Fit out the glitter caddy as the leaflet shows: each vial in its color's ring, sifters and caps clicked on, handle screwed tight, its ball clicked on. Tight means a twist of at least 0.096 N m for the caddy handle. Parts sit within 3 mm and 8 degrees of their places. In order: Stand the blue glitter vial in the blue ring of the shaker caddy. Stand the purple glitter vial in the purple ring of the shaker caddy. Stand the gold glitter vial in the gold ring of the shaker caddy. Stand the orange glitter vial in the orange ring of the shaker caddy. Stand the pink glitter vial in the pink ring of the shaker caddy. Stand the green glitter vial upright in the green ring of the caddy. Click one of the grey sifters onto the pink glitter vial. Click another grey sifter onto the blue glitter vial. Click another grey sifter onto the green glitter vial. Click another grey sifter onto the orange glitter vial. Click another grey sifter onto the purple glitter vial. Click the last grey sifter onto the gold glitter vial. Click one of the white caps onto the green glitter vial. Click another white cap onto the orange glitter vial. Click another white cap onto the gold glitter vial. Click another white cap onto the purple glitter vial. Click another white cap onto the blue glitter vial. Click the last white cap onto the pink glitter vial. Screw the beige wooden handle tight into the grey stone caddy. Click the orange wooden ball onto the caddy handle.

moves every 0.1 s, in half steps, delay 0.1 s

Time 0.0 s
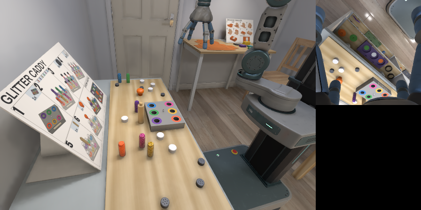C535 R553545469500600500527500404160t500407658i593500658m500593658r407500658e617489439

hold
B505500498
B517500493
B532500486
B544499480
B551499477
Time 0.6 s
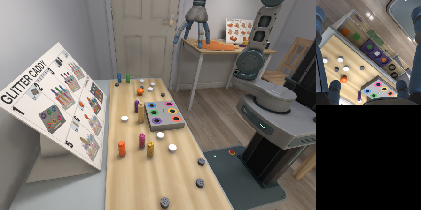C535 R545545469500600500525500403160t500407658i593500658m500593658r407500658e611489437

B552499478
B547499481
B537499484
B522500491
hold
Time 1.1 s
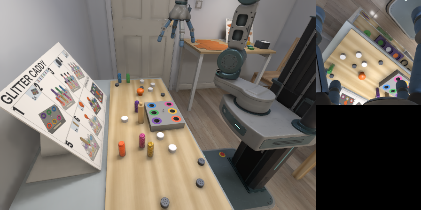C535 R526545472500600500517500401160t500407658i593500658m500593658r407500658e588489435

hold
hold
hold
hold
hold
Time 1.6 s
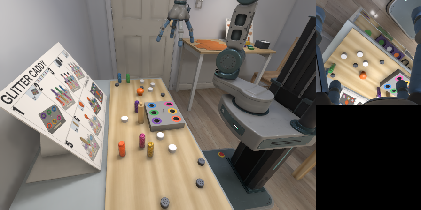C535 R525545472500600500517500402160t500407658i593500658m500593658r407500658e586489435

R482506496500508500500t500509500i491500500m500491500r509500500
R464514490500514500500t500512500i488500500m500488500r512500500
R446520486500518500500t500511500i489500500m500489500r511500500
R438522484500518500500t500511499i490500499m500490499r510500499
R434526484500518500500t500511500i489500500m500489500r511500500
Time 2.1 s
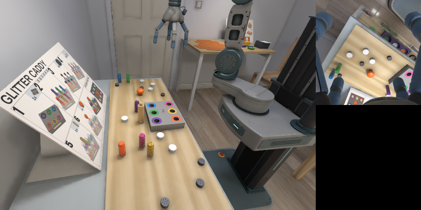C535 R515549470500600500505500400141t500420658i581500658m500581658r419500658e578490436

R434526484500516500500t500511500i489500500m500489500r511500500
R434526484500516500500t500512500i489500500m500489500r511500500
R434526482502518500500t500511500i489500500m500489500r511500500
R434526482502518502500t500511500i489500500m500489500r511500500
R434526483500518502500t500512500i489500500m500489500r511500500
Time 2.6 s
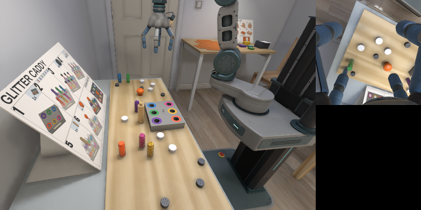C535 R497556465501600500489500401107t500438658i565500658m500565658r435500658e563493436

R436528484500518502500t500512500i489500500m500489500r511500500
R434528484500516500500t500512500i489500500m500489500r511500500
R434528483500516500500t500512500i488500500m500488500r512500500
R436528484500518502500t500512500i488500500m500488500r512500500
R438530484502518502500t500513500i488500500m500488500r512500500
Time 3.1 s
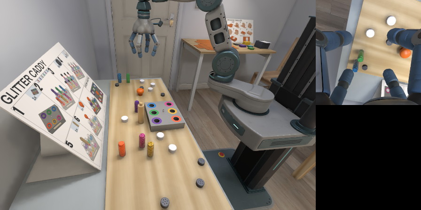C535 R482563462501600499475500403076t500455658i550500658m500550658r450500658e550497436

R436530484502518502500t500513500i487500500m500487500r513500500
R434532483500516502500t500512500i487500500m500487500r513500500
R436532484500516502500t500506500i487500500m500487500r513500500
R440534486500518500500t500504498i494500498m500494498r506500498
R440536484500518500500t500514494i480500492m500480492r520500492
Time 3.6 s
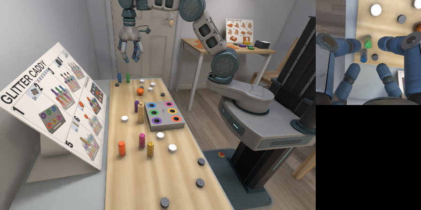C535 R465571457500600500459500409042t500471658i532500658m500532658r468500658e534507435

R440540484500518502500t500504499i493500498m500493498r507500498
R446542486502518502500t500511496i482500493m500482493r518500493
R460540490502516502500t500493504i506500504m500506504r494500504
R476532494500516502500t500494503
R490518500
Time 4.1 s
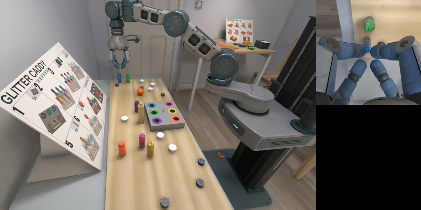C535 R451582454500600500445500416022t500478656i520500654m500520654r480500654e520522433

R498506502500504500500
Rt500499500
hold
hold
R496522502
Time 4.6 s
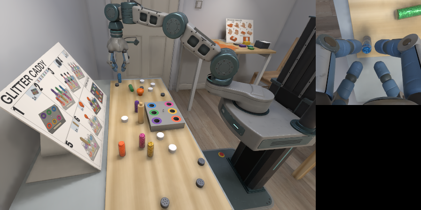C535 R451583454500600500442500418035t500473658i527500658m500527658r473500658e519524433

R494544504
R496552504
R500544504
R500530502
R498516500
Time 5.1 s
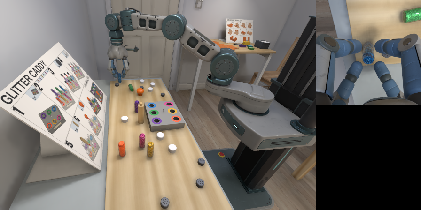C535 R450593455501600500442500418035t500473658i527500658m500527658r473500658e518525434

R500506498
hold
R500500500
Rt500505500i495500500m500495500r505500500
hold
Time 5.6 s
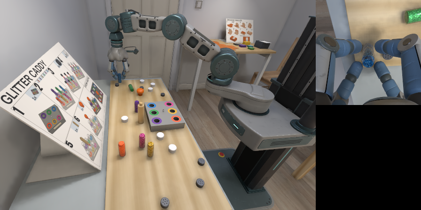C535 R450595455500600500442500418035t500473658i527500658m500527658r473500658e518525434

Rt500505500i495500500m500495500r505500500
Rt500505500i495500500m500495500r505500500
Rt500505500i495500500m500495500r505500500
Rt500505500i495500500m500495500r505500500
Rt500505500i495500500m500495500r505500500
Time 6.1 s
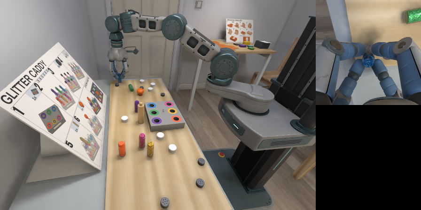C535 R450595455500600500442500418020t500481658i520500658m500520658r480500658e518525434

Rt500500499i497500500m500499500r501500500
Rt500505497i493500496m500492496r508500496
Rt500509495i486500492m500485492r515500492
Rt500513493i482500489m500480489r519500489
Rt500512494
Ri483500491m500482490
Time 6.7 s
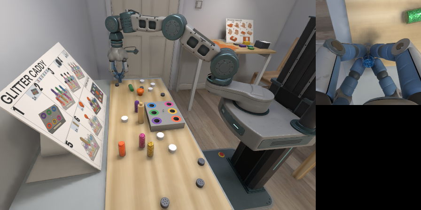C535 R450595455500600500442500418016t500483657i517500657m500518657r482500657e518525434

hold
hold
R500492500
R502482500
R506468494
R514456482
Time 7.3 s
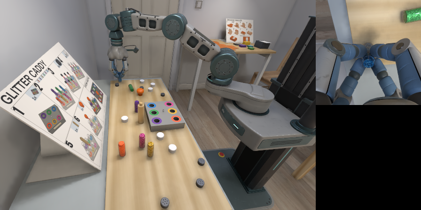C535 R450592455500600500442500418015t500483657i517500657m500518657r482500657e519525434

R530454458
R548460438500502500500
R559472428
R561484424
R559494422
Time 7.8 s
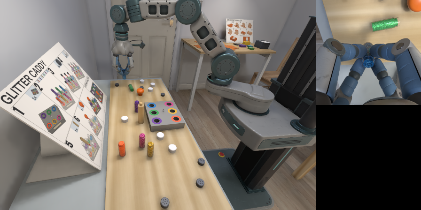C535 R461583441499600500442500419015t500483657i517500657m500518657r482500657e529509427

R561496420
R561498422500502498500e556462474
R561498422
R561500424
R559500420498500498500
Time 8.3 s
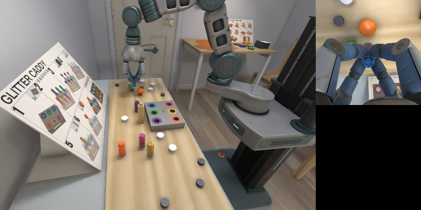C535 R479582418499600501441500419015t500483657i517500657m500518657r482500657e548495417

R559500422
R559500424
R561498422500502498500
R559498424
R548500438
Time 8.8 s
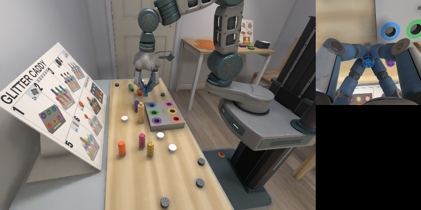C535 R493582399500600501440500420015t500483657i517500657m500518657r482500657e558491411

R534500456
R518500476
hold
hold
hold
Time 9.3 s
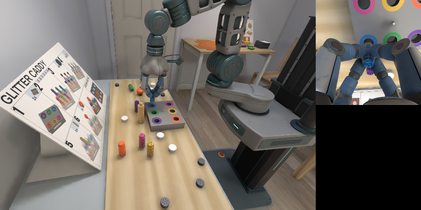C535 R499582391500600500440500420015t500483657i517500657m500518657r482500657e563490408

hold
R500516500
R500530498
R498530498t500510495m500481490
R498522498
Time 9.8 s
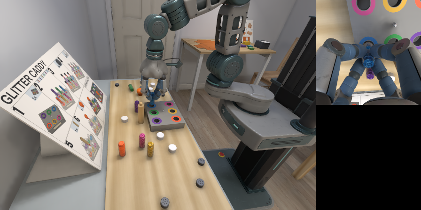C535 R499586391501600500440501420015t500483657i517500657m500518657r482500657e562490408

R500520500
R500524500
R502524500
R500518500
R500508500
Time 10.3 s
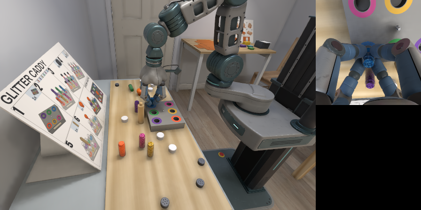C535 R499592390501600500440500420015t500483657i517500657m500518657r482500657e559491407

hold
hold
Rt500508497i487500494m500486493r514500493
Rt500503499i496500498m500495498r505500498
Rt500499500i501500500m500501500r499500500
Rt500497500i503500500m500503500r497500500
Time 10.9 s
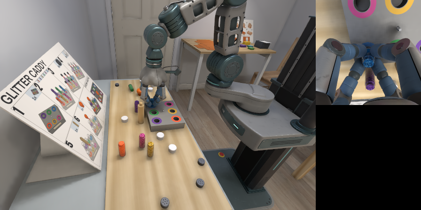C535 R499593390500600500440500420017t500483657i518500657m500518658r482500657e558491407

Rt500495500i505500500m500505500r495500500
Rt500491500i509500500m500509500r491500500
Rm500507500r493500500
Ri505500500
hold
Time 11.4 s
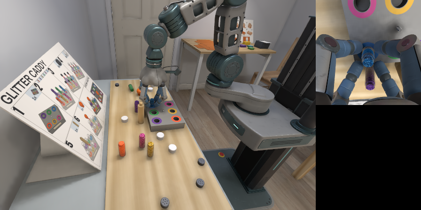C535 R499593390500600500440500420034t500473657i527500657m500527658r473500658e558491407

hold
R500498500
R500482500
R498462500
R492440498500496500500
R478430496500492500500
R448448488500492500500
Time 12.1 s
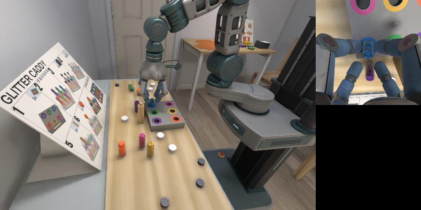C535 R499585390500600500441500419036t500472657i527500657m500528658r472500658e561490408

R424480485500492500500
R430514485500490500500
R458530492500490500500
R482524496
hold
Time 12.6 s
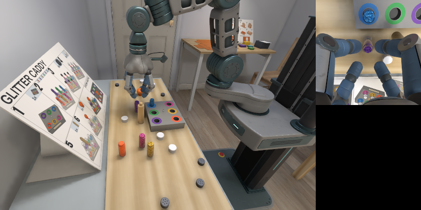C535 R484582388501600500448500415036t500472657i527500657m500528658r472500658e550493404

R500502500
hold
R500504500
R498522500
R498544502
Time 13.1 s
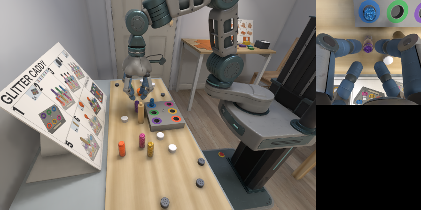C535 R484583387500600500448500414036t500472657i527500657m500528658r472500658e549493404

R498550502
R500544500
R500530500
R500518500
R500506500
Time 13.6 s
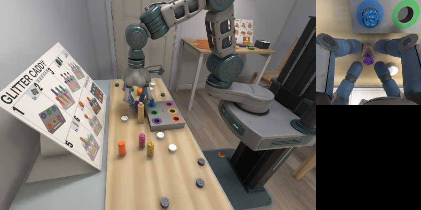C535 R483594387500600500448500414036t500472657i527500657m500528658r472500658e545495403

hold
hold
R500500500t500504500i495500500m500494500r505500500
hold
Rt500504500r505500500
Rt500505500i495500500m500494500r505500500
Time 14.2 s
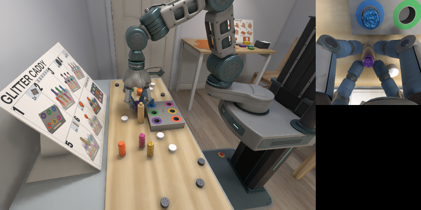C535 R483595387500600500448500414029t500476657i524500657m500523658r476500658e545495403

Ri495500500m500494500r505500500
Rt500505500i495500500m500494500r505500500
Rt500505500i495500500m500494500r505500500
Rt500499500i495500500m500499500r501500500
Rt500503498i494500497m500492496r507500497
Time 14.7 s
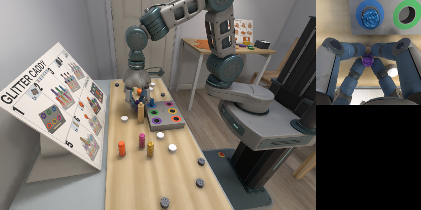C535 R483595387500600500448500414018t500481658i519500658m500518659r481500658e545495403

Rt500508496i487500493m500485492r514500493
Rt500513493i482500489m500480488r520500489
Rt500511494i483500490m500481489
Rr518500490
Rt500510495m500482490
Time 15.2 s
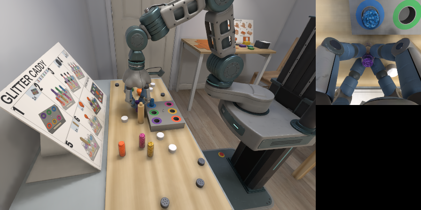C535 R483595387500600500448500414015t500482656i517500657m500516657r482500657e545495403

hold
R500498500
R500492500
R500482500500502500500
R502462500500510500500
R504440498500516500500
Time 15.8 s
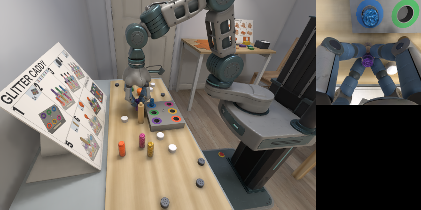C535 R483592387500600500447500415015t500482656i517500657m500516657r482500657e546495403

R510418490500520500500
R520408478500520500500
R540418460500520498500
R556436444500520498500
R569464431500520498500
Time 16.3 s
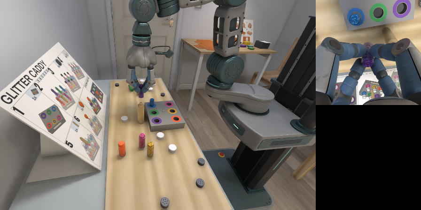C535 R490571381500600500433499426015t500482656i517500657m500516657r482500657e556491402

R573492427500520498500
R564530438500520498500
R548560454500520498500
R526566474500520500500
R510556492500518500500
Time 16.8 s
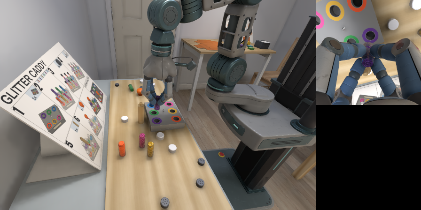C535 R505577366500600500420500440015t500482656i517500657m500516657r482500657e566489398

R502532500500512500500
hold
hold
hold
R498516500
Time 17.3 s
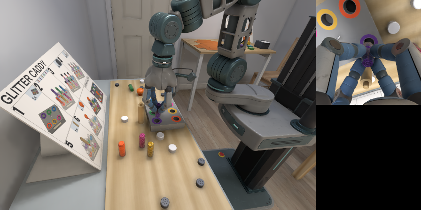C535 R506582366500600500416500446015t500482656i517500657m500516657r482500657e564489397

R498530498
R498530498
R500520498
R500520500
R500524500
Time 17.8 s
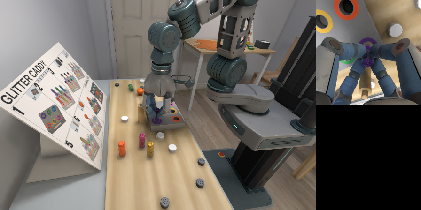C535 R505589365500600500416500446015t500482656i517500657m500516657r482500657e561490395

R500524500
R502518500
hold
R500502500
hold
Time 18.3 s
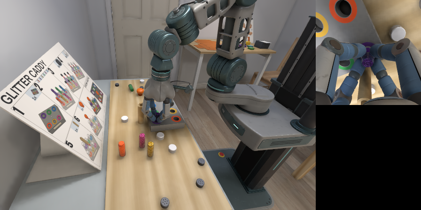C535 R505593365500600500416500446015t500482656i517500657m500516657r482500657e560490394

hold
Rt500505498i492500496m500490495r510500495
Rt500501500i499500500m500501500r499500500
Rt500498500i502500500m500502500r498500500
Rt500496500i504500500m500504500r496500500
Rt500492500i509500500m500510500r492500500
Rt500491501i509500500r492500500
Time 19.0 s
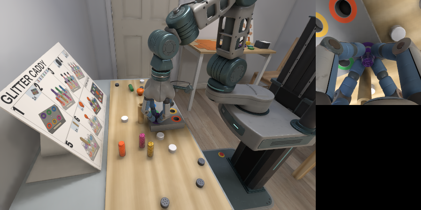C535 R505593365500600500416500446020t500479657i519500657m500519658r480500658e560490394

Rt500496501i506500500m500507500r494500500
hold
R500494500t500501500
R500484500
R500472500500494500500
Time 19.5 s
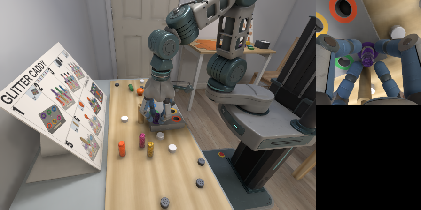C535 R505592365500600500416500446036t500473658i527500657m500528658r472500658e560490394

R500458498500484500500
R498456486500474500500
R496464466500468498500
R494478450500466498500
R494488442500466500500
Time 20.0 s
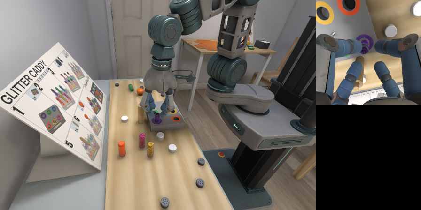C535 R505583362500600500426500432036t500473657i527500657m500528658r472500658e562490395

R494494442500466500500
R494496440500466500500
R494500440500466500500
R494502440500464500500
R494502440498464500500
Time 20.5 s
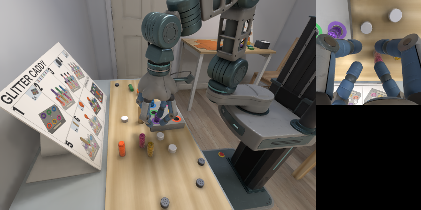C535 R503581345500600501454501411036t500473657i527500657m500528658r472500658e556492384

R494502440498466500500
R494504448500466502500
R496508460500466502500
R498508476498474500500
R500504490498486500500
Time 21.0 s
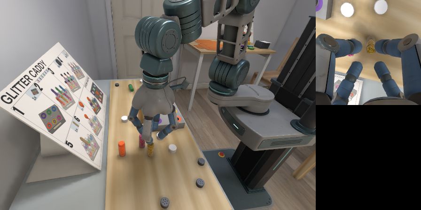C535 R501582332500600501482501402036t500473657i527500657m500528658r472500658e552494377

hold
hold
hold
R498524502
R498546504
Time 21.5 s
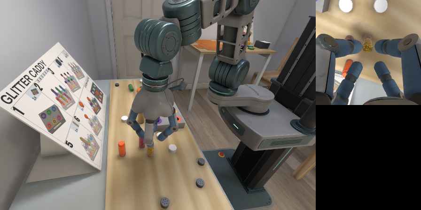C535 R501583331500600500488500401036t500473657i527500657m500528658r472500658e552494376

R500552502
R500544502
R502530502
R500518500
R500506500
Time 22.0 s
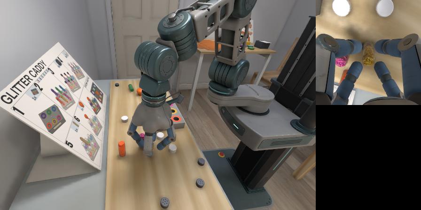C535 R501594331500600500488500401036t500473657i527500657m500528658r472500658e549496374

hold
hold
Rt500505500i496500500m500494500r505500500
hold
R500500500t500505500i496500500m500494500r505500500
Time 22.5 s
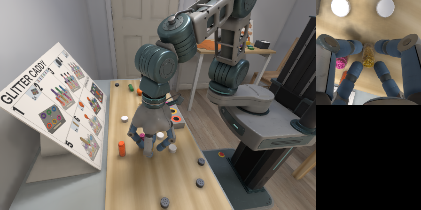C535 R501595331500600500488500401031t500475657i526500657m500526658r474500658e549496374

Rt500505500i496500500m500494500r506500500
Rt500505500i496500500m500494500r505500500
Rt500505500i496500500m500494500r505500500
Rt500505500i496500500m500497500r506500500
Rt500500499i496500500m500499499r501500499
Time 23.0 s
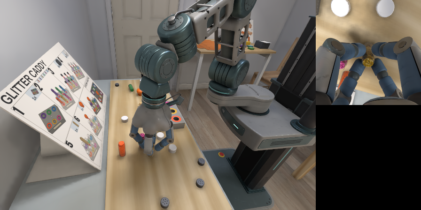C535 R501595331500600500488500401018t500482658i520500657m500519659r480500658e549496374

Rt500499499i496500500r500500499
Rt500504499i498500499m500494498r505500498
Rt500509497i492500496m500487495r513500495
Rt500512496i489500494m500484493r517500493
Ri488500494m500484492
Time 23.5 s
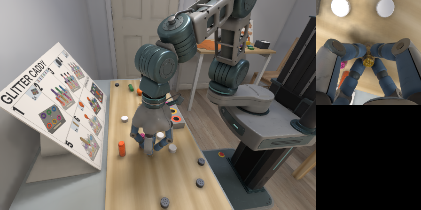C535 R501595331500600500488500401016t500483658i518500657m500518658r482500658e549496374

Rt500510495r515500493
hold
hold
R500494500
R500484502500502500500
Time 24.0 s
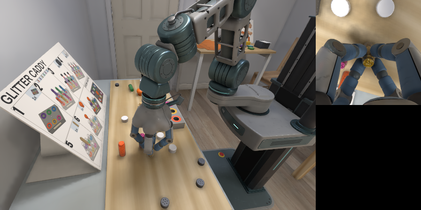C535 R501595331500600500488500401016t500483658i517500657m500518658r482500658e549496374

R502466504500508500500
R504450512500512500500
R514444536500514500500
R524446562500516500500t500510495i488500493m500484492r516500492e538480564
R533460582500516498500t500511494i486500492m500482490r517500491
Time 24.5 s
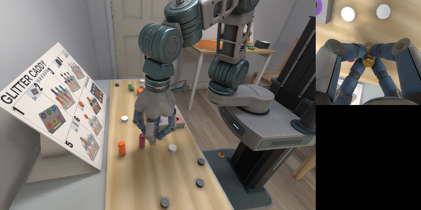C535 R503584336500600500479499402016t500483658i517500657m500518658r482500658e553493379

R535474588500516498500t500513494i484500492m500480490r519500490
R535488590502516498500i484500491m500479489r520500489
R537496590502516500500
R537500592500516500500
R537500592500516498500
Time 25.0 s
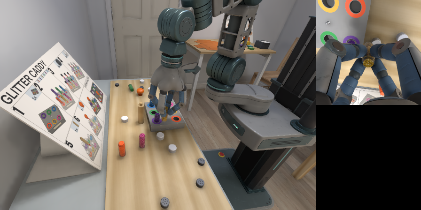C535 R513579360499600499464499407015t500483658i517500656m500518658r482500658e566489398

R535504592502516498500
R535508586502516498500
R529514568502516498500
R518516548500516498500t500511494i487500493m499482491r517500491
R508512524t500510495i488500494m499484492r515500492
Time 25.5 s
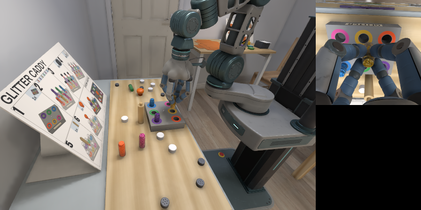C535 R521581381500600500451500413015t500483658i517500656m500518658r482500658e580490412

Ri489500495m499485493r514500493
R500500500502500500500m499485493
Rm499485493
hold
R500502500
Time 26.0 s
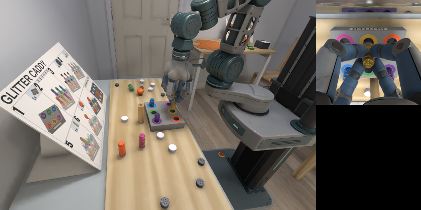C535 R522582383500600500448500414016t500483658i517500657m500518658r482500658e581490414

R500516500
R498530500
R498528500
R498520500i488499494m499484492r515499493
R500520500t500509496i489499494m499484492
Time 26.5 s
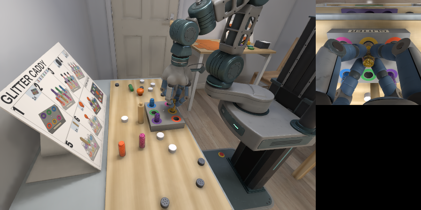C535 R522587383500600500448500414016t500483658i517500657m500518658r482500658e579489412

R500524500m499484492
R500524500m499485493
R500518502m499485493r515499493
R500510500i489499495m499485493r515499493
Ri489499495m499485493r515499493
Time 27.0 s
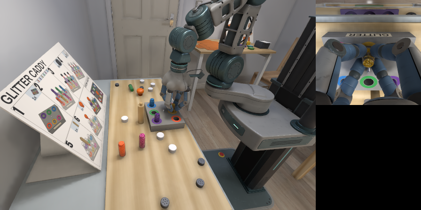C535 R521593383500600500448500414016t500483658i517500657m500518658r482500658e576489411

Rt500510495i488499494m499484492r515499492
Ri489499495m499485493r515499493
Rt500507497i491499496m499488495r511499495
Rt500502499i497500499m500496498r504500498
Rt500499500i501500500m500501500r499500500
Rt500497500i503500500m500503500r497500500
Rt500495500i505500500m500505500r495500500
Rt500489499i511500500m500511499r490500499
Rt500492500i508500500m500508499r492500499
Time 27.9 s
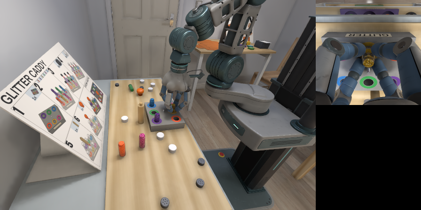C535 R522593383500600500448500414022t500480658i520500657m500521659r479500658e576489411

Ri505500500m500505499r495500499
Ri501500500m500501499r499500500
Rm500499500
R500496500t500501500
R500482500
R500464500
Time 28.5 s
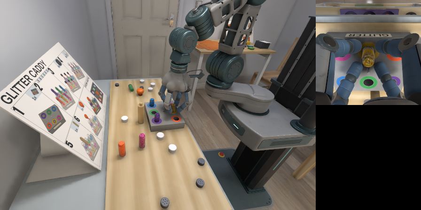C535 R522593383500600500448500414037t500472658i528500657m500528658r472500658e576489411

R496444496500498500500
R488434486500496500500
R470446462500496500500
R452466438500496500500
R441486424500494498500
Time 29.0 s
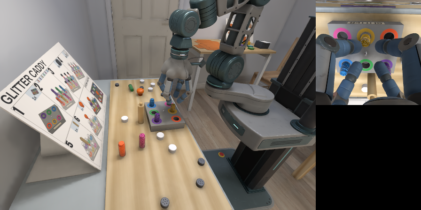C535 R519579379499600500450499413035t500473658i528500657m500527658r472500658e578489411

R439498422
R439502422500496500500
R439500422500494502500
R439500422
R439502424498496502500
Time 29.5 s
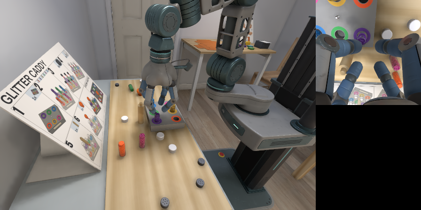C535 R503577359501600500454501411035t500473658i528500657m500527658r472500658e560490395

R441504422498494502500
R439506422500494502500
R441508424500496502500
R443514426498496502500
R456522444498496502500
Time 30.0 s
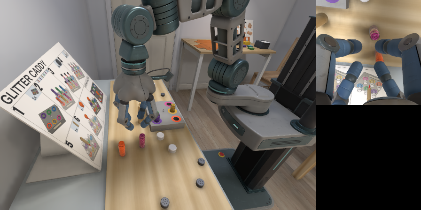C535 R487579339501600501458501409035t500473658i528500657m500527658r472500658e545498378

R472526464500496502500
R486516482
hold
hold
hold
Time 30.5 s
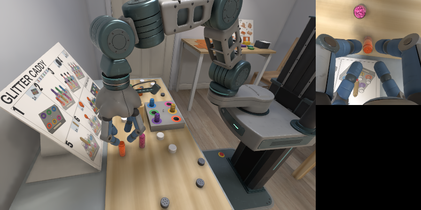C535 R480583330500600500460500408035t500473658i528500657m500527658r472500658e538504370

R496524500
R494546502
R494552502
R498544500
R500530500
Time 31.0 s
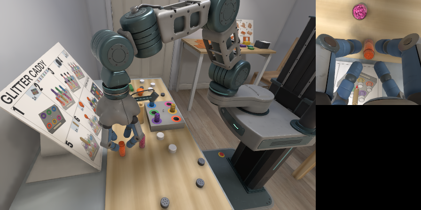C535 R479590330500600500460500408035t500473658i528500657m500527658r472500658e536505369

R500516500
R500506500
hold
R500500500
Rt500506500i496500501m500494500r506500500
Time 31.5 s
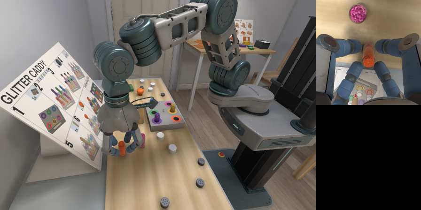C535 R479595330500600500460500408035t500473658i528500657m500527658r472500658e535506368

hold
Rt500506500i495500500m500494500
Rt500506500i494500500m500494500r506500500
Rt500506500i494500500m500494500r506500500
Rt500506500i495500500m500494500r506500500
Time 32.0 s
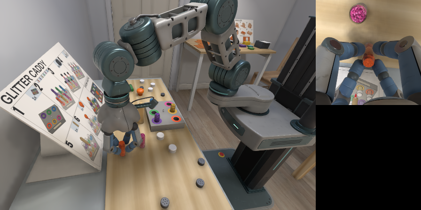C535 R479595330500600500460500408020t500481658i522500658m500520658r479500658e535506368

Rt500501499i494500499m500499499r506500499
Rt500503499i498500499m500496498r503500499
Rt500507497i492500496m500489495r509500496
Rt500512494i485500492m500482491r516500491
Rt500514493i481500490m500478489r520500489
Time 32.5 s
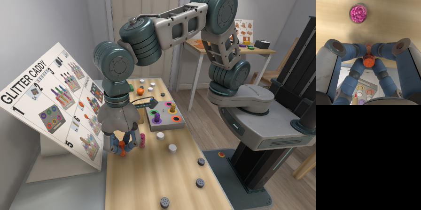C535 R479595330500600500460500408017t500483658i519500658m500519658r482500658e535506368

Rm500479489
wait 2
R500494500
R500484500
R502466502
R508448508500502500500
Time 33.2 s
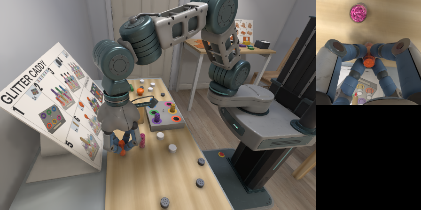C535 R479593330500600500460500408016t500484658i518500657m500518658r483500658e535506369

R524436522500504500500
R540436536500506500500
R554448548500506500500
R564462556500504498500
R570478561500504498500
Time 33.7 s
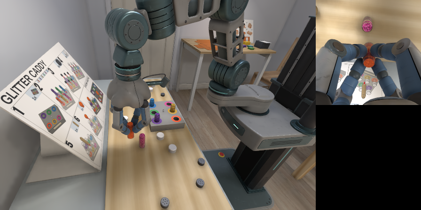C535 R487579337499600500457499410016t500484658i518500657m500518658r483500658e545497377

R572488563500506498500
R572494563
R572498563502504498500
R572502565502506498500e560488566
R574506563
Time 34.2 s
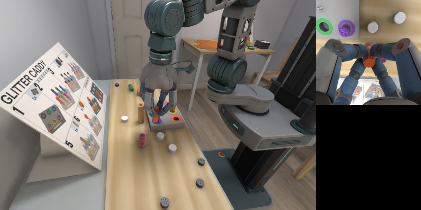C535 R506575353499600500453499412016t500484658i518500657m500518658r483500658e563490393

R572514563500504498500
R568522557500504498500
R550528546500506498500
R530530528
R514520512502502498500
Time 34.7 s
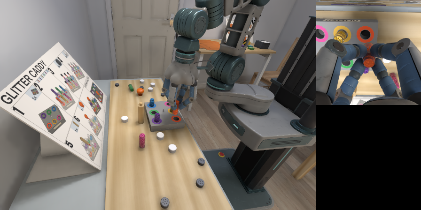C535 R523580369499600499449499414016t500484658i518500657m500518658r483500658e578490409

hold
hold
R500500500
R500504500
R498516500
R496528502
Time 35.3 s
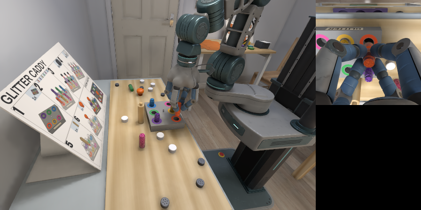C535 R525583370500600500448500414016t500484658i518500657m500518658r483500658e579490409

R498528502
R500522500
R500520500
R500524500
R500522500
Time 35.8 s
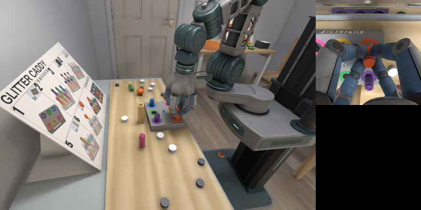C535 R525589370500600500448500414016t500484658i518500657m500518658r483500658e576489407

R500518500
hold
R500504500
hold
hold
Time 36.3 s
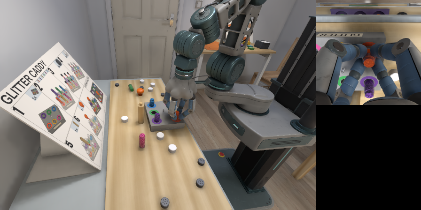C535 R525593370500600500448500414016t500484658i518500657m500518658r483500658e574489406

Rt500509495i487501493m500484492r515501492
Rt500503499i495500498m500495498r505500498
Rt500499500i501500500m500501500r499500500
Rt500497500i503500500m500503500r497500500
Rt500495500i505500500m500505500r495500500
Rt500489499i511500499m500510499r490500499
Ri508500500m500507499
Rt500495500i504500500r495500500
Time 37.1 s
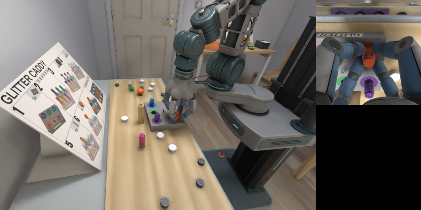C535 R525593370500600500448500414027t500478658i523500657m500524658r478500658e574489406

Rm500501500
hold
R500496500m500499500
R500482500
R498466500
R494446494
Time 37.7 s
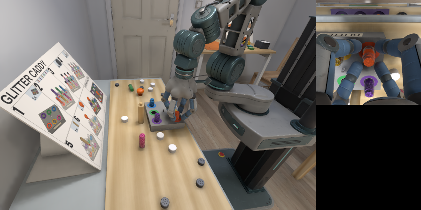C535 R525592370500600500448500414036t500473658i527500657m500528658r472500658e575489406

R486436486
R468442466
R450456448
R438476436
R435490432
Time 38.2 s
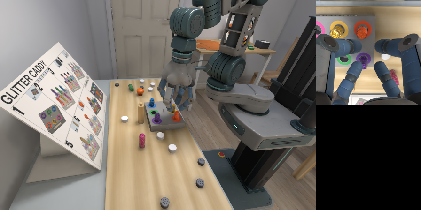C535 R518577364500600500449500414036t500473658i527500657m500527657r472500658e573489404

R435498430
R433504430
R436512434
R440522438
R456530452
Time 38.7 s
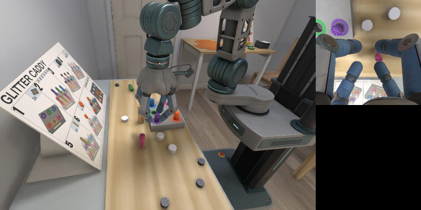C535 R501577346501600501448501414036t500473658i527500657m500527657r472500658e556492387

R474534472
R488522490
R496508498
hold
hold
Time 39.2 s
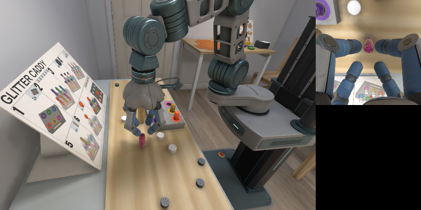C535 R494583339500600500448500414036t500473658i527500657m500527657r472500658e549495379

R498522500
R496546500
R498552500
R500544500
R500530500
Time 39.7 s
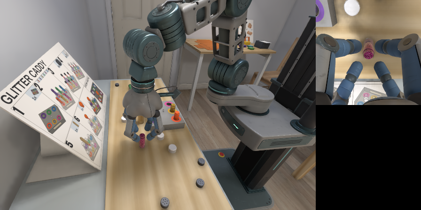C535 R494590339500600500448501414036t500473658i527500657m500527657r472500658e547496378

R500518500
hold
hold
hold
Rt500505500i495500500m500495500r506500500
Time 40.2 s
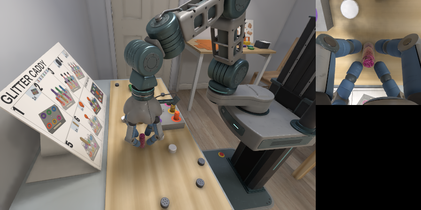C535 R494595339500600500448500414036t500473658i527500657m500527657r472500658e546497377

hold
Rt500506500m500495500r506500500
Rt500506500i495500500m500495500r506500500
Rt500506500i495500500m500495500r506500500
Rt500506500i495500500m500495500r506500500
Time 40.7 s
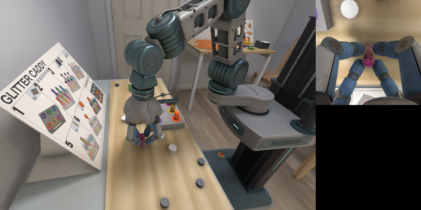C535 R494595339500600500448500414022t500480658i522500657m500521658r480500658e546497377

Rt500506500i495500500m500495500r506500500
Rt500503498i496500498m500496498r505500497
Rt500507496i490500495m500488494r512500494
R500502500t500511493i483500491m500482490r518500489
Rt500512493i482500490m500481489r519500489
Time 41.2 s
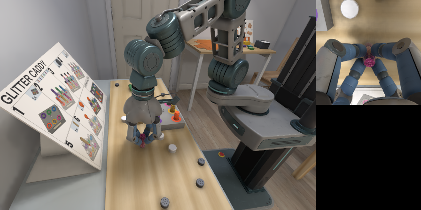C535 R494595339500600500448500414017t500483658i519500657m500519658r483500658e546497377

Rm500482490
Rt500511494
hold
hold
R500492500
R500484502
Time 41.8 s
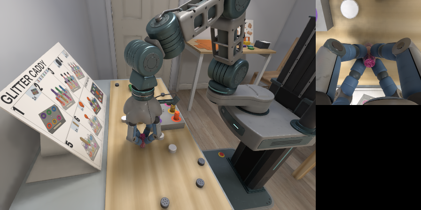C535 R494595339500600500448500414016t500484657i518500657m500519657r483500657e546497377

R502466504
R504450510
R512438528
R520436550
R531446568
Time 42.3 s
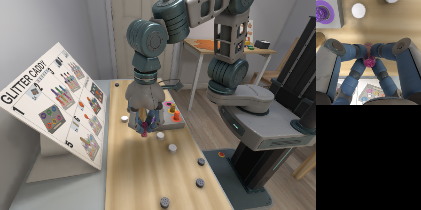C535 R496583343500600500448500414016t500484657i518500657m500519657r483500657e550494381

R535464580
R539478584
R539488588
R539494590
R539500588
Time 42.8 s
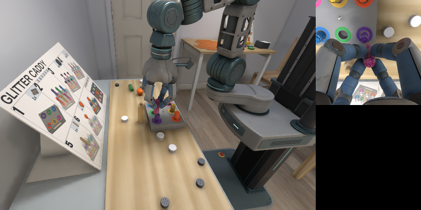C535 R505575365499600500448499414016t500484657i518500657m500519657r483500657e564490398

R539504588
R539506588e548500558
R539512588
R537520584
R528528560
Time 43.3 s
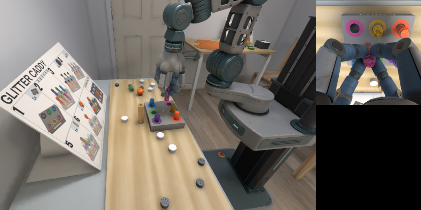C535 R516578389499600500449500414016t500484657i518500657m500519657r483500657e578489413

R516530536
R508520518
R502506506
hold
Rt500510495i483501491m500481490r518501490
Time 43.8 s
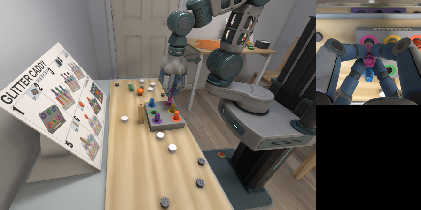C535 R519582396500600500449500414016t500484657i518500657m500519657r483500657e582490417

hold
hold
R500516500
R498530500
R498530500
R500522500
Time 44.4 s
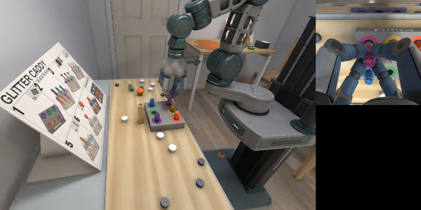C535 R519586396500600500448500414016t500484657i518500657m500519657r483500657e580489416

R500520500
R500524500
R500524500
R500518500
hold
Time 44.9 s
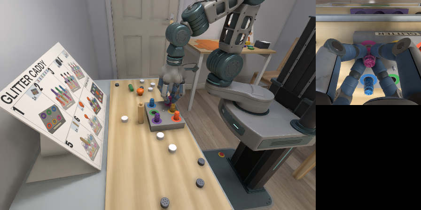C535 R518592395500600500448500414016t500484657i518500657m500519657r483500657e577489415

R500502500
hold
Ri483501490r518501490
R500500500t500507497i487501493m500486493r514501493
Rt500502499i495500498m500495498r505500498
Rt500499500i501500500m500501500r499500500
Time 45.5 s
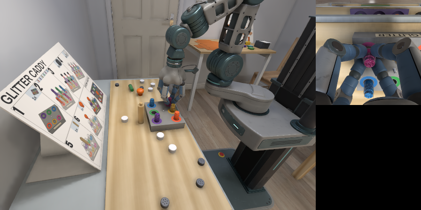C535 R518593395500600500448500414016t500484657i518500657m500519657r483500657e576489415

Rt500497500i503500500m500503500r497500500
Rt500495500i505500500m500505500r495500500
Rt500488500i512500500m500511499r487500499
Ri509500500m500509500r489500500
Rt500493500i506500500m500506500r493500500
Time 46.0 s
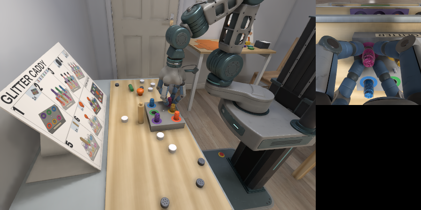C535 R518593395500600500448500414033t500475657i526500657m500526657r475500657e576489415

Ri501500500
hold
R500498500
R500490500
R500478500
R500464500
R500456500
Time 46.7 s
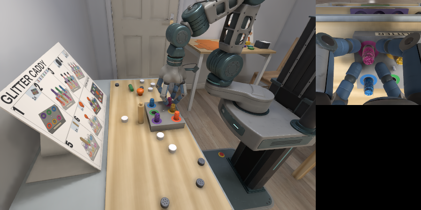C535 R518591395500600500448500414040t500470657i529500657m500530657r471500658e577489415

R500458500
R500468500
R500482500
hold
hold
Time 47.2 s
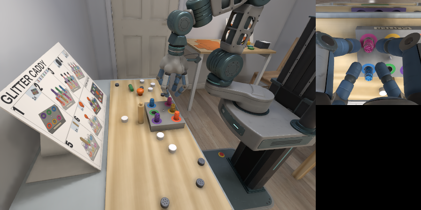C535 R519582396500600500448500414040t500470657i529500657m500530657r471500658e582490417

hold
Rt500497501i505500502m500503501r495500502
Rt500482505i524500506m500518505r480500505
Rt500462506i554500503m500541506r436500499
Rt500448501i579500487m500555500r424500489
Rt500453495i566500482m500549495r433500482
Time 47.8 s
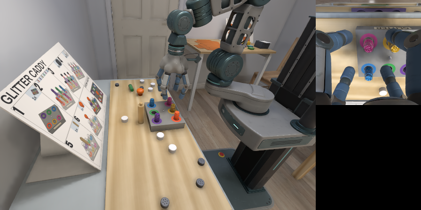C535 R518582395500600500448500414090t500445663i561500664m500554663r436500663e582490417

Rr462500482
Rm500514496r483500489
Ri512500490r487500490
Ri510500492
R494500504500504500500t500512500m500488500r493500494
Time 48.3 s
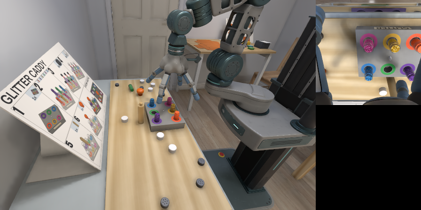C535 R518582395500600500448500414160t500407657i618500643m500593657r380500642e582490417

R484500512500512500500m500488500
R474500522500516500500t500511500m500489500r499500499
R464500532500516500500t500511499m500490499
R458500538500518500500t500512500m500489500
R456500538500518500500t500511500m500489500
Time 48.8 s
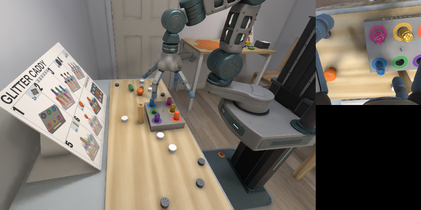C535 R512582401500600500439500421136t500423657i624500638m500578658r376500638e578489416

R456500538500518502500t500512500m500489500
R454500538500518502500t500512500m500489500
R454500540500516500500t500512500m500489500
R454500540500516500500t500512500m500489500
R456500538500518502500t500512500m500489500
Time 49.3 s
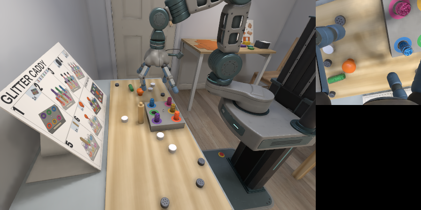C535 R500582411501600500427500432102t500442658i624500638m500562658r376500638e568489416

R456500538502518502500t500512500m500488500
R456500538502518502500t500512500m500488500
R454500538500516502500t500512500m500488500
R456500538500516500500t500512500m500487500
R456502538500518500500t500512500m500487500
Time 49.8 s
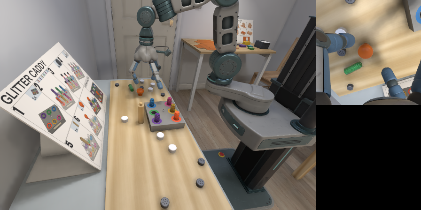C535 R488582422500600500417500444066t500460658i624500638m500546658r376500638e557492418

R454504538500518502500t500511500m500487500
R456506540502518502500t500506500m500487500
R456508538502518502500t500502499m500497499
R456510536500516502500t500506498i498500502m500493497r502500502
R456514536500516500500t500502500i500500499m500496500r499500500
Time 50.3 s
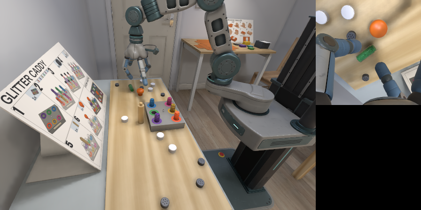C535 R476583432500600500409500459040t500472657i624500638m500531658r376500638e546496421

R458522536500518500500t500504499i499500501m500492498r501500501
R466526528502518502500t500506498i496500504m500487496r504500503
R480526518502516502500t500499500i501500499m500501500r500500499
R492520508500514502500m500503502r499500499
Rt500495502
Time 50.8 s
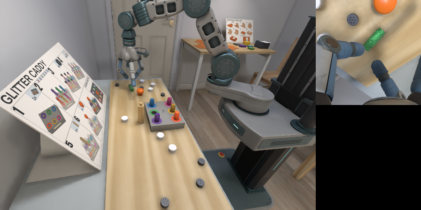C535 R468589440500600500403500475029t500476656i623500639m500524656r378500639e535503425

R500502500
hold
hold
R502528496500486500500
R502554494500474500500
R500558496500480500500
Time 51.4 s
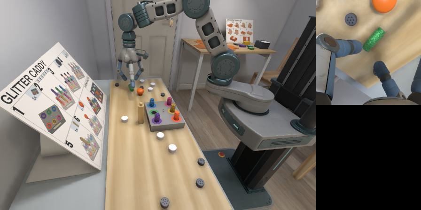C535 R468592439500600500404500472034t500473657i624500638m500526658r376500638e535503425

R500542498
R502524500
R502514500
R500506500
hold
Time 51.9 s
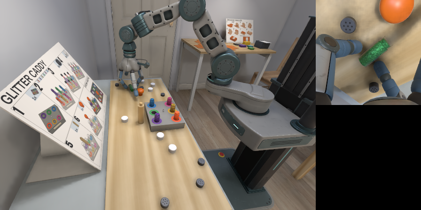C535 R468602439500600500407500463034t500473657i624500638m500526658r376500638e532506426

hold
R500500500t500505500m500495500
hold
Rt500505500m500495500
Rt500505500m500495500
Rt500505500m500495500
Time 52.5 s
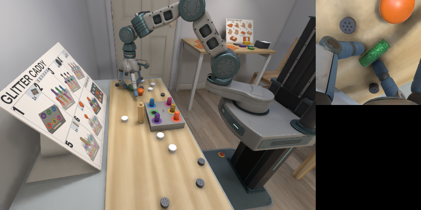C535 R468602439500600500407500464025t500478657i624500638m500522658r376500638e532506426

Rt500505500m500495500
Rt500501500m500499500
Rt500501499i499500501m500497498r502500501
R500498500r503500503
R500490500i498500502r503500503
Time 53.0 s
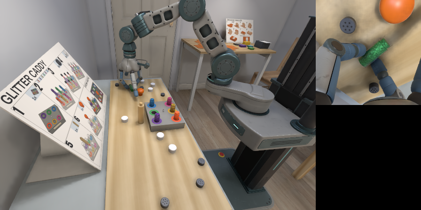C535 R468602439500600500407500464019t500481658i624500638m500519658r377500638e532506426

R500474498500498500500m500498499
R502458496500492500500
R508440488500490500500i499500501r500500499
R516426476500488500500
R526428456500488500500r500500499
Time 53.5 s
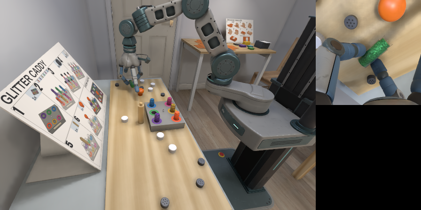C535 R469594438500600500409500460019t500481657i622500640m500519657r379500641e535503425

R536444440500488498500r501500501
R543462428500488498500r500500501
R549478422500488498500
R551488420500488500500r501500501
R551496420500488498500
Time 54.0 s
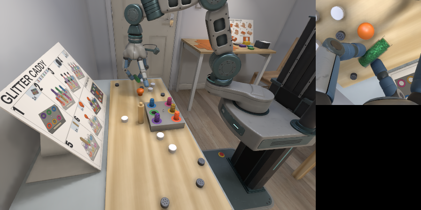C535 R479580422500600500414500450019t500481657i622500640m500519657r379500641e548495417

R551500420500488498500r500500499e540486480
R551504418500488498500r501500500
R545506430498490498500
R534508444498488500500
R520514466
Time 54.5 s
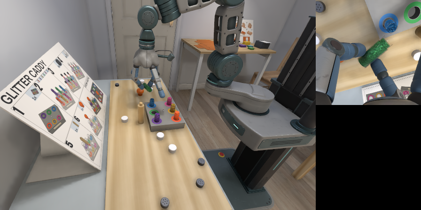C535 R492580401500600500419500441019t500481657i622500640m500519657r381500642e559491411

R510522486500496498500
R502522496
R500516500
R498510502
R498508504
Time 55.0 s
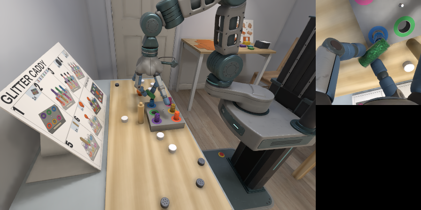C535 R495585396500600500422500437019t500481657i622500640m500519657r381500642e559491409

R496510504
R498512502
R500512500
R502512500
R504512498
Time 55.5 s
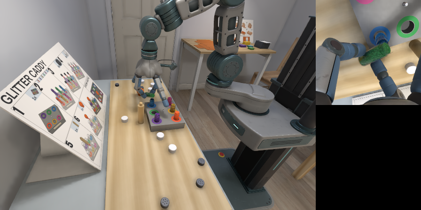C535 R494588397500600500422500437018t500481657i622500640m500519657r381500642e558491409

R504512496
R504512494
R506512492
R506510492
R506508492
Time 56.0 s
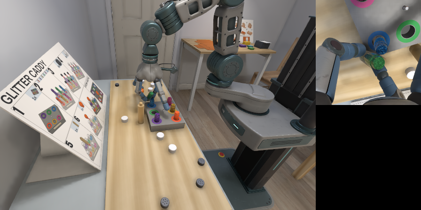C535 R495591395500600500422500437018t500481657i622500640m500519657r381500642e557491408

R502506498
R496502506
R492494510500506500500
R494480506500518500500
R492462500500526500500
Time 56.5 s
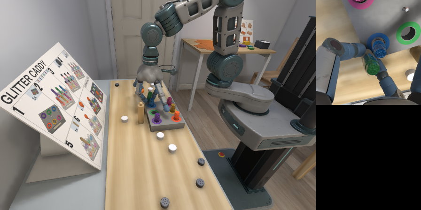C535 R495592396500600500421500439018t500481657i622500640m500519657r381500642e556491408

R486446500500530502500
R464444502500530500500
R438454504500530500500
R420480505500528500500
R414506507500528500500
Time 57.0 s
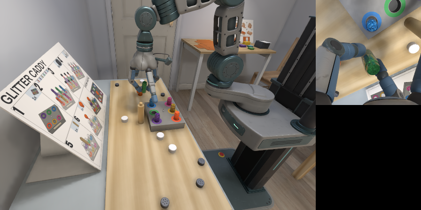C535 R488580396500600500408500461018t500481657i622500640m500519657r381500642e555491407

R434538504500528500500
R468572502500526500500
R492580500500518502500
R500568500
R502550498500502502500
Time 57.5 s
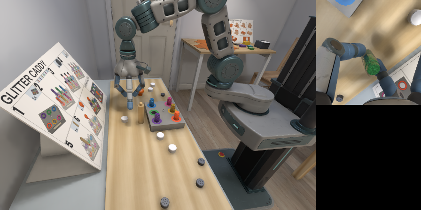C535 R474591397501600500401501484019t500481657i622500640m500519657r381500642e540498404

R504538496
R502526496
R500516498
R500510502
R500506502
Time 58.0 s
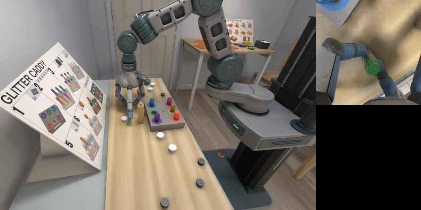C535 R475601396500600500401500485018t500481657i622500640m500519657r381500642e537499404

R500504502
R500502502
Rt500501500m500499500
Rt500499500m500499500
R500500500t500498500m500502500
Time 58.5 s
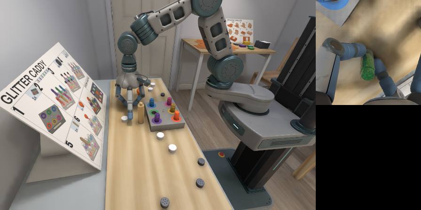C535 R475601397500600500401500485018t500481657i622500640m500519657r381500642e536500404

Rt500496500m500504500
Rt500493500i501500499m500508500r499500499
Rm500506500r497500498
Ri502500498
hold
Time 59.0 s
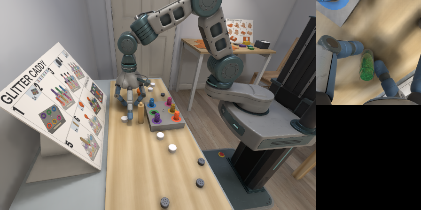C535 R475601397500600500401500485031t500475658i622500640m500525658r380500641e536500404

R500494500r497500498
R500482500i501500499
R500464500
R500444500
R500430500
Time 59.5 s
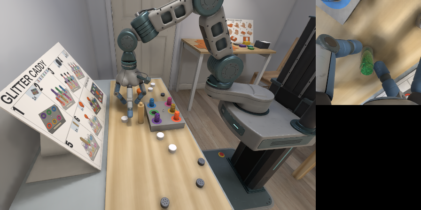C535 R475598397500600500401500485034t500473658i623500639m500526658r376500638e538499404

R500426500
R500444500
R498474500
hold
hold
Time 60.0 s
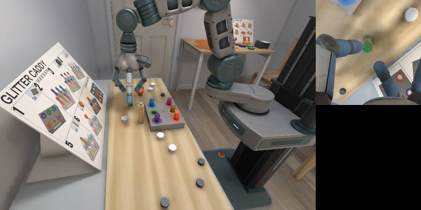C535 R475583397500600500401500485034t500473658i624500639m500526658r376500638e543496404

hold
Rt500497501i499500501m500504501r501500501
Rt500481505i492500506m500520505r508500507
Rt500460506i481500514m500543506r519500514
Rt500446501i474500517m500556501r527500517
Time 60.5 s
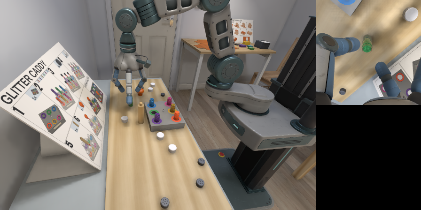C535 R474583397500600500401500485054t500463661i620500642m500536661r379500641e543496404

Rt500452495i477500513m500551495r524500513
Rt500470493
Rr507500503
hold
Rt500499500
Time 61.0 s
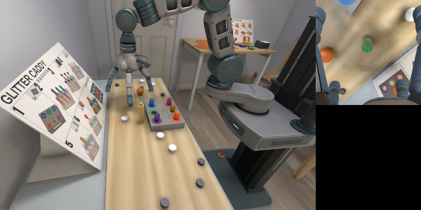C535 R474583397500600500401500485160t500407657i595500657m500592658r406500657e543496404

R500500500500496500500t500513501i487500501m500489500r513500501
R500500500500488500500t500513500m500488500r513500500
R500500500500482500500t500511500i488500500m500489500r512500500
R500500502500480500500t500510499i490500499m500490499r510500499
R500500502500480500500t500511500i490500500m500489500r511500500
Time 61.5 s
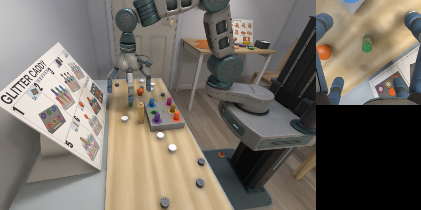C535 R474583397500600500403500475142t500420658i581500658m500581658r419500658e543496404

R500500500500480500500t500511500i489500500m500489500r511500500
R500500498500482500500t500512500i488500500m500489500r512500500
R500498498500482500500t500512500i489500500m500489500r511500500
R500498500500480500500t500512500i489500500m500489500r511500500
R500500502500480500500t500512500i489500500m500489500r512500500
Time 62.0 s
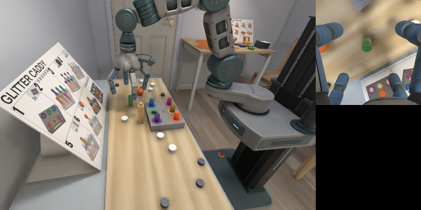C535 R474583397500600500409500458108t500438658i565500658m500566658r435500658e543496405

R500500500500482500500t500512500i489500500m500489500r512500500
R500500500500482500500t500512500i488500500m500489500r512500500
R502500500500480500500t500512500i488500500m500488500r512500500
R500500500500480500500t500512500i488500500m500488500r512500500
R500500500500480500500t500513500i487500500m500487500r513500500
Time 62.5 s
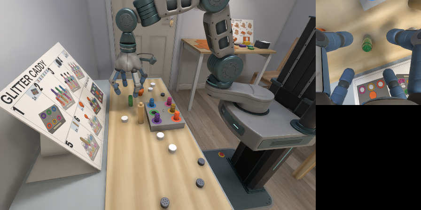C535 R475583397500600500418500442074t500457658i549500658m500550658r452500658e543496406

R500500500500480500500t500513500i487500500m500487500r513500500
R500500500500482500500t500506500i487500500m500487500r513500500
R500500500500482500500t500506500i488500500m500487500r511500500
R500500500500480500500t500503499i497500499m500497499r503500499
R500498500500480500500t500503500i495500500m500495500r504500500
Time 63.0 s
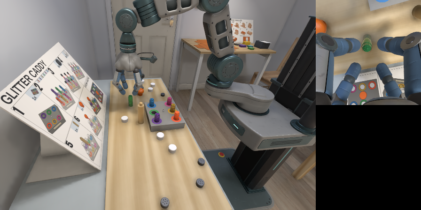C535 R475583397500600500430500429042t500471658i531500658m500531658r470500658e543496406

R500498500500482500500t500502499i497500499m500497499r503500499
R500500500500482500500
R500500500500480500500
R500500500500480500500t500499500i499500500m500499500
R500500500500484500500t500499501r500500501
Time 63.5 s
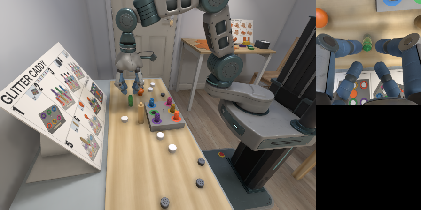C535 R474583397500600500444500417036t500473657i528500657m500528657r473500657e543496407

hold
hold
hold
hold
R502524504
R502546506
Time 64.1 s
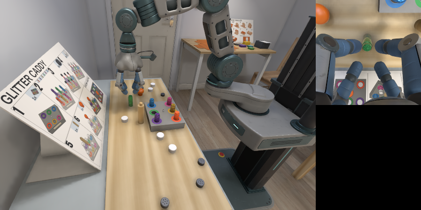C535 R474583397500600500448500414036t500472658i528500657m500528657r472500658e543497407

R500552506
R500544502
R502530500
R500516500
R500506500
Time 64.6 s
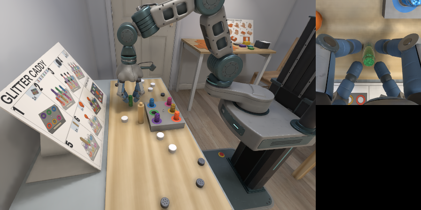C535 R475594398500600500448500414036t500472658i528500657m500528657r472500658e539498407

hold
hold
Rt500505499i496500500m500496500r506500499
Rt500505499
Rt500505500i496500500m500495500r506500500
Rt500504500i495500500m500495500r505500500
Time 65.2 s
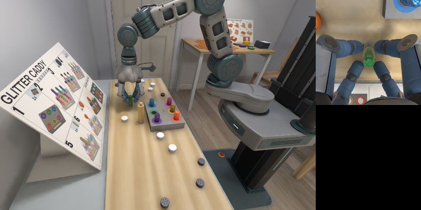C535 R475595398500600500448500414031t500476657i525500657m500525657r476500657e539499407

Rt500504500m500495500r504500500
Rt500504500i495500500m500495500r505500500
Rt500504500i495500500m500495500r505500500
Rt500504500i495500500m500495500r505500500
Rt500501499i497500498m500497498r504500498
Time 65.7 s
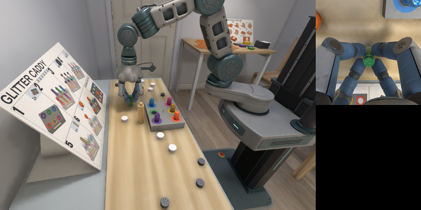C535 R475595398500600500448500414019t500481657i520500658m500519658r482500658e539499407

Rt500505497i490500495m500490495r510500495
Rt500510494i484500490m500483490r517500490
Rt500511494i482500490m500482490r518500489
Rt500510495i483500491r518500490
hold
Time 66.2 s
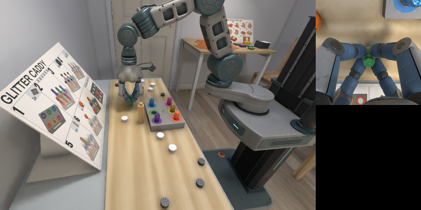C535 R475595398500600500448500414016t500483656i518500657m500518657r484500657e539499407

hold
R500494500
R500484500
R502464498500496500500
R508448494500492500500
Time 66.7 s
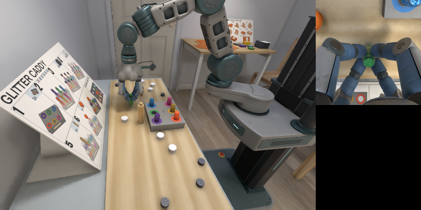C535 R475592398500600500449500414016t500483656i518500657m500518657r484500657e540498407

R528440480500490500500
R550440464500490500500
R568458451500492500500e562476500
R578480445500492498500
R580496443500490498500
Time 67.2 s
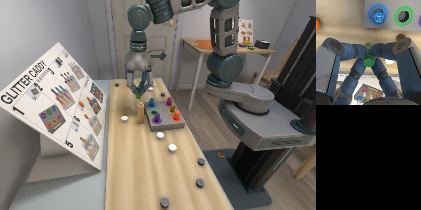C535 R486579390499600500456500410016t500483656i518500657m500518657r484500657e552493406

R578504443500490498500
R562514456500490498500
R540522472500492498500
R520516486500494498500
hold
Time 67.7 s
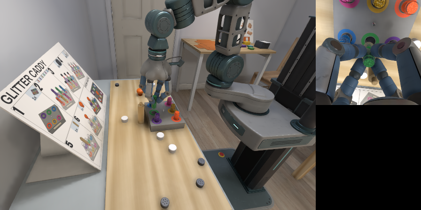C535 R502582378500600501463500407016t500483656i518500657m500518657r484500657e563490405

hold
hold
hold
hold
R498516500
R496532500
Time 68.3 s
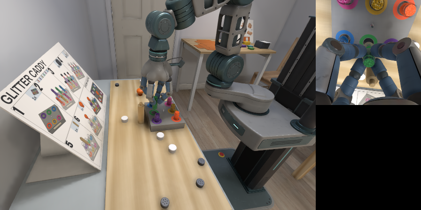C535 R502582378500600500464500407016t500483656i518500657m500518657r484500657e563490405

R498530500
R500522502
R502520502
R500524500
R500524500
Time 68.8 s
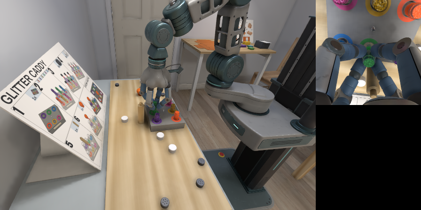C535 R502589378500600500464500407016t500483656i518500657m500518657r484500657e560490404

R500518500
R500510500
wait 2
Rt500507497i487500494m500487494r513500493
Rt500502499i496500498m500496498r505500498
Rt500499500i501500500m500501500r499500500
Rt500497500i503500500m500503500r497500500
Rt500495500i505500500m500505500r495500500
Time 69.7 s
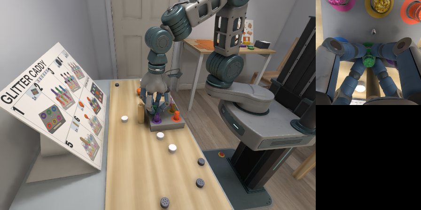C535 R502593378500600500464500407018t500482656i519500657m500519657r483500657e558491403

Rt500492500i507500500m500507500r491500500
Rt500494501i505500500
Rr495500500
R500496500
R500482500
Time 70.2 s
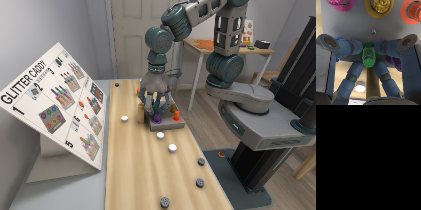C535 R502593378500600500464500407033t500474657i526500657m500526657r474500657e558491403

R500466502
R502446508500504500500
R504434520500506500500
R510440548500506500500
R517456574500506500500
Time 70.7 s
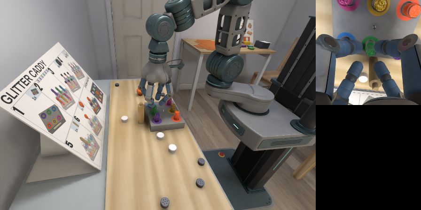C535 R503581381500600500462500408034t500474657i526500657m500527657r473500657e566489408

R519474588500508500500
R521486590500508498500
R521496592500506498500
R521504594500506500500
R519514592500506500500
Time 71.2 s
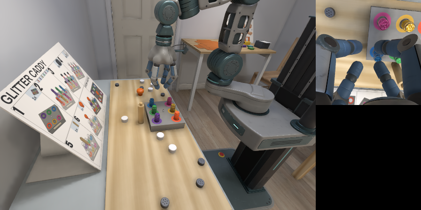C535 R507576402500600500456500410034t500474657i526500657m500527657r473500657e575489417

R519524588502506500500
R517544576502508500500
R514560560500508500500
R508560536500506500500
R504548516502506500500
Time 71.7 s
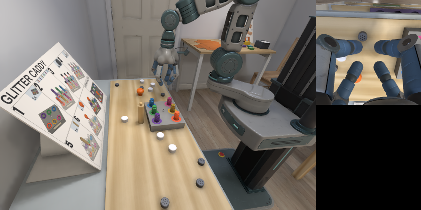C535 R512585424500600499451499413034t500474657i526500657m500527657r473500657e577489423

R502528504
hold
hold
hold
hold
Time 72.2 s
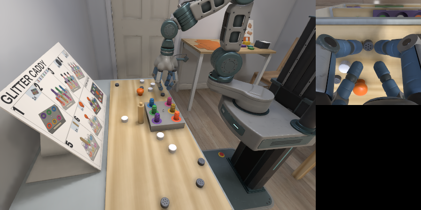C535 R512592426500600500448500414034t500474657i526500657m500527657r473500657e574489423

hold
R500520502
R500540502
R498546502
R500540500
R500528500
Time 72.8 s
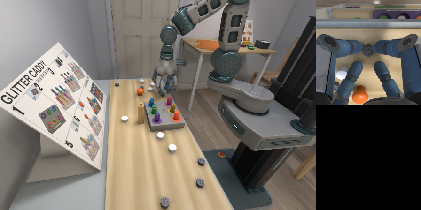C535 R512598426500600500448500414034t500474657i526500657m500527657r473500657e570490424

R500516500
hold
hold
hold
Rt500505500i496500500m500496500r505500500
hold
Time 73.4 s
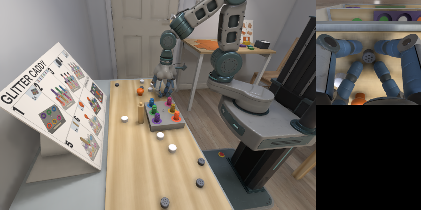C535 R512602426500600500448500414034t500474657i526500657m500526657r473500657e567490424

Rt500505500m500496500
Rt500505500i496500500m500496500r505500500
Rt500505500i496500500m500496500r505500500
Rt500505500m500496500r505500500
Rt500505500i496500500m500495500r505500500
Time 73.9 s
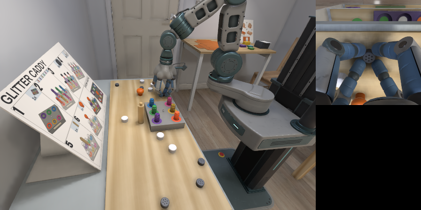C535 R512602426500600500448500414020t500481658i520500657m500521657r481500657e567490424

Rt500501500i499500500m500499500r501500500
Rt500502498i498500499m500497498r503500498
hold
hold
hold
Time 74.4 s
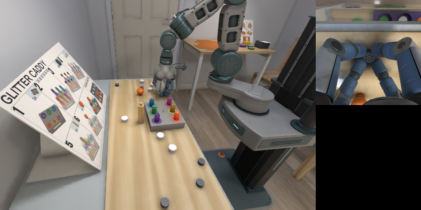C535 R512602426500600500448500414019t500482657i520500657m500520657r482500657e567490424

hold
R500492500
R500482500
R500462498
R500440496
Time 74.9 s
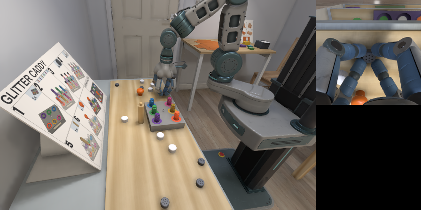C535 R512600426500600500448500414019t500482657i520500657m500520657r482500657e568490424

R504418486
R506408470
R510418444
R515438422e534502490
R519466404e520504490
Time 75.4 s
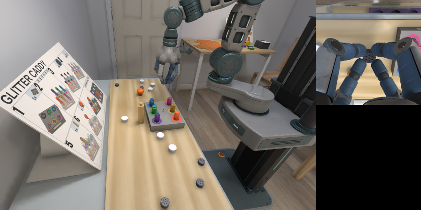C535 R514579417499600500448500414019t500482657i520500657m500520657r482500657e581489421

R521488398
R517500412
R514500436
R508500468
hold
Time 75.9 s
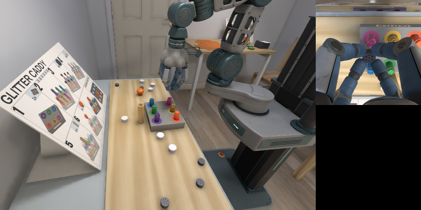C535 R518576396500600501448500414019t500482657i520500657m500520657r482500657e584490418

Rt500501500i497500498r502500499
R500500500
R500502500
R500518500
R500536502
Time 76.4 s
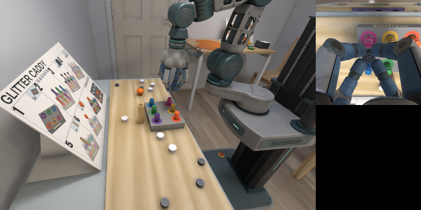C535 R519577396500600500448500414019t500482658i519500656m500520657r481500657e584490418

R500540502
R500532500
R500524500
R500520500
R500520500
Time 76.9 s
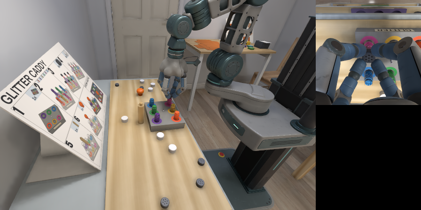C535 R519585396500600500448500414019t500482658i519500656m500520657r481500657e580489417

R500518500
R500512500
hold
hold
Rt500502499i499500500
Rt500504498i496500499m500496498r505500498
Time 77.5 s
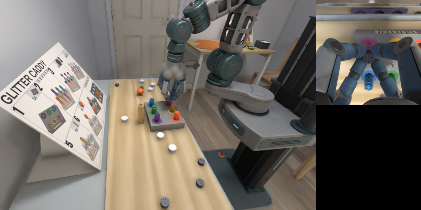C535 R519588396500600500448500414019t500482657i519500656m500520657r482500657e579489416

Rt500510495i487500494m500487494r514500493
Rt500516492i477500488m500477488r523500487
R500506500t500519490i473500484m500472484r528500483
R500512500
R500516500m500473484
R500520500
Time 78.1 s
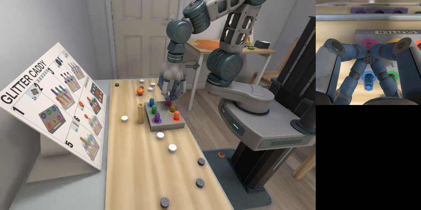C535 R518589396500600500448500414015t500484656i518500656m500518656r483500656e579489416

Ri474500484
hold
R502506500
R502494500
R500486500
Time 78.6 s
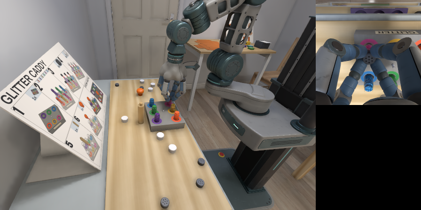C535 R518589396499600500448500414015t500484656i518500656m500518656r483500656e579489416

R500480500
R500484500
R500494500
hold
hold
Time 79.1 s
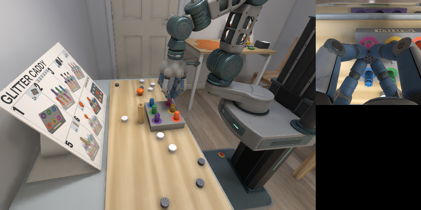C535 R519586396500600500448500414015t500484656i518500656m500518656r483500656e580489416

R500510500
R500520500t500514493i480500489m500479489r521500488
R500516500t500505498i493500497m500493497r507500497
Rt500499500i501500500m500501500r499500500
Rt500497500i503500500m500503500r497500500
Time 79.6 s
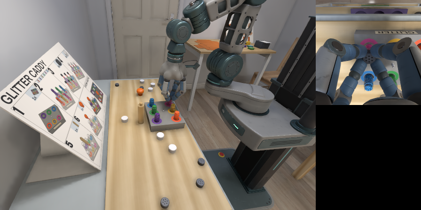C535 R519589396500600500448500414016t500484657i518500656m500519657r483500657e579489416

Rt500495500i505500500m500505500r495500500
Rt500491500i508500500m500507500r492500500
hold
Ri503500501m500503501
R498498500
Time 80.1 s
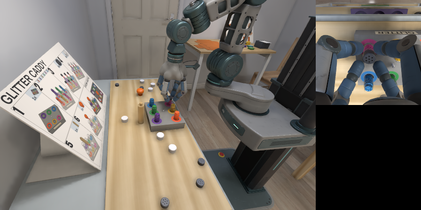C535 R519589396500600500448500414032t500475657i526500657m500526657r475500657e579489416

R498482502500504500500
R494464508500510500500
R476458530500514500500
R456462554500516500500
R441474572500516500500
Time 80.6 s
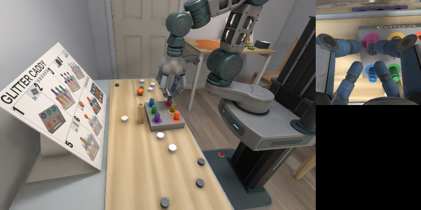C535 R516582398500600500443500418035t500473657i526500657m500527658r473500657e580489417

R435486582500518500500
R431496587500518500500
R431500587500518500500
R431506587502516502500
R433514585502516502500
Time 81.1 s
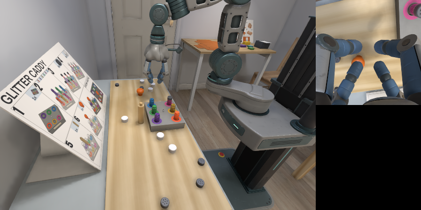C535 R499579420501600499431500428035t500473657i526500657m500527658r473500657e567490420

R437532580500518502500
R443548570500518502500
R460554546502516502500
R480550522502516502500
R492530506
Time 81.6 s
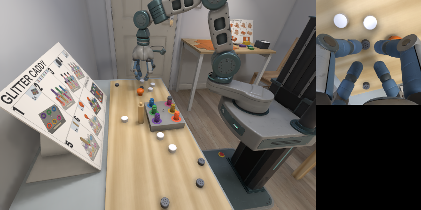C535 R484588439501600499421500439034t500473657i526500657m500527658r473500657e549496427

R498512502
hold
hold
hold
hold
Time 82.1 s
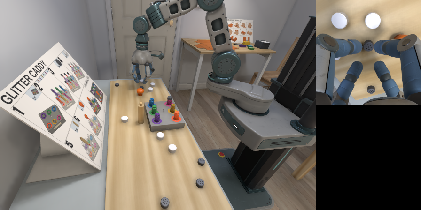C535 R483592440500600500418500443034t500473657i526500657m500527658r473500657e548496427

R500500498
R498500498
hold
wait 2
R500520500
R500540502
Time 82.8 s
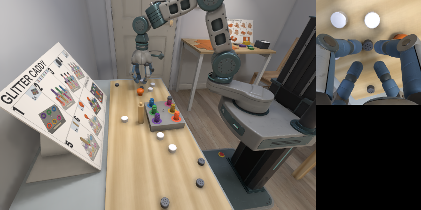C535 R483592440500600500418500443034t500473657i526500657m500527658r473500657e547497427

R500546502
R500538502
R500526500
R500516500
hold
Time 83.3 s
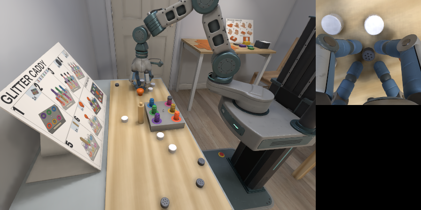C535 R483602440500600500418500443034t500473657i526500657m500527658r473500657e543499428

R500502500
Rt500504501i495500500m500494500r504500501
hold
Rt500505500i495500500r504500500
Rt500506500i495500500m500494500r506500500
Rt500506500i495500500m500494500r506500500
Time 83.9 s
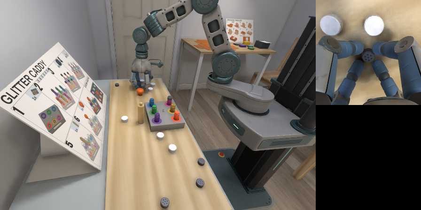C535 R483602440500600500418500443026t500477658i522500657m500522658r477500658e543499428

Rt500505500i495500500m500494500
Rt500504500i495500500m500493499
Rt500503498i497500498m500495497r504500498
R502504500
Rt500502498
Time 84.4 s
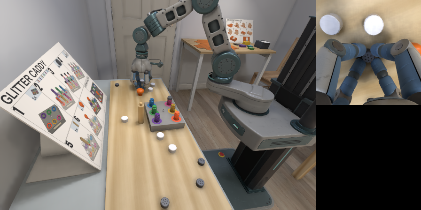C535 R483602440499600500418499443018t500482658i518500658m500519659r480500659e543499428

hold
hold
R500494500
R500484500
R500464498500494500500
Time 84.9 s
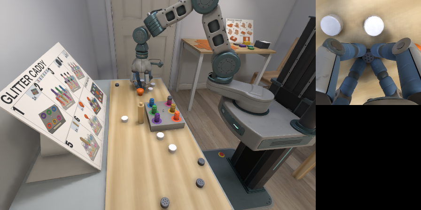C535 R483601440500600500418500443018t500482657i518500657m500519658r481500658e543499428

R502444494500488500500
R506424482500484500500
R510414466500482500500
R518422444500484498500
R523440428500484498500
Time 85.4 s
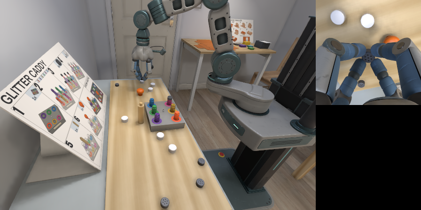C535 R485584435499600500426499433018t500482657i518500657m500519658r481500658e551495425

R527460414500484498500
R531478406500484500500
R533490402500484498500
R531496402498484498500e524494478
R531500402498484498500
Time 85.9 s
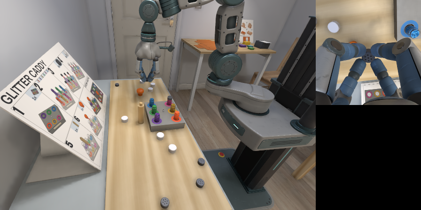C535 R492576411500600500436500423018t500482657i518500657m500519658r481500658e561491416

R531500408500484500500
R525500422500484500500
R518500444498484500500
R510500472498490498500
hold
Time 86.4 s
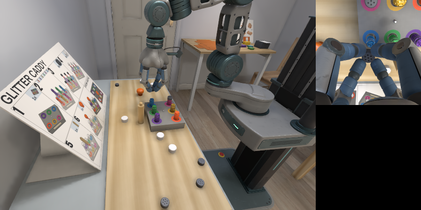C535 R499576391500600500448500415018t500482657i518500657m500519658r481500658e565490410

hold
hold
Rm500497499
R500500500
R500510500
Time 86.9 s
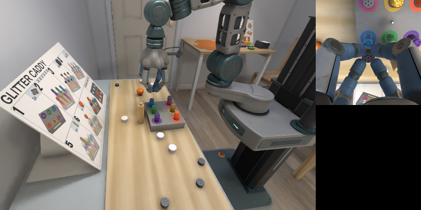C535 R499576391500600500448500414018t500482657i518500657m500519658r481500658e565490410

R498528500
R498538500
R500538502
R500528500
R500522500
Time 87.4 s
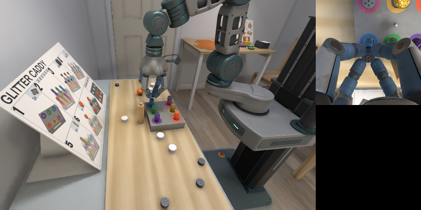C535 R499584391500600500448500414018t500482657i518500657m500519658r481500658e562490410

R500518500
R500520500
R500516500
R500508500
hold
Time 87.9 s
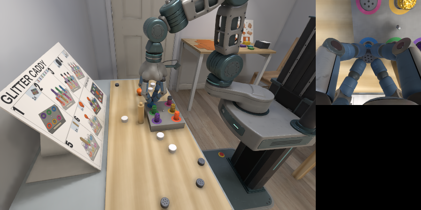C535 R499588391500600500448500414018t500482657i518500657m500519658r481500658e560491409

R500504500
hold
Rt500506497i490500496m501490495r510500495
R500500500t500512494i481500490m501480489r520500489
R500502500t500519490i472500483m501471482r529500482
R500510500i472500482m501471482r529500482
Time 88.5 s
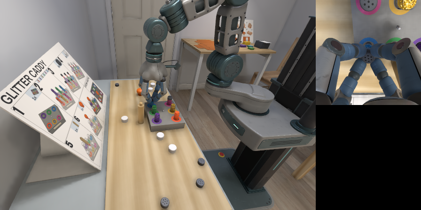C535 R499588391500600500448500414017t500483657i518500657m500518657r482500657e560491409

R500514500t500518490m501471483
R500518500m501472483
R500520500i473500483m501472483
Rt500518490m500471482r528500483
R500510500
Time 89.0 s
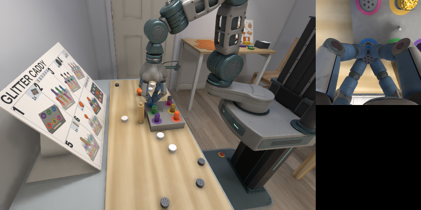C535 R499589391500600500448499414015t500483656i517500656m500517657r483500657e560491409

R500500500
R500490500
R500482500
R500480500
hold
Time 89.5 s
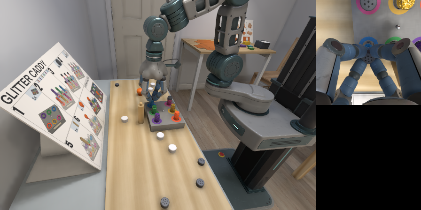C535 R499586391500600500448500414015t500483656i517500656m500518657r483500657e561490409

hold
hold
R500510500
R500520500t500514493i479500488m500477487r522500488
R500516500t500505498i493500497m500492497r508500497
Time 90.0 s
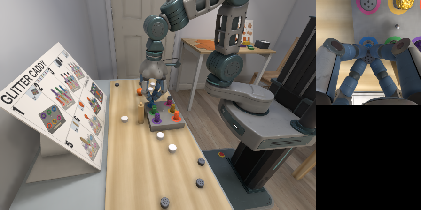C535 R499587391500600500448500414015t500483656i517500656m500518657r482500657e561490409

Rt500499500i501500500m500501500r499500500
Rt500497500i503500500m500503500r497500500
Rt500495499i505500499m500505499r495500499
Rt500492500i507500500m500507500r493500500
Ri507500501m500506500
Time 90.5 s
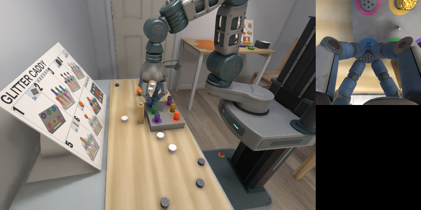C535 R499588391500600500448500414023t500479656i521500656m500522657r479500657e560491409

Rt500496501i504500501
R500498500
R498484502i501500500
R494468506
R478460526
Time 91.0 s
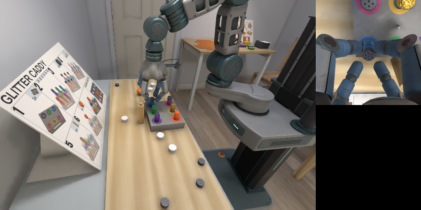C535 R499586391500600500448500414034t500474657i526500657m500527657r474500657e561490409

R456462546
R440474562
R433486568
R431494573
R431496575
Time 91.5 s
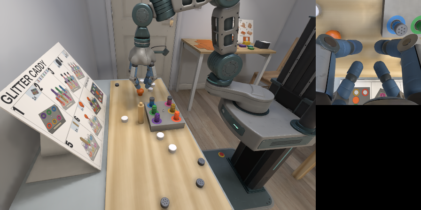C535 R485579405501600500448500414034t500474657i527500657m500527657r474500657e555492412

R431498575
R431500573
R431504573
R431506575
R431510573
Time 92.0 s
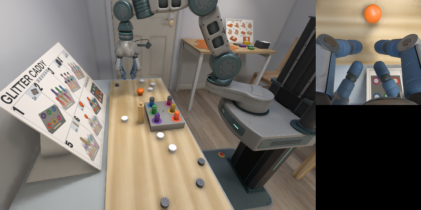C535 R467579425501600500448500414034t500474657i527500657m500527657r474500657e538500419

R431518571
R434534566
R442546558
R460552538
R478548516
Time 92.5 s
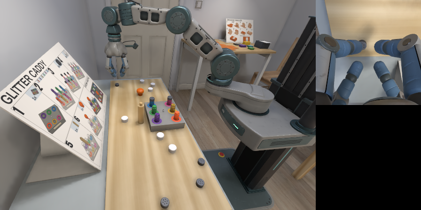C535 R450587443501600499448500414034t500474657i526500657m500527657r473500657e521518427

R492528504
hold
hold
hold
R496520502
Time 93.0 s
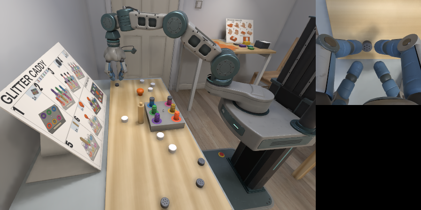C535 R449592444500600500448500414034t500474657i527500657m500527657r473500657e519522428

R494540504
R496548504
R498540502
R500526500
R500516498
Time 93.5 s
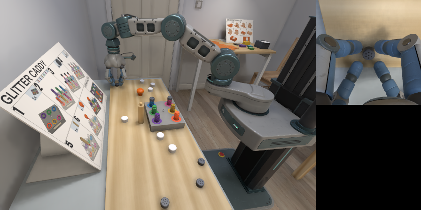C535 R448601445500600500448500414034t500474657i527500657m500527657r473500657e517525428

hold
R500502500
hold
Rt500504500i496500500m500495500r505500500
hold
Rt500504500i496500500
Rt500504500i496500500m500495500r505500500
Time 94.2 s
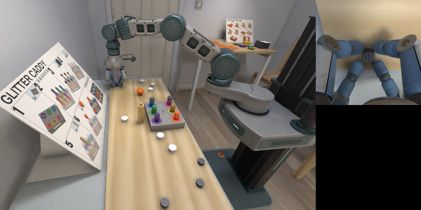C535 R448602445500600500448500414028t500476657i524500657m500524657r475500658e517525428

Rt500504500i496500500m500495500r505500500
Rt500504500i496500500m500495500r506500500
Rt500505500i496500500m500495500r506500499
Rt500499500i495500500m500500499r507500499
Rt500499500i501500500r504500500
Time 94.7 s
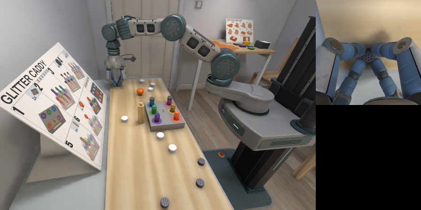C535 R448602445500600500448500414019t500481658i520500658m500519658r481500658e517525428

Rt500503498i497500498m500496498r503500498
Rt500504499r503500498
hold
Ri497500499
Rt500502499
hold
R500500500
R500494500
R500484500
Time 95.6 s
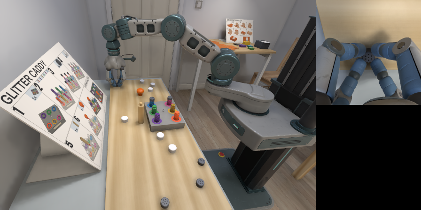C535 R448602444500600500448500414018t500481658i519500657m500518658r482500658e517525428

R502464498500498500500
R504444494500496500500
R514426484500496500500
R526416470500496500500
R540424452500494500500
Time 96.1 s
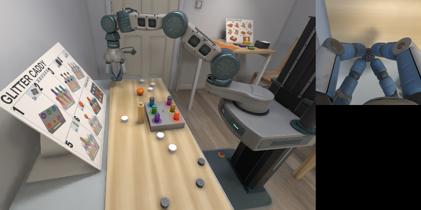C535 R449591443500600500450500413018t500481658i519500658m500518658r482500658e519521427

R550440440
R557460430500496498500e560438476
R563474424500494498500e562444476
R565488422e562450472
R565496418498496498500
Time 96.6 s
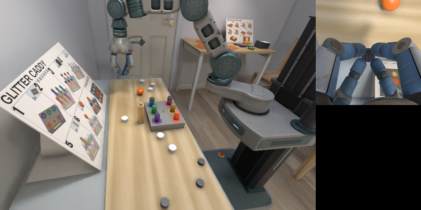C535 R462577427499600501454500411018t500481658i519500658m500518658r482500658e534503420

R565500418498494498500
R565500420
R565498420500494498500
R565500420500494498500
R565500420
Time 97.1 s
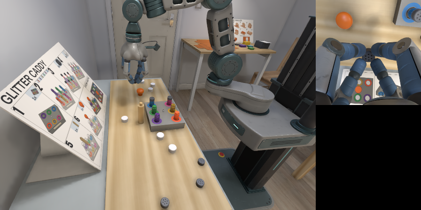C535 R480576405499600500458500409018t500481658i519500658m500518658r482500658e550494413

R565500422498496498500
R565500420498494498500
R563500424500494498500
R552498438500494498500
R538498454
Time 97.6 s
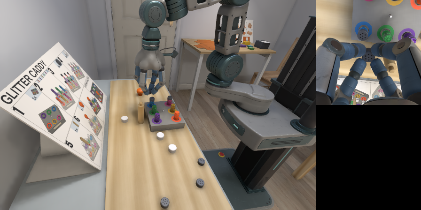C535 R497576384500600500462500408018t500481658i519500658m500518658r482500658e562490408

R520500476
hold
R498500500500498500500
hold
hold
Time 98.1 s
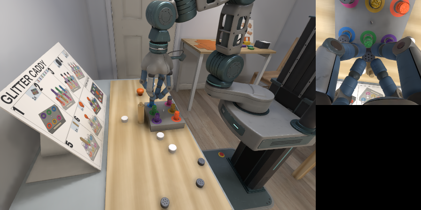C535 R502576378500600500464500407018t500481658i519500658m500518658r482500658e565489406

R498518500
R498536500
R498540500
R500532500
R500524500
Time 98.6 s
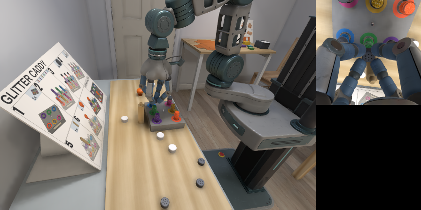C535 R502582378500600500464500407018t500481658i519500658m500518658r482500658e562490405

R500520500
R500520500
R500520500
R502512500
hold
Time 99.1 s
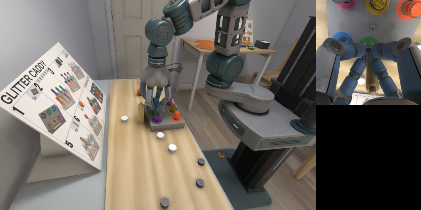C535 R502588378500600500464500407018t500481658i519500658m500518658r482500658e560490404

R500504500
hold
Rt500504498i495501498m500493497r505500498
R500500500t500510495i486501493m500484492r514500493
Rt500517491i476501487m500474485r524500487
R500506500t500520489i471500483m500469481r529500483
R500512500r528500483
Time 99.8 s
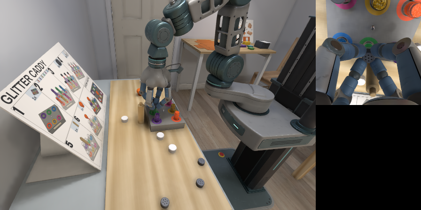C535 R502588378500600500464500407016t500482657i518500657m500517657r483500657e560490404

R500516500r527500483
R500520500i473501483
hold
Ri472500482m500471482r528500482
R500506500
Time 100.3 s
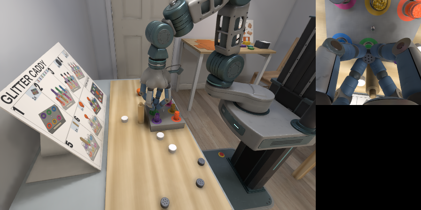C535 R502589378499600500464500407015t500483656i518500657m500517657r484500657e560490404

R500494500
R500486500
R500480500
R500484500
hold
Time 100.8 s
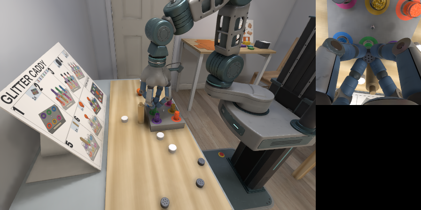C535 R502586378500600500464500407015t500483656i518500657m500517657r484500657e561490405

hold
hold
R500510500
R500520500t500514493i478500488m500477487r522500488
R500516500t500505498i492500497m500492497r508500497
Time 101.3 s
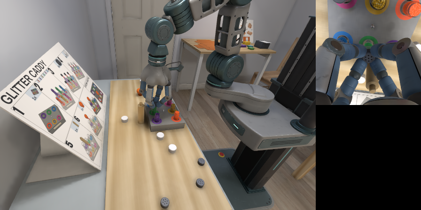C535 R502587378500600500464500407015t500483656i518500657m500517657r484500657e561490405

R500506500t500499500i501500500m500501500r499500500
Rt500497500i503500500m500503500r497500500
Rt500495499i505500499m500505499r495500499
Rt500492500i507500499m500508499r491500499
Ri506500500m500507500
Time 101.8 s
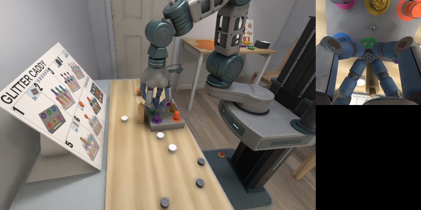C535 R502588378500600500464500407023t500478656i522500657m500521657r480500657e560490404

Rt500497501r495500500
R500496500i501500501
R502482498500502500500r500500501
R506468492500504500500
R524466470500506500500
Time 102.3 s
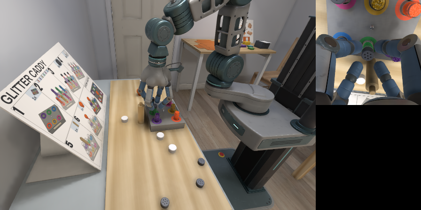C535 R502586378500600500463500407034t500474657i526500658m500527657r473500657e561490405

R544472444500506500500
R557482428500506500500
R561490422500506500500
R563496420500506498500
R563498418500506498500
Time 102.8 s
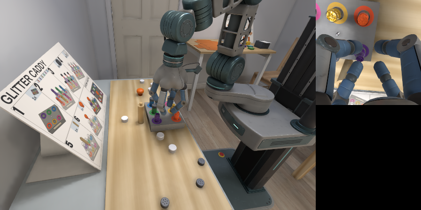C535 R515580361499600500458500409034t500474657i526500658m500527657r473500658e568489402

R563500418500506498500
R563502420498506500500
R563506420498504500500
R563512420500504498500
R561526422500506498500
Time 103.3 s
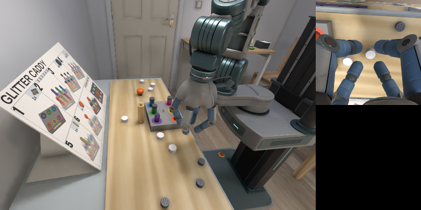C535 R532581339499600500453500412034t500474657i526500658m500527657r473500658e571489395

R553538430498506500500
R538544454498506500500
R520542476500506500500
R508528492
hold
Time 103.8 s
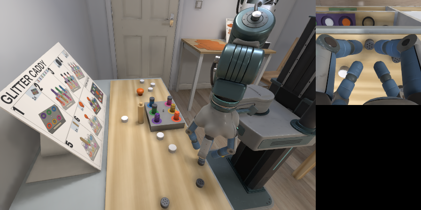C535 R542591326500600501448501414034t500474657i526500658m500527657r473500658e570489382

hold
hold
R498520498
R496540498
R496546498
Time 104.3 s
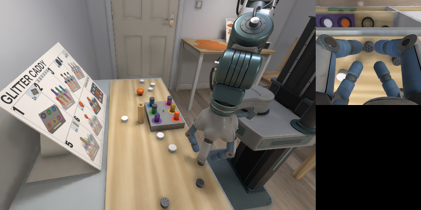C535 R542594326500600500448500414034t500474657i526500658m500527657r473500658e569489380

R498538500498500500500
R500526502
R500516502
R500508500
hold
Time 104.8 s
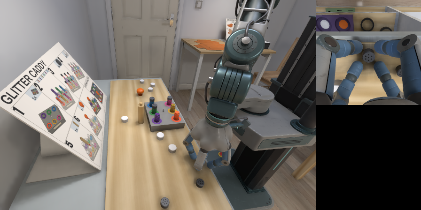C535 R542602326500600500448500414034t500474657i526500658m500527657r473500658e567490375

Rt500505500i495500500m500495500r505500500
hold
Ri494500500m500495500r506500500
Rt500505500i494500500m500495500r506500500
Rt500505500i495500500m500495500r507500499
Rt500505500i494500500m500495500r507500499
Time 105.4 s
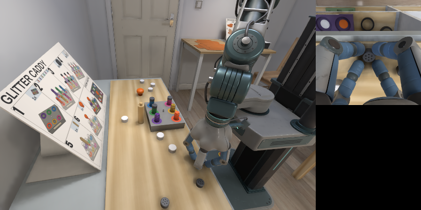C535 R542602326500600500448500415023t500479657i521500658m500522657r476500658e567490375

Rt500500499i494500500m500499500r508500499
Rt500502499i497500498m500497498r504500498
Ri497500498m500496498r504500498
hold
hold
R500494500
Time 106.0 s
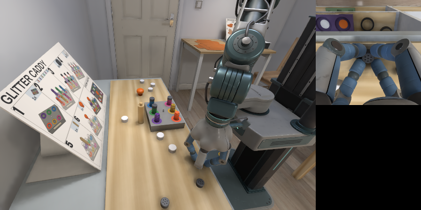C535 R542602326500600500448500414018t500482657i517500658m500520658r479500658e567490375

R500484500
R500466502
R498448504
R494430514e512496550
R490418526
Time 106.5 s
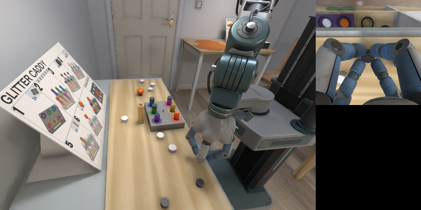C535 R542593327500600500448499414018t500482658i517500658m500520658r480500658e569490380

R482424546
R476436562
R471456576
R467474584
R465488588
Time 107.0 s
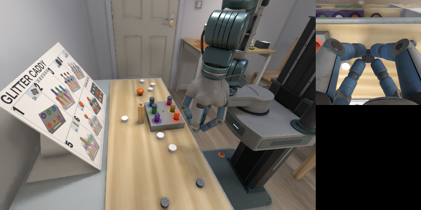C535 R536577342500600499448499414018t500482658i517500658m500519658r480500658e574489397

R465496590
R465500592
R467500586
R473500570
R480500552
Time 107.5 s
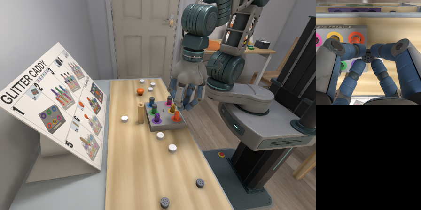C535 R527576365500600499448499414018t500482658i517500658m500519658r480500658e578490410

R490500528
hold
hold
hold
R500518500
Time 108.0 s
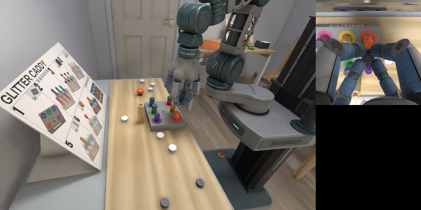C535 R525576370500600500448500414018t500482658i517500658m500519658r480500658e580490412

R500536498
R500540498
R500534500
R500524502
R500518500
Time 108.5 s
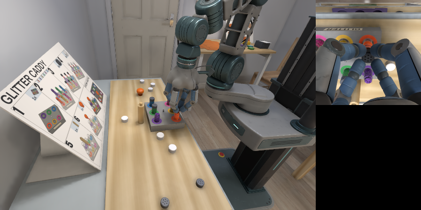C535 R525584370500600500448500414018t500482658i517500658m500519658r480500658e577489410

R500518500
R500520500
R500514500
hold
hold
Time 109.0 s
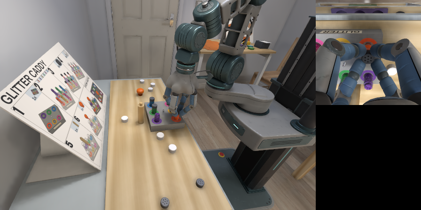C535 R525588370500600500448500414018t500482658i517500658m500519658r480500658e575489409

hold
R500502500t500506497i491500495m500490495r510500495
R500500500t500513493i481500489m500480489r520500489
R500506500t500519489i472500482m500471482r530500482
R500512500
R500516500
R500518500
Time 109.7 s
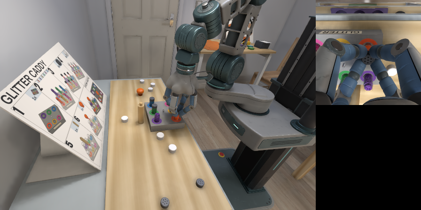C535 R525589370499600500448499414015t500484656i515500656m500518657r481500657e575489409

R500518500
R498514500
R498504500
R500494500
R500486500
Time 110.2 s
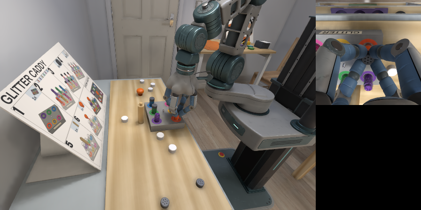C535 R525589370500600500448499414015t500484656i515500656m500518657r481500657e575489409

R500478500
R500484500m500471482r530500481
hold
hold
hold
R500510500
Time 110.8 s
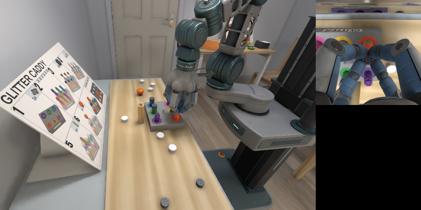C535 R525586370500600500448500414015t500484656i515500656m500518657r481500657e576489410

R502520502t500513493i480500488m500478488r523500487
R502516502t500505498i493500497m500492497r508500497
Rt500499500i501500500m500501500r499500500
R500500500t500497500i503500500m500503500r497500500
Rt500495499i505500499m500505499r495500499
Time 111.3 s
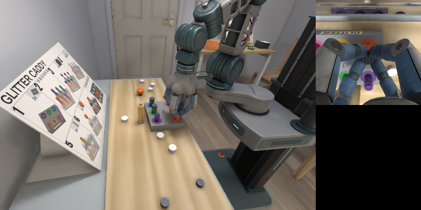C535 R525588370500600500448500414018t500483656i517500657m500520658r479500658e576489409

Rt500492500i509500500m500507499r494500499
Rt500493501m500505500
Ri506500501r498500500
R500498500t500498501
R500484498i501500501
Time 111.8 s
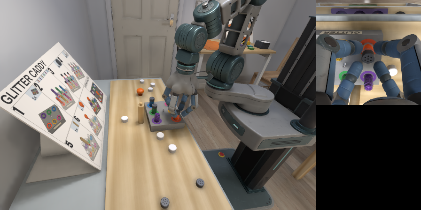C535 R525588370500600500448500414032t500475657i525500657m500526657r473500657e576489409

R502470490
R508466464
R514470436
R517480414
R519490406
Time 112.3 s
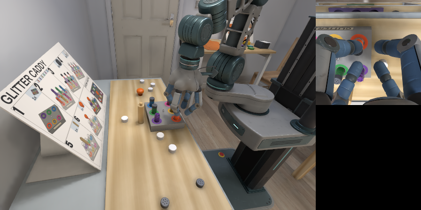C535 R526582363500600500448499414033t500474657i526500658m500526657r473500657e576489408

R519496404
R519498402
R519500402
R521502402
R521508404
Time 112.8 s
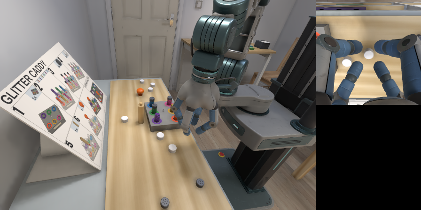C535 R532580337500600500448500414033t500474657i526500658m500526657r473500657e571489392

R519514406
R517526410
R517538418
R512544442
R506542470
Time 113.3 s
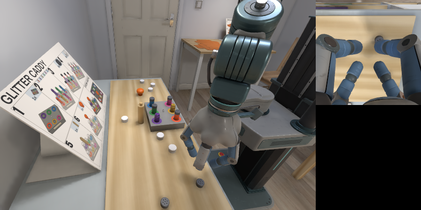C535 R537586313500600500448500414033t500474657i526500658m500526657r473500657e566491371

R502526492
hold
hold
hold
R498520498
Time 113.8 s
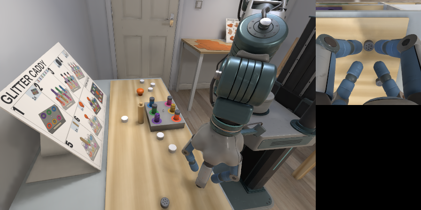C535 R538592309500600500448500414033t500474657i526500658m500526657r473500657e565492366

R498542498
R498548500
R500538502
R500526502
R500516500
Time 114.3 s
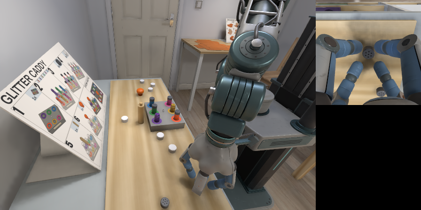C535 R537601309500600500448500414033t500474657i526500658m500526657r473500657e563494361

hold
hold
Rt500504500i495500500m500496500r504500500
hold
Rt500504500i495500500m500496500r504500500
Rt500504500i495500500m500496500r504500500
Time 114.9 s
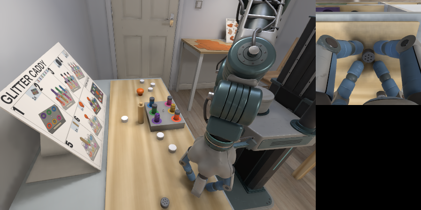C535 R537602308500600500448500414028t500476657i524500658m500524657r476500657e563495361

Rt500504500i495500500m500496500r504500500
Rt500504500i495500500m500496500r504500500
Rt500505500i494500500m500496500r505500500
Rt500501500i498500499m500500501r501500500
Rt500501499i496500498m500498499r503500499
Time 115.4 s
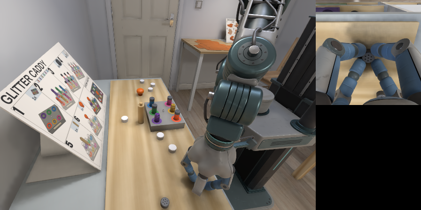C535 R537602308500600500448500414019t500482658i519500659m500520658r480500658e563495361

Rm500497498r503500498
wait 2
Rm500498499
hold
R500494500
R500484500
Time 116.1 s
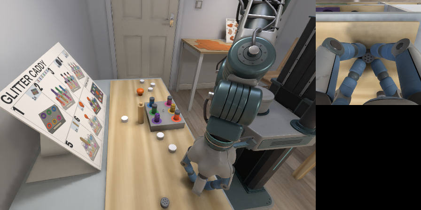C535 R537602308500600500448500414019t500481657i518500658m500520657r480500657e563495361

R498464502500504500500
R496444506500508500500
R490424518500510500500
R480416534500510500500
R468424556502510500500
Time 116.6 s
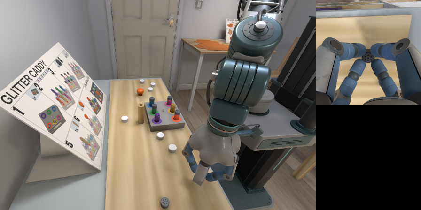C535 R536591310500600499444499417019t500481657i518500658m500520657r480500657e565492368

R459442572502510500500
R453462582500510498500
R451476588500508498500e494496562
R449488590502508500500
R449496592502510500500
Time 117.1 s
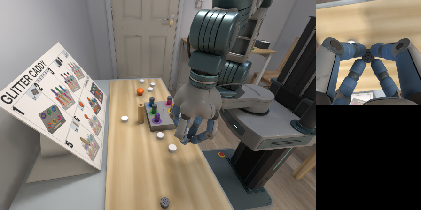C535 R526577329500600499437499422019t500481657i518500658m500520657r480500657e567490385

R449500592500510500500
R447500592500510500500
R449500590502510500500
R451500586502510500500
R459500572500510500500
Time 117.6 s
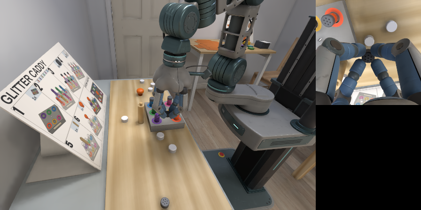C535 R512576354500600500431500428019t500481657i518500658m500520657r480500657e566489396

R470500554500508500500
R484500528
R496500508502502502500
hold
hold
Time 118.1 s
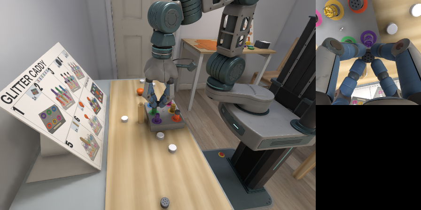C535 R505576366500600500427500432019t500481657i518500658m500520657r480500657e565489400

R500518498
R500536498
R500540498
R502532500
R502524500
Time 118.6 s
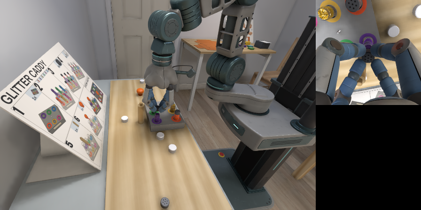C535 R505582365500600500427500432019t500481657i518500658m500520657r480500657e563490399

R500520500
R498518500
R500520500
hold
hold
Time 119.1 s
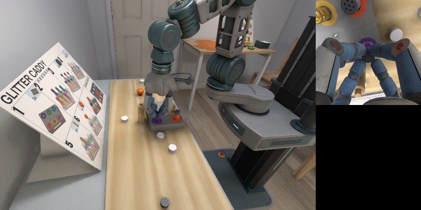C535 R505588365500600500427500432019t500481657i518500658m500519657r480500657e561490397

R500502500
hold
Rt500502499i495500498m499496498r505500498
Rt500508496i486500493m499487494r514500493
R500500500t500515492i476500486m499477487r524500486
R500506500t500518490i472500482m499472483r529500482
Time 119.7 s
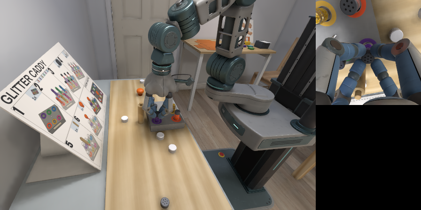C535 R505588365500600500427500432018t500482657i517500657m500519657r481500657e561490397

R500512500m499473483
R500516500m499474484
R500518500m499474484
R500518500m499474484r527500483
R500514500
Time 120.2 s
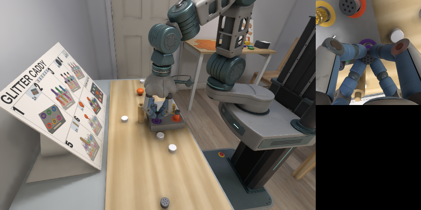C535 R505589365499600500427499432015t500483656i516500657m500517656r482500656e560490397

R500504500
R500494500
R500486500
R500478500
R500484500
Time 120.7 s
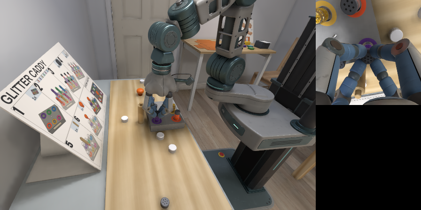C535 R505587365500600500427500432015t500483656i516500657m500517656r482500656e561490398

R500494500
hold
hold
R500512500
R500522500t500513494i479500488m500480489r521500489
R500518502t500504498i492500497m500493497r507500497
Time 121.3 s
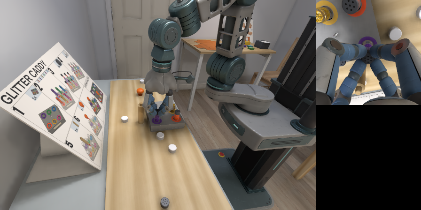C535 R505586365500600500427500432015t500483656i516500657m500517656r482500656e561490398

Rt500499500i501500500m500501500r499500500
Rt500497500i503500500m500503500r497500500
Rt500495500i505500500m500505500r495500500
R500500500t500493500i508500499m500507500r493500500
Rt500494501i508500500
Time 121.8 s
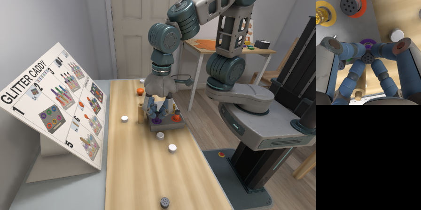C535 R505589365500600500427500432022t500480656i519500657m500521656r479500657e561490397

Ri505500500m500504501r497500501
R500496498
R500482496500498500500
R502466488500494500500
R504464460500492500500
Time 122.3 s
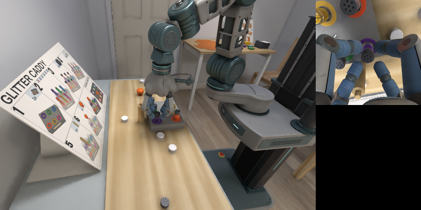C535 R505587365500600500427500432034t500474657i526500657m500527657r474500658e561490398

R507472426500492500500
R509484402500490498500
R511490392500490498500
R511494390500490500500
R513498390500490502500
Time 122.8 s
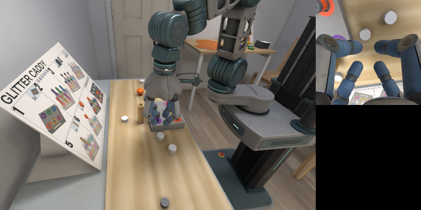C535 R507580345500600500433500426034t500474657i526500657m500527657r474500658e560491388

R511500390498490500500
R511502390498490500500
R511506390500490500500
R513512392500490502500
R511526396498490502500
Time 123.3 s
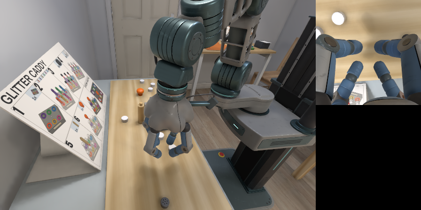C535 R510581316501600501440501420034t500474657i526500657m500527657r474500658e555495368

R509538404498490500500
R505546432498490500500
R504546464498490502500
R502528490
hold
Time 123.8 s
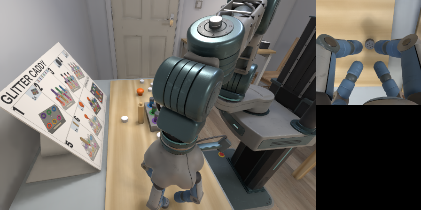C535 R513590295500600501448501415034t500474657i526500657m500527657r474500658e552502351

hold
hold
hold
R498522500
R496542500
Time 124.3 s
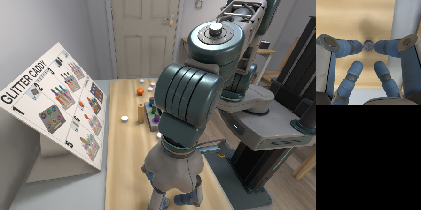C535 R513591295500600500448500414034t500474657i526500657m500527657r474500658e552502351

R496546500
R500538500
R500526500
R500516500
R500506500
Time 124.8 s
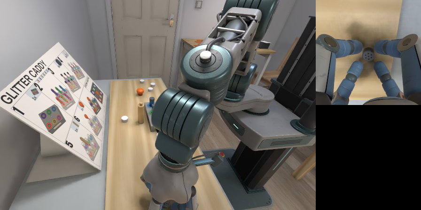C535 R512602295500600500448500414034t500474657i526500657m500527657r474500658e549506348

hold
hold
Rt500504500i496500500m500495500r505500500
hold
Rt500504500m500495500r506500500
R500502500t500504500i496500500m500495500r506500499
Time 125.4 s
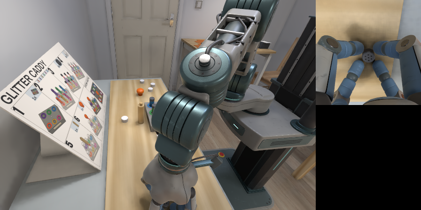C535 R512602295500600500448500414027t500477657i523500657m500523658r477500658e549506348

Rt500504500i496500500m500495500r506500499
Rt500504500i496500500m500495500r506500499
Rt500505500i496500500m500495500r505500500
Rt500501500i499500500m500498499r501500500
Rt500501499i498500499m500497498r502500499
Rr502500498
hold
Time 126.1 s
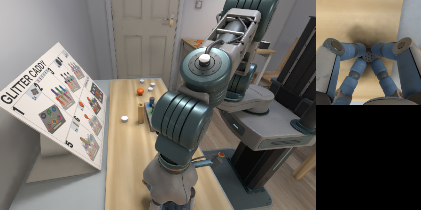C535 R512602295499600500448499414019t500481657i520500657m500519658r482500658e549505348

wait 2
R500494500
R500482502
R500462502
R500442508
R502424522
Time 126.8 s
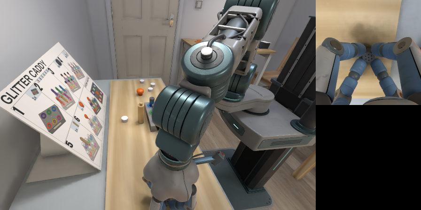C535 R512598295500600500448500414019t500481657i520500657m500519657r482500657e550504349

R504416542
R506424566
R509442582
R511462596e519472586
R511476602e521478588
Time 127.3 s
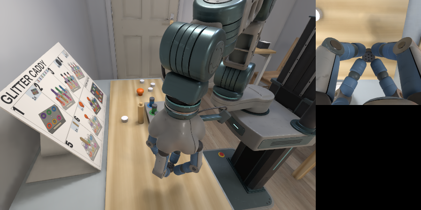C535 R514579308499600499448499414019t500481657i520500657m500519657r482500657e556495364

R511488606
R513496604
R511500606
R511500608
R511500606
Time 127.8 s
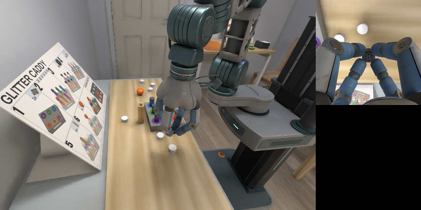C535 R517576335499600499448499414019t500481657i520500657m500519657r482500657e564490387

R511500604
R511500606
R511500606502500498500
R511500606
R511500602
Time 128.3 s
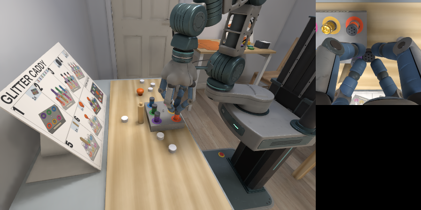C535 R520576364499600499448499414019t500481657i520500657m500519657r482500657e574489406

R509500582
R506500560
R504500530
R502498510
R500500500
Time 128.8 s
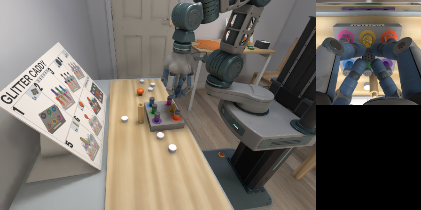C535 R522576383500600500448499414019t500481657i520500657m500519657r482500657e582490416

hold
R498502500
R498518500
R498536500
R500538500
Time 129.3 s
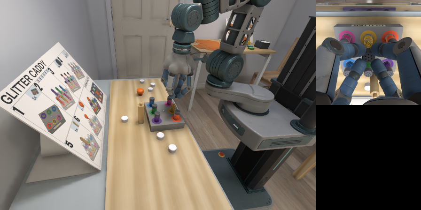C535 R521578383500600500448500414019t500481657i520500657m500519657r482500657e581490415

R500532500
R500524500
R500520500
R500520500
R500518500
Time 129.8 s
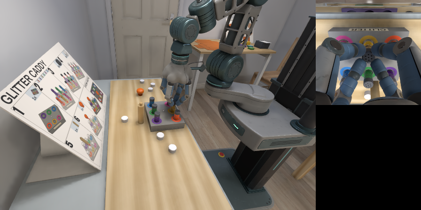C535 R521586383500600500448500414019t500481657i520500657m500519657r482500657e578489414

R500512500
hold
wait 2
Rt500506497i491500495m500492496r508500496
Rt500512494i481500490m500482491r518500491
R500506500t500518490i472500483m500473484r527500484
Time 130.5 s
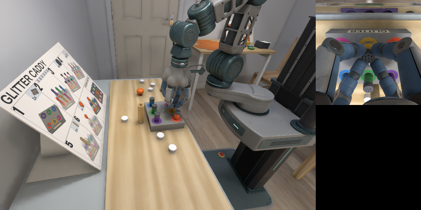C535 R521588383500600500448500414018t500481657i519500657m500518657r482500657e577489413

R500512500t500518490m500473484r527500483
R500516500i473500483
R500518500
R500518500
R500514500i474500484m500473483
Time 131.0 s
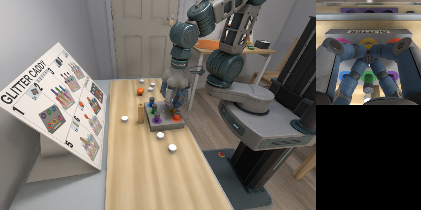C535 R521589383500600500448500414015t500483656i518500656m500517656r484500656e577489413

R500504500
R500494500
R500486500
R500478500
R502484500
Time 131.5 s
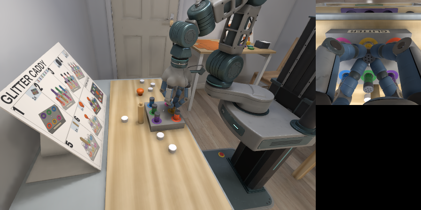C535 R521588383500600500448500414015t500483656i518500656m500517656r484500656e578489413

R500494500
hold
hold
R500510500
R500520500t500513493i480500489m500479488r521500488
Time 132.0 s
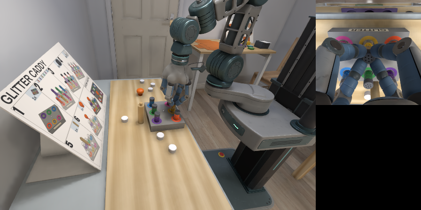C535 R521586383500600500448500414015t500483656i518500656m500517656r484500656e579489414

R500516500t500504498i493500497m500492497r507500497
Rt500499500i501500500m500501500r499500500
Rt500497500i503500500m500503500r497500500
Rt500495500i505500500m500505500r495500500
Rt500490501i510500500m500511500r489500500
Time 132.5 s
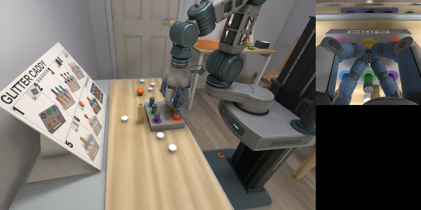C535 R521589383500600500448500414020t500480656i521500657m500520657r481500657e577489413

hold
Ri506500501m500507500
hold
hold
R500498500
R500482498500498500500r500500501
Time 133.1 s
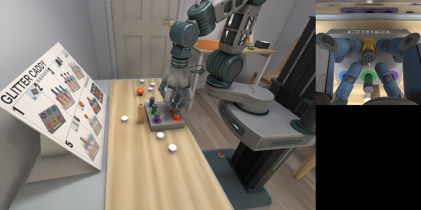C535 R521588383500600500448500414040t500471657i530500658m500530657r471500657e577489413

R500466490500494500500
R498464460500492500500
R495470428500492500500
R497482404500490500500
R497490394500490500500
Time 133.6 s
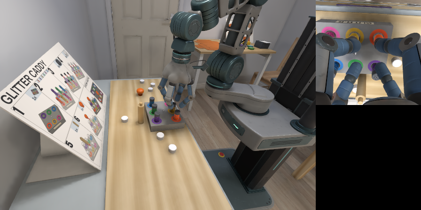C535 R521581372500600500453500412040t500471657i530500658m500530657r471500658e577489411

R497500390500490500500
R495508390500490500500
R497522396498490500500
R497536406498490500500
R498546436498490500500
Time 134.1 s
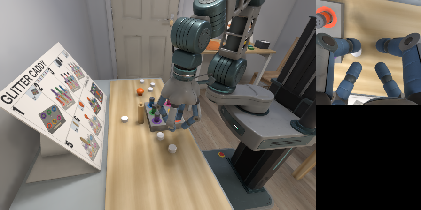C535 R520583344500600501462501408040t500471657i530500658m500530657r471500658e567489393

R498546466498490500500
R500530490
hold
hold
hold
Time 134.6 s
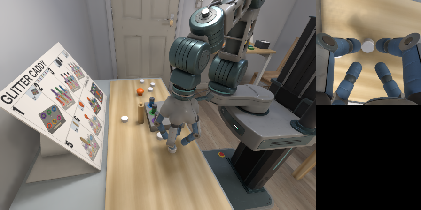C535 R520591337500600500467500406040t500471657i530500658m500530657r471500658e561491384

hold
hold
R498522500
R496542500
R498548500
R500540500
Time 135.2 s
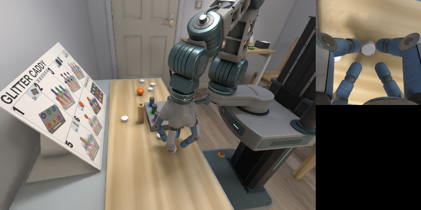C535 R519596337500600500467500406040t500471657i530500658m500530657r471500658e560492382

R500528500
R500516500
R500506500
hold
hold
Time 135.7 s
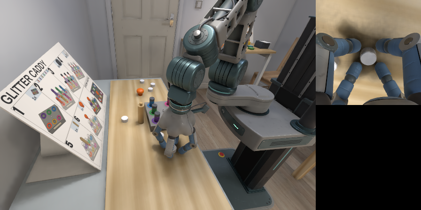C535 R519602337500600500467500406040t500471657i530500658m500530657r471500658e557493380

Rt500505500i495500500m500496500r506500500
hold
Rt500505500i495500500
Rt500505500i495500500m500496501r506500500
Rt500505500i495500500m500496500r506500500
Rt500505500i495500500m500496500r506500500
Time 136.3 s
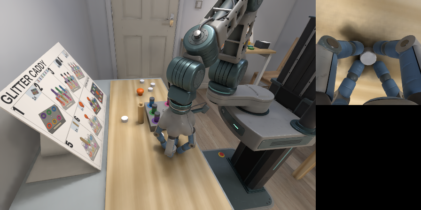C535 R519602337500600500467500406029t500477657i523500658m500525658r477500658e557493380

Rt500505500i495500500m500495500r506500500
Rt500500499i500500499m500495500r501500499
Rt500505497i491500495m500492496r510500495
Rt500511494i482500491m500484492r519500490
Rt500516492i476500487m500478487r525500486
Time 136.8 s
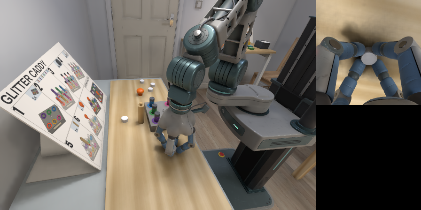C535 R519602337500600500467500406022t500480657i521500657m500521658r480500658e557493380

hold
Rt500514493
hold
hold
R500494500
R500484500
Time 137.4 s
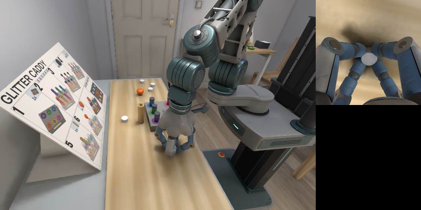C535 R519602337500600500467500406020t500481657i520500657m500521657r481500658e557493380

R500468502500508500500
R498452504500516500500
R496432508500522500500
R492420514500522500500
R486420528502522500500
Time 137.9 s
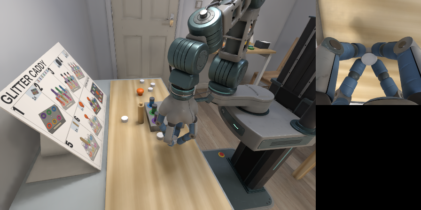C535 R519589338500600499456499410020t500481657i520500657m500521657r481500658e561491384

R478430544502522500500
R468452560500522500500
R463472572500522498500e500498540
R461488580502522498500
R461496578502522500500
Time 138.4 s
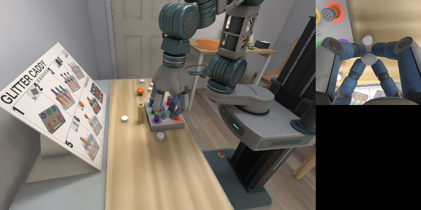C535 R510576355500600500437500422020t500481657i520500657m500521657r481500658e565489396

R468500564500522500500
R476502546500520500500
R488502524500514500500
R496500506
hold
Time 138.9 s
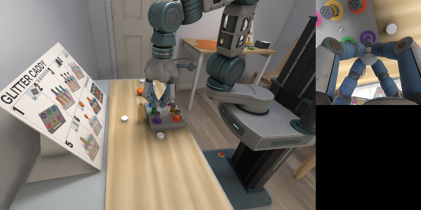C535 R505576365500600499427500432020t500481657i520500657m500521657r481500658e565489400

hold
R500518502
R500536502
R498540502
R498532500
R500524500i478499488r523499487
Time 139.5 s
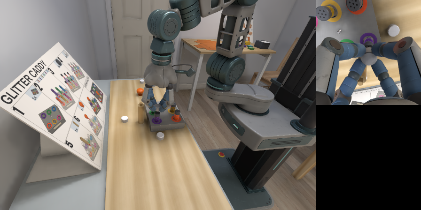C535 R505582365500600500427500432020t500481657i520500657m500521657r481500658e563490399

R500520500i478499488r523499487
R502518500i478499488r523499487
R500520500i478499488r523499487
R500522500i478499488r523499487
R500522500i478499488r523499487
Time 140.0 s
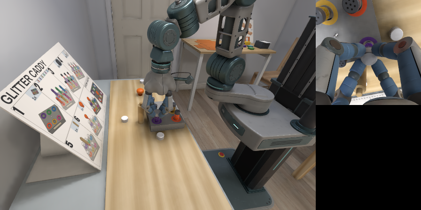C535 R505588365500600500427500432020t500481657i520500657m500521657r481500658e561490398

R502516502i478499488r523499487
R500514500i478498489r523498488
R500504500
R500494500
R500484500
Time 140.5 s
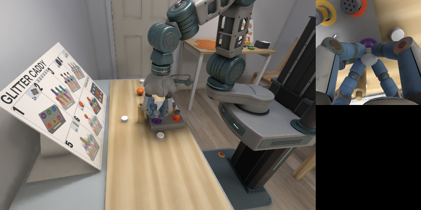C535 R505589365500600499427500432020t500481656i520500657m500521656r481500657e560490397

R500478500i477500488r524500487
R500484500
R500494500
hold
hold
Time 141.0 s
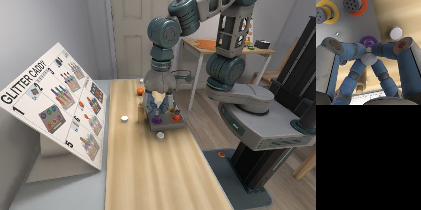C535 R505585365500600500427500432020t500481656i520500657m500521656r481500658e562490398

R500488500500490500500
R500474502500478500500
R498462512500472500500
R494458522500470500500
R490468538500468500500
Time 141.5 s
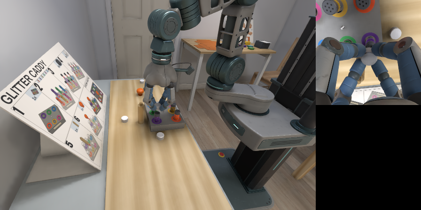C535 R505579367500600500438500421020t500481656i520500657m500521656r481500658e563490400

R486482550500468500500
R488494548500468500500
R492500536502470500500
R496500518502480500500
hold
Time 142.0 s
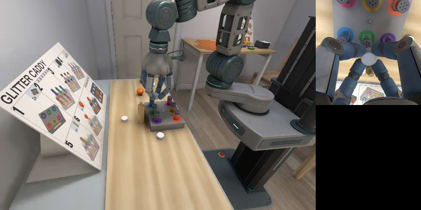C535 R502576378500600500463500407020t500481656i520500657m500521656r481500658e565490406

hold
hold
R500518502
R500536504
R500540502
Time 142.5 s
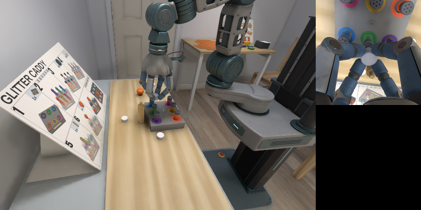C535 R502578378500600500464500407020t500481656i520500657m500521656r481500658e564490406

R500534500
R500524500
R500518500
R500518500
R500522500
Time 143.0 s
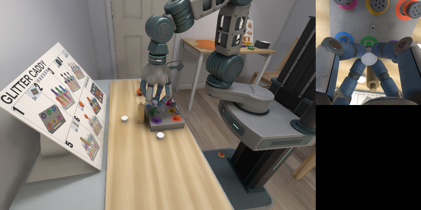C535 R502586378500600500464500407020t500481656i520500657m500521656r481500658e562490405

R500524500
R500522502
R502518502
R500514500
R500504500
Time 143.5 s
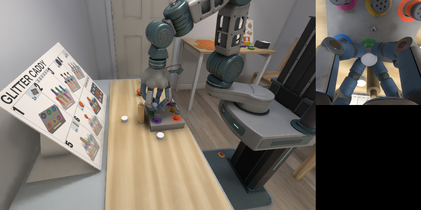C535 R502589378499600500464500407020t500481656i520500657m500521656r481500658e560490404

R502494500
R502484500
R500478500
R500484500
R500494500
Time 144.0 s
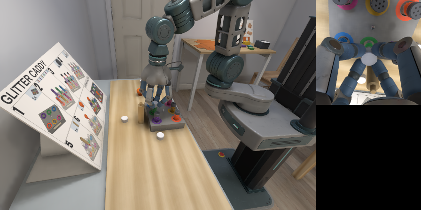C535 R502586378500600500464500407020t500481656i520500657m500521656r481500658e562490405

hold
hold
R500512500
R500522500t500511495i482500491m500484492r518500491
R500518500t500504499i494500498m500495498r506500498
Rt500499500i501500500m500501500r499500500
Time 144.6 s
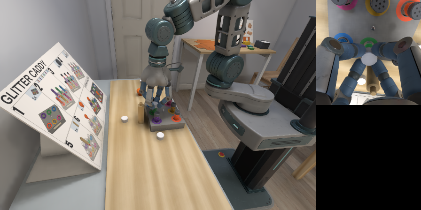C535 R502588378500600500464500407020t500481657i520500657m500521656r481500658e561490404

Rt500497500i503500500m500503500r497500500
Rt500495499i505500499m500505499r495500499
Rt500491500i508500499m500509500r490500499
Ri507500500m500507501
Rt500495501i504500500m500503501r495500500
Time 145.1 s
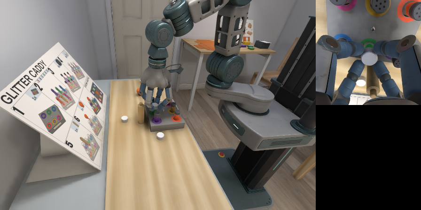C535 R502588378500600500464500407032t500475656i526500657m500526656r475500657e561490404

R500496500
R500484500500504500500
R498466500500508500500
R496444500500512500500
R490432498500516500500
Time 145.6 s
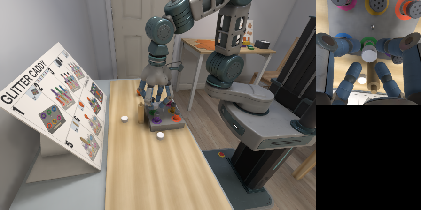C535 R502585378500600500461500408040t500470657i529500657m500529657r470500657e562490405

R468436492500520500500
R440452484500520500500
R420476479500518498500
R412498479500518500500
R416524479500520500500
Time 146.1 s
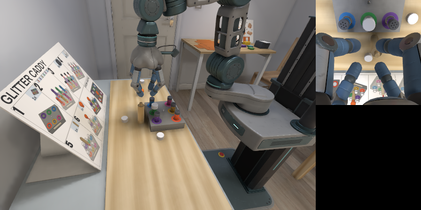C535 R491571375500600500447500415040t500470657i529500657m500529657r470500657e557491401

R426546481500520502500
R444568486500518502500
R464580492500518502500
R482572496500520502500
R494556498500518502500
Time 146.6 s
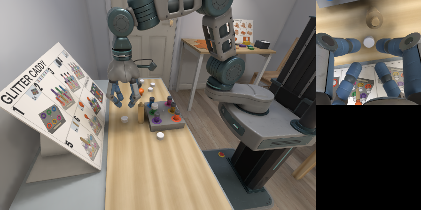C535 R474584371501600500433500426040t500470657i529500657m500529657r470500657e539498393

R498530500500512502500
R500510502
hold
R500500500
R498504500
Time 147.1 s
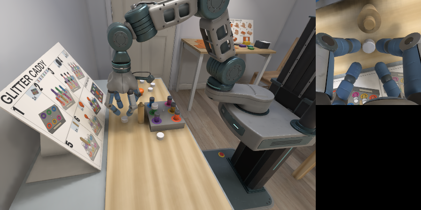C535 R473591371500600500427500432040t500470657i529500657m500529657r470500657e537500392

R498522500
R496540500
R498546500
R500542500
R500528500
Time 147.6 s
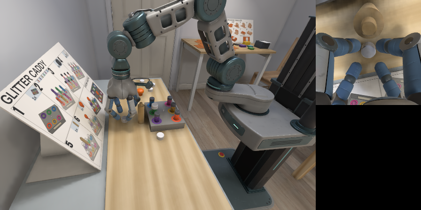C535 R473598371500600500427500432040t500470657i529500657m500529657r470500657e534502391

R500516500
hold
hold
R500500500
Rt500505500i496500500m500495500r505500500
hold
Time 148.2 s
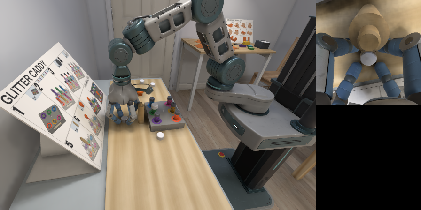C535 R473602371500600500427500432040t500470657i529500657m500529657r470500657e533503391

Rt500505500r505500500
Rt500505500i496500500m500495500r505500500
Rt500505500i496500500m500495500r505500500
Rt500505500i496500500m500495500r505500500
Rt500505500i496500500m500495500r505500500
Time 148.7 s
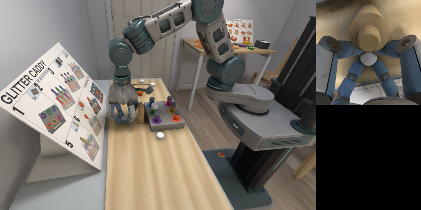C535 R473602371500600500427500432026t500478658i524500657m500522657r477500657e533503391

Rt500501500i496500501m500500499r501500500
Rt500502499i500500501m500498499r502500499
Rt500507496i492500496m500490495r510500495
Rt500513494i484500491m500481491r519500491
Rt500516492i478500487m500475487r524500487
hold
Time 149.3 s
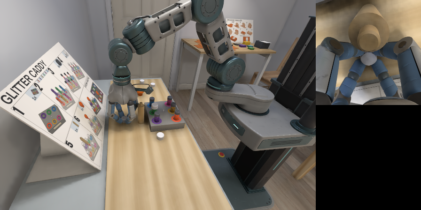C535 R473602371500600500427500432021t500480657i521500657m500521657r480500657e533503391

hold
R500492500i480500489m500477488
R500484500
R500464502500494500500
R502446502500490500500
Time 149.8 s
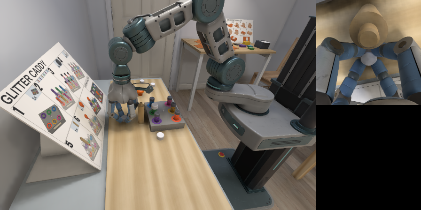C535 R473601371500600500427500432020t500481657i520500657m500520657r480500657e534502391

R506424506500488500500
R514412510500488498500
R526410520500488498500e542476530
R538420530500486500500
R556442542500486500500
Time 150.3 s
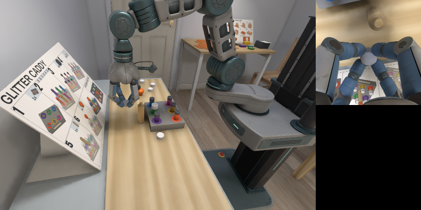C535 R476581373500600500434500425020t500481657i520500657m500520657r480500657e542497395

R570466549500488498500
R576488557500488498500
R576502557500488498500
R560514546500488498500
R540520530500488498500
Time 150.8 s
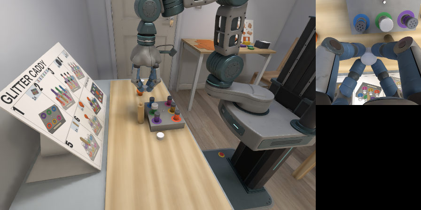C535 R493573387499600500443499418020t500481657i520500657m500520657r480500657e561490407

R520516514502492498500
hold
R500500500
hold
hold
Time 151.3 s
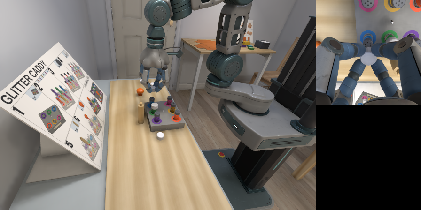C535 R499576391500600500448500414020t500481657i520500657m500520657r480500657e565490410

hold
R500518500
R500536500
R500540500
R500534500
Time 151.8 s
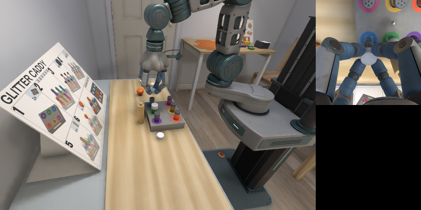C535 R499580391500600500448500414020t500481657i520500657m500520657r480500657e564490410

R500524500
R500518500
R500518500
R500522502
R500524502
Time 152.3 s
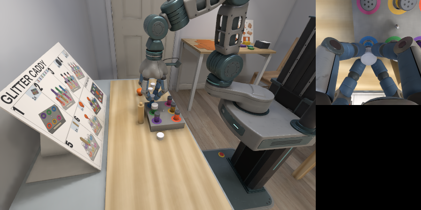C535 R499586391500600500448500414020t500481657i520500657m500520657r480500657e561490409

R500522500
hold
hold
R500504500
R502494500
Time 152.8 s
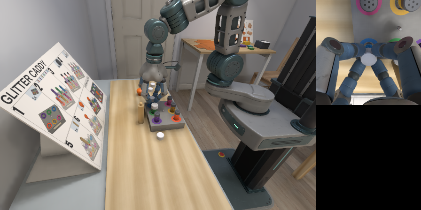C535 R499589391499600500448500414020t500481657i520500656m500520657r481500657e560490409

R500484500
R500478500
R500484500
R500494500t500514493i479501488m499477487
hold
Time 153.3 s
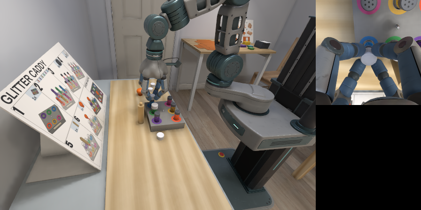C535 R499585391500600500448500414020t500481657i520500656m500520657r481500657e562490409

hold
R502484500
R506466502
R526456506i479501488m499477487r522501487
R546458510i479501488m499477487r522501487
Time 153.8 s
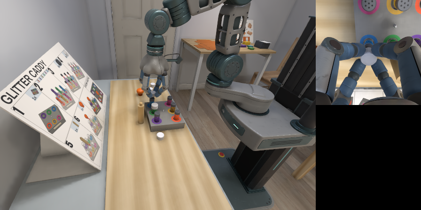C535 R500581391500600500448500414020t500481657i520500656m500520657r481500657e564490410

R566472516i479501488m499477487r522501487
R574488519i479501488m499477487r522501488
R566498516i479501488m499477487r522501488
R548500510i479501488m499477487r522501488
R524502506i479501488m499477487r522501488
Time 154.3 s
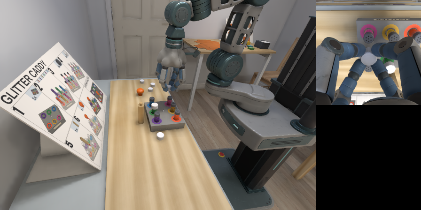C535 R517576395499600500448500414020t500481657i520500656m500520657r481500657e581489416

Ri479501488m499477487r522501488
R500500500i479501488m499477487r522501488
Ri479501488m499477487r522501488
R500502500i479501488m499477487r522501488
R500518500i479501488m499477487r522501488
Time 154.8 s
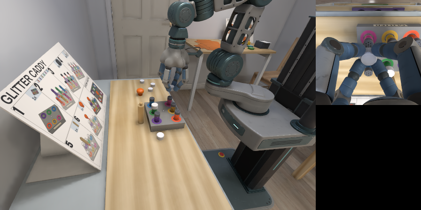C535 R518576395500600500448500414020t500481657i520500656m500520657r481500657e584490417

R500534500t500514494i479501488m499477487r522501488
R500538500i479501488m498477487r522501488
R500532500i479501488m498477487r522501488
R500524500i479501488m498477487r522501488
R500520500i479501488m498477487r522501488
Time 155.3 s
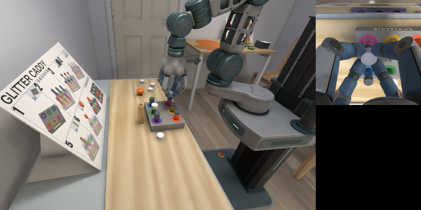C535 R518584395500600500448500414020t500481657i520500656m500520657r480500657e581489416

R502520502i479501488m498477487r522501488
R500520502i479501488m498477487r522501488
R500522500i479501488m498477487r522501488
R500522500i479501488m498477487r522501488
R500514500i479501488m498477487r522501488
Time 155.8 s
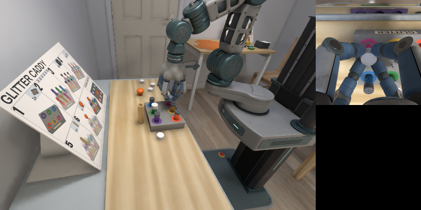C535 R518589395500600500448500414020t500480657i520500656m500520657r481500657e578489415

Ri479501489m498477488r522501488
R500504500t500515492i480500489
R502492500
R500484500
R500478500
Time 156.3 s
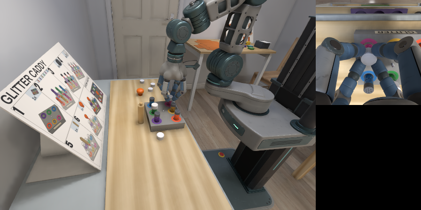C535 R518588395500600500448500414020t500481657i520500656m500520657r481500657e579489416

R500484500
hold
hold
hold
R500480498
R502462492
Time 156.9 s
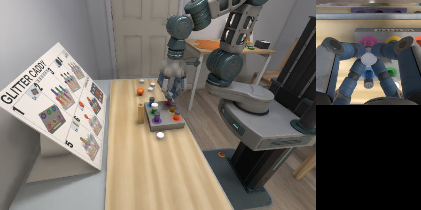C535 R518585395500600500448500414020t500481657i520500656m500520657r481500657e580489416

R508456470
R514460448
R514476442
R512492450
R508500470
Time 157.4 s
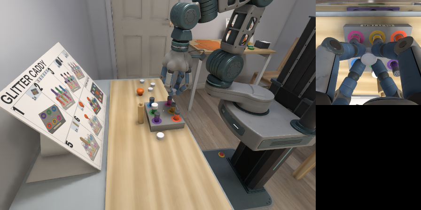C535 R521576386500600500448500414020t500481657i520500656m500520657r481500657e583490415

hold
hold
hold
hold
hold
R500518502
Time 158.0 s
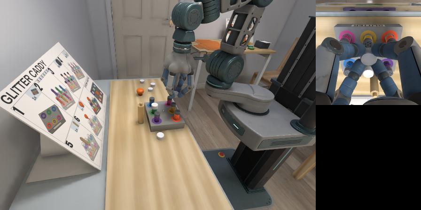C535 R522576383500600500448500414020t500481657i520500656m500520657r481500657e583490414

R500536502
R500540502
R500532502
R500524500
R500520500t500514493i480501489m500476486r522501488
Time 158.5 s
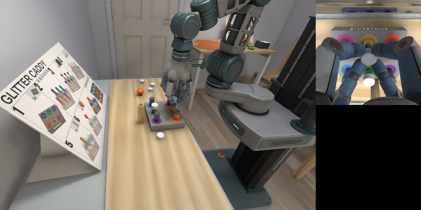C535 R522583383500600500448500414020t500481657i520500656m500520657r481500657e580490413

R500518500
R500520500
R500522500
R500522500
R500514500
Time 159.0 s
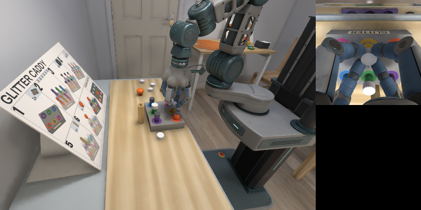C535 R522589383500600500448500414020t500481657i520500656m500520657r481500657e578489412

hold
R500502500t500515492m500478488
R502492502
R500484500
R500476500
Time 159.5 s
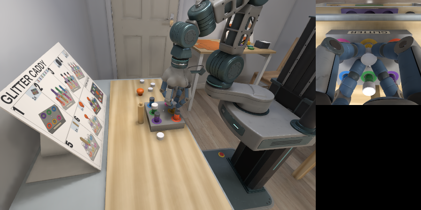C535 R522588383500600500448500414020t500481657i520500656m500520657r481500657e578489412

R500484500
hold
hold
R500480498
R502462492
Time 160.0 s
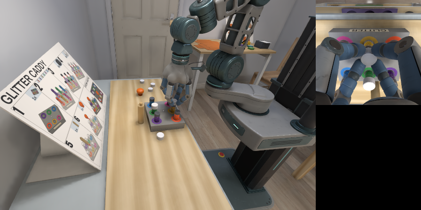C535 R522585383500600500448500414020t500481657i520500656m500520657r481500657e580490413

R508454470e508502506
R512460446
R512476440
R512492448
R508500472
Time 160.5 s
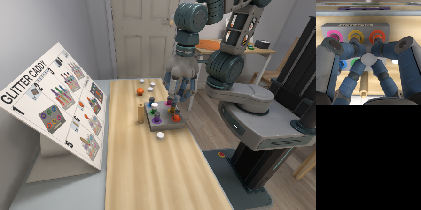C535 R524576374500600500448500414020t500481657i520500656m500520657r481500657e581490412

R502500490
hold
hold
R502520502
R502536504
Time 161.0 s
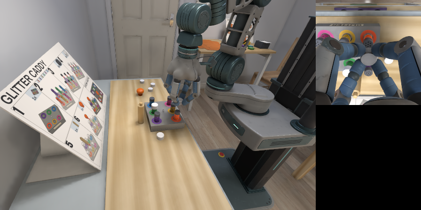C535 R524576370500600500448500414020t500481657i520500656m500520657r481500657e580490411

R500540502
R500532500
R500524500
R500518500
R500520502
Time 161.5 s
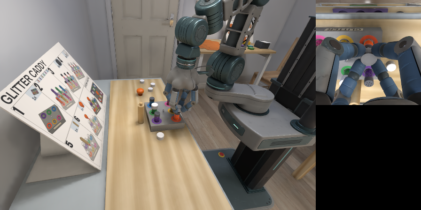C535 R525584370500600500448500414020t500481657i520500656m500520657r481500657e577489409

R500520500
R500522500
R502522500
R502516500
hold
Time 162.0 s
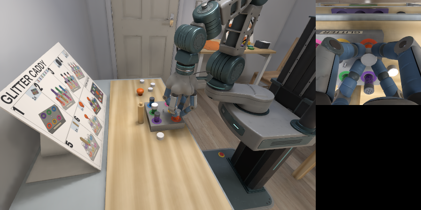C535 R525589370500600500448500414020t500481657i520500656m500520657r481500657e575489407

R500502502
R502492502
R500484500
R500476500
R500482500
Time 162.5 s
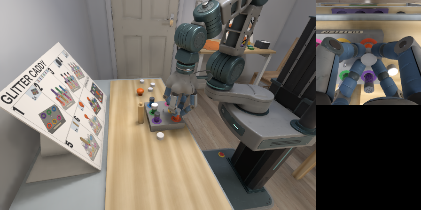C535 R525587370500600500448500414020t500481657i520500656m500520657r481500657e576489408

hold
hold
hold
R500512500
R500522500t500511495i485500493m500482492r517500492
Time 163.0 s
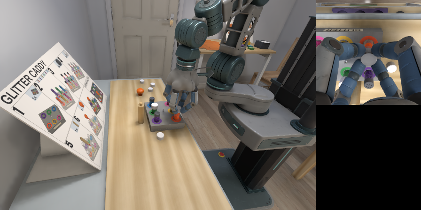C535 R525585370500600500448500414020t500481657i520500656m500520657r481500657e577489409

R500518500t500504499i495500498m500494498r506500498
Rt500499500i501500500m500501500r499500500
R502500502t500497500i503500500m500503500r497500500
Rt500495499i505500499m500505499r495500499
R500500500t500492499i509500500m500508499r491500499
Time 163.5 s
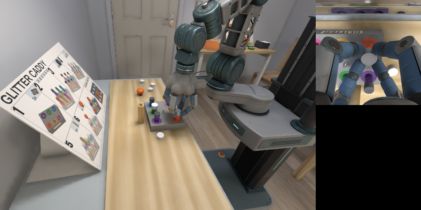C535 R525588370500600500448500414026t500478657i523500657m500523658r478500658e576489408

Rt500493500i507500501m500507500r493500500
Ri504500501m500504500
R500498500
R500482500500494500500
R498466506500488500500
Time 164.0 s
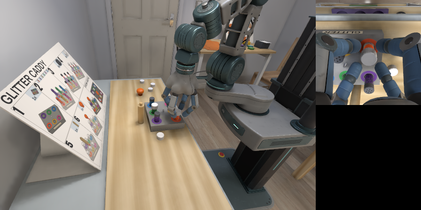C535 R525588370500600500448500414039t500471657i530500657m500529657r471500657e576489408

R488458528500484500500
R474462554500480500500
R465472576500476500500
R461482586500474500500
R461490590500476500500
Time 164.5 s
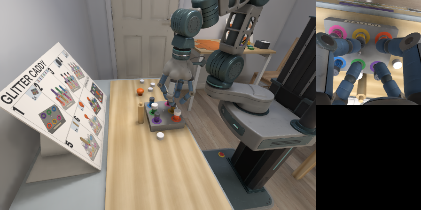C535 R520579380500600500463500407040t500471657i530500657m500529657r471500657e579490413

R459496592500476500500
R459498592500476500500
R459500592502476500500
R459502590502476500500
R459504590500476502500
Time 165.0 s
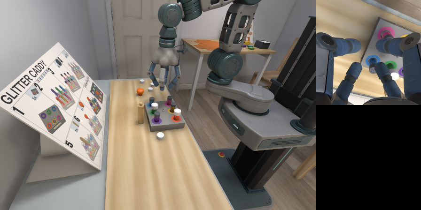C535 R509578405501600499485500401040t500471657i530500657m500529657r471500657e576489419

R459510590500476502500
R461518588502476502500
R463534582502476502500
R467546574502476502500
R478550550500478500500
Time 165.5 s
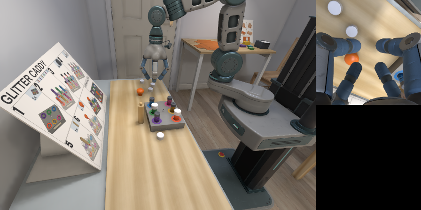C535 R499582428500600500508499400040t500471657i530500657m500529657r471500657e565491425

R488546524500478500500
R496528506502486502500
R500510500
hold
hold
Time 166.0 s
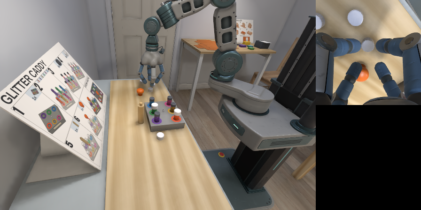C535 R495591436500600500522500403040t500471657i530500657m500529657r471500657e559493429

R500522500
R500542502
R498548502
R500540502
R500528500
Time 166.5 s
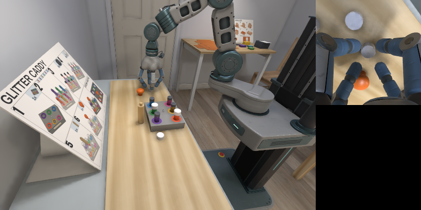C535 R495598436500600500522500402040t500471657i530500657m500529657r471500657e556494429

R500516500
hold
R500502500
hold
Rt500504500i496500500m500496500r505500500
hold
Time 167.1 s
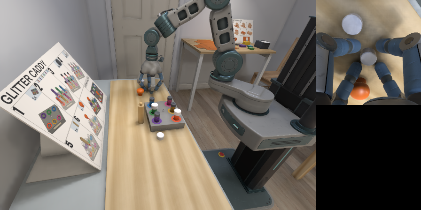C535 R495602436500600500522500402040t500471657i530500657m500529657r471500657e553495429

Ri496500500
Rt500504500i496500500m500496500r505500500
Ri496500500m500496500r505500500
Rt500504500i496500500m500496500
Rt500504500i496500500m500496500r505500500
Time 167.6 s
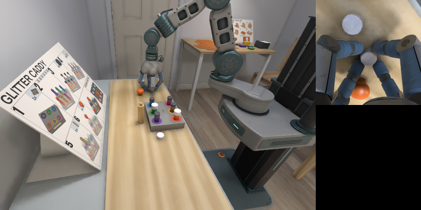C535 R495602436500600500522500402028t500476657i524500657m500524657r477500657e553495429

Ri496500500m500496500r505500500
Rt500499500i499500500m500499500r501500500
Rt500504498i491500496m500492496r509500496
Rt500510495i483500491m500483491r517500490
Rt500514493i477500488m500478488r523500487
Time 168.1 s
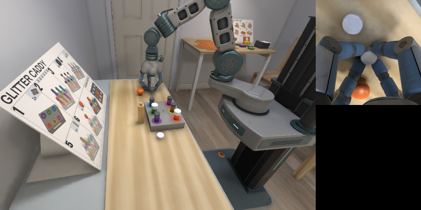C535 R495602436500600500522500402023t500479657i522500657m500521657r480500658e554495429

hold
Rr521500488
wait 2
R500494500
R500484498500502500500
R500466498500512500500
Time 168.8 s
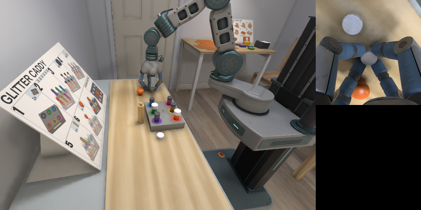C535 R495602436500600500522500402021t500480656i521500657m500520657r481500657e554495429

R502448496500522500500
R502430488500528500500
R502420474500530500500
R502424454500530500500
R504434438500530498500
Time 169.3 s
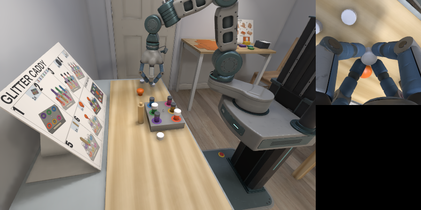C535 R496587433499600500503500400021t500480656i521500657m500520657r481500657e561492427

R505454424500528498500
R507472412498528498500
R509486408498530498500
R507496406500530500500
R507500406500530500500e498498472
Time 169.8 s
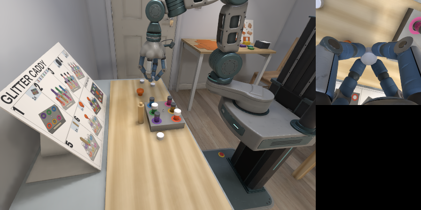C535 R497576413500600500475500403021t500480656i521500657m500520657r481500657e566490418

R509500408498528498500
R507500426498528500500
R504500446500528500500
R502500472500518500500
hold
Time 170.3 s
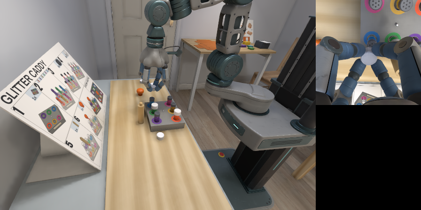C535 R499576392500600500451500413021t500480656i521500657m500520657r481500657e565489411

R500500500498500500500
hold
hold
R498518502
R498536502
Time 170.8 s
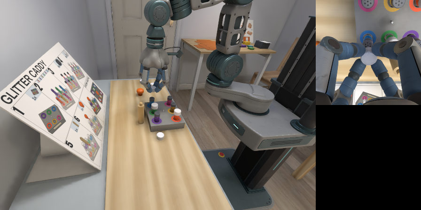C535 R499576390500600500448500414021t500480656i521500657m500520657r481500657e565489410

R498540502
R500532500
R502524500
R502520500
R500518500
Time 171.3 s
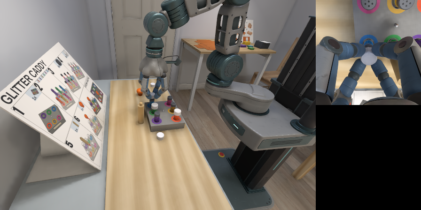C535 R499584391500600500448500414021t500480656i521500657m500520657r481500657e562490409

R500520500
R500522500
R500522500
R500516500
R500512502
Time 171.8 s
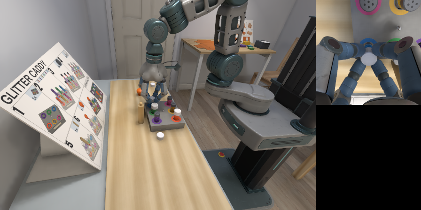C535 R499589391500600500448499414020t500480656i521500657m500520656r481500657e560490409

R500504500
R500494500
R500484500
R500476500
R500482500
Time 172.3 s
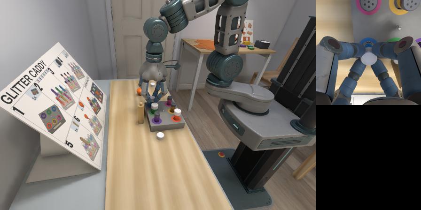C535 R499587391500600500448500414020t500480656i521500657m500520656r481500657e561490409

hold
hold
R502484500
R506468502
R526458506
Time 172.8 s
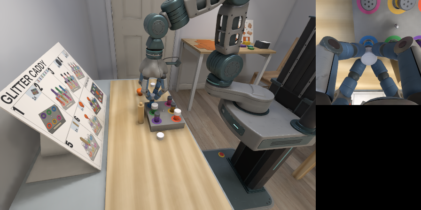C535 R499584391500600500448500414020t500480656i521500657m500520656r481500657e562490409

R546458512
R566472516
R576488517
R566498516
R548500512
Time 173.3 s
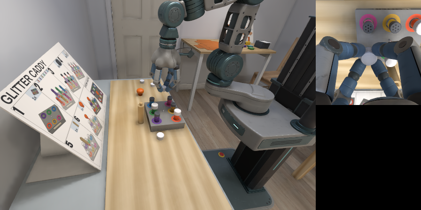C535 R512576394499600500448499414020t500480656i521500657m500520656r481500657e578489415

R526500506
hold
hold
hold
R498518502
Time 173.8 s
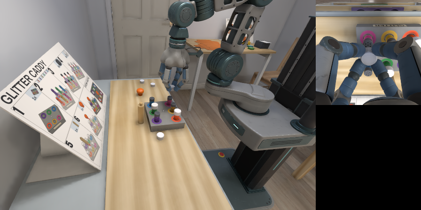C535 R519576395500600500448500414020t500480656i521500657m500520656r481500657e584490418

R498536502
R498540502
R500532500
R500524500
R500520500
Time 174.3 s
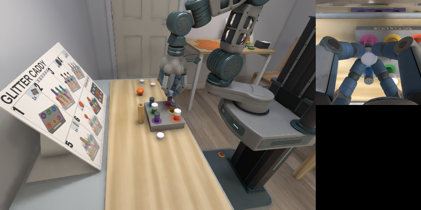C535 R518583396500600500448500414020t500480656i521500657m500520656r481500657e581489417

R500520500
R500520500
R500522500
R502522500
R500514500
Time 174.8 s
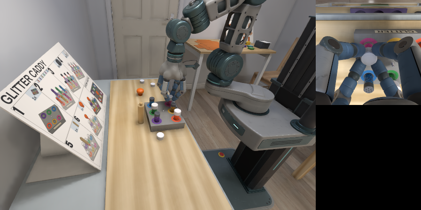C535 R518589396500600500448500414020t500480656i521500657m500520656r481500657e578489416

R500512500
R500502500
R502492500
R500484500
R500478500
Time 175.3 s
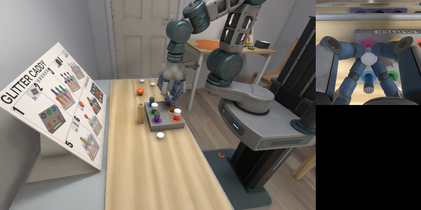C535 R518588395500600500448500414020t500480656i521500657m500520656r481500657e579489416

R500484502
hold
R500498500
hold
R500496498
R500482498
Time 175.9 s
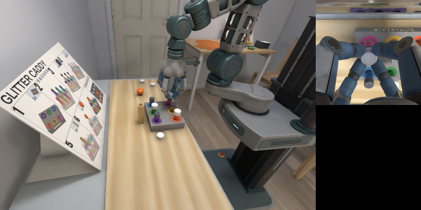C535 R518585396500600500448500414020t500480656i521500657m500520656r481500657e580489416

R502464492
R508456470
R514460448
R516476442
R514492452
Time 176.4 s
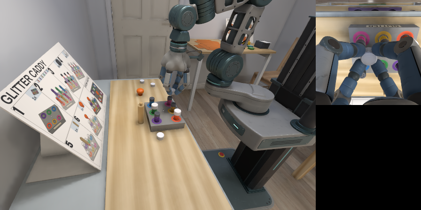C535 R520577390500600500448499414020t500480656i521500657m500520656r481500657e584490416

R508500472
hold
hold
hold
R500500500
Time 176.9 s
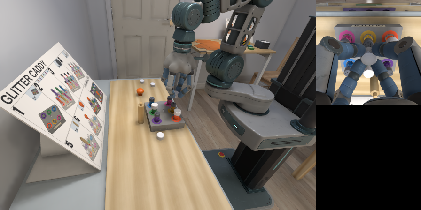C535 R522576383500600500448500414020t500480656i521500657m500520656r481500657e583490415

R500502500
R498518500
R498536502
R498538502
R500532502
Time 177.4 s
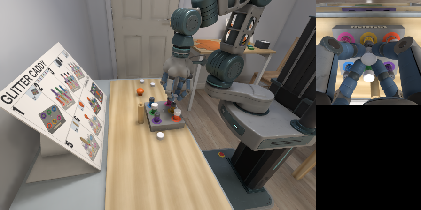C535 R521581383500600500448500414020t500480656i521500657m500520656r481500657e582490414

R500524500
R500520500
R500518500
R500520500
R500522500
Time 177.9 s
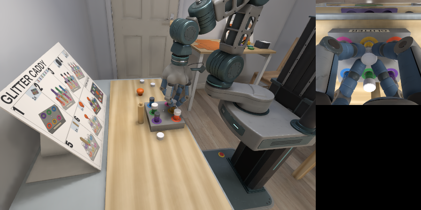C535 R521588383500600500448500414020t500480656i521500657m500520656r481500657e578489412

R500522500
R502516500
R502512500
R500502502
R500492502
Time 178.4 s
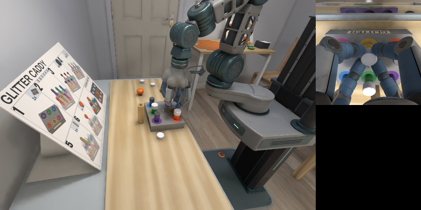C535 R521589383500600499448499414020t500480656i521500657m500520656r481500656e578489412

R500484500
R502476500
hold
R500494500
hold
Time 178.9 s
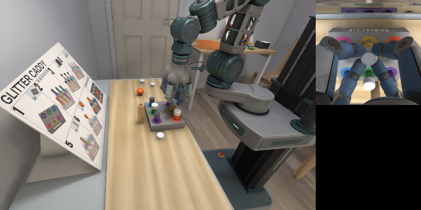C535 R522585383500600500448499414020t500480656i521500657m500520656r481500657e580489413

hold
R500512500
R500522500t500509496i484500492m500484492r516500492
R500516500t500503499i494500498m500495498r506500498
R500506500t500499500i501500500m500501500r499500500
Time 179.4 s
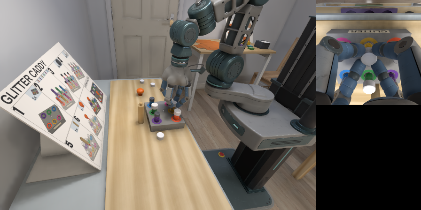C535 R521588383500600500448500414021t500480656i521500657m500520656r481500657e578489412

Rt500497500i503500500m500503500r497500500
Rt500495500i505500500m500505500r495500500
Rt500492501i507500500m500507500r491500500
Rt500494501
Rr495500500
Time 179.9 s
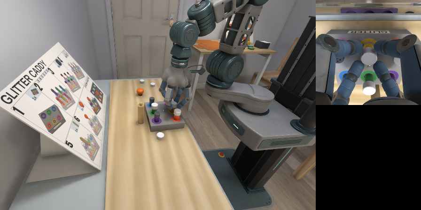C535 R521588383500600500448500414034t500473657i527500658m500526657r474500657e578489412

R500496500
R500482502
R498466506
R488460528t500499500
R480462556
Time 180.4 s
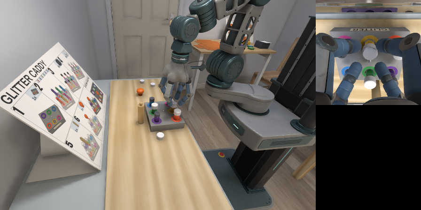C535 R521584384500600500448499414039t500471657i530500658m500529657r471500657e580489413

R473472578
R469482588
R467492592
R467496594
R467498594
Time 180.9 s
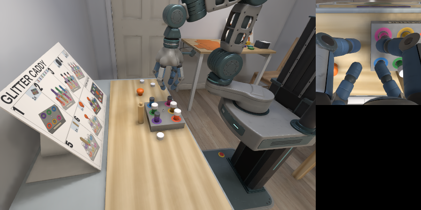C535 R513578406500600499448499414040t500470657i530500658m500529657r471500657e581489418

R467500594
R469502594
R469504594
R467510592
R467518590
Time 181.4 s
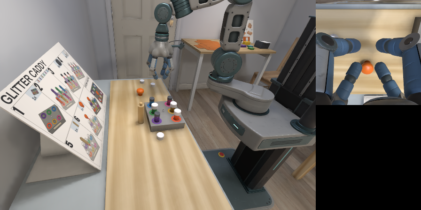C535 R505578431500600499448499414040t500470657i530500658m500529657r471500657e573489424

R471534584
R475546576
R482550550
R490546524
R498528506
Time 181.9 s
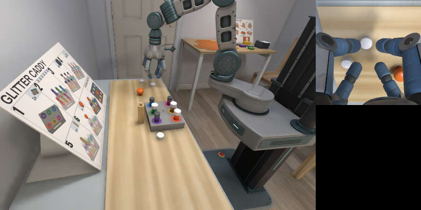C535 R498589450501600499448500414040t500470657i530500658m500529657r471500657e561492432

hold
hold
hold
R500522500
R500542502
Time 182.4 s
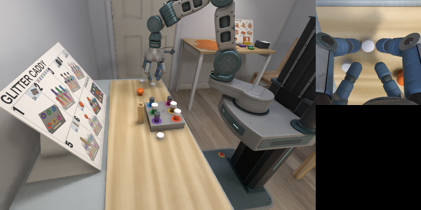C535 R498591450500600500448500414040t500470657i530500658m500529657r471500657e560493433

R498548502
R500540500
R500528500
R500516500
hold
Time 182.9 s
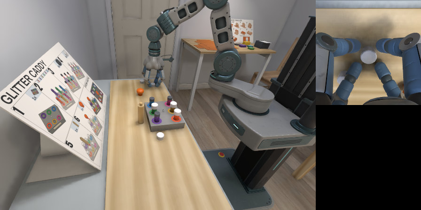C535 R498602450500600500448500414040t500470657i530500658m500529657r471500657e555495434

hold
R500500500
Rt500504500i495500500m500496500r504500500
hold
Rt500504500i495500500r504500500
Rt500504500i495500499m500496500r505500500
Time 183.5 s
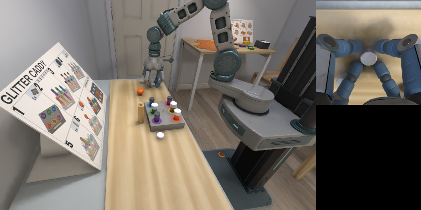C535 R498602450500600500448500414033t500474657i526500658m500526657r474500657e554495434

Rt500504500i495500500m500496500
Rt500504500i495500500r504500500
Rt500504500i496500500m500496500r505500500
Rt500504500i500500499m500496500r500500501
Rt500502499i495500498m500497499r504500498
Rt500507496i486500493m500488494r512500493
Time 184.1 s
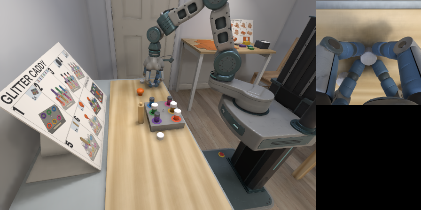C535 R498602450500600500448500414024t500479658i522500658m500522658r478500658e554495434

Rt500512493i478500489m500480489r521500489
Rt500514493i477500488m500478488r522500488
Rt500513494
Rt500512494
hold
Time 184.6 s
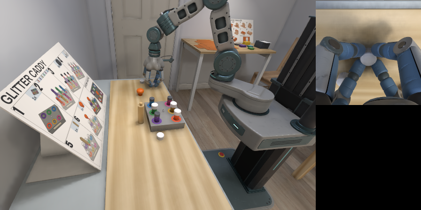C535 R498602450500600500448500414021t500480656i519500657m500520657r480500657e554495434

hold
R500492500
R500484500
R500466498
R502448494
R506428484e540486490
R512420470
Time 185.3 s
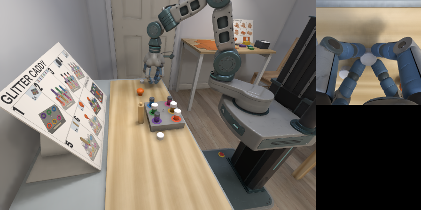C535 R498595450500600500448500414021t500480656i519500657m500520657r480500657e558493433

R520426450
R523440432
R527456422
R531472416
R533486410
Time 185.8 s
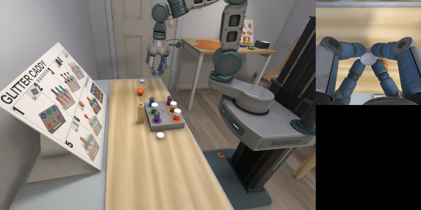C535 R503578436499600500448500414021t500480656i519500657m500520657r480500657e571490426

R535494408
R535496410
R533498410
R533500408
R533500412
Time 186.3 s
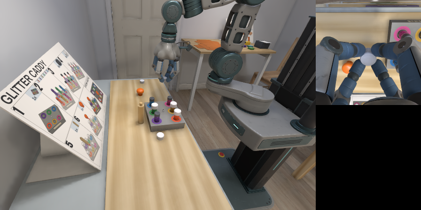C535 R512576412499600500448500414021t500480656i519500657m500520657r480500657e581489420

R527500428
R520500448
R510500472
hold
hold
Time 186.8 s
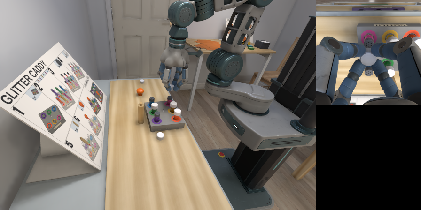C535 R519576395500600500448500414021t500480656i519500657m500520657r480500657e584490417

hold
hold
R500520502
R500538502
R500540500
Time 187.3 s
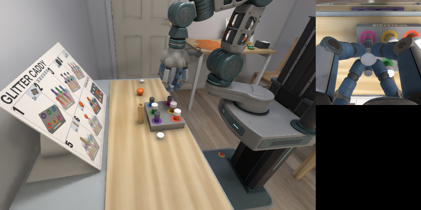C535 R519577395500600500448500414021t500480656i519500657m500520657r480500657e584490417

R500532500
R500524500
R500518500
R502518500
R500520500
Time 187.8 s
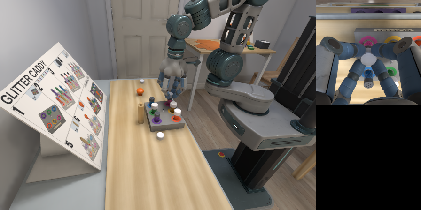C535 R519585395500600500448500414021t500480656i519500657m500520657r480500657e580489416

R500522500
R500522500
R500514500
hold
R500502500
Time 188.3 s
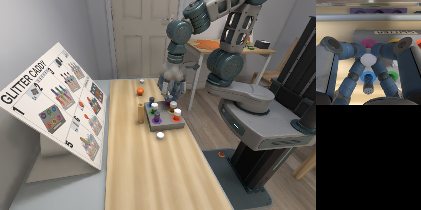C535 R519589395500600499448499414021t500480656i519500657m500520656r480500656e578489415

R502492500
R500484500
R500476500
R500484500
R500494500
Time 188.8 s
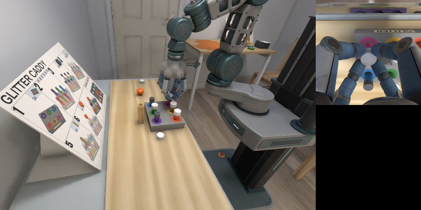C535 R519586395500600500448500414021t500480656i520500657m500520656r480500656e580489416

hold
hold
R498484500
R494468498
R476458494
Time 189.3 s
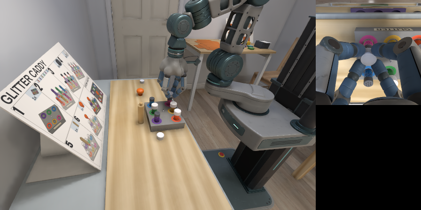C535 R518583395500600500448500414021t500480656i520500657m500520656r480500656e581489416

R454458488
R434474482
R424490481
R434498484
R452500488
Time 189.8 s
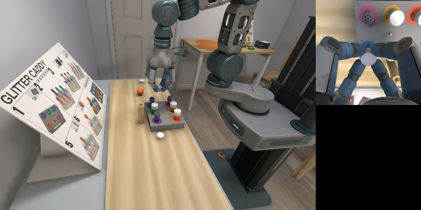C535 R504576392501600500448500414021t500480656i520500657m500520656r480500656e571489412

R476500494
hold
hold
hold
R500500500
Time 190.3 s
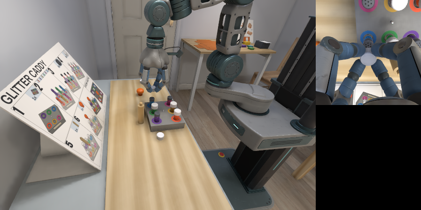C535 R499576391500600500448500414021t500480656i520500657m500520656r480500656e565489409

R500504500
R500518500
R498534500
R498538500
R500532500
R502524500
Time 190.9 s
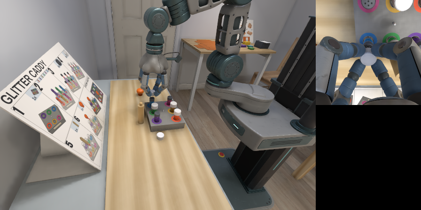C535 R499582391500600500448500414021t500480656i520500657m500520656r480500656e563490409

R500518500
R500520500
R500522500
R500522500
R500520500
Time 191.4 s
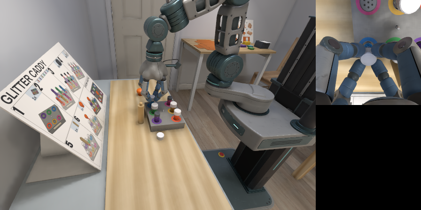C535 R499588391500600500448500414021t500480656i520500657m500520656r480500656e561490408

R502514502
hold
R500504500
R500494500
R500484500
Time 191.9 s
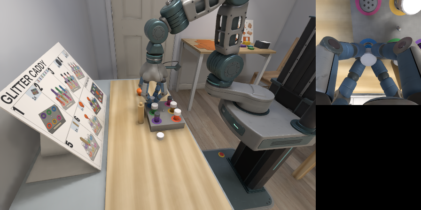C535 R499589391500600499448499414021t500480656i520500657m500520656r480500656e560490408

R502476500
R500482500
hold
hold
hold
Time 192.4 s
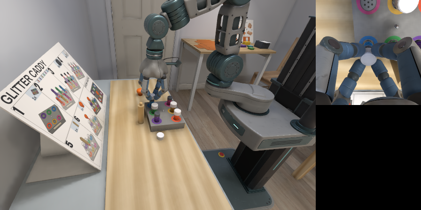C535 R499585391500600500448500414021t500480656i520500657m500520656r480500656e562490408

R502480496500506500500
R504462488500512500500
R510456464500516500500
R516462436500516500500
R521476412500516500500
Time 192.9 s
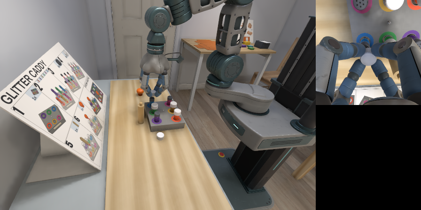C535 R500579387500600499442499418021t500480656i520500657m500520656r480500656e565490408

R523492406500518498500e496500468
R519498420500518498500e492500472
R514500444500516500500
R508500470
hold
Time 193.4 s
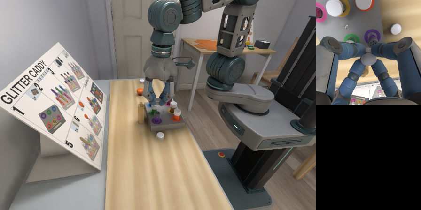C535 R505576367500600500430500429021t500480656i520500657m500520656r480500656e565489400

hold
hold
R500520500
R500536500
R500540500
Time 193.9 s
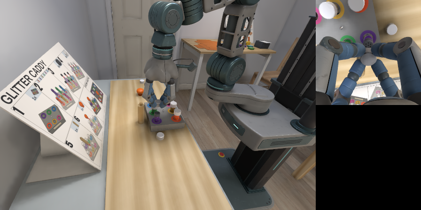C535 R505577365500600500429500429021t500480656i520500657m500520656r480500656e565489399

R500532500
R500524502
R500518502
R500518500
R500520500
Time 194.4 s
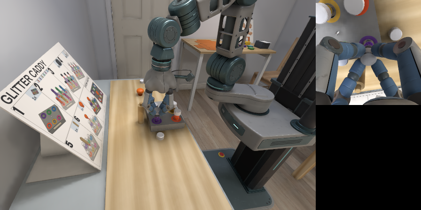C535 R505585365500600500429500429021t500480656i520500657m500520656r480500656e562490398

R500524500
R500522500
R502516500
R500512500
R500504502
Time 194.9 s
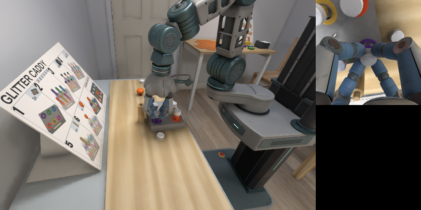C535 R505589365499600500429499429020t500480656i519500657m500520656r480500656e560490397

R500494502
R500484500
R500476500
R500482500
hold
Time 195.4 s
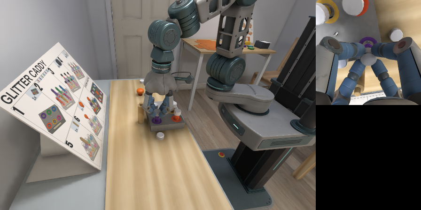C535 R505586365500600500429500429021t500480656i520500657m500520656r480500656e562490398

hold
hold
R500512500
R500522500t500509495i483500491m500485492r516500492
R500518500t500503499i494500498m500495498r505500498
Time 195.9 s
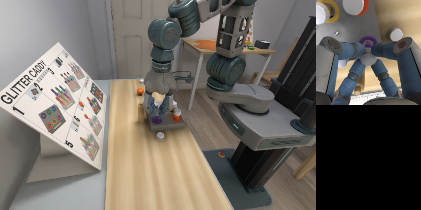C535 R505587365500600500429500429021t500480656i520500657m500520656r480500656e562490398

Rt500499500i501500500m500501500r499500500
Rt500497500i503500500m500503500r497500500
Rt500495500i505500500m500505500r495500500
Rt500492501i508500500m500507500r493500500
Rt500494501
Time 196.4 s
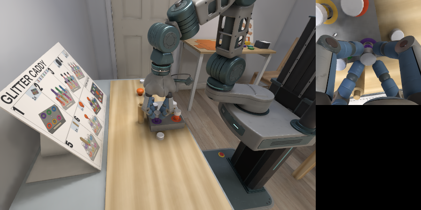C535 R505588365500600500429500429029t500476656i524500657m500524657r476500657e561490397

hold
R500498500
R500482502
R500464506500498500500
R494454528500496500500
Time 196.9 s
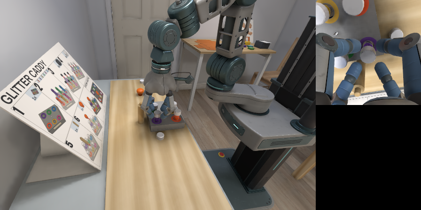C535 R505586365500600500430500429039t500471657i529500657m500529657r471500657e561490397

R484452556500494500500
R479464582500494500500
R477478594500494498500
R475488600500494498500
R473494602500494500500
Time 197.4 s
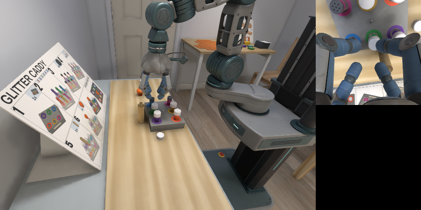C535 R501577384500600499433500425039t500471657i530500657m500529657r471500657e565489406

R475498602502494500500
R475500602502494500500
R473500602500494500500
R475500604500494502500
R475502602502494502500
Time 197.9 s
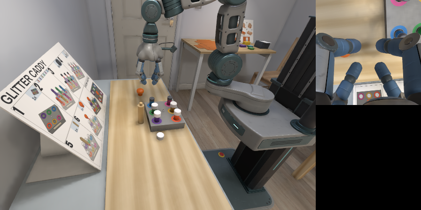C535 R494576411501600499438500422039t500471657i530500657m500529657r471500657e563490415

R475500600502494500500
R473502602500494500500
R475504602500494502500
R475512600502494502500
R475520598502494500500
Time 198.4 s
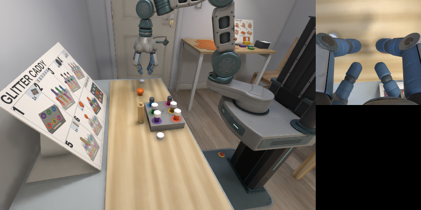C535 R487577439500600499443499418039t500471657i530500657m500529657r471500657e556493425

R477540590500494500500
R481554578500496502500
R488558550502494502500
R494550522502494502500
R498530506
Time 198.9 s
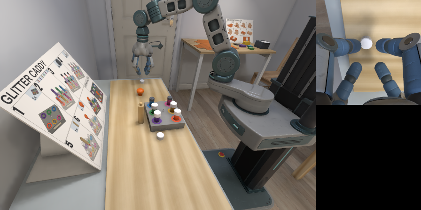C535 R482589458501600499448500415039t500471657i530500657m500529657r471500657e546499436

hold
hold
hold
R498522500
R498542500
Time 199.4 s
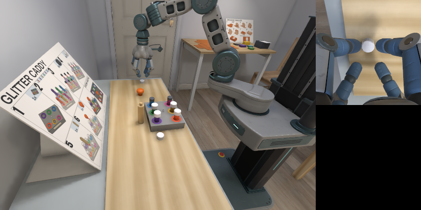C535 R482591459500600500448500414039t500471657i530500657m500529657r471500657e545500437

R500548500
R500540500
R500528500
R500516500
R502508500
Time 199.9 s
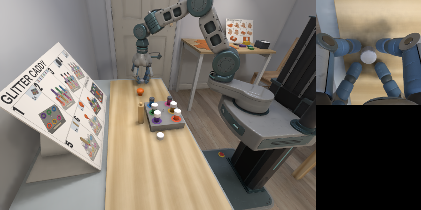C535 R482602459500600500448500414039t500471657i530500657m500529657r471500657e542503438

R500502500
hold
Rt500504500i495500500m500496500r504500500
hold
Rt500504500i495500500
Rt500504500i495500500m500496500r504500500
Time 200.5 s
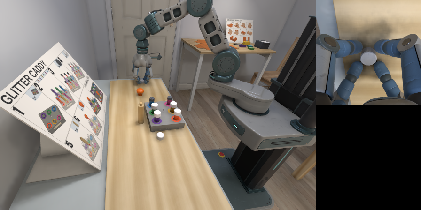C535 R482602459500600500448500414033t500474657i526500657m500526657r474500657e542503438

Rt500504500i495500500r504500500
Rt500504500i495500500m500496500
Rt500504500i495500500m500496500r504500500
Rt500505500i495500500r504500500
Rt500503498i495500497m500496498r504500498
Rt500508496i486500493m500488494r513500494
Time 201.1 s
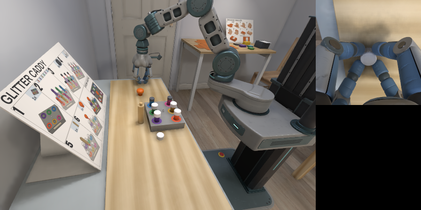C535 R482602459500600500448500414024t500479658i521500658m500523658r478500658e542503438

Rt500512493i478500488m500479489r520500489
Rt500513493i478500488m500478488r522500488
Rm500479489
hold
hold
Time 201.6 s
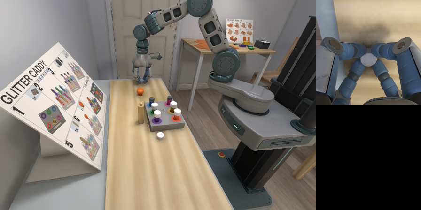C535 R482602459500600500448500414021t500481656i519500657m500521657r479500657e542503438

R500492500
R500484500
R500466498
R502448494
R504428482
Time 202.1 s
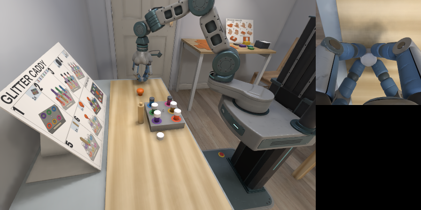C535 R482597459500600500448500415021t500481656i519500657m500521657r479500657e543502437

R508418468
R514424446e536476474
R519440430
R523458420
R523472410
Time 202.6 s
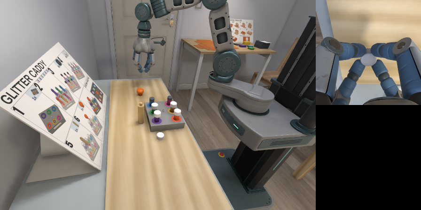C535 R485579446499600500448500415021t500481656i519500657m500521657r479500657e552495431

R523486406
R523494406
R523498406
R523498404
R525500404
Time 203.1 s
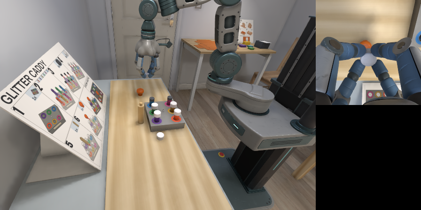C535 R491576421499600500448500415021t500481656i519500657m500521657r479500657e560491420

R525500406
R525500406
R523500408t500511494i480501488m499479488r521501488
R517500424i480501488m499479488r521501488
R514500446t500511495i480501489m499479488r521501488
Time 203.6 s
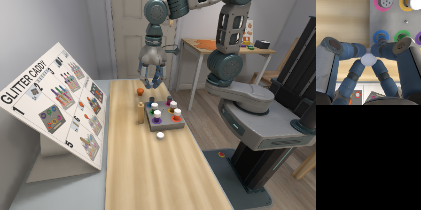C535 R498576396499600500448500415021t500481656i519500657m500521657r479500657e565490412

R508498472i480501489m499479489r521501489
Ri480501489m499479489r521501489
R500500500i480501489m499479489r521501489
Ri480501489m499479489r521501489
Ri480501489m499479489r521501489
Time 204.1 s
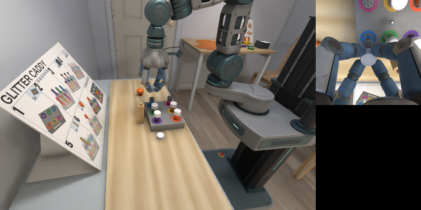C535 R499576391500600500448500414021t500481656i519500657m500521656r479500657e566489409

Ri480501489m499479489r521501489
R500510502i480501489m499479489r521501489
R500528500i480501489m499479489r521501489
R502538500i480501489m499479488r521501488
R502536500i480501489m499479488r521501488
R500530502i480501489m499479488r521501488
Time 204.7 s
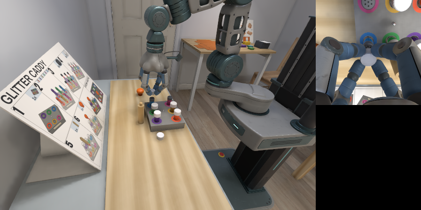C535 R499581391500600500448500414021t500481656i519500657m500521656r479500656e564490409

R500522500i480501489m499479489r521501489
R500518500i480501489m499479489r521501489
R500518500i480501489m498479489r521501489
R500522500i480501489m498479489r521501488
R500524500i480501489m498479489r521501488
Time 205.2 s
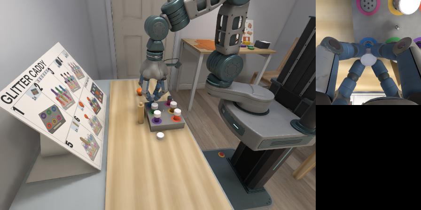C535 R499587391500600500448500414021t500481656i519500657m500521656r479500656e562490409

R500518500i480501489m498479488r521501488
Ri480501489m498479489r521501489
R500508500i480501489m498480489r521501489
R502498500i480501489m498480489r521501489
R500488500i480501489m498480489r521501489
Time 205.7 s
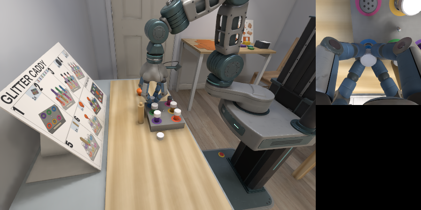C535 R499589391499600500448499414021t500481656i519500657m500521656r479500656e561490408

R500480500i480501489m498479489r521501489
R500478500i480501489m498479489r521501488
Ri480501489m498479489r521501488
Ri480501490m498479489r521501489
Ri480501490m498479489r521501489
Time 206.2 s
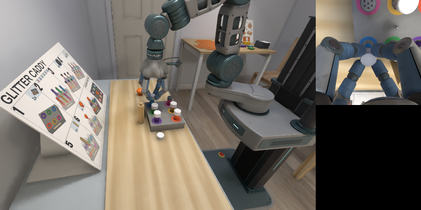C535 R499585391500600500448500415021t500481656i519500657m500521656r479500656e562490409

Ri480501490m498479489r521501489
R500506500i480501489m498479489r521501489
R500518500i480501489m498479489r521501489
R500520500t500506498i489501495m499489495r511501495
Rt500499500i500500501m500499500r499500500
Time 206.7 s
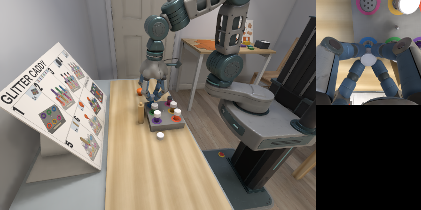C535 R499587391500600500448500414021t500481656i519500657m500521656r479500656e562490408

R502502500t500498500i502500500m500502500r498500500
Rt500496500i504500500m500504500r496500500
Rt500493500i509500499m500507500r493500500
Rt500493500i509500499m500508500r492500500
Ri506500500m500504501r496500501
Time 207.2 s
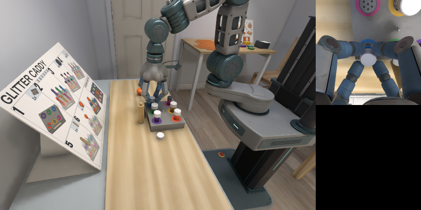C535 R499588391500600500448500414030t500476657i523500657m500525657r475500657e561490408

Rt500497501
R500490500
R500474500
R504462482
R512462452
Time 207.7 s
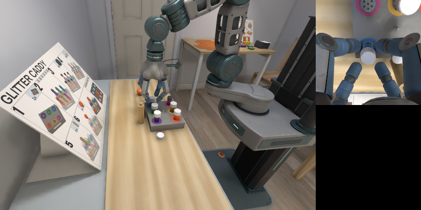C535 R500585390500600500448500415040t500470658i529500657m500529658r470500657e563490408

R517472422
R523486408
R523496402
R525502400
R523516402
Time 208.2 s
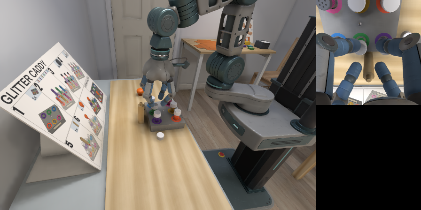C535 R504580371500600500448500415040t500470658i529500657m500529658r470500658e565489402

R521534410
R517546430
R512550460
R504538486
R500518498
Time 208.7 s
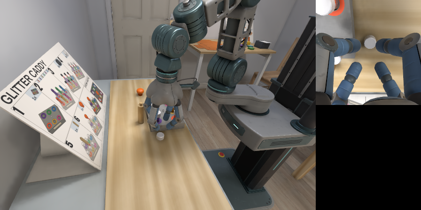C535 R509589351500600500448500415040t500470658i529500657m500529658r470500657e560491390

R500504500
hold
hold
hold
R500506500t500506500i495500500m500495500r505500500
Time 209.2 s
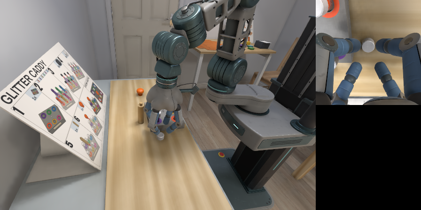C535 R509591350500600500448500414040t500470658i529500657m500529658r470500657e559491389

R500512500
R500514500t500506500m500495500r505500500
R500514500t500506500i495500500m500495500r505500500
R500514502t500506500i495500500m500495500r505500500
R498514500t500506500m500495500r505500500
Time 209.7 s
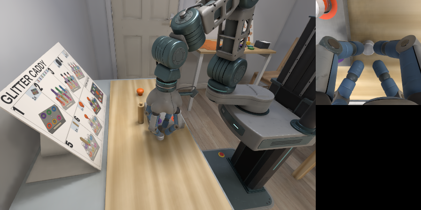C535 R509594350500600500448500414025t500478658i523500657m500523658r477500658e558491388

R498514500t500506500i495500500m500494500r505500500
R500514500t500506500i495500500m500494500r505500500
R500514500t500506500i495500500m500494500r505500500e490504502
R500512500t500506500i495500500m500494500r505500500
R502506500t500506500i495500500m500494500r505500500
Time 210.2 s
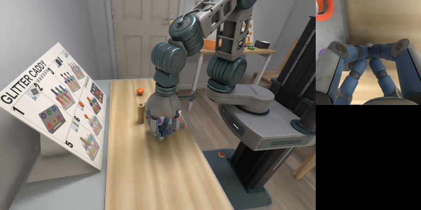C535 R509598350500600500448500415008t500488658i517500657m500515658r484500658e556492387

R502502496i495500500m500497500r505500500
R504502492t500501499i495500500m500499499r506500500
R504502488i494500500r506500500
R504502486i494500499r507500499
R504502488t500508496i493500496m500491496r508500495
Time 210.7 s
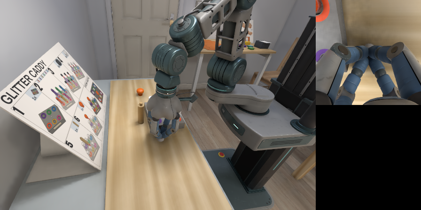C535 R510598349500600500448500415006t500488659i512500659m500514658r488500659e555492387

R502496492t500509496i491500494m500490495r510500493
R502488496r510500494
R500474498t500501498i498500497m500499498r502500497
R500468500t500489500i510500499m500510500r491500499
R500472500t500482500i517500500m500518501r483500500
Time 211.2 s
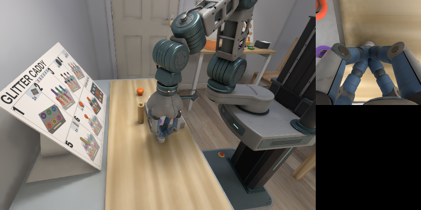C535 R510594348500600500448500415003t500490657i512500657m500511656r488500658e557492387

R500480500t500482500i516500500m500517501r484500500
Ri511500501r488500500
hold
hold
Ri501500500
R500504500
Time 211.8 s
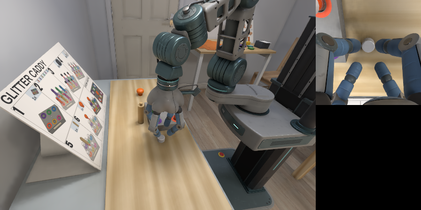C535 R510591348500600500448500414039t500470657i529500658m500529657r471500657e558491388

R500520500
R500540500
R500546500
R498540500
R500528502
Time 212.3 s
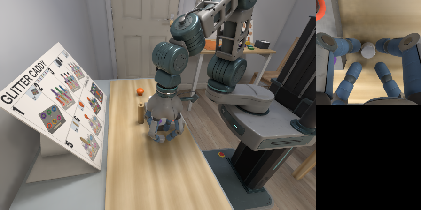C535 R510598347500600500448500414040t500470657i529500658m500529657r470500657e555492386

R500516502
R500506500
hold
hold
R500500500t500504500i495500500m500496500r504500500
hold
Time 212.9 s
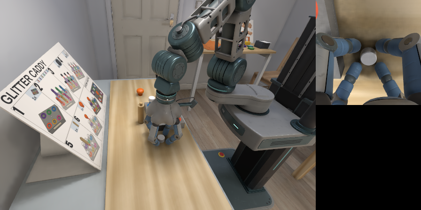C535 R510602348500600500448500415040t500470657i529500658m500529657r470500657e554493384

Rt500504500i495500500m500496500r504500500
Rt500504500i495500500m500496500r504500500
Rt500504500i495500500m500496500r504500500
Rt500504500i495500500m500496500r504500500
Rt500504500i495500500m500496500r504500500
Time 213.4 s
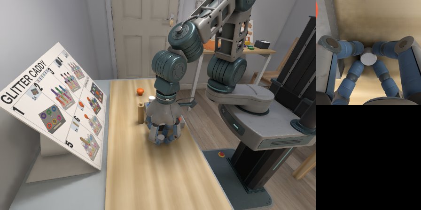C535 R510602348500600500448500415027t500477657i522500658m500523657r476500657e554493384

Rt500504500i494500500m500495500r504500500
Rt500502499i495500498m500497499r503500499
Rt500507496i487500493m500488494r512500494
Rt500512493i479500488m500480489r520500489
Rt500514493i477500487m500478488r523500488
Rr522500488
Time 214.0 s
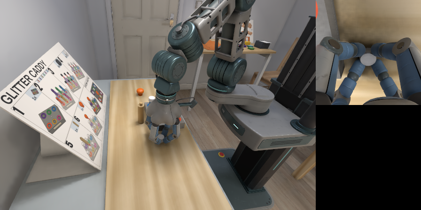C535 R510602348500600500448500415021t500480656i519500657m500520657r479500657e554493384

Rt500512494
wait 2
R500492500
R500484500
R500466502
R502446504
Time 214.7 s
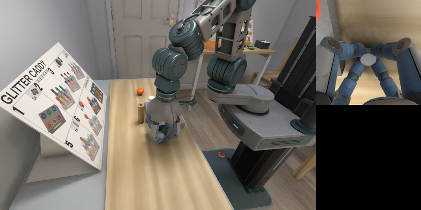C535 R510600348500600500448500415021t500480656i519500657m500520657r479500657e554493385

R502428516
R506418530
R508422550
R513436568
R515458584
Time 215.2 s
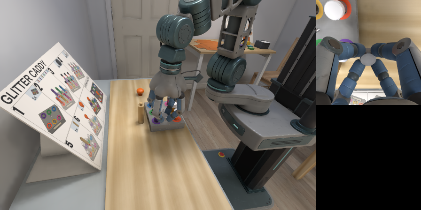C535 R511581356499600499448499415021t500480656i519500657m500520657r479500657e564490395

R517474592
R517488596
R519496596
R519500598
R517500594
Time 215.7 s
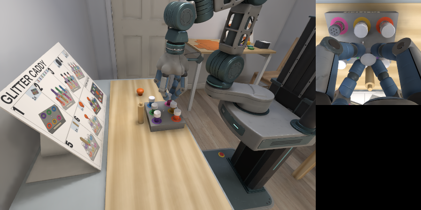C535 R516576380499600499448499414021t500480656i519500657m500520657r479500657e576489410

R515500576
R510500554
R504500530
hold
R500500500
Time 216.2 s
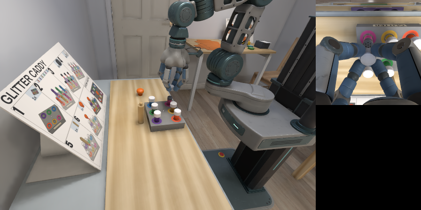C535 R519576396500600499448499414021t500480656i519500657m500520657r479500657e584490418

hold
R500502500
R500518498
R500536498
R500540500
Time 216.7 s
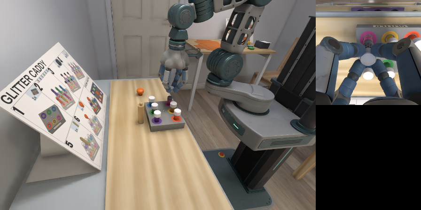C535 R519578395500600500448500414021t500480656i519500657m500520657r479500657e584490417

R500532500
R502524500
R500518500
R500518500
R500520500
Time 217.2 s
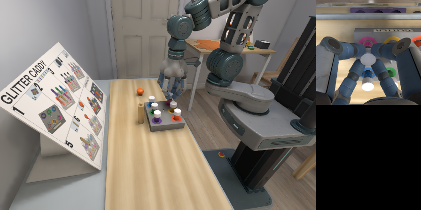C535 R519586395500600500448500414021t500480656i519500657m500520657r479500657e580489416

R500522500
R500522502
R500516502
hold
R502504500
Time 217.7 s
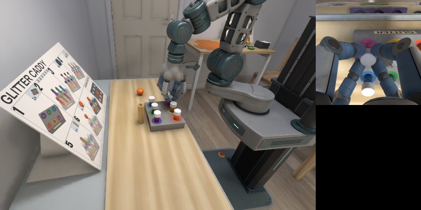C535 R519589395499600499448499414020t500480656i519500657m500520657r479500657e578489416

R502492500
R500484500
R500478500
R500484500
R500494500
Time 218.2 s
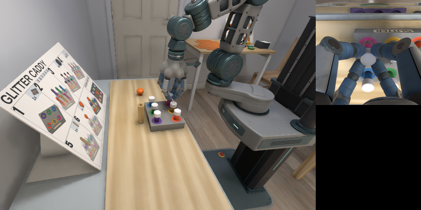C535 R519586395500600500448499414020t500480656i519500657m500520657r479500657e580489416

hold
hold
R500512500
R500522502t500510496i483500491m500484492r516500492
R500516502t500503499i494500498m500495498r506500498
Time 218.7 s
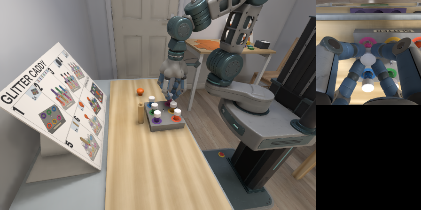C535 R519588395500600500448500414021t500480656i519500657m500520657r479500657e579489416

Rt500499500i501500500m500501500r499500500
R500500500t500497500i503500500m500503500r497500500
Rt500495500i505500500m500505500r495500500
Rt500492500i510500499m500508500r493500500
hold
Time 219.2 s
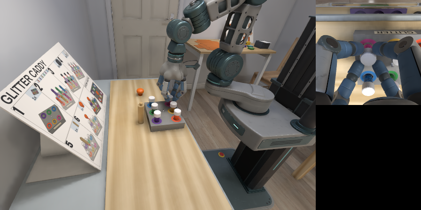C535 R519588395500600500448500415029t500476657i523500658m500524657r475500657e579489416

Rt500496501i505500500m500504500
R500498500500498500500r499500500
R500484500500494500500
R498468498500488500500
R488452488500480500500
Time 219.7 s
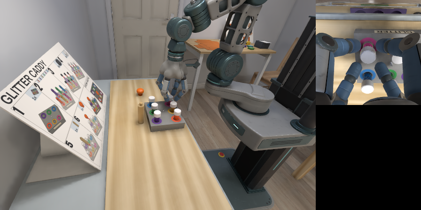C535 R519586395500600500451500413040t500471658i529500658m500529657r471500657e580489416

R472444476500476500500
R454454460500472498500
R440470448500472498500
R432486441500472500500
R432494441500472500500
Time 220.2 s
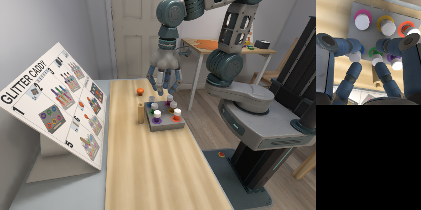C535 R508575386500600500472500404039t500471658i529500658m500529657r471500657e574489413

R432500441500472500500
R432502443500472502500
R446502452500472502500
R462500464500474502500
R478500482500482502500
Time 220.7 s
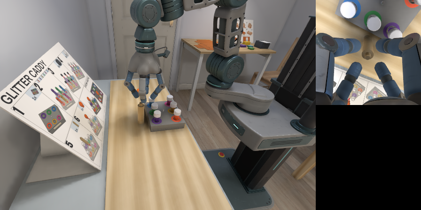C535 R492575372501600500498500400039t500471658i529500658m500529657r471500657e556491401

R492500494
hold
hold
R500528500
R498554500
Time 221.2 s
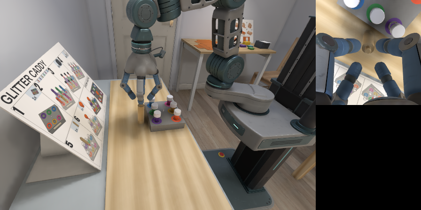C535 R490575370500600500504500400039t500471658i529500658m500529657r471500657e553492399

R498564500
R500556500
R500536500
R500518500
R500508500
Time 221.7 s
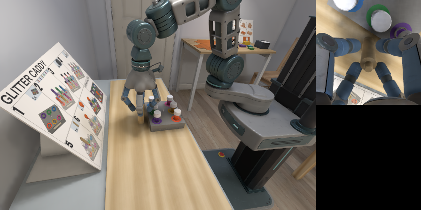C535 R489588370500600500504500400039t500471658i529500658m500529657r471500657e549494398

hold
hold
Rt500505500i495500500m500496500r505500500
hold
Rt500505500i495500500m500496500
Rt500505500i495500500m500496500r505500500
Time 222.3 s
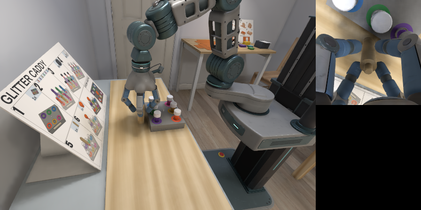C535 R489589370500600500503500400034t500474658i526500658m500527657r474500657e549494398

Rt500505500i495500500m500496500r505500500
Rt500505500i495500500m500496500r505500500
Rt500506500i495500500m500496500r505500500
Rt500503500i497500500m500495500r501500500
Rt500504498i494500497m500495498r506500497
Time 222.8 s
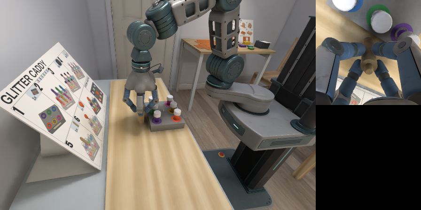C535 R489589370500600500503500400023t500480658i521500658m500522657r479500658e549494398

R500500500t500511494i482500491m500483492r517500491
Rt500518489i473500483m500474484r527500484
Rt500519488i471500481m500471482r529500482
Rt500518490i471500482
Ri472500483m500472483r528500483
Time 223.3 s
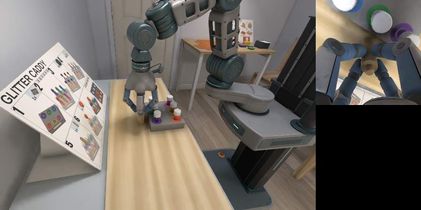C535 R489589370500600500503500400018t500483657i518500657m500520657r481500657e549494398

hold
hold
R500496500
R500490500
R500480500500490500500
R500468500500478500500
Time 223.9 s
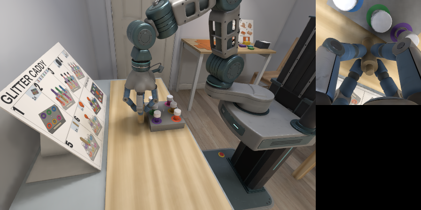C535 R489588370500600500503500400018t500483656i518500657m500520657r481500657e549494398

R502456502500470500500
R506448504500466500500
R510446504500466500500
R514446506500466500500
R520452510500466500500
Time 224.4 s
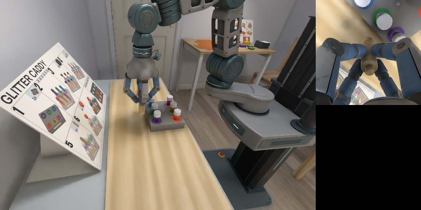C535 R491577371500600500529500404018t500483656i518500657m500520657r481500657e554492400

R530458514500466498500
R540468516500466498500
R546480520500466500500
R548492522500466500500
R550500524500466498500
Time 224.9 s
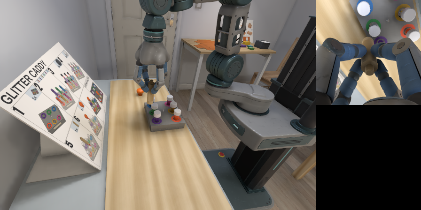C535 R499567375500600500558500419018t500483656i518500657m500520657r481500657e563490406

R550510522500466498500
R546516522500466498500
R532522514500466500500t500517491m500471482
R516522508500468500500
R506514502500480498500
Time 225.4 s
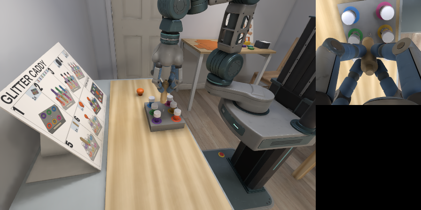C535 R511570380500600500581500441018t500483656i518500657m500520657r481500657e573489414

hold
hold
hold
R500512500
R500524500
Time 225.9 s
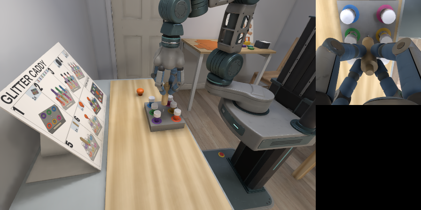C535 R512572380500600500586500448018t500483656i518500657m500520657r481500657e573489414

R500530500
R500528500
R500524500
R500518500
R500516500
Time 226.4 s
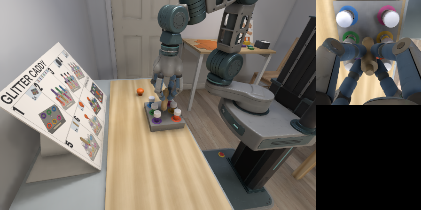C535 R512579380501600500585499448018t500483656i518500657m500520657r481500657e571489413

R500514502
R498510500
R500504500
hold
hold
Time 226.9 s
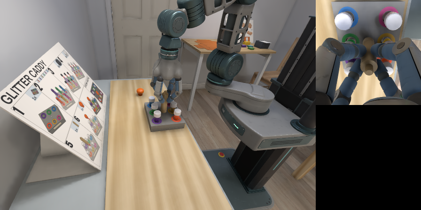C535 R512581380500600500585499448018t500483657i518500657m500520657r481500657e570489413

R500504500500544502500t500516492i474501484m499473483r526501485
R500504500500588500500t500515493i475501485m499474484r525501486
R500504500500606500500i475501485m499474484r524501486e500502496
R500504498502606500500t500514493i476501486m499475485r524501487
R500504498502608500500i476501486m499475485r523501487
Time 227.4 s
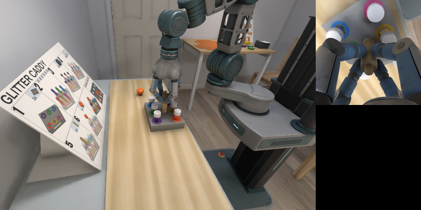C535 R512581381500600500541500409018t500482657i518500657m500520657r481500657e570489412

R498504498500608500500i477501486m499476485r523501487
R498504498500608500500
R498504498500608500500
R498502498500608500500
R498502500500608500500t500513493i477501487m499476486r522501487
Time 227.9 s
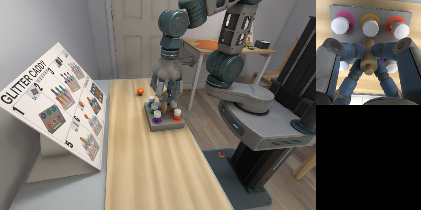C535 R512581381500600500447500415019t500482657i519500657m500520656r481500657e572489410

R498502500500608500500
R496502500500608500500
R496502500500608500500
R496502500500608500500
R498502500500608500500i477501487m499477487r522501488e504500486
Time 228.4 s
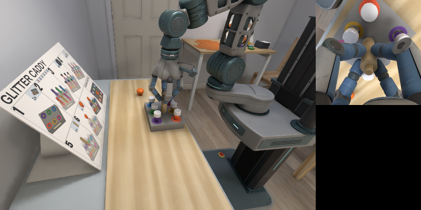C535 R512581380500600500400500497019t500482657i519500657m500520656r481500657e574489405

R498502500502610500500
R498502502502610500500
R498502502500608500500
R498502502500608502500
R498502502500608500500
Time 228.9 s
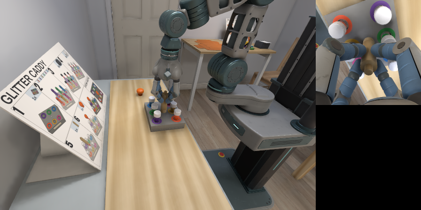C535 R512581380500600500442500581019t500482657i519500657m500520656r481500657e575489400

R498502502500608500500
R498502502502608500500
R500502502502610500500e504500478
R500502502500610500500
R500502502500608500500
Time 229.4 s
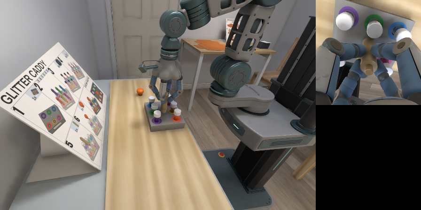C535 R512581380500600500536500593019t500482657i519500657m500520656r481500657e577489394

R500502502500608500500
R500502502500608500500
R500502502502602500500
R502502502502564500500e502500472
R502502502500524500500
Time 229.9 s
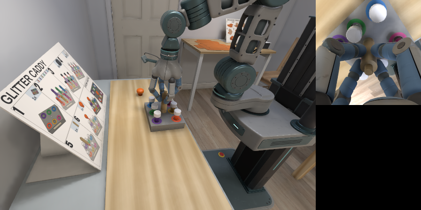C535 R511581380500600500596500527019t500482657i519500657m500520656r481500657e578489387

hold
Rm499477487r522501488
Rt500510495i483501491m499482490r517501491
Rt500503498i494500497m500494497r506500497
Rt500499500i501500500m500501500r499500500
Rt500497500i503500500m500503500r497500500
Rt500495500i505500500m500505500r495500500
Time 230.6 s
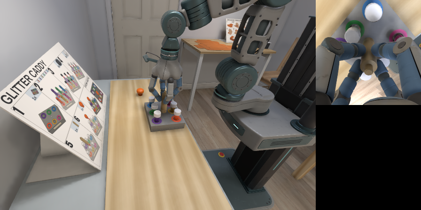C535 R512581380500600500597500523022t500481657i520500657m500521657r479500657e578489385

Rt500493500i506500500m500506500r494500500
Rm500504500
Rm500501501r498500501
R500498500500494500500m500500501
R500500500500456500500
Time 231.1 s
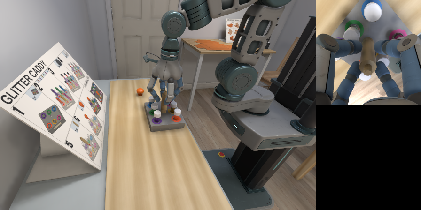C535 R512582380500600500597500524034t500473657i526500657m500526657r473500658e579489385

R498500500500416500500
R498500500500398500500
R500500500500394500500
R502500500500394500500
R500500500500394500500
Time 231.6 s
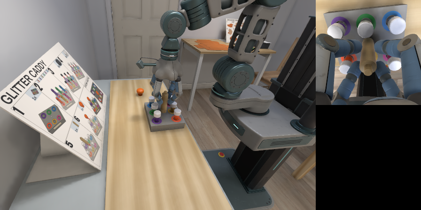C535 R512582380500600500552500586034t500473657i526500657m500527658r474500658e578489389

R500500500500392500500
R500500500500392498500
R500500500500394498500e492500532
R500500500500394500500
R500500502498394500500
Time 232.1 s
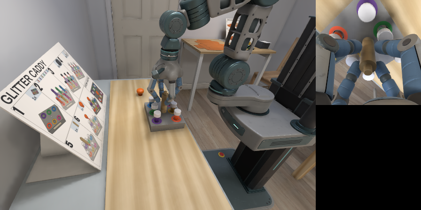C535 R512582380500600501457499590034t500473657i526500657m500527658r474500658e576489396

R500500500498394498500
R500500500500394500500
R500500500500394500500
R500500500500392500500
R498500500500392500500
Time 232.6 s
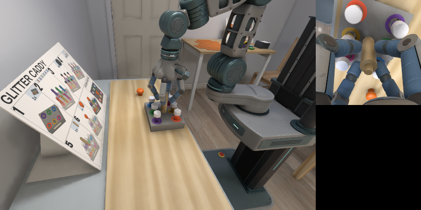C535 R512581380500600500401500514034t500473657i526500657m500527658r474500658e575489402

R500500500500394500500
R500500500500394498500
R500500500500394498500
R500500500500394500500
R500500500500394500500
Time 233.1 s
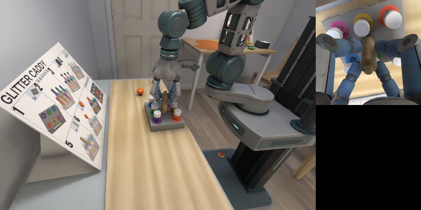C535 R512582380500600500434500425034t500473657i526500657m500527658r474500658e573489407

R500500500500394500500
R500500500500394500500
R500500500500392500500
R500500500500392500500
R500500500500394500500
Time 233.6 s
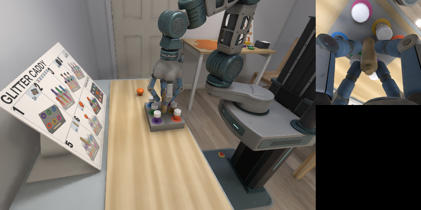C535 R512582380500600500527500404034t500473657i526500657m500527658r474500658e571489410

R500500500500394500500
R500500500500394500500
R500498500500394500500
R502498500500392500500
R500500500500392500500
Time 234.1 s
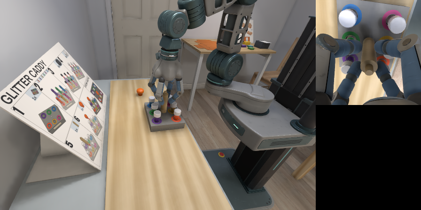C535 R512581380500600500595500469034t500473657i526500657m500527658r474500658e570489413

R500500500500400500500
R500500500500438500500
R500500500500478500500
hold
R500500500t500504501i496500501m500495500r506500500
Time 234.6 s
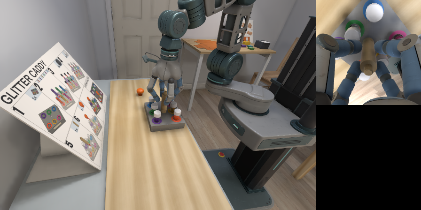C535 R512581380500600500597500526034t500473657i526500657m500527658r474500658e569490414

hold
Rt500504500i495500500m500495500r506500500
Rt500506500i494500500m500495500r506500500
Rt500506500i494500500m500495500r501500500
Rt500505500i494500500m500499500r501500499
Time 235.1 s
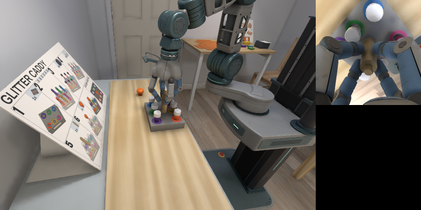C535 R512581380500600500597500525023t500479658i521500658m500521658r479500659e569489414

Rt500503499i495500498m500495498r507500497
Rt500508495i487500493m500486493r517500492
R500502500500506500500t500511493i482500489m500480489r522500489
R500500500500544500500i482500490m500481490r520500490
R500500500500584500500t500510495m500482491
R500498500500602500500t500511495i482500490m500481490r520500490
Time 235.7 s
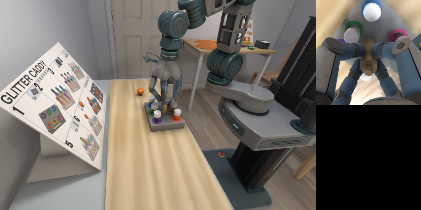C535 R512582380500600500599500513019t500481657i519500657m500520657r481500658e569489414

R500498500500606500500t500512494i479500489m500479489r523500488
R500498500500608500500t500514493i477500487m500477487r525500486
R500498500500608500500t500515492i476500486m500476486r526500485
R500498500500606500500r526500486
R500498500500606500500
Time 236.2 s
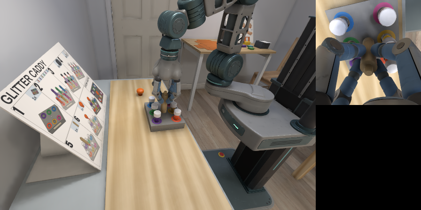C535 R512582380500600500567500425019t500482657i519500657m500520657r481500658e570489412

R500498500502608500500e502498494
R498498500502608500500
R498498500500606500500
R498498500500606500500
R498498500500608500500
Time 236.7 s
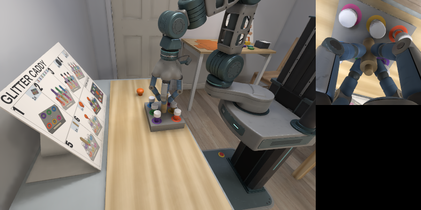C535 R512582380500600500465500406019t500482657i519500657m500520657r481500658e572489409

R498498500500608500500
R498498500500606500500
R498498500500606500500
R498498500500608500500
R498498500500608500500
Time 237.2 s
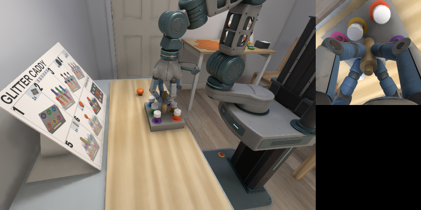C535 R512582380500600500405500468019t500482657i519500657m500519657r481500658e573489405

R498498500500608500500
R498498502500606500500
R498498502500606500500
R498498502502608500500
R498498502502608500500
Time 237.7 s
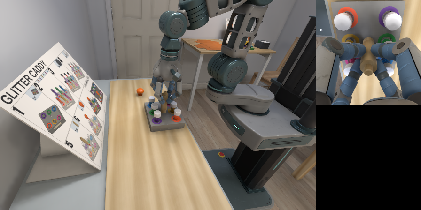C535 R512582380500600500421500561019t500482657i519500657m500519657r481500658e575489399

R498498502500608502500e508500482
R500498502500608502500
R500498502500606500500
R500498502500606500500
R500498502500608500500
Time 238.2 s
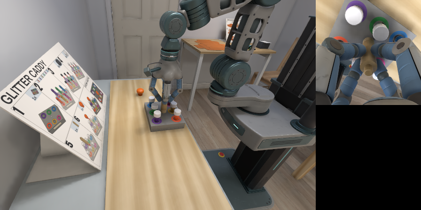C535 R512582380500600500508500600019t500482657i519500657m500519657r481500658e577489393

R500496502502608500500t500514493i476501485r525501485
R500496502502606500500
R500498502502606502500
R500496502500600502500
R500496500500564500500
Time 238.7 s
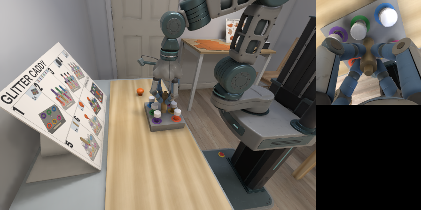C535 R512582380500600500587500549019t500482657i518500657m500519657r481500658e578489386

hold
Rt500511494i479501488m499479489r522501488
Rt500509496i482501491m499483491r519501491
Ri482501491m499483491r519501491
Ri482501490m499482491r519501490
R500496502i482501490m499482491r519501490
R502494502
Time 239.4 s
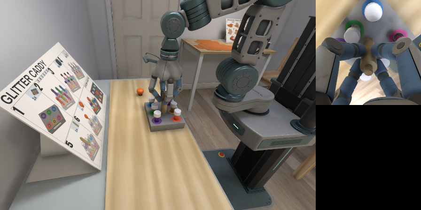C535 R512582380500600500597500523019t500481657i519500657m500520657r481500658e578489384

hold
Rt500511495i480501489m499480490r522501489
Rt500513494i477501487m499478488r524501487
Rt500514493i475501485m499476486r526501485
Rt500507497i487501494m499487494r514501494
Rt500499500i501500500m500501500r499500500
Rt500497500i502500500m500502500r498500500
Rt500496500i504500500m500504500r496500500
Rt500494500i507500500m500506500r493500499
R500500500t500494500i506500500m500505500
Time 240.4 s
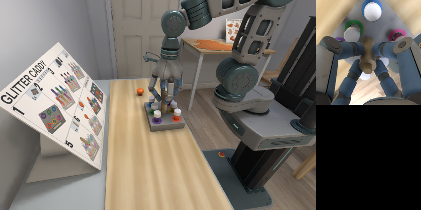C535 R512581381500600500597500523026t500478657i522500658m500522658r477500658e578489384

Rt500497500i504500500r496500499
Rr499500500
R500500500500478500500r501500500
R500500500500436500500
R500500500500404500500
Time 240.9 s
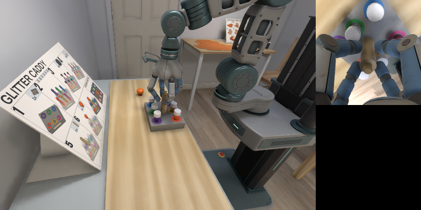C535 R512581380500600500594500534034t500474657i527500658m500527658r473500658e578489384

R500500500500394500500
R500500500500394500500
R500500500500394500500
R500500500500392500500
R500500500498392500500
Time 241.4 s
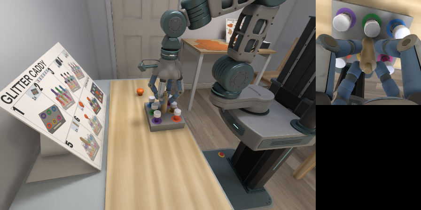C535 R512581380500600501525500597034t500474657i527500658m500527658r474500658e578489390

R500500500498394498500e492502532
R500500502500394498500
R500500502500394500500
R500500500500394500500
R500500500500394500500
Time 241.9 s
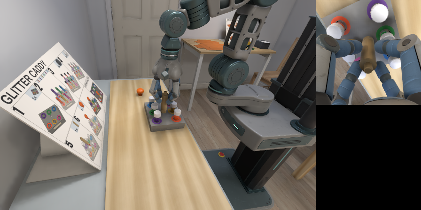C535 R512581380500600500432500574034t500474657i527500658m500527658r474500658e577489397

R500500500500394500500
R500498500498392500500
R500498500500392498500
R500500500500394498500
R500502500500394500500
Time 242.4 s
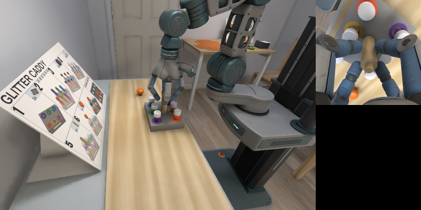C535 R512581381500600500401500484034t500474657i527500658m500527658r474500658e575489403

R500500500500394500500
R500500500500394500500
R498500500500394500500
R500500500500394500500
R500500500500394500500
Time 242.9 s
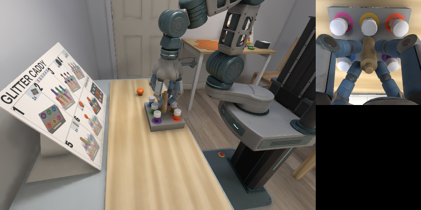C535 R512581381500600500459500409034t500474657i527500658m500527658r474500658e573489408

R500500500500392500500
R500498500500392500500
R500500500500394498500
R500500500500394500500
R500500500500394500500
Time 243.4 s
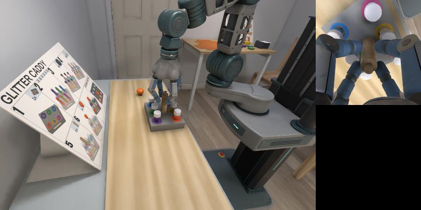C535 R512581380500600500553500415034t500474657i527500658m500527658r474500658e571489411

R500498500500394500500
R500500500500394500500
R500500500500392500500
R500500500500392500500
R500500500498418500500
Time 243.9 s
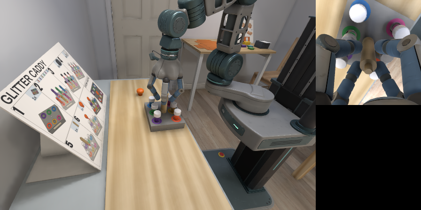C535 R512581380500600501600500498034t500474657i527500658m500527658r474500658e570489413

R500500500498460500500
hold
R500500500
Rt500504500i494500500m500494500r506500500
R500500502500500500500
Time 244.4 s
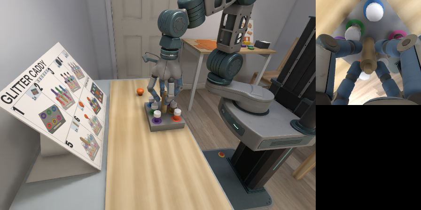C535 R512581380500600500597500526034t500474657i527500658m500527658r474500658e570490414

R500500500t500504500
Rt500505501i494500500m500494500r506500500
Rt500504501i494500500m500494500r501500500
Rt500505500i497500500m500499500
Rt500504498i494500497m500493497r508500497
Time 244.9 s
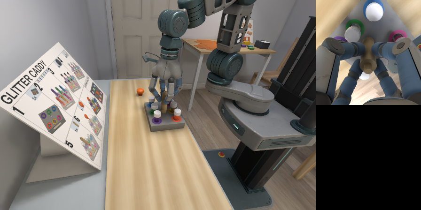C535 R512581380500600500597500526021t500480659i520500659m500520659r478500659e570489414

Rt500509494i485500491m500484491r518500491
Rt500511493i481500489m500480489r521500489
Ri482500490r519500490
R500498500500524500500r519500490
R500498500500566500500t500511495i482500490m500481490
R500498500500596500500t500512494i480500489m500480489r521500489
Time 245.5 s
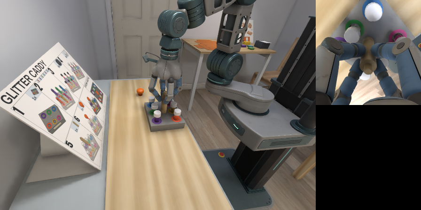C535 R512581380500600500598500519019t500481657i519500657m500519658r481500658e570490414

R500498500502606500500t500513493i478500487m500477487r523500487
R500498500502606500500t500515492i476500486m500475486r525500486
R500498500500606500500
R500498500500608500500
R500498500500608500500
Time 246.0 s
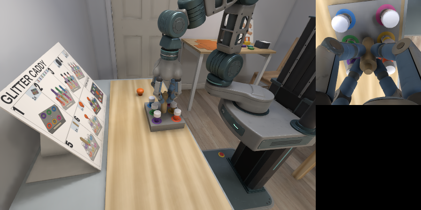C535 R512581380500600499567499426019t500481657i518500657m500519658r481500657e571489411

R500498500502606500500e502498494
R498498500502606500500
R498498500500608500500
R498498500500608500500
R498498502500606500500
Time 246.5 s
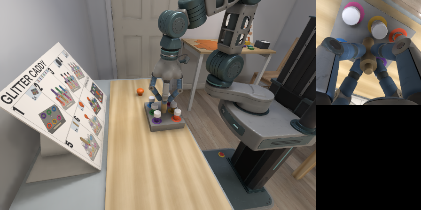C535 R512581380500600500484500401019t500481657i518500657m500519658r481500657e572489410

R498498502502606500500
R500498502502608500500
R500498502500608500500
R500498502500608500500
R500498502500608500500
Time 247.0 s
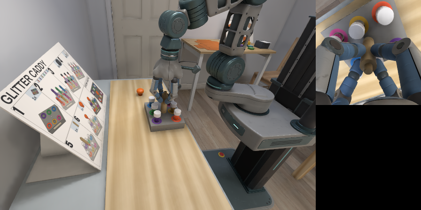C535 R512581380500600500409500459019t500481657i518500657m500519658r481500657e574489405

R500496502500608500500
R500496502500606500500
R500498502500606500500
R500496502500608500500
R500496502500608500500
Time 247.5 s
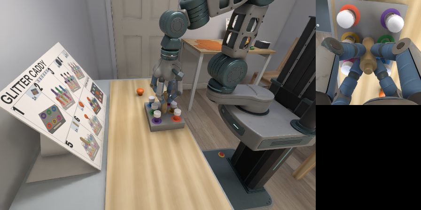C535 R512581380500600500415500553019t500481657i518500657m500519658r481500657e576489400

R500496502500606500500e504500480
R500496502500606500500
R500496502500608500500
R500496502500608500500
R500496502500606500500
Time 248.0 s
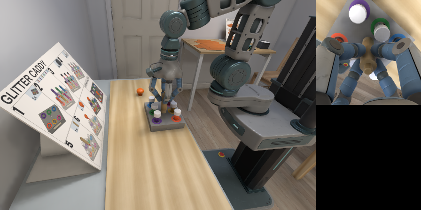C535 R512582380500600500498500600019t500481657i518500657m500519658r481500657e577489393

R500496500500606500500
R500496500502606500500t500514493
R500496500502606500500
R500496500500608502500e506502482
R500496500500584502500
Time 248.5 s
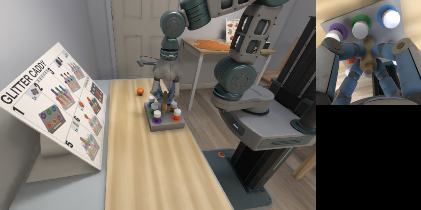C535 R512582380501600500582499557019t500481657i518500657m500519658r481500657e578489386

R500496500500540500500
R500496500500510500500
hold
hold
Rt500507497i487500494m500487494r513500494
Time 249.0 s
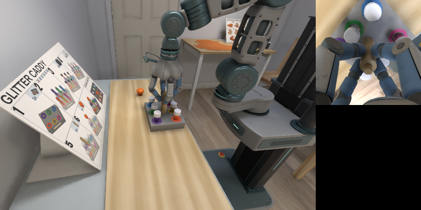C535 R512582380500600500597500522019t500481657i518500657m500519658r481500657e578489384

Rt500501500i499500500m500501500r499500500
Rt500498500i502500500m500502500r498500500
Rt500496500i504500500m500504500r496500500
Rt500494499i507500499m500506499r494500499
Rt500494500
Rt500497501r497500500
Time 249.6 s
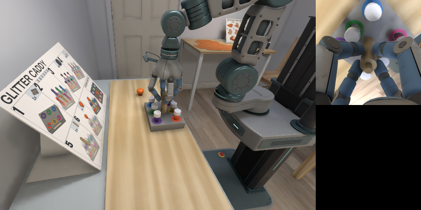C535 R512581380500600500597500522027t500477657i523500658m500523658r477500658e579489384

Rt500499501m500501500r499500500
R500500500500478500500
R500500500500436500500
R500500502500404500500
R500500502500394500500
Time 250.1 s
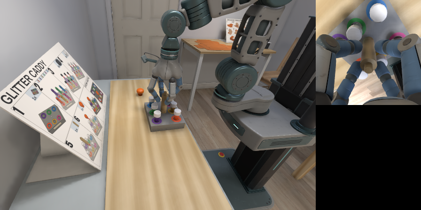C535 R512581380500600500591500542034t500474658i527500657m500527657r473500657e578489385

R500500500500392500500
R500500500500392500500
R500500500500394500500
R500500500500394500500e494500532
R500500500500394500500
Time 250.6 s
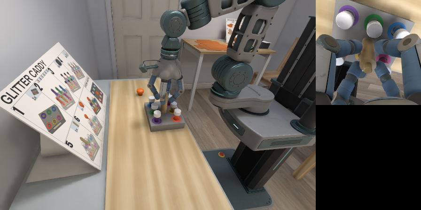C535 R512581380500600500515500599034t500474658i527500657m500527657r473500657e578489391

R500500502500394498500
R500500500500394498500
R500500500498392500500
R500500500498392500500
R500500500500394500500
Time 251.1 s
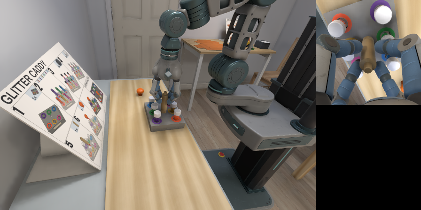C535 R512581380500600500425500567034t500474658i527500657m500527657r473500657e576489399

R500500500500394500500
R500498500500394500500
R500498500500394500500
R500500500500394498500
R500502500500394498500
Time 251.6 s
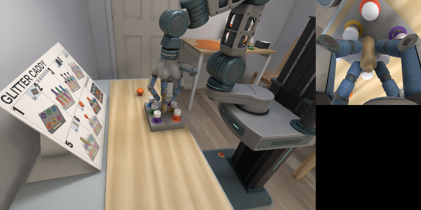C535 R512581380499600500403499475034t500474658i527500657m500527657r473500657e574489404

R500500500500394500500
R500500500500394500500
R500500502500394500500
R500500500500392500500
R500498500500392500500
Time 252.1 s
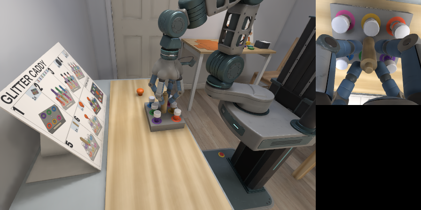C535 R512581381500600500468500405034t500474658i527500657m500527657r473500657e572489409

R500500500500394500500
R500500500500394500500
R500500500500394500500
R500500500500394500500
R500500500500394500500
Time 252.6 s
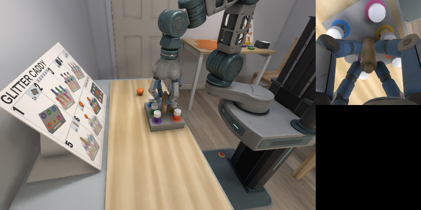C535 R512581380500600500561500421034t500474658i527500657m500526657r473500657e571489412

R500500500498392500500
R500500500498392500500
R500500500500394500500
R500500500500418500500
R500500500500458500500
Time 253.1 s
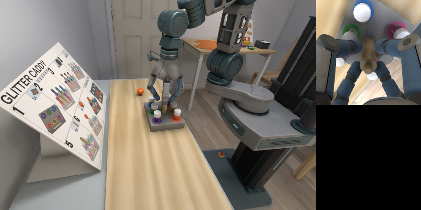C535 R512581380500600500600500508034t500474658i527500657m500527657r473500657e569489414

hold
hold
Rt500505500i496500500m500495500r505500500
hold
Rt500505500i496500500m500495500r505500500
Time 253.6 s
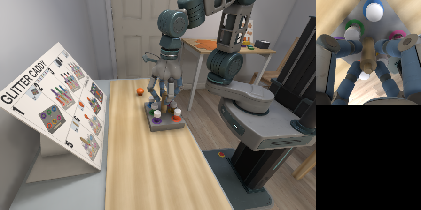C535 R512581380500600500597500526032t500475658i526500657m500526657r474500657e569489414

Rt500506500i496500500m500495500r505500500
Rt500505500i496500500m500495500r505500500
Rt500501500i496500501m500499500r501500500
Ri496500500
Rt500503499i499500500m500497499r503500499
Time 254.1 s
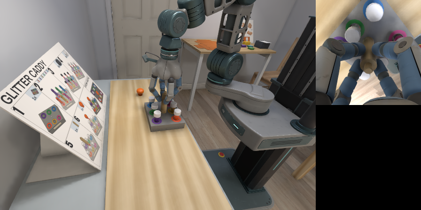C535 R512581380500600500597500526022t500480659i521500657m500521658r479500658e569489414

Rt500510496i491500495m500488495r512500495
Rt500514494i484500492m500481491r520500491
R500500500500524500500t500514493i484500491m500481490r519500490
R500500500500566500500
R500498500500596500500i483500491m500480490r519500490
R500498500500606500500t500515492i481500489m500478488r521500488
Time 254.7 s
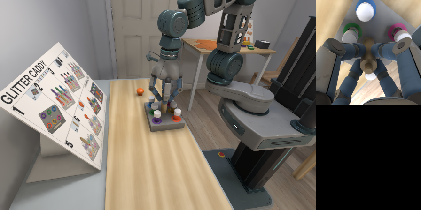C535 R512581380500600500600500495019t500482658i519500657m500520658r481500658e569489414

R500498500500606500500t500516491i479500488m500476487r524500487
R500498500502606500500t500517491i478500487m500475486r525500486
R500498500502608500500
R500498500500608500500
R500498500500606500500
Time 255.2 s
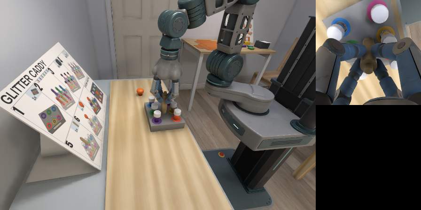C535 R512581380500600500551500414018t500482657i519500657m500520658r481500657e571489411

R500498500500606500500e502500494
R500498500500608500500
R500498500500608500500
R498498500502606500500
R498498500500606500500
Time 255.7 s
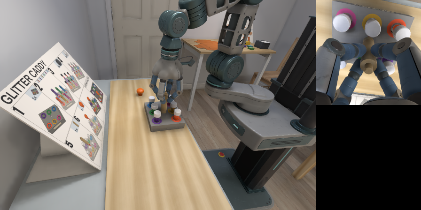C535 R512581380500600500456500410018t500482657i519500657m500520658r481500657e572489409

R498498500500608500500
R498498500500608500500
R498498500500606500500
R498498502500606500500
R498498502500608500500
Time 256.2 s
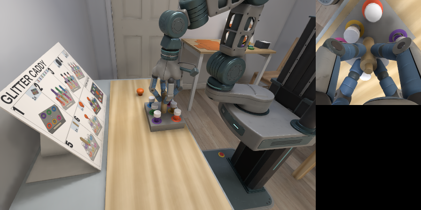C535 R512581380500600500401500487018t500482658i519500657m500519658r481500657e574489404

R498498502500608500500
R498498502500606500500
R498498502500606500500
R500496502500608500500e506500482
R500496502500608500500
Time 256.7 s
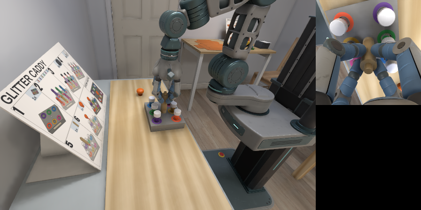C535 R512581380500600500442500582018t500482658i519500657m500519658r481500657e576489397

R500498502500608500500
R500496502502608500500
R500496502502606500500
R500496502500606500500
R500496502500606502500
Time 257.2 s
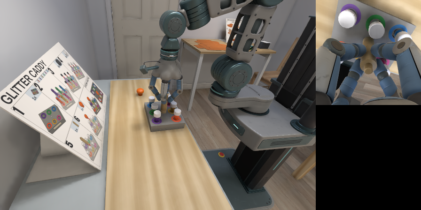C535 R512581380500600500527500596018t500482658i519500657m500519658r481500657e577489392

R502496502502608500500
R502496502502608500500e504502480
R502496502500606500500
R502496502500582500500
R502496500500542500500
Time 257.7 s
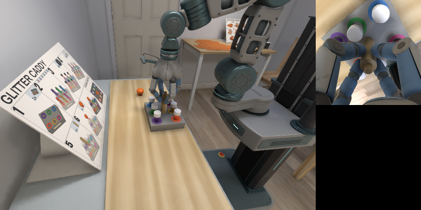C535 R512582380500600500595500532018t500482658i519500657m500519658r481500658e578489386

hold
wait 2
Rt500508496i488500494m500487494r513500494
Rt500499500i499500500m500499500r499500500
Rt500498500i502500500m500502500r498500500
Rt500496500i504500500m500504500r496500500
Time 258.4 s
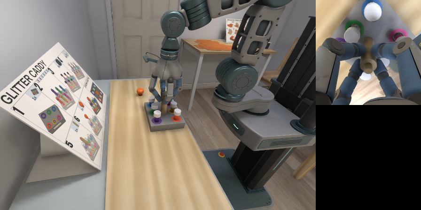C535 R512581380500600500598500522021t500480658i520500657m500520658r479500658e578489384

Rt500493499i507500499m500507499r494500499
R500500500t500493499i508500500r494500499
Rt500496500i504500501m500503500r497500500
Ri501500501
R500500500500476500500t500501500
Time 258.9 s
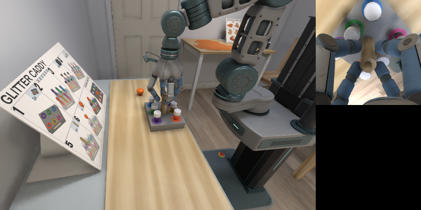C535 R512581380500600500597500522035t500473657i527500657m500527658r473500657e579489384

R500500500500434500500
R500500502500404500500
R500500502500394500500
R500500500500392500500
R500500500500392500500
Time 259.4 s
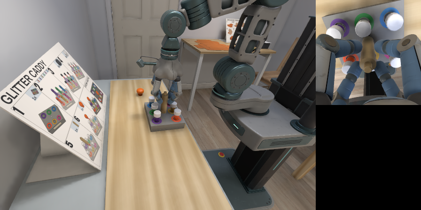C535 R512581381500600500559500580034t500473657i527500658m500526658r474500658e578489388

R500500500500392500500
R500500500500392500500
R500500500498392500500
R500500500498392498500
R500500500500392500500
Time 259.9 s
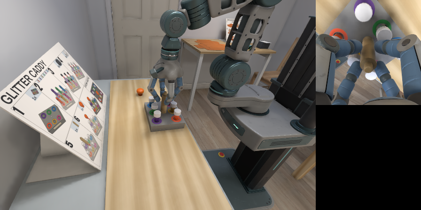C535 R512581380500600500464500593034t500473657i526500658m500526658r474500658e577489394

R500500500500392500500
R500498500500392500500
R500500500500392500500
R500500500500392500500
R500500500500392498500
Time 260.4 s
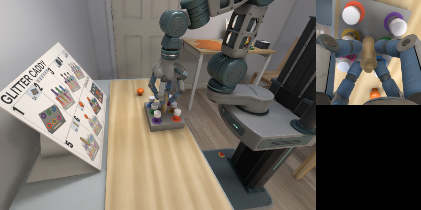C535 R512581380499600500402499520034t500473657i526500658m500526658r474500658e576489401

R498500502500392498500
R500500500500392500500
R500500500500416500500
R500500500500460500500
R500500500500490500500
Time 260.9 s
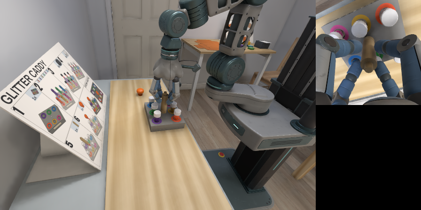C535 R512581380500600500421500438034t500473657i526500658m500526658r474500658e574489406

hold
Rt500505500i494500500m500494500r506500500
hold
Ri494500500m500494500r506500500
Rt500505500i494500500m500494500r506500500
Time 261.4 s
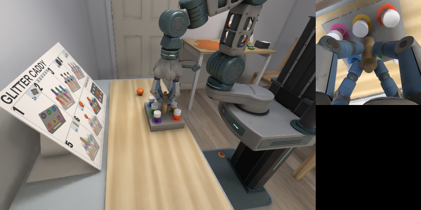C535 R512581380500600500422500437025t500478657i522500658m500522658r478500658e574489406

Rt500505500i499500499m500499499r506500499
Rt500505500i499500499r501500499
Rt500504497i489500495m500489495r510500495
Rt500508495i481500491m500481491r517500491
Rt500509494i480500490m500479490r519500490
R500502500i481500491m500481491r518500491
R500502500500520500500
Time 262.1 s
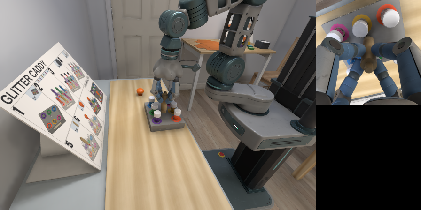C535 R512581380500600500422500437020t500481657i520500657m500520657r481500657e574489406

R500502500500558500500
R500502500500584500500t500510495i480500490m500480490r518500490
R500502500500594500500t500511495i478500489m500478489r521500489
R500502500500596500500t500513493i476500487m500476487r523500487
R500502500500596500500t500514493i475500486m500475486r524500486
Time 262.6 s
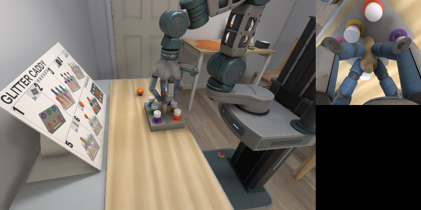C535 R512581380500600500400500494019t500481656i519500657m500519657r481500657e575489402

R500502500500574500500e500500490
R500500500500536500500
R500500500500510500500
hold
hold
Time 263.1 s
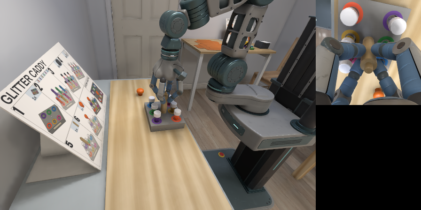C535 R512582380500600500407500536019t500481656i519500657m500519657r481500657e576489401

hold
hold
R500504500
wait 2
R500504500500540498500
R500504500500574500500
R500504500500558500500
hold
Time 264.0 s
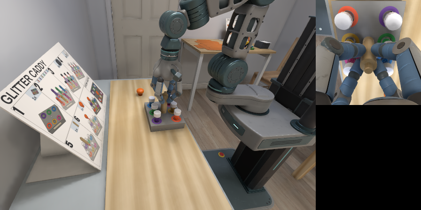C535 R512582380500600500418500558019t500481656i519500657m500519657r481500657e576489399

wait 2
Rt500507497i487500494m500487494r513500494
Rt500499500i501500500m500499500r501500500
Rt500498500i502500500m500502500r498500500
Rt500496500i504500500m500504500r496500500
Rt500490500i511500499m500512499r488500499
Rt500484500i515500499m500516499r484500499
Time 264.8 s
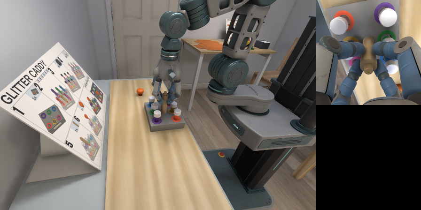C535 R512582380500600500424500565025t500478657i522500658m500522658r478500658e576489398

Rt500489501i511500500m500512500r488500500
Rm500506500r494500500
hold
Rt500501500
R500488500
R500470500
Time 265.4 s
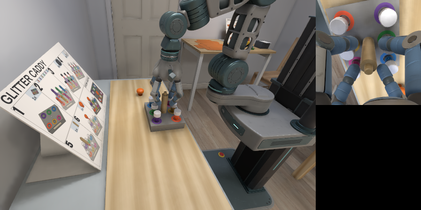C535 R512582380500600500424500566051t500465657i535500657m500535657r465500657e576489398

R498450504500496500500
R492430510500490500500
R478430530500484500500
R460448560500482498500
R447472582500480498500
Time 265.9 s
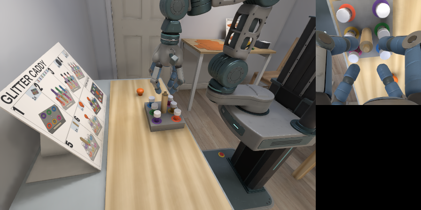C535 R510568383499600500420500560050t500466657i535500657m500535657r465500657e579489400

R439488590500480500500
R439498590500480500500
R441506590502478500500
R443518588502478502500
R445534584500480502500
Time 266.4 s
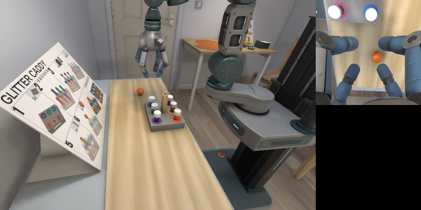C535 R495565406501600500410501544050t500466657i535500658m500535657r465500657e566489407

R453556572500480502500
R462580554502480502500
R476584534502480502500
R488572516502480502500
R498546506500484502500
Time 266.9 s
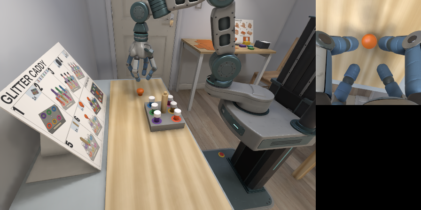C535 R483581423501600500404501526050t500466657i535500658m500535657r465500657e551493415

R502520500
R500504498
hold
hold
hold
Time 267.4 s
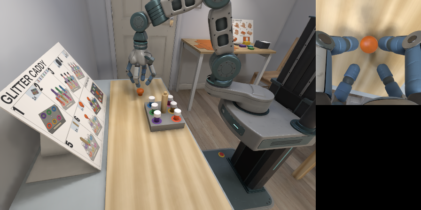C535 R483587424500600500402500519050t500466657i535500658m500535657r465500657e549494416

R500524500
R500546500
R500552500
R500544500
R500532500
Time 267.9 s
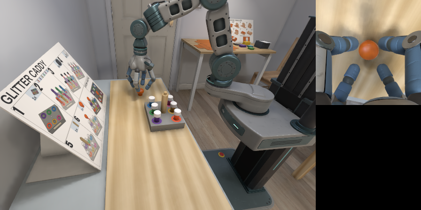C535 R483594424500600500402500519050t500466657i535500658m500535657r465500657e546495416

R500518500
hold
hold
R500500500
Rt500505500i495500500m500496500r504500500
hold
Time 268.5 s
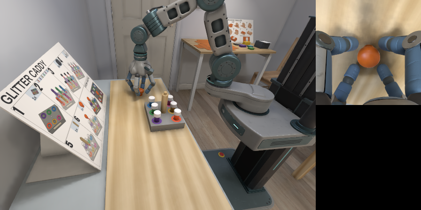C535 R483599424500600500402500519050t500466657i535500658m500535657r465500657e544496416

Rt500505500i495500500m500496500r504500500
Rt500505500i495500500m500496500r504500500
Rt500505500i495500500m500496500r504500500
Rt500505500i495500500m500496500r504500500
Rt500505500i495500500m500496500r504500500
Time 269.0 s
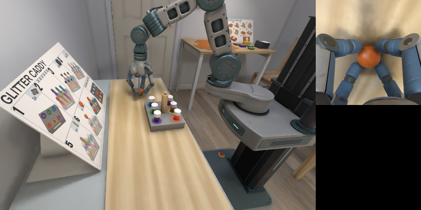C535 R483599424500600500402500519037t500473657i528500658m500529657r471500657e544496416

Rt500501500i495500500m500495500r504500500
Rt500501500i498500500m500499500r501500500
Rt500506497i490500495m500491496r508500496
Rt500513494i482500491m500483492r517500492
Rt500516492i476500487m500477488r522500489
Ri479500489m500478489
Rt500513494
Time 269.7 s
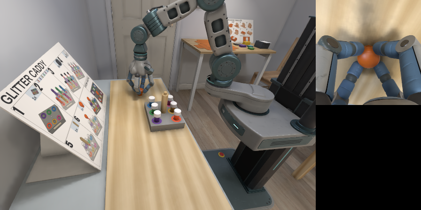C535 R483598424499600500402500519029t500478656i523500657m500526657r475500656e544496416

hold
hold
R500498500
R500488500
R502470498500504498500
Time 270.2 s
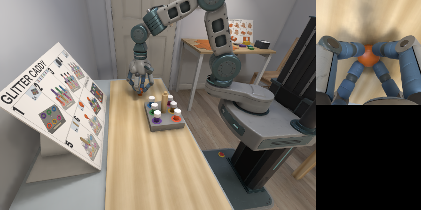C535 R483597424499600500402500520025t500479656i521500656m500524656r477500656e545496416

R502450498500510498500t500509496i485500493m500485493r515500493
R502426494500512500500t500504498i492500496m500493497r507500497
R508408488500512500500t500504498i492500496m500493497
R516404478500512500500t500494505i508500507m500508507r491500507
R516424476500510500500i508500507r492500507
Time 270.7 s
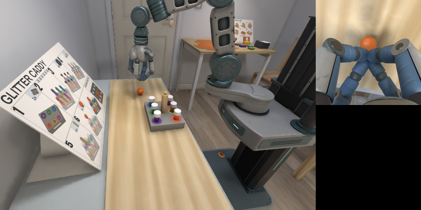C535 R484579422500600500404500528004t500488652i510500651m500512651r489500651e551493414

R510462484t500496505i506500506m500506506
Rt500501502i500500502m500500502r499500503
Rt500504501i496500501m500497501r503500501
R500500500500500500500t500505500i495500500m500495500r504500500
Rt500506500i495500500m500495500r505500500
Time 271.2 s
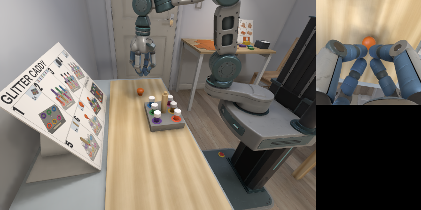C535 R486572419500600500405500531012t500485658i514500658m500516658r484500658e556491412

Rt500506500i494500500m500495500r505500500
Rt500506500i494500500m500495500r505500500
Rt500500499i501500500m500501500r499500500
R496510510t500483499i515500498m500514499r486500499
R488526520t500476498i523500498m500522499r478500499
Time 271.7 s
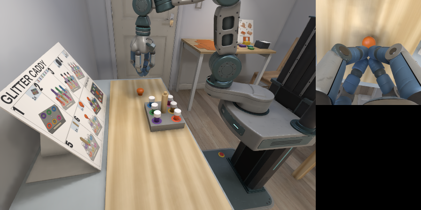C535 R486572419499600500405499531006t500488659i512500659m500513658r486500658e556491412

R484544524
R486558520r488500500
R492556514
R496544508500500500500
R500524502
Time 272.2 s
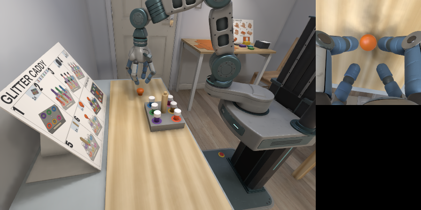C535 R483585424500600500405500531050t500465657i534500657m500534657r466500658e550493415

R500508500
hold
hold
R500524500
R500548500
R500556500
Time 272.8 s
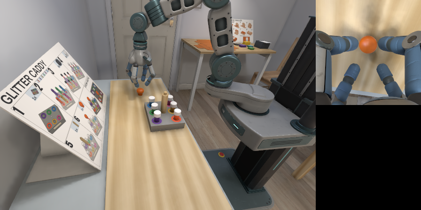C535 R483588424500600500405500531050t500465657i534500657m500535657r466500658e548494415

R500546500
R502532500
R500518500
hold
hold
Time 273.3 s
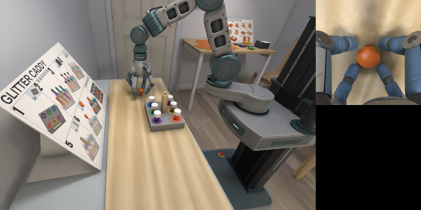C535 R483599424500600500405500531050t500465657i534500657m500535657r466500658e543496416

Rt500504500i495500500m500495500r505500500
hold
Rt500504500i495500500m500495500r505500500
Rt500504500i495500500m500495500r505500500
Rt500504500i495500500m500495500r505500500
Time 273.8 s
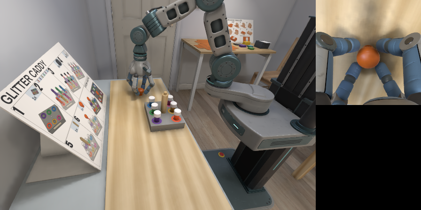C535 R483599424500600500405500531041t500469657i530500657m500530657r470500658e543496416

Rt500504500i495500500m500495500r505500500
Rt500504500i495500500m500495500r503500500
Rt500501500i498500499m500499499r502500499
Rt500503499i494500497m500494497r507500497
Rt500506497i489500495m500489495r512500495
Rt500507496i487500494m500487494r514500494
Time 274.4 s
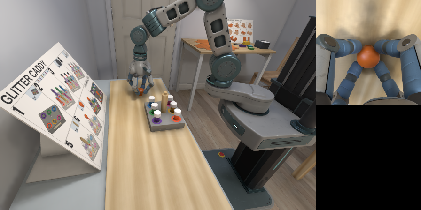C535 R483599424500600500405500531034t500473657i526500658m500526657r473500658e543496416

Rt500507497m500488495
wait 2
R500494500
R500484500
R502464500500504500500
R502444498500506500500
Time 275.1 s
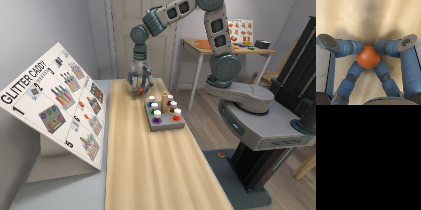C535 R483598424500600500405500531032t500474657i526500657m500525657r474500657e544496415

R504422494500506500500
R508408488500508498500
R514404476500508498500
R522410464500508500500
R532422452500508500500
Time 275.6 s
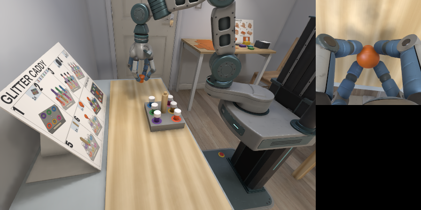C535 R484577422500600500407500538032t500474657i526500657m500525657r474500657e553492413

R540436440500506498500
R547456428500506498500
R553472418500508498500
R557486416500508498500
R555496416500508498500
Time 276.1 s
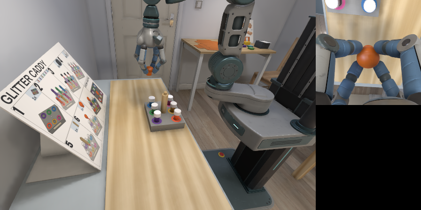C535 R495562405499600500410499544032t500474657i526500657m500525657r474500657e568489405

R555500416500508498500
R553500418500506498500e542502488
R545500432498506500500
R534500452498506500500
R518500476
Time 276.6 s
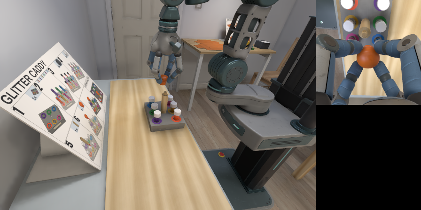C535 R509562384499600500413499550032t500474657i526500657m500525657r474500657e580489400

R504500492500502498500
hold
hold
R500518500
R500536500
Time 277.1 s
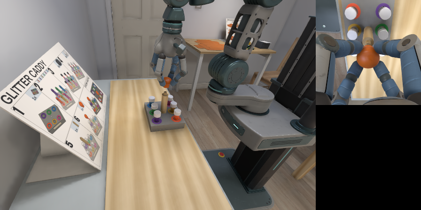C535 R512562380500600500414500552032t500474657i526500657m500525657r474500657e581490399

R500534500
R500522500
R502516500
R500516500
R500510500
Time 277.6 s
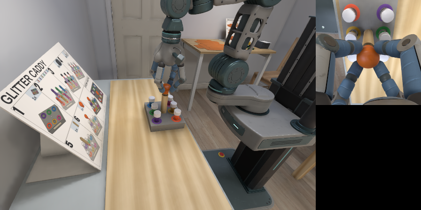C535 R512569380500600500414500552032t500474657i526500657m500525657r474500657e580489399

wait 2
Rt500508497i485500494m500486494r516500493
R500502500t500513494i478500489m500478489r523500488
R500508500t500514494i476500488m500477489r525500487
R500514500
R500518500
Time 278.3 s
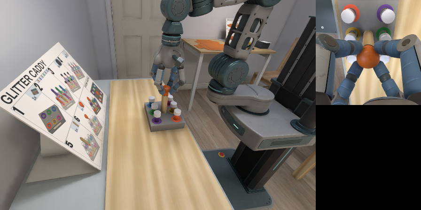C535 R512571380500600500414500552031t500475656i525500657m500525657r475500657e580489399

R500522500
Rm500477488r524500488
hold
hold
R500508500
R500496500
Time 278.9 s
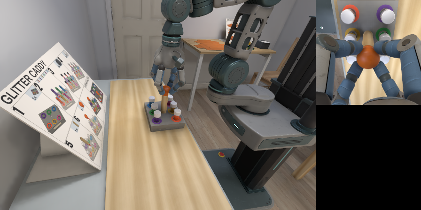C535 R512571380499600500414499552031t500475656i525500657m500525657r475500657e579489399

R500496500
R500496500
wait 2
R500498500
R500500500t500510496i482500492m500483492r518500492
Rt500503499i494500498m500494498r506500498
Rt500499500i501500500m500501500r499500500
R500502500t500497500i503500500m500503500r497500500
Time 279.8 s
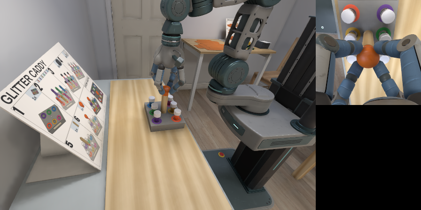C535 R512570380500600500414500552032t500474656i526500657m500525657r474500657e580489399

Rt500495500i505500500m500505500r495500500
Rt500487501i514500500m500514500r486500500
hold
Rt500492501i509500500m500509500r491500500
Rt500498500i503500500r497500500
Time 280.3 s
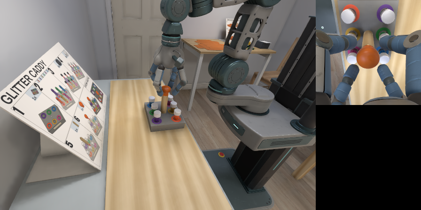C535 R512571380500600500414500552057t500461657i538500657m500538657r461500658e579489399

hold
R500496500
R500484500
R500466500
R502446500
R504430502
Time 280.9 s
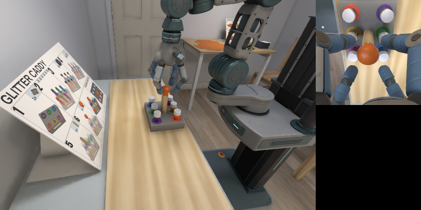C535 R512567380500600500414500552060t500461657i540500657m500539657r460500658e580490399

R514420504
R526420506
R550440508
R570464511
R568484511
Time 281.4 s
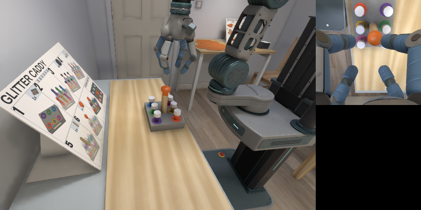C535 R518548382499600500414499552060t500461657i540500657m500539657r460500658e587491401

R552496510
R528502506
hold
hold
hold
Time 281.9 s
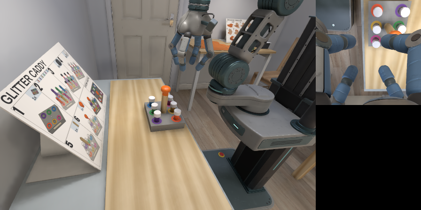C535 R529546384499600500414499552060t500461657i540500657m500539657r460500658e597495403

hold
hold
hold
hold
hold
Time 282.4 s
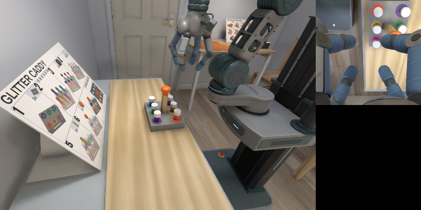C535 R529546384500600500414500552060t500461657i540500657m500539657r460500658e597494403

hold
hold
hold
hold
hold
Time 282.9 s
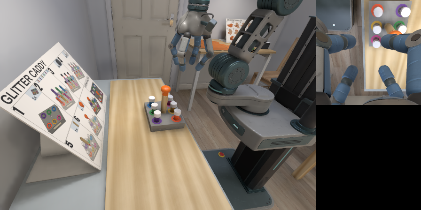C535 R529546384500600500414500552060t500461657i540500657m500539657r460500658e597494403

done
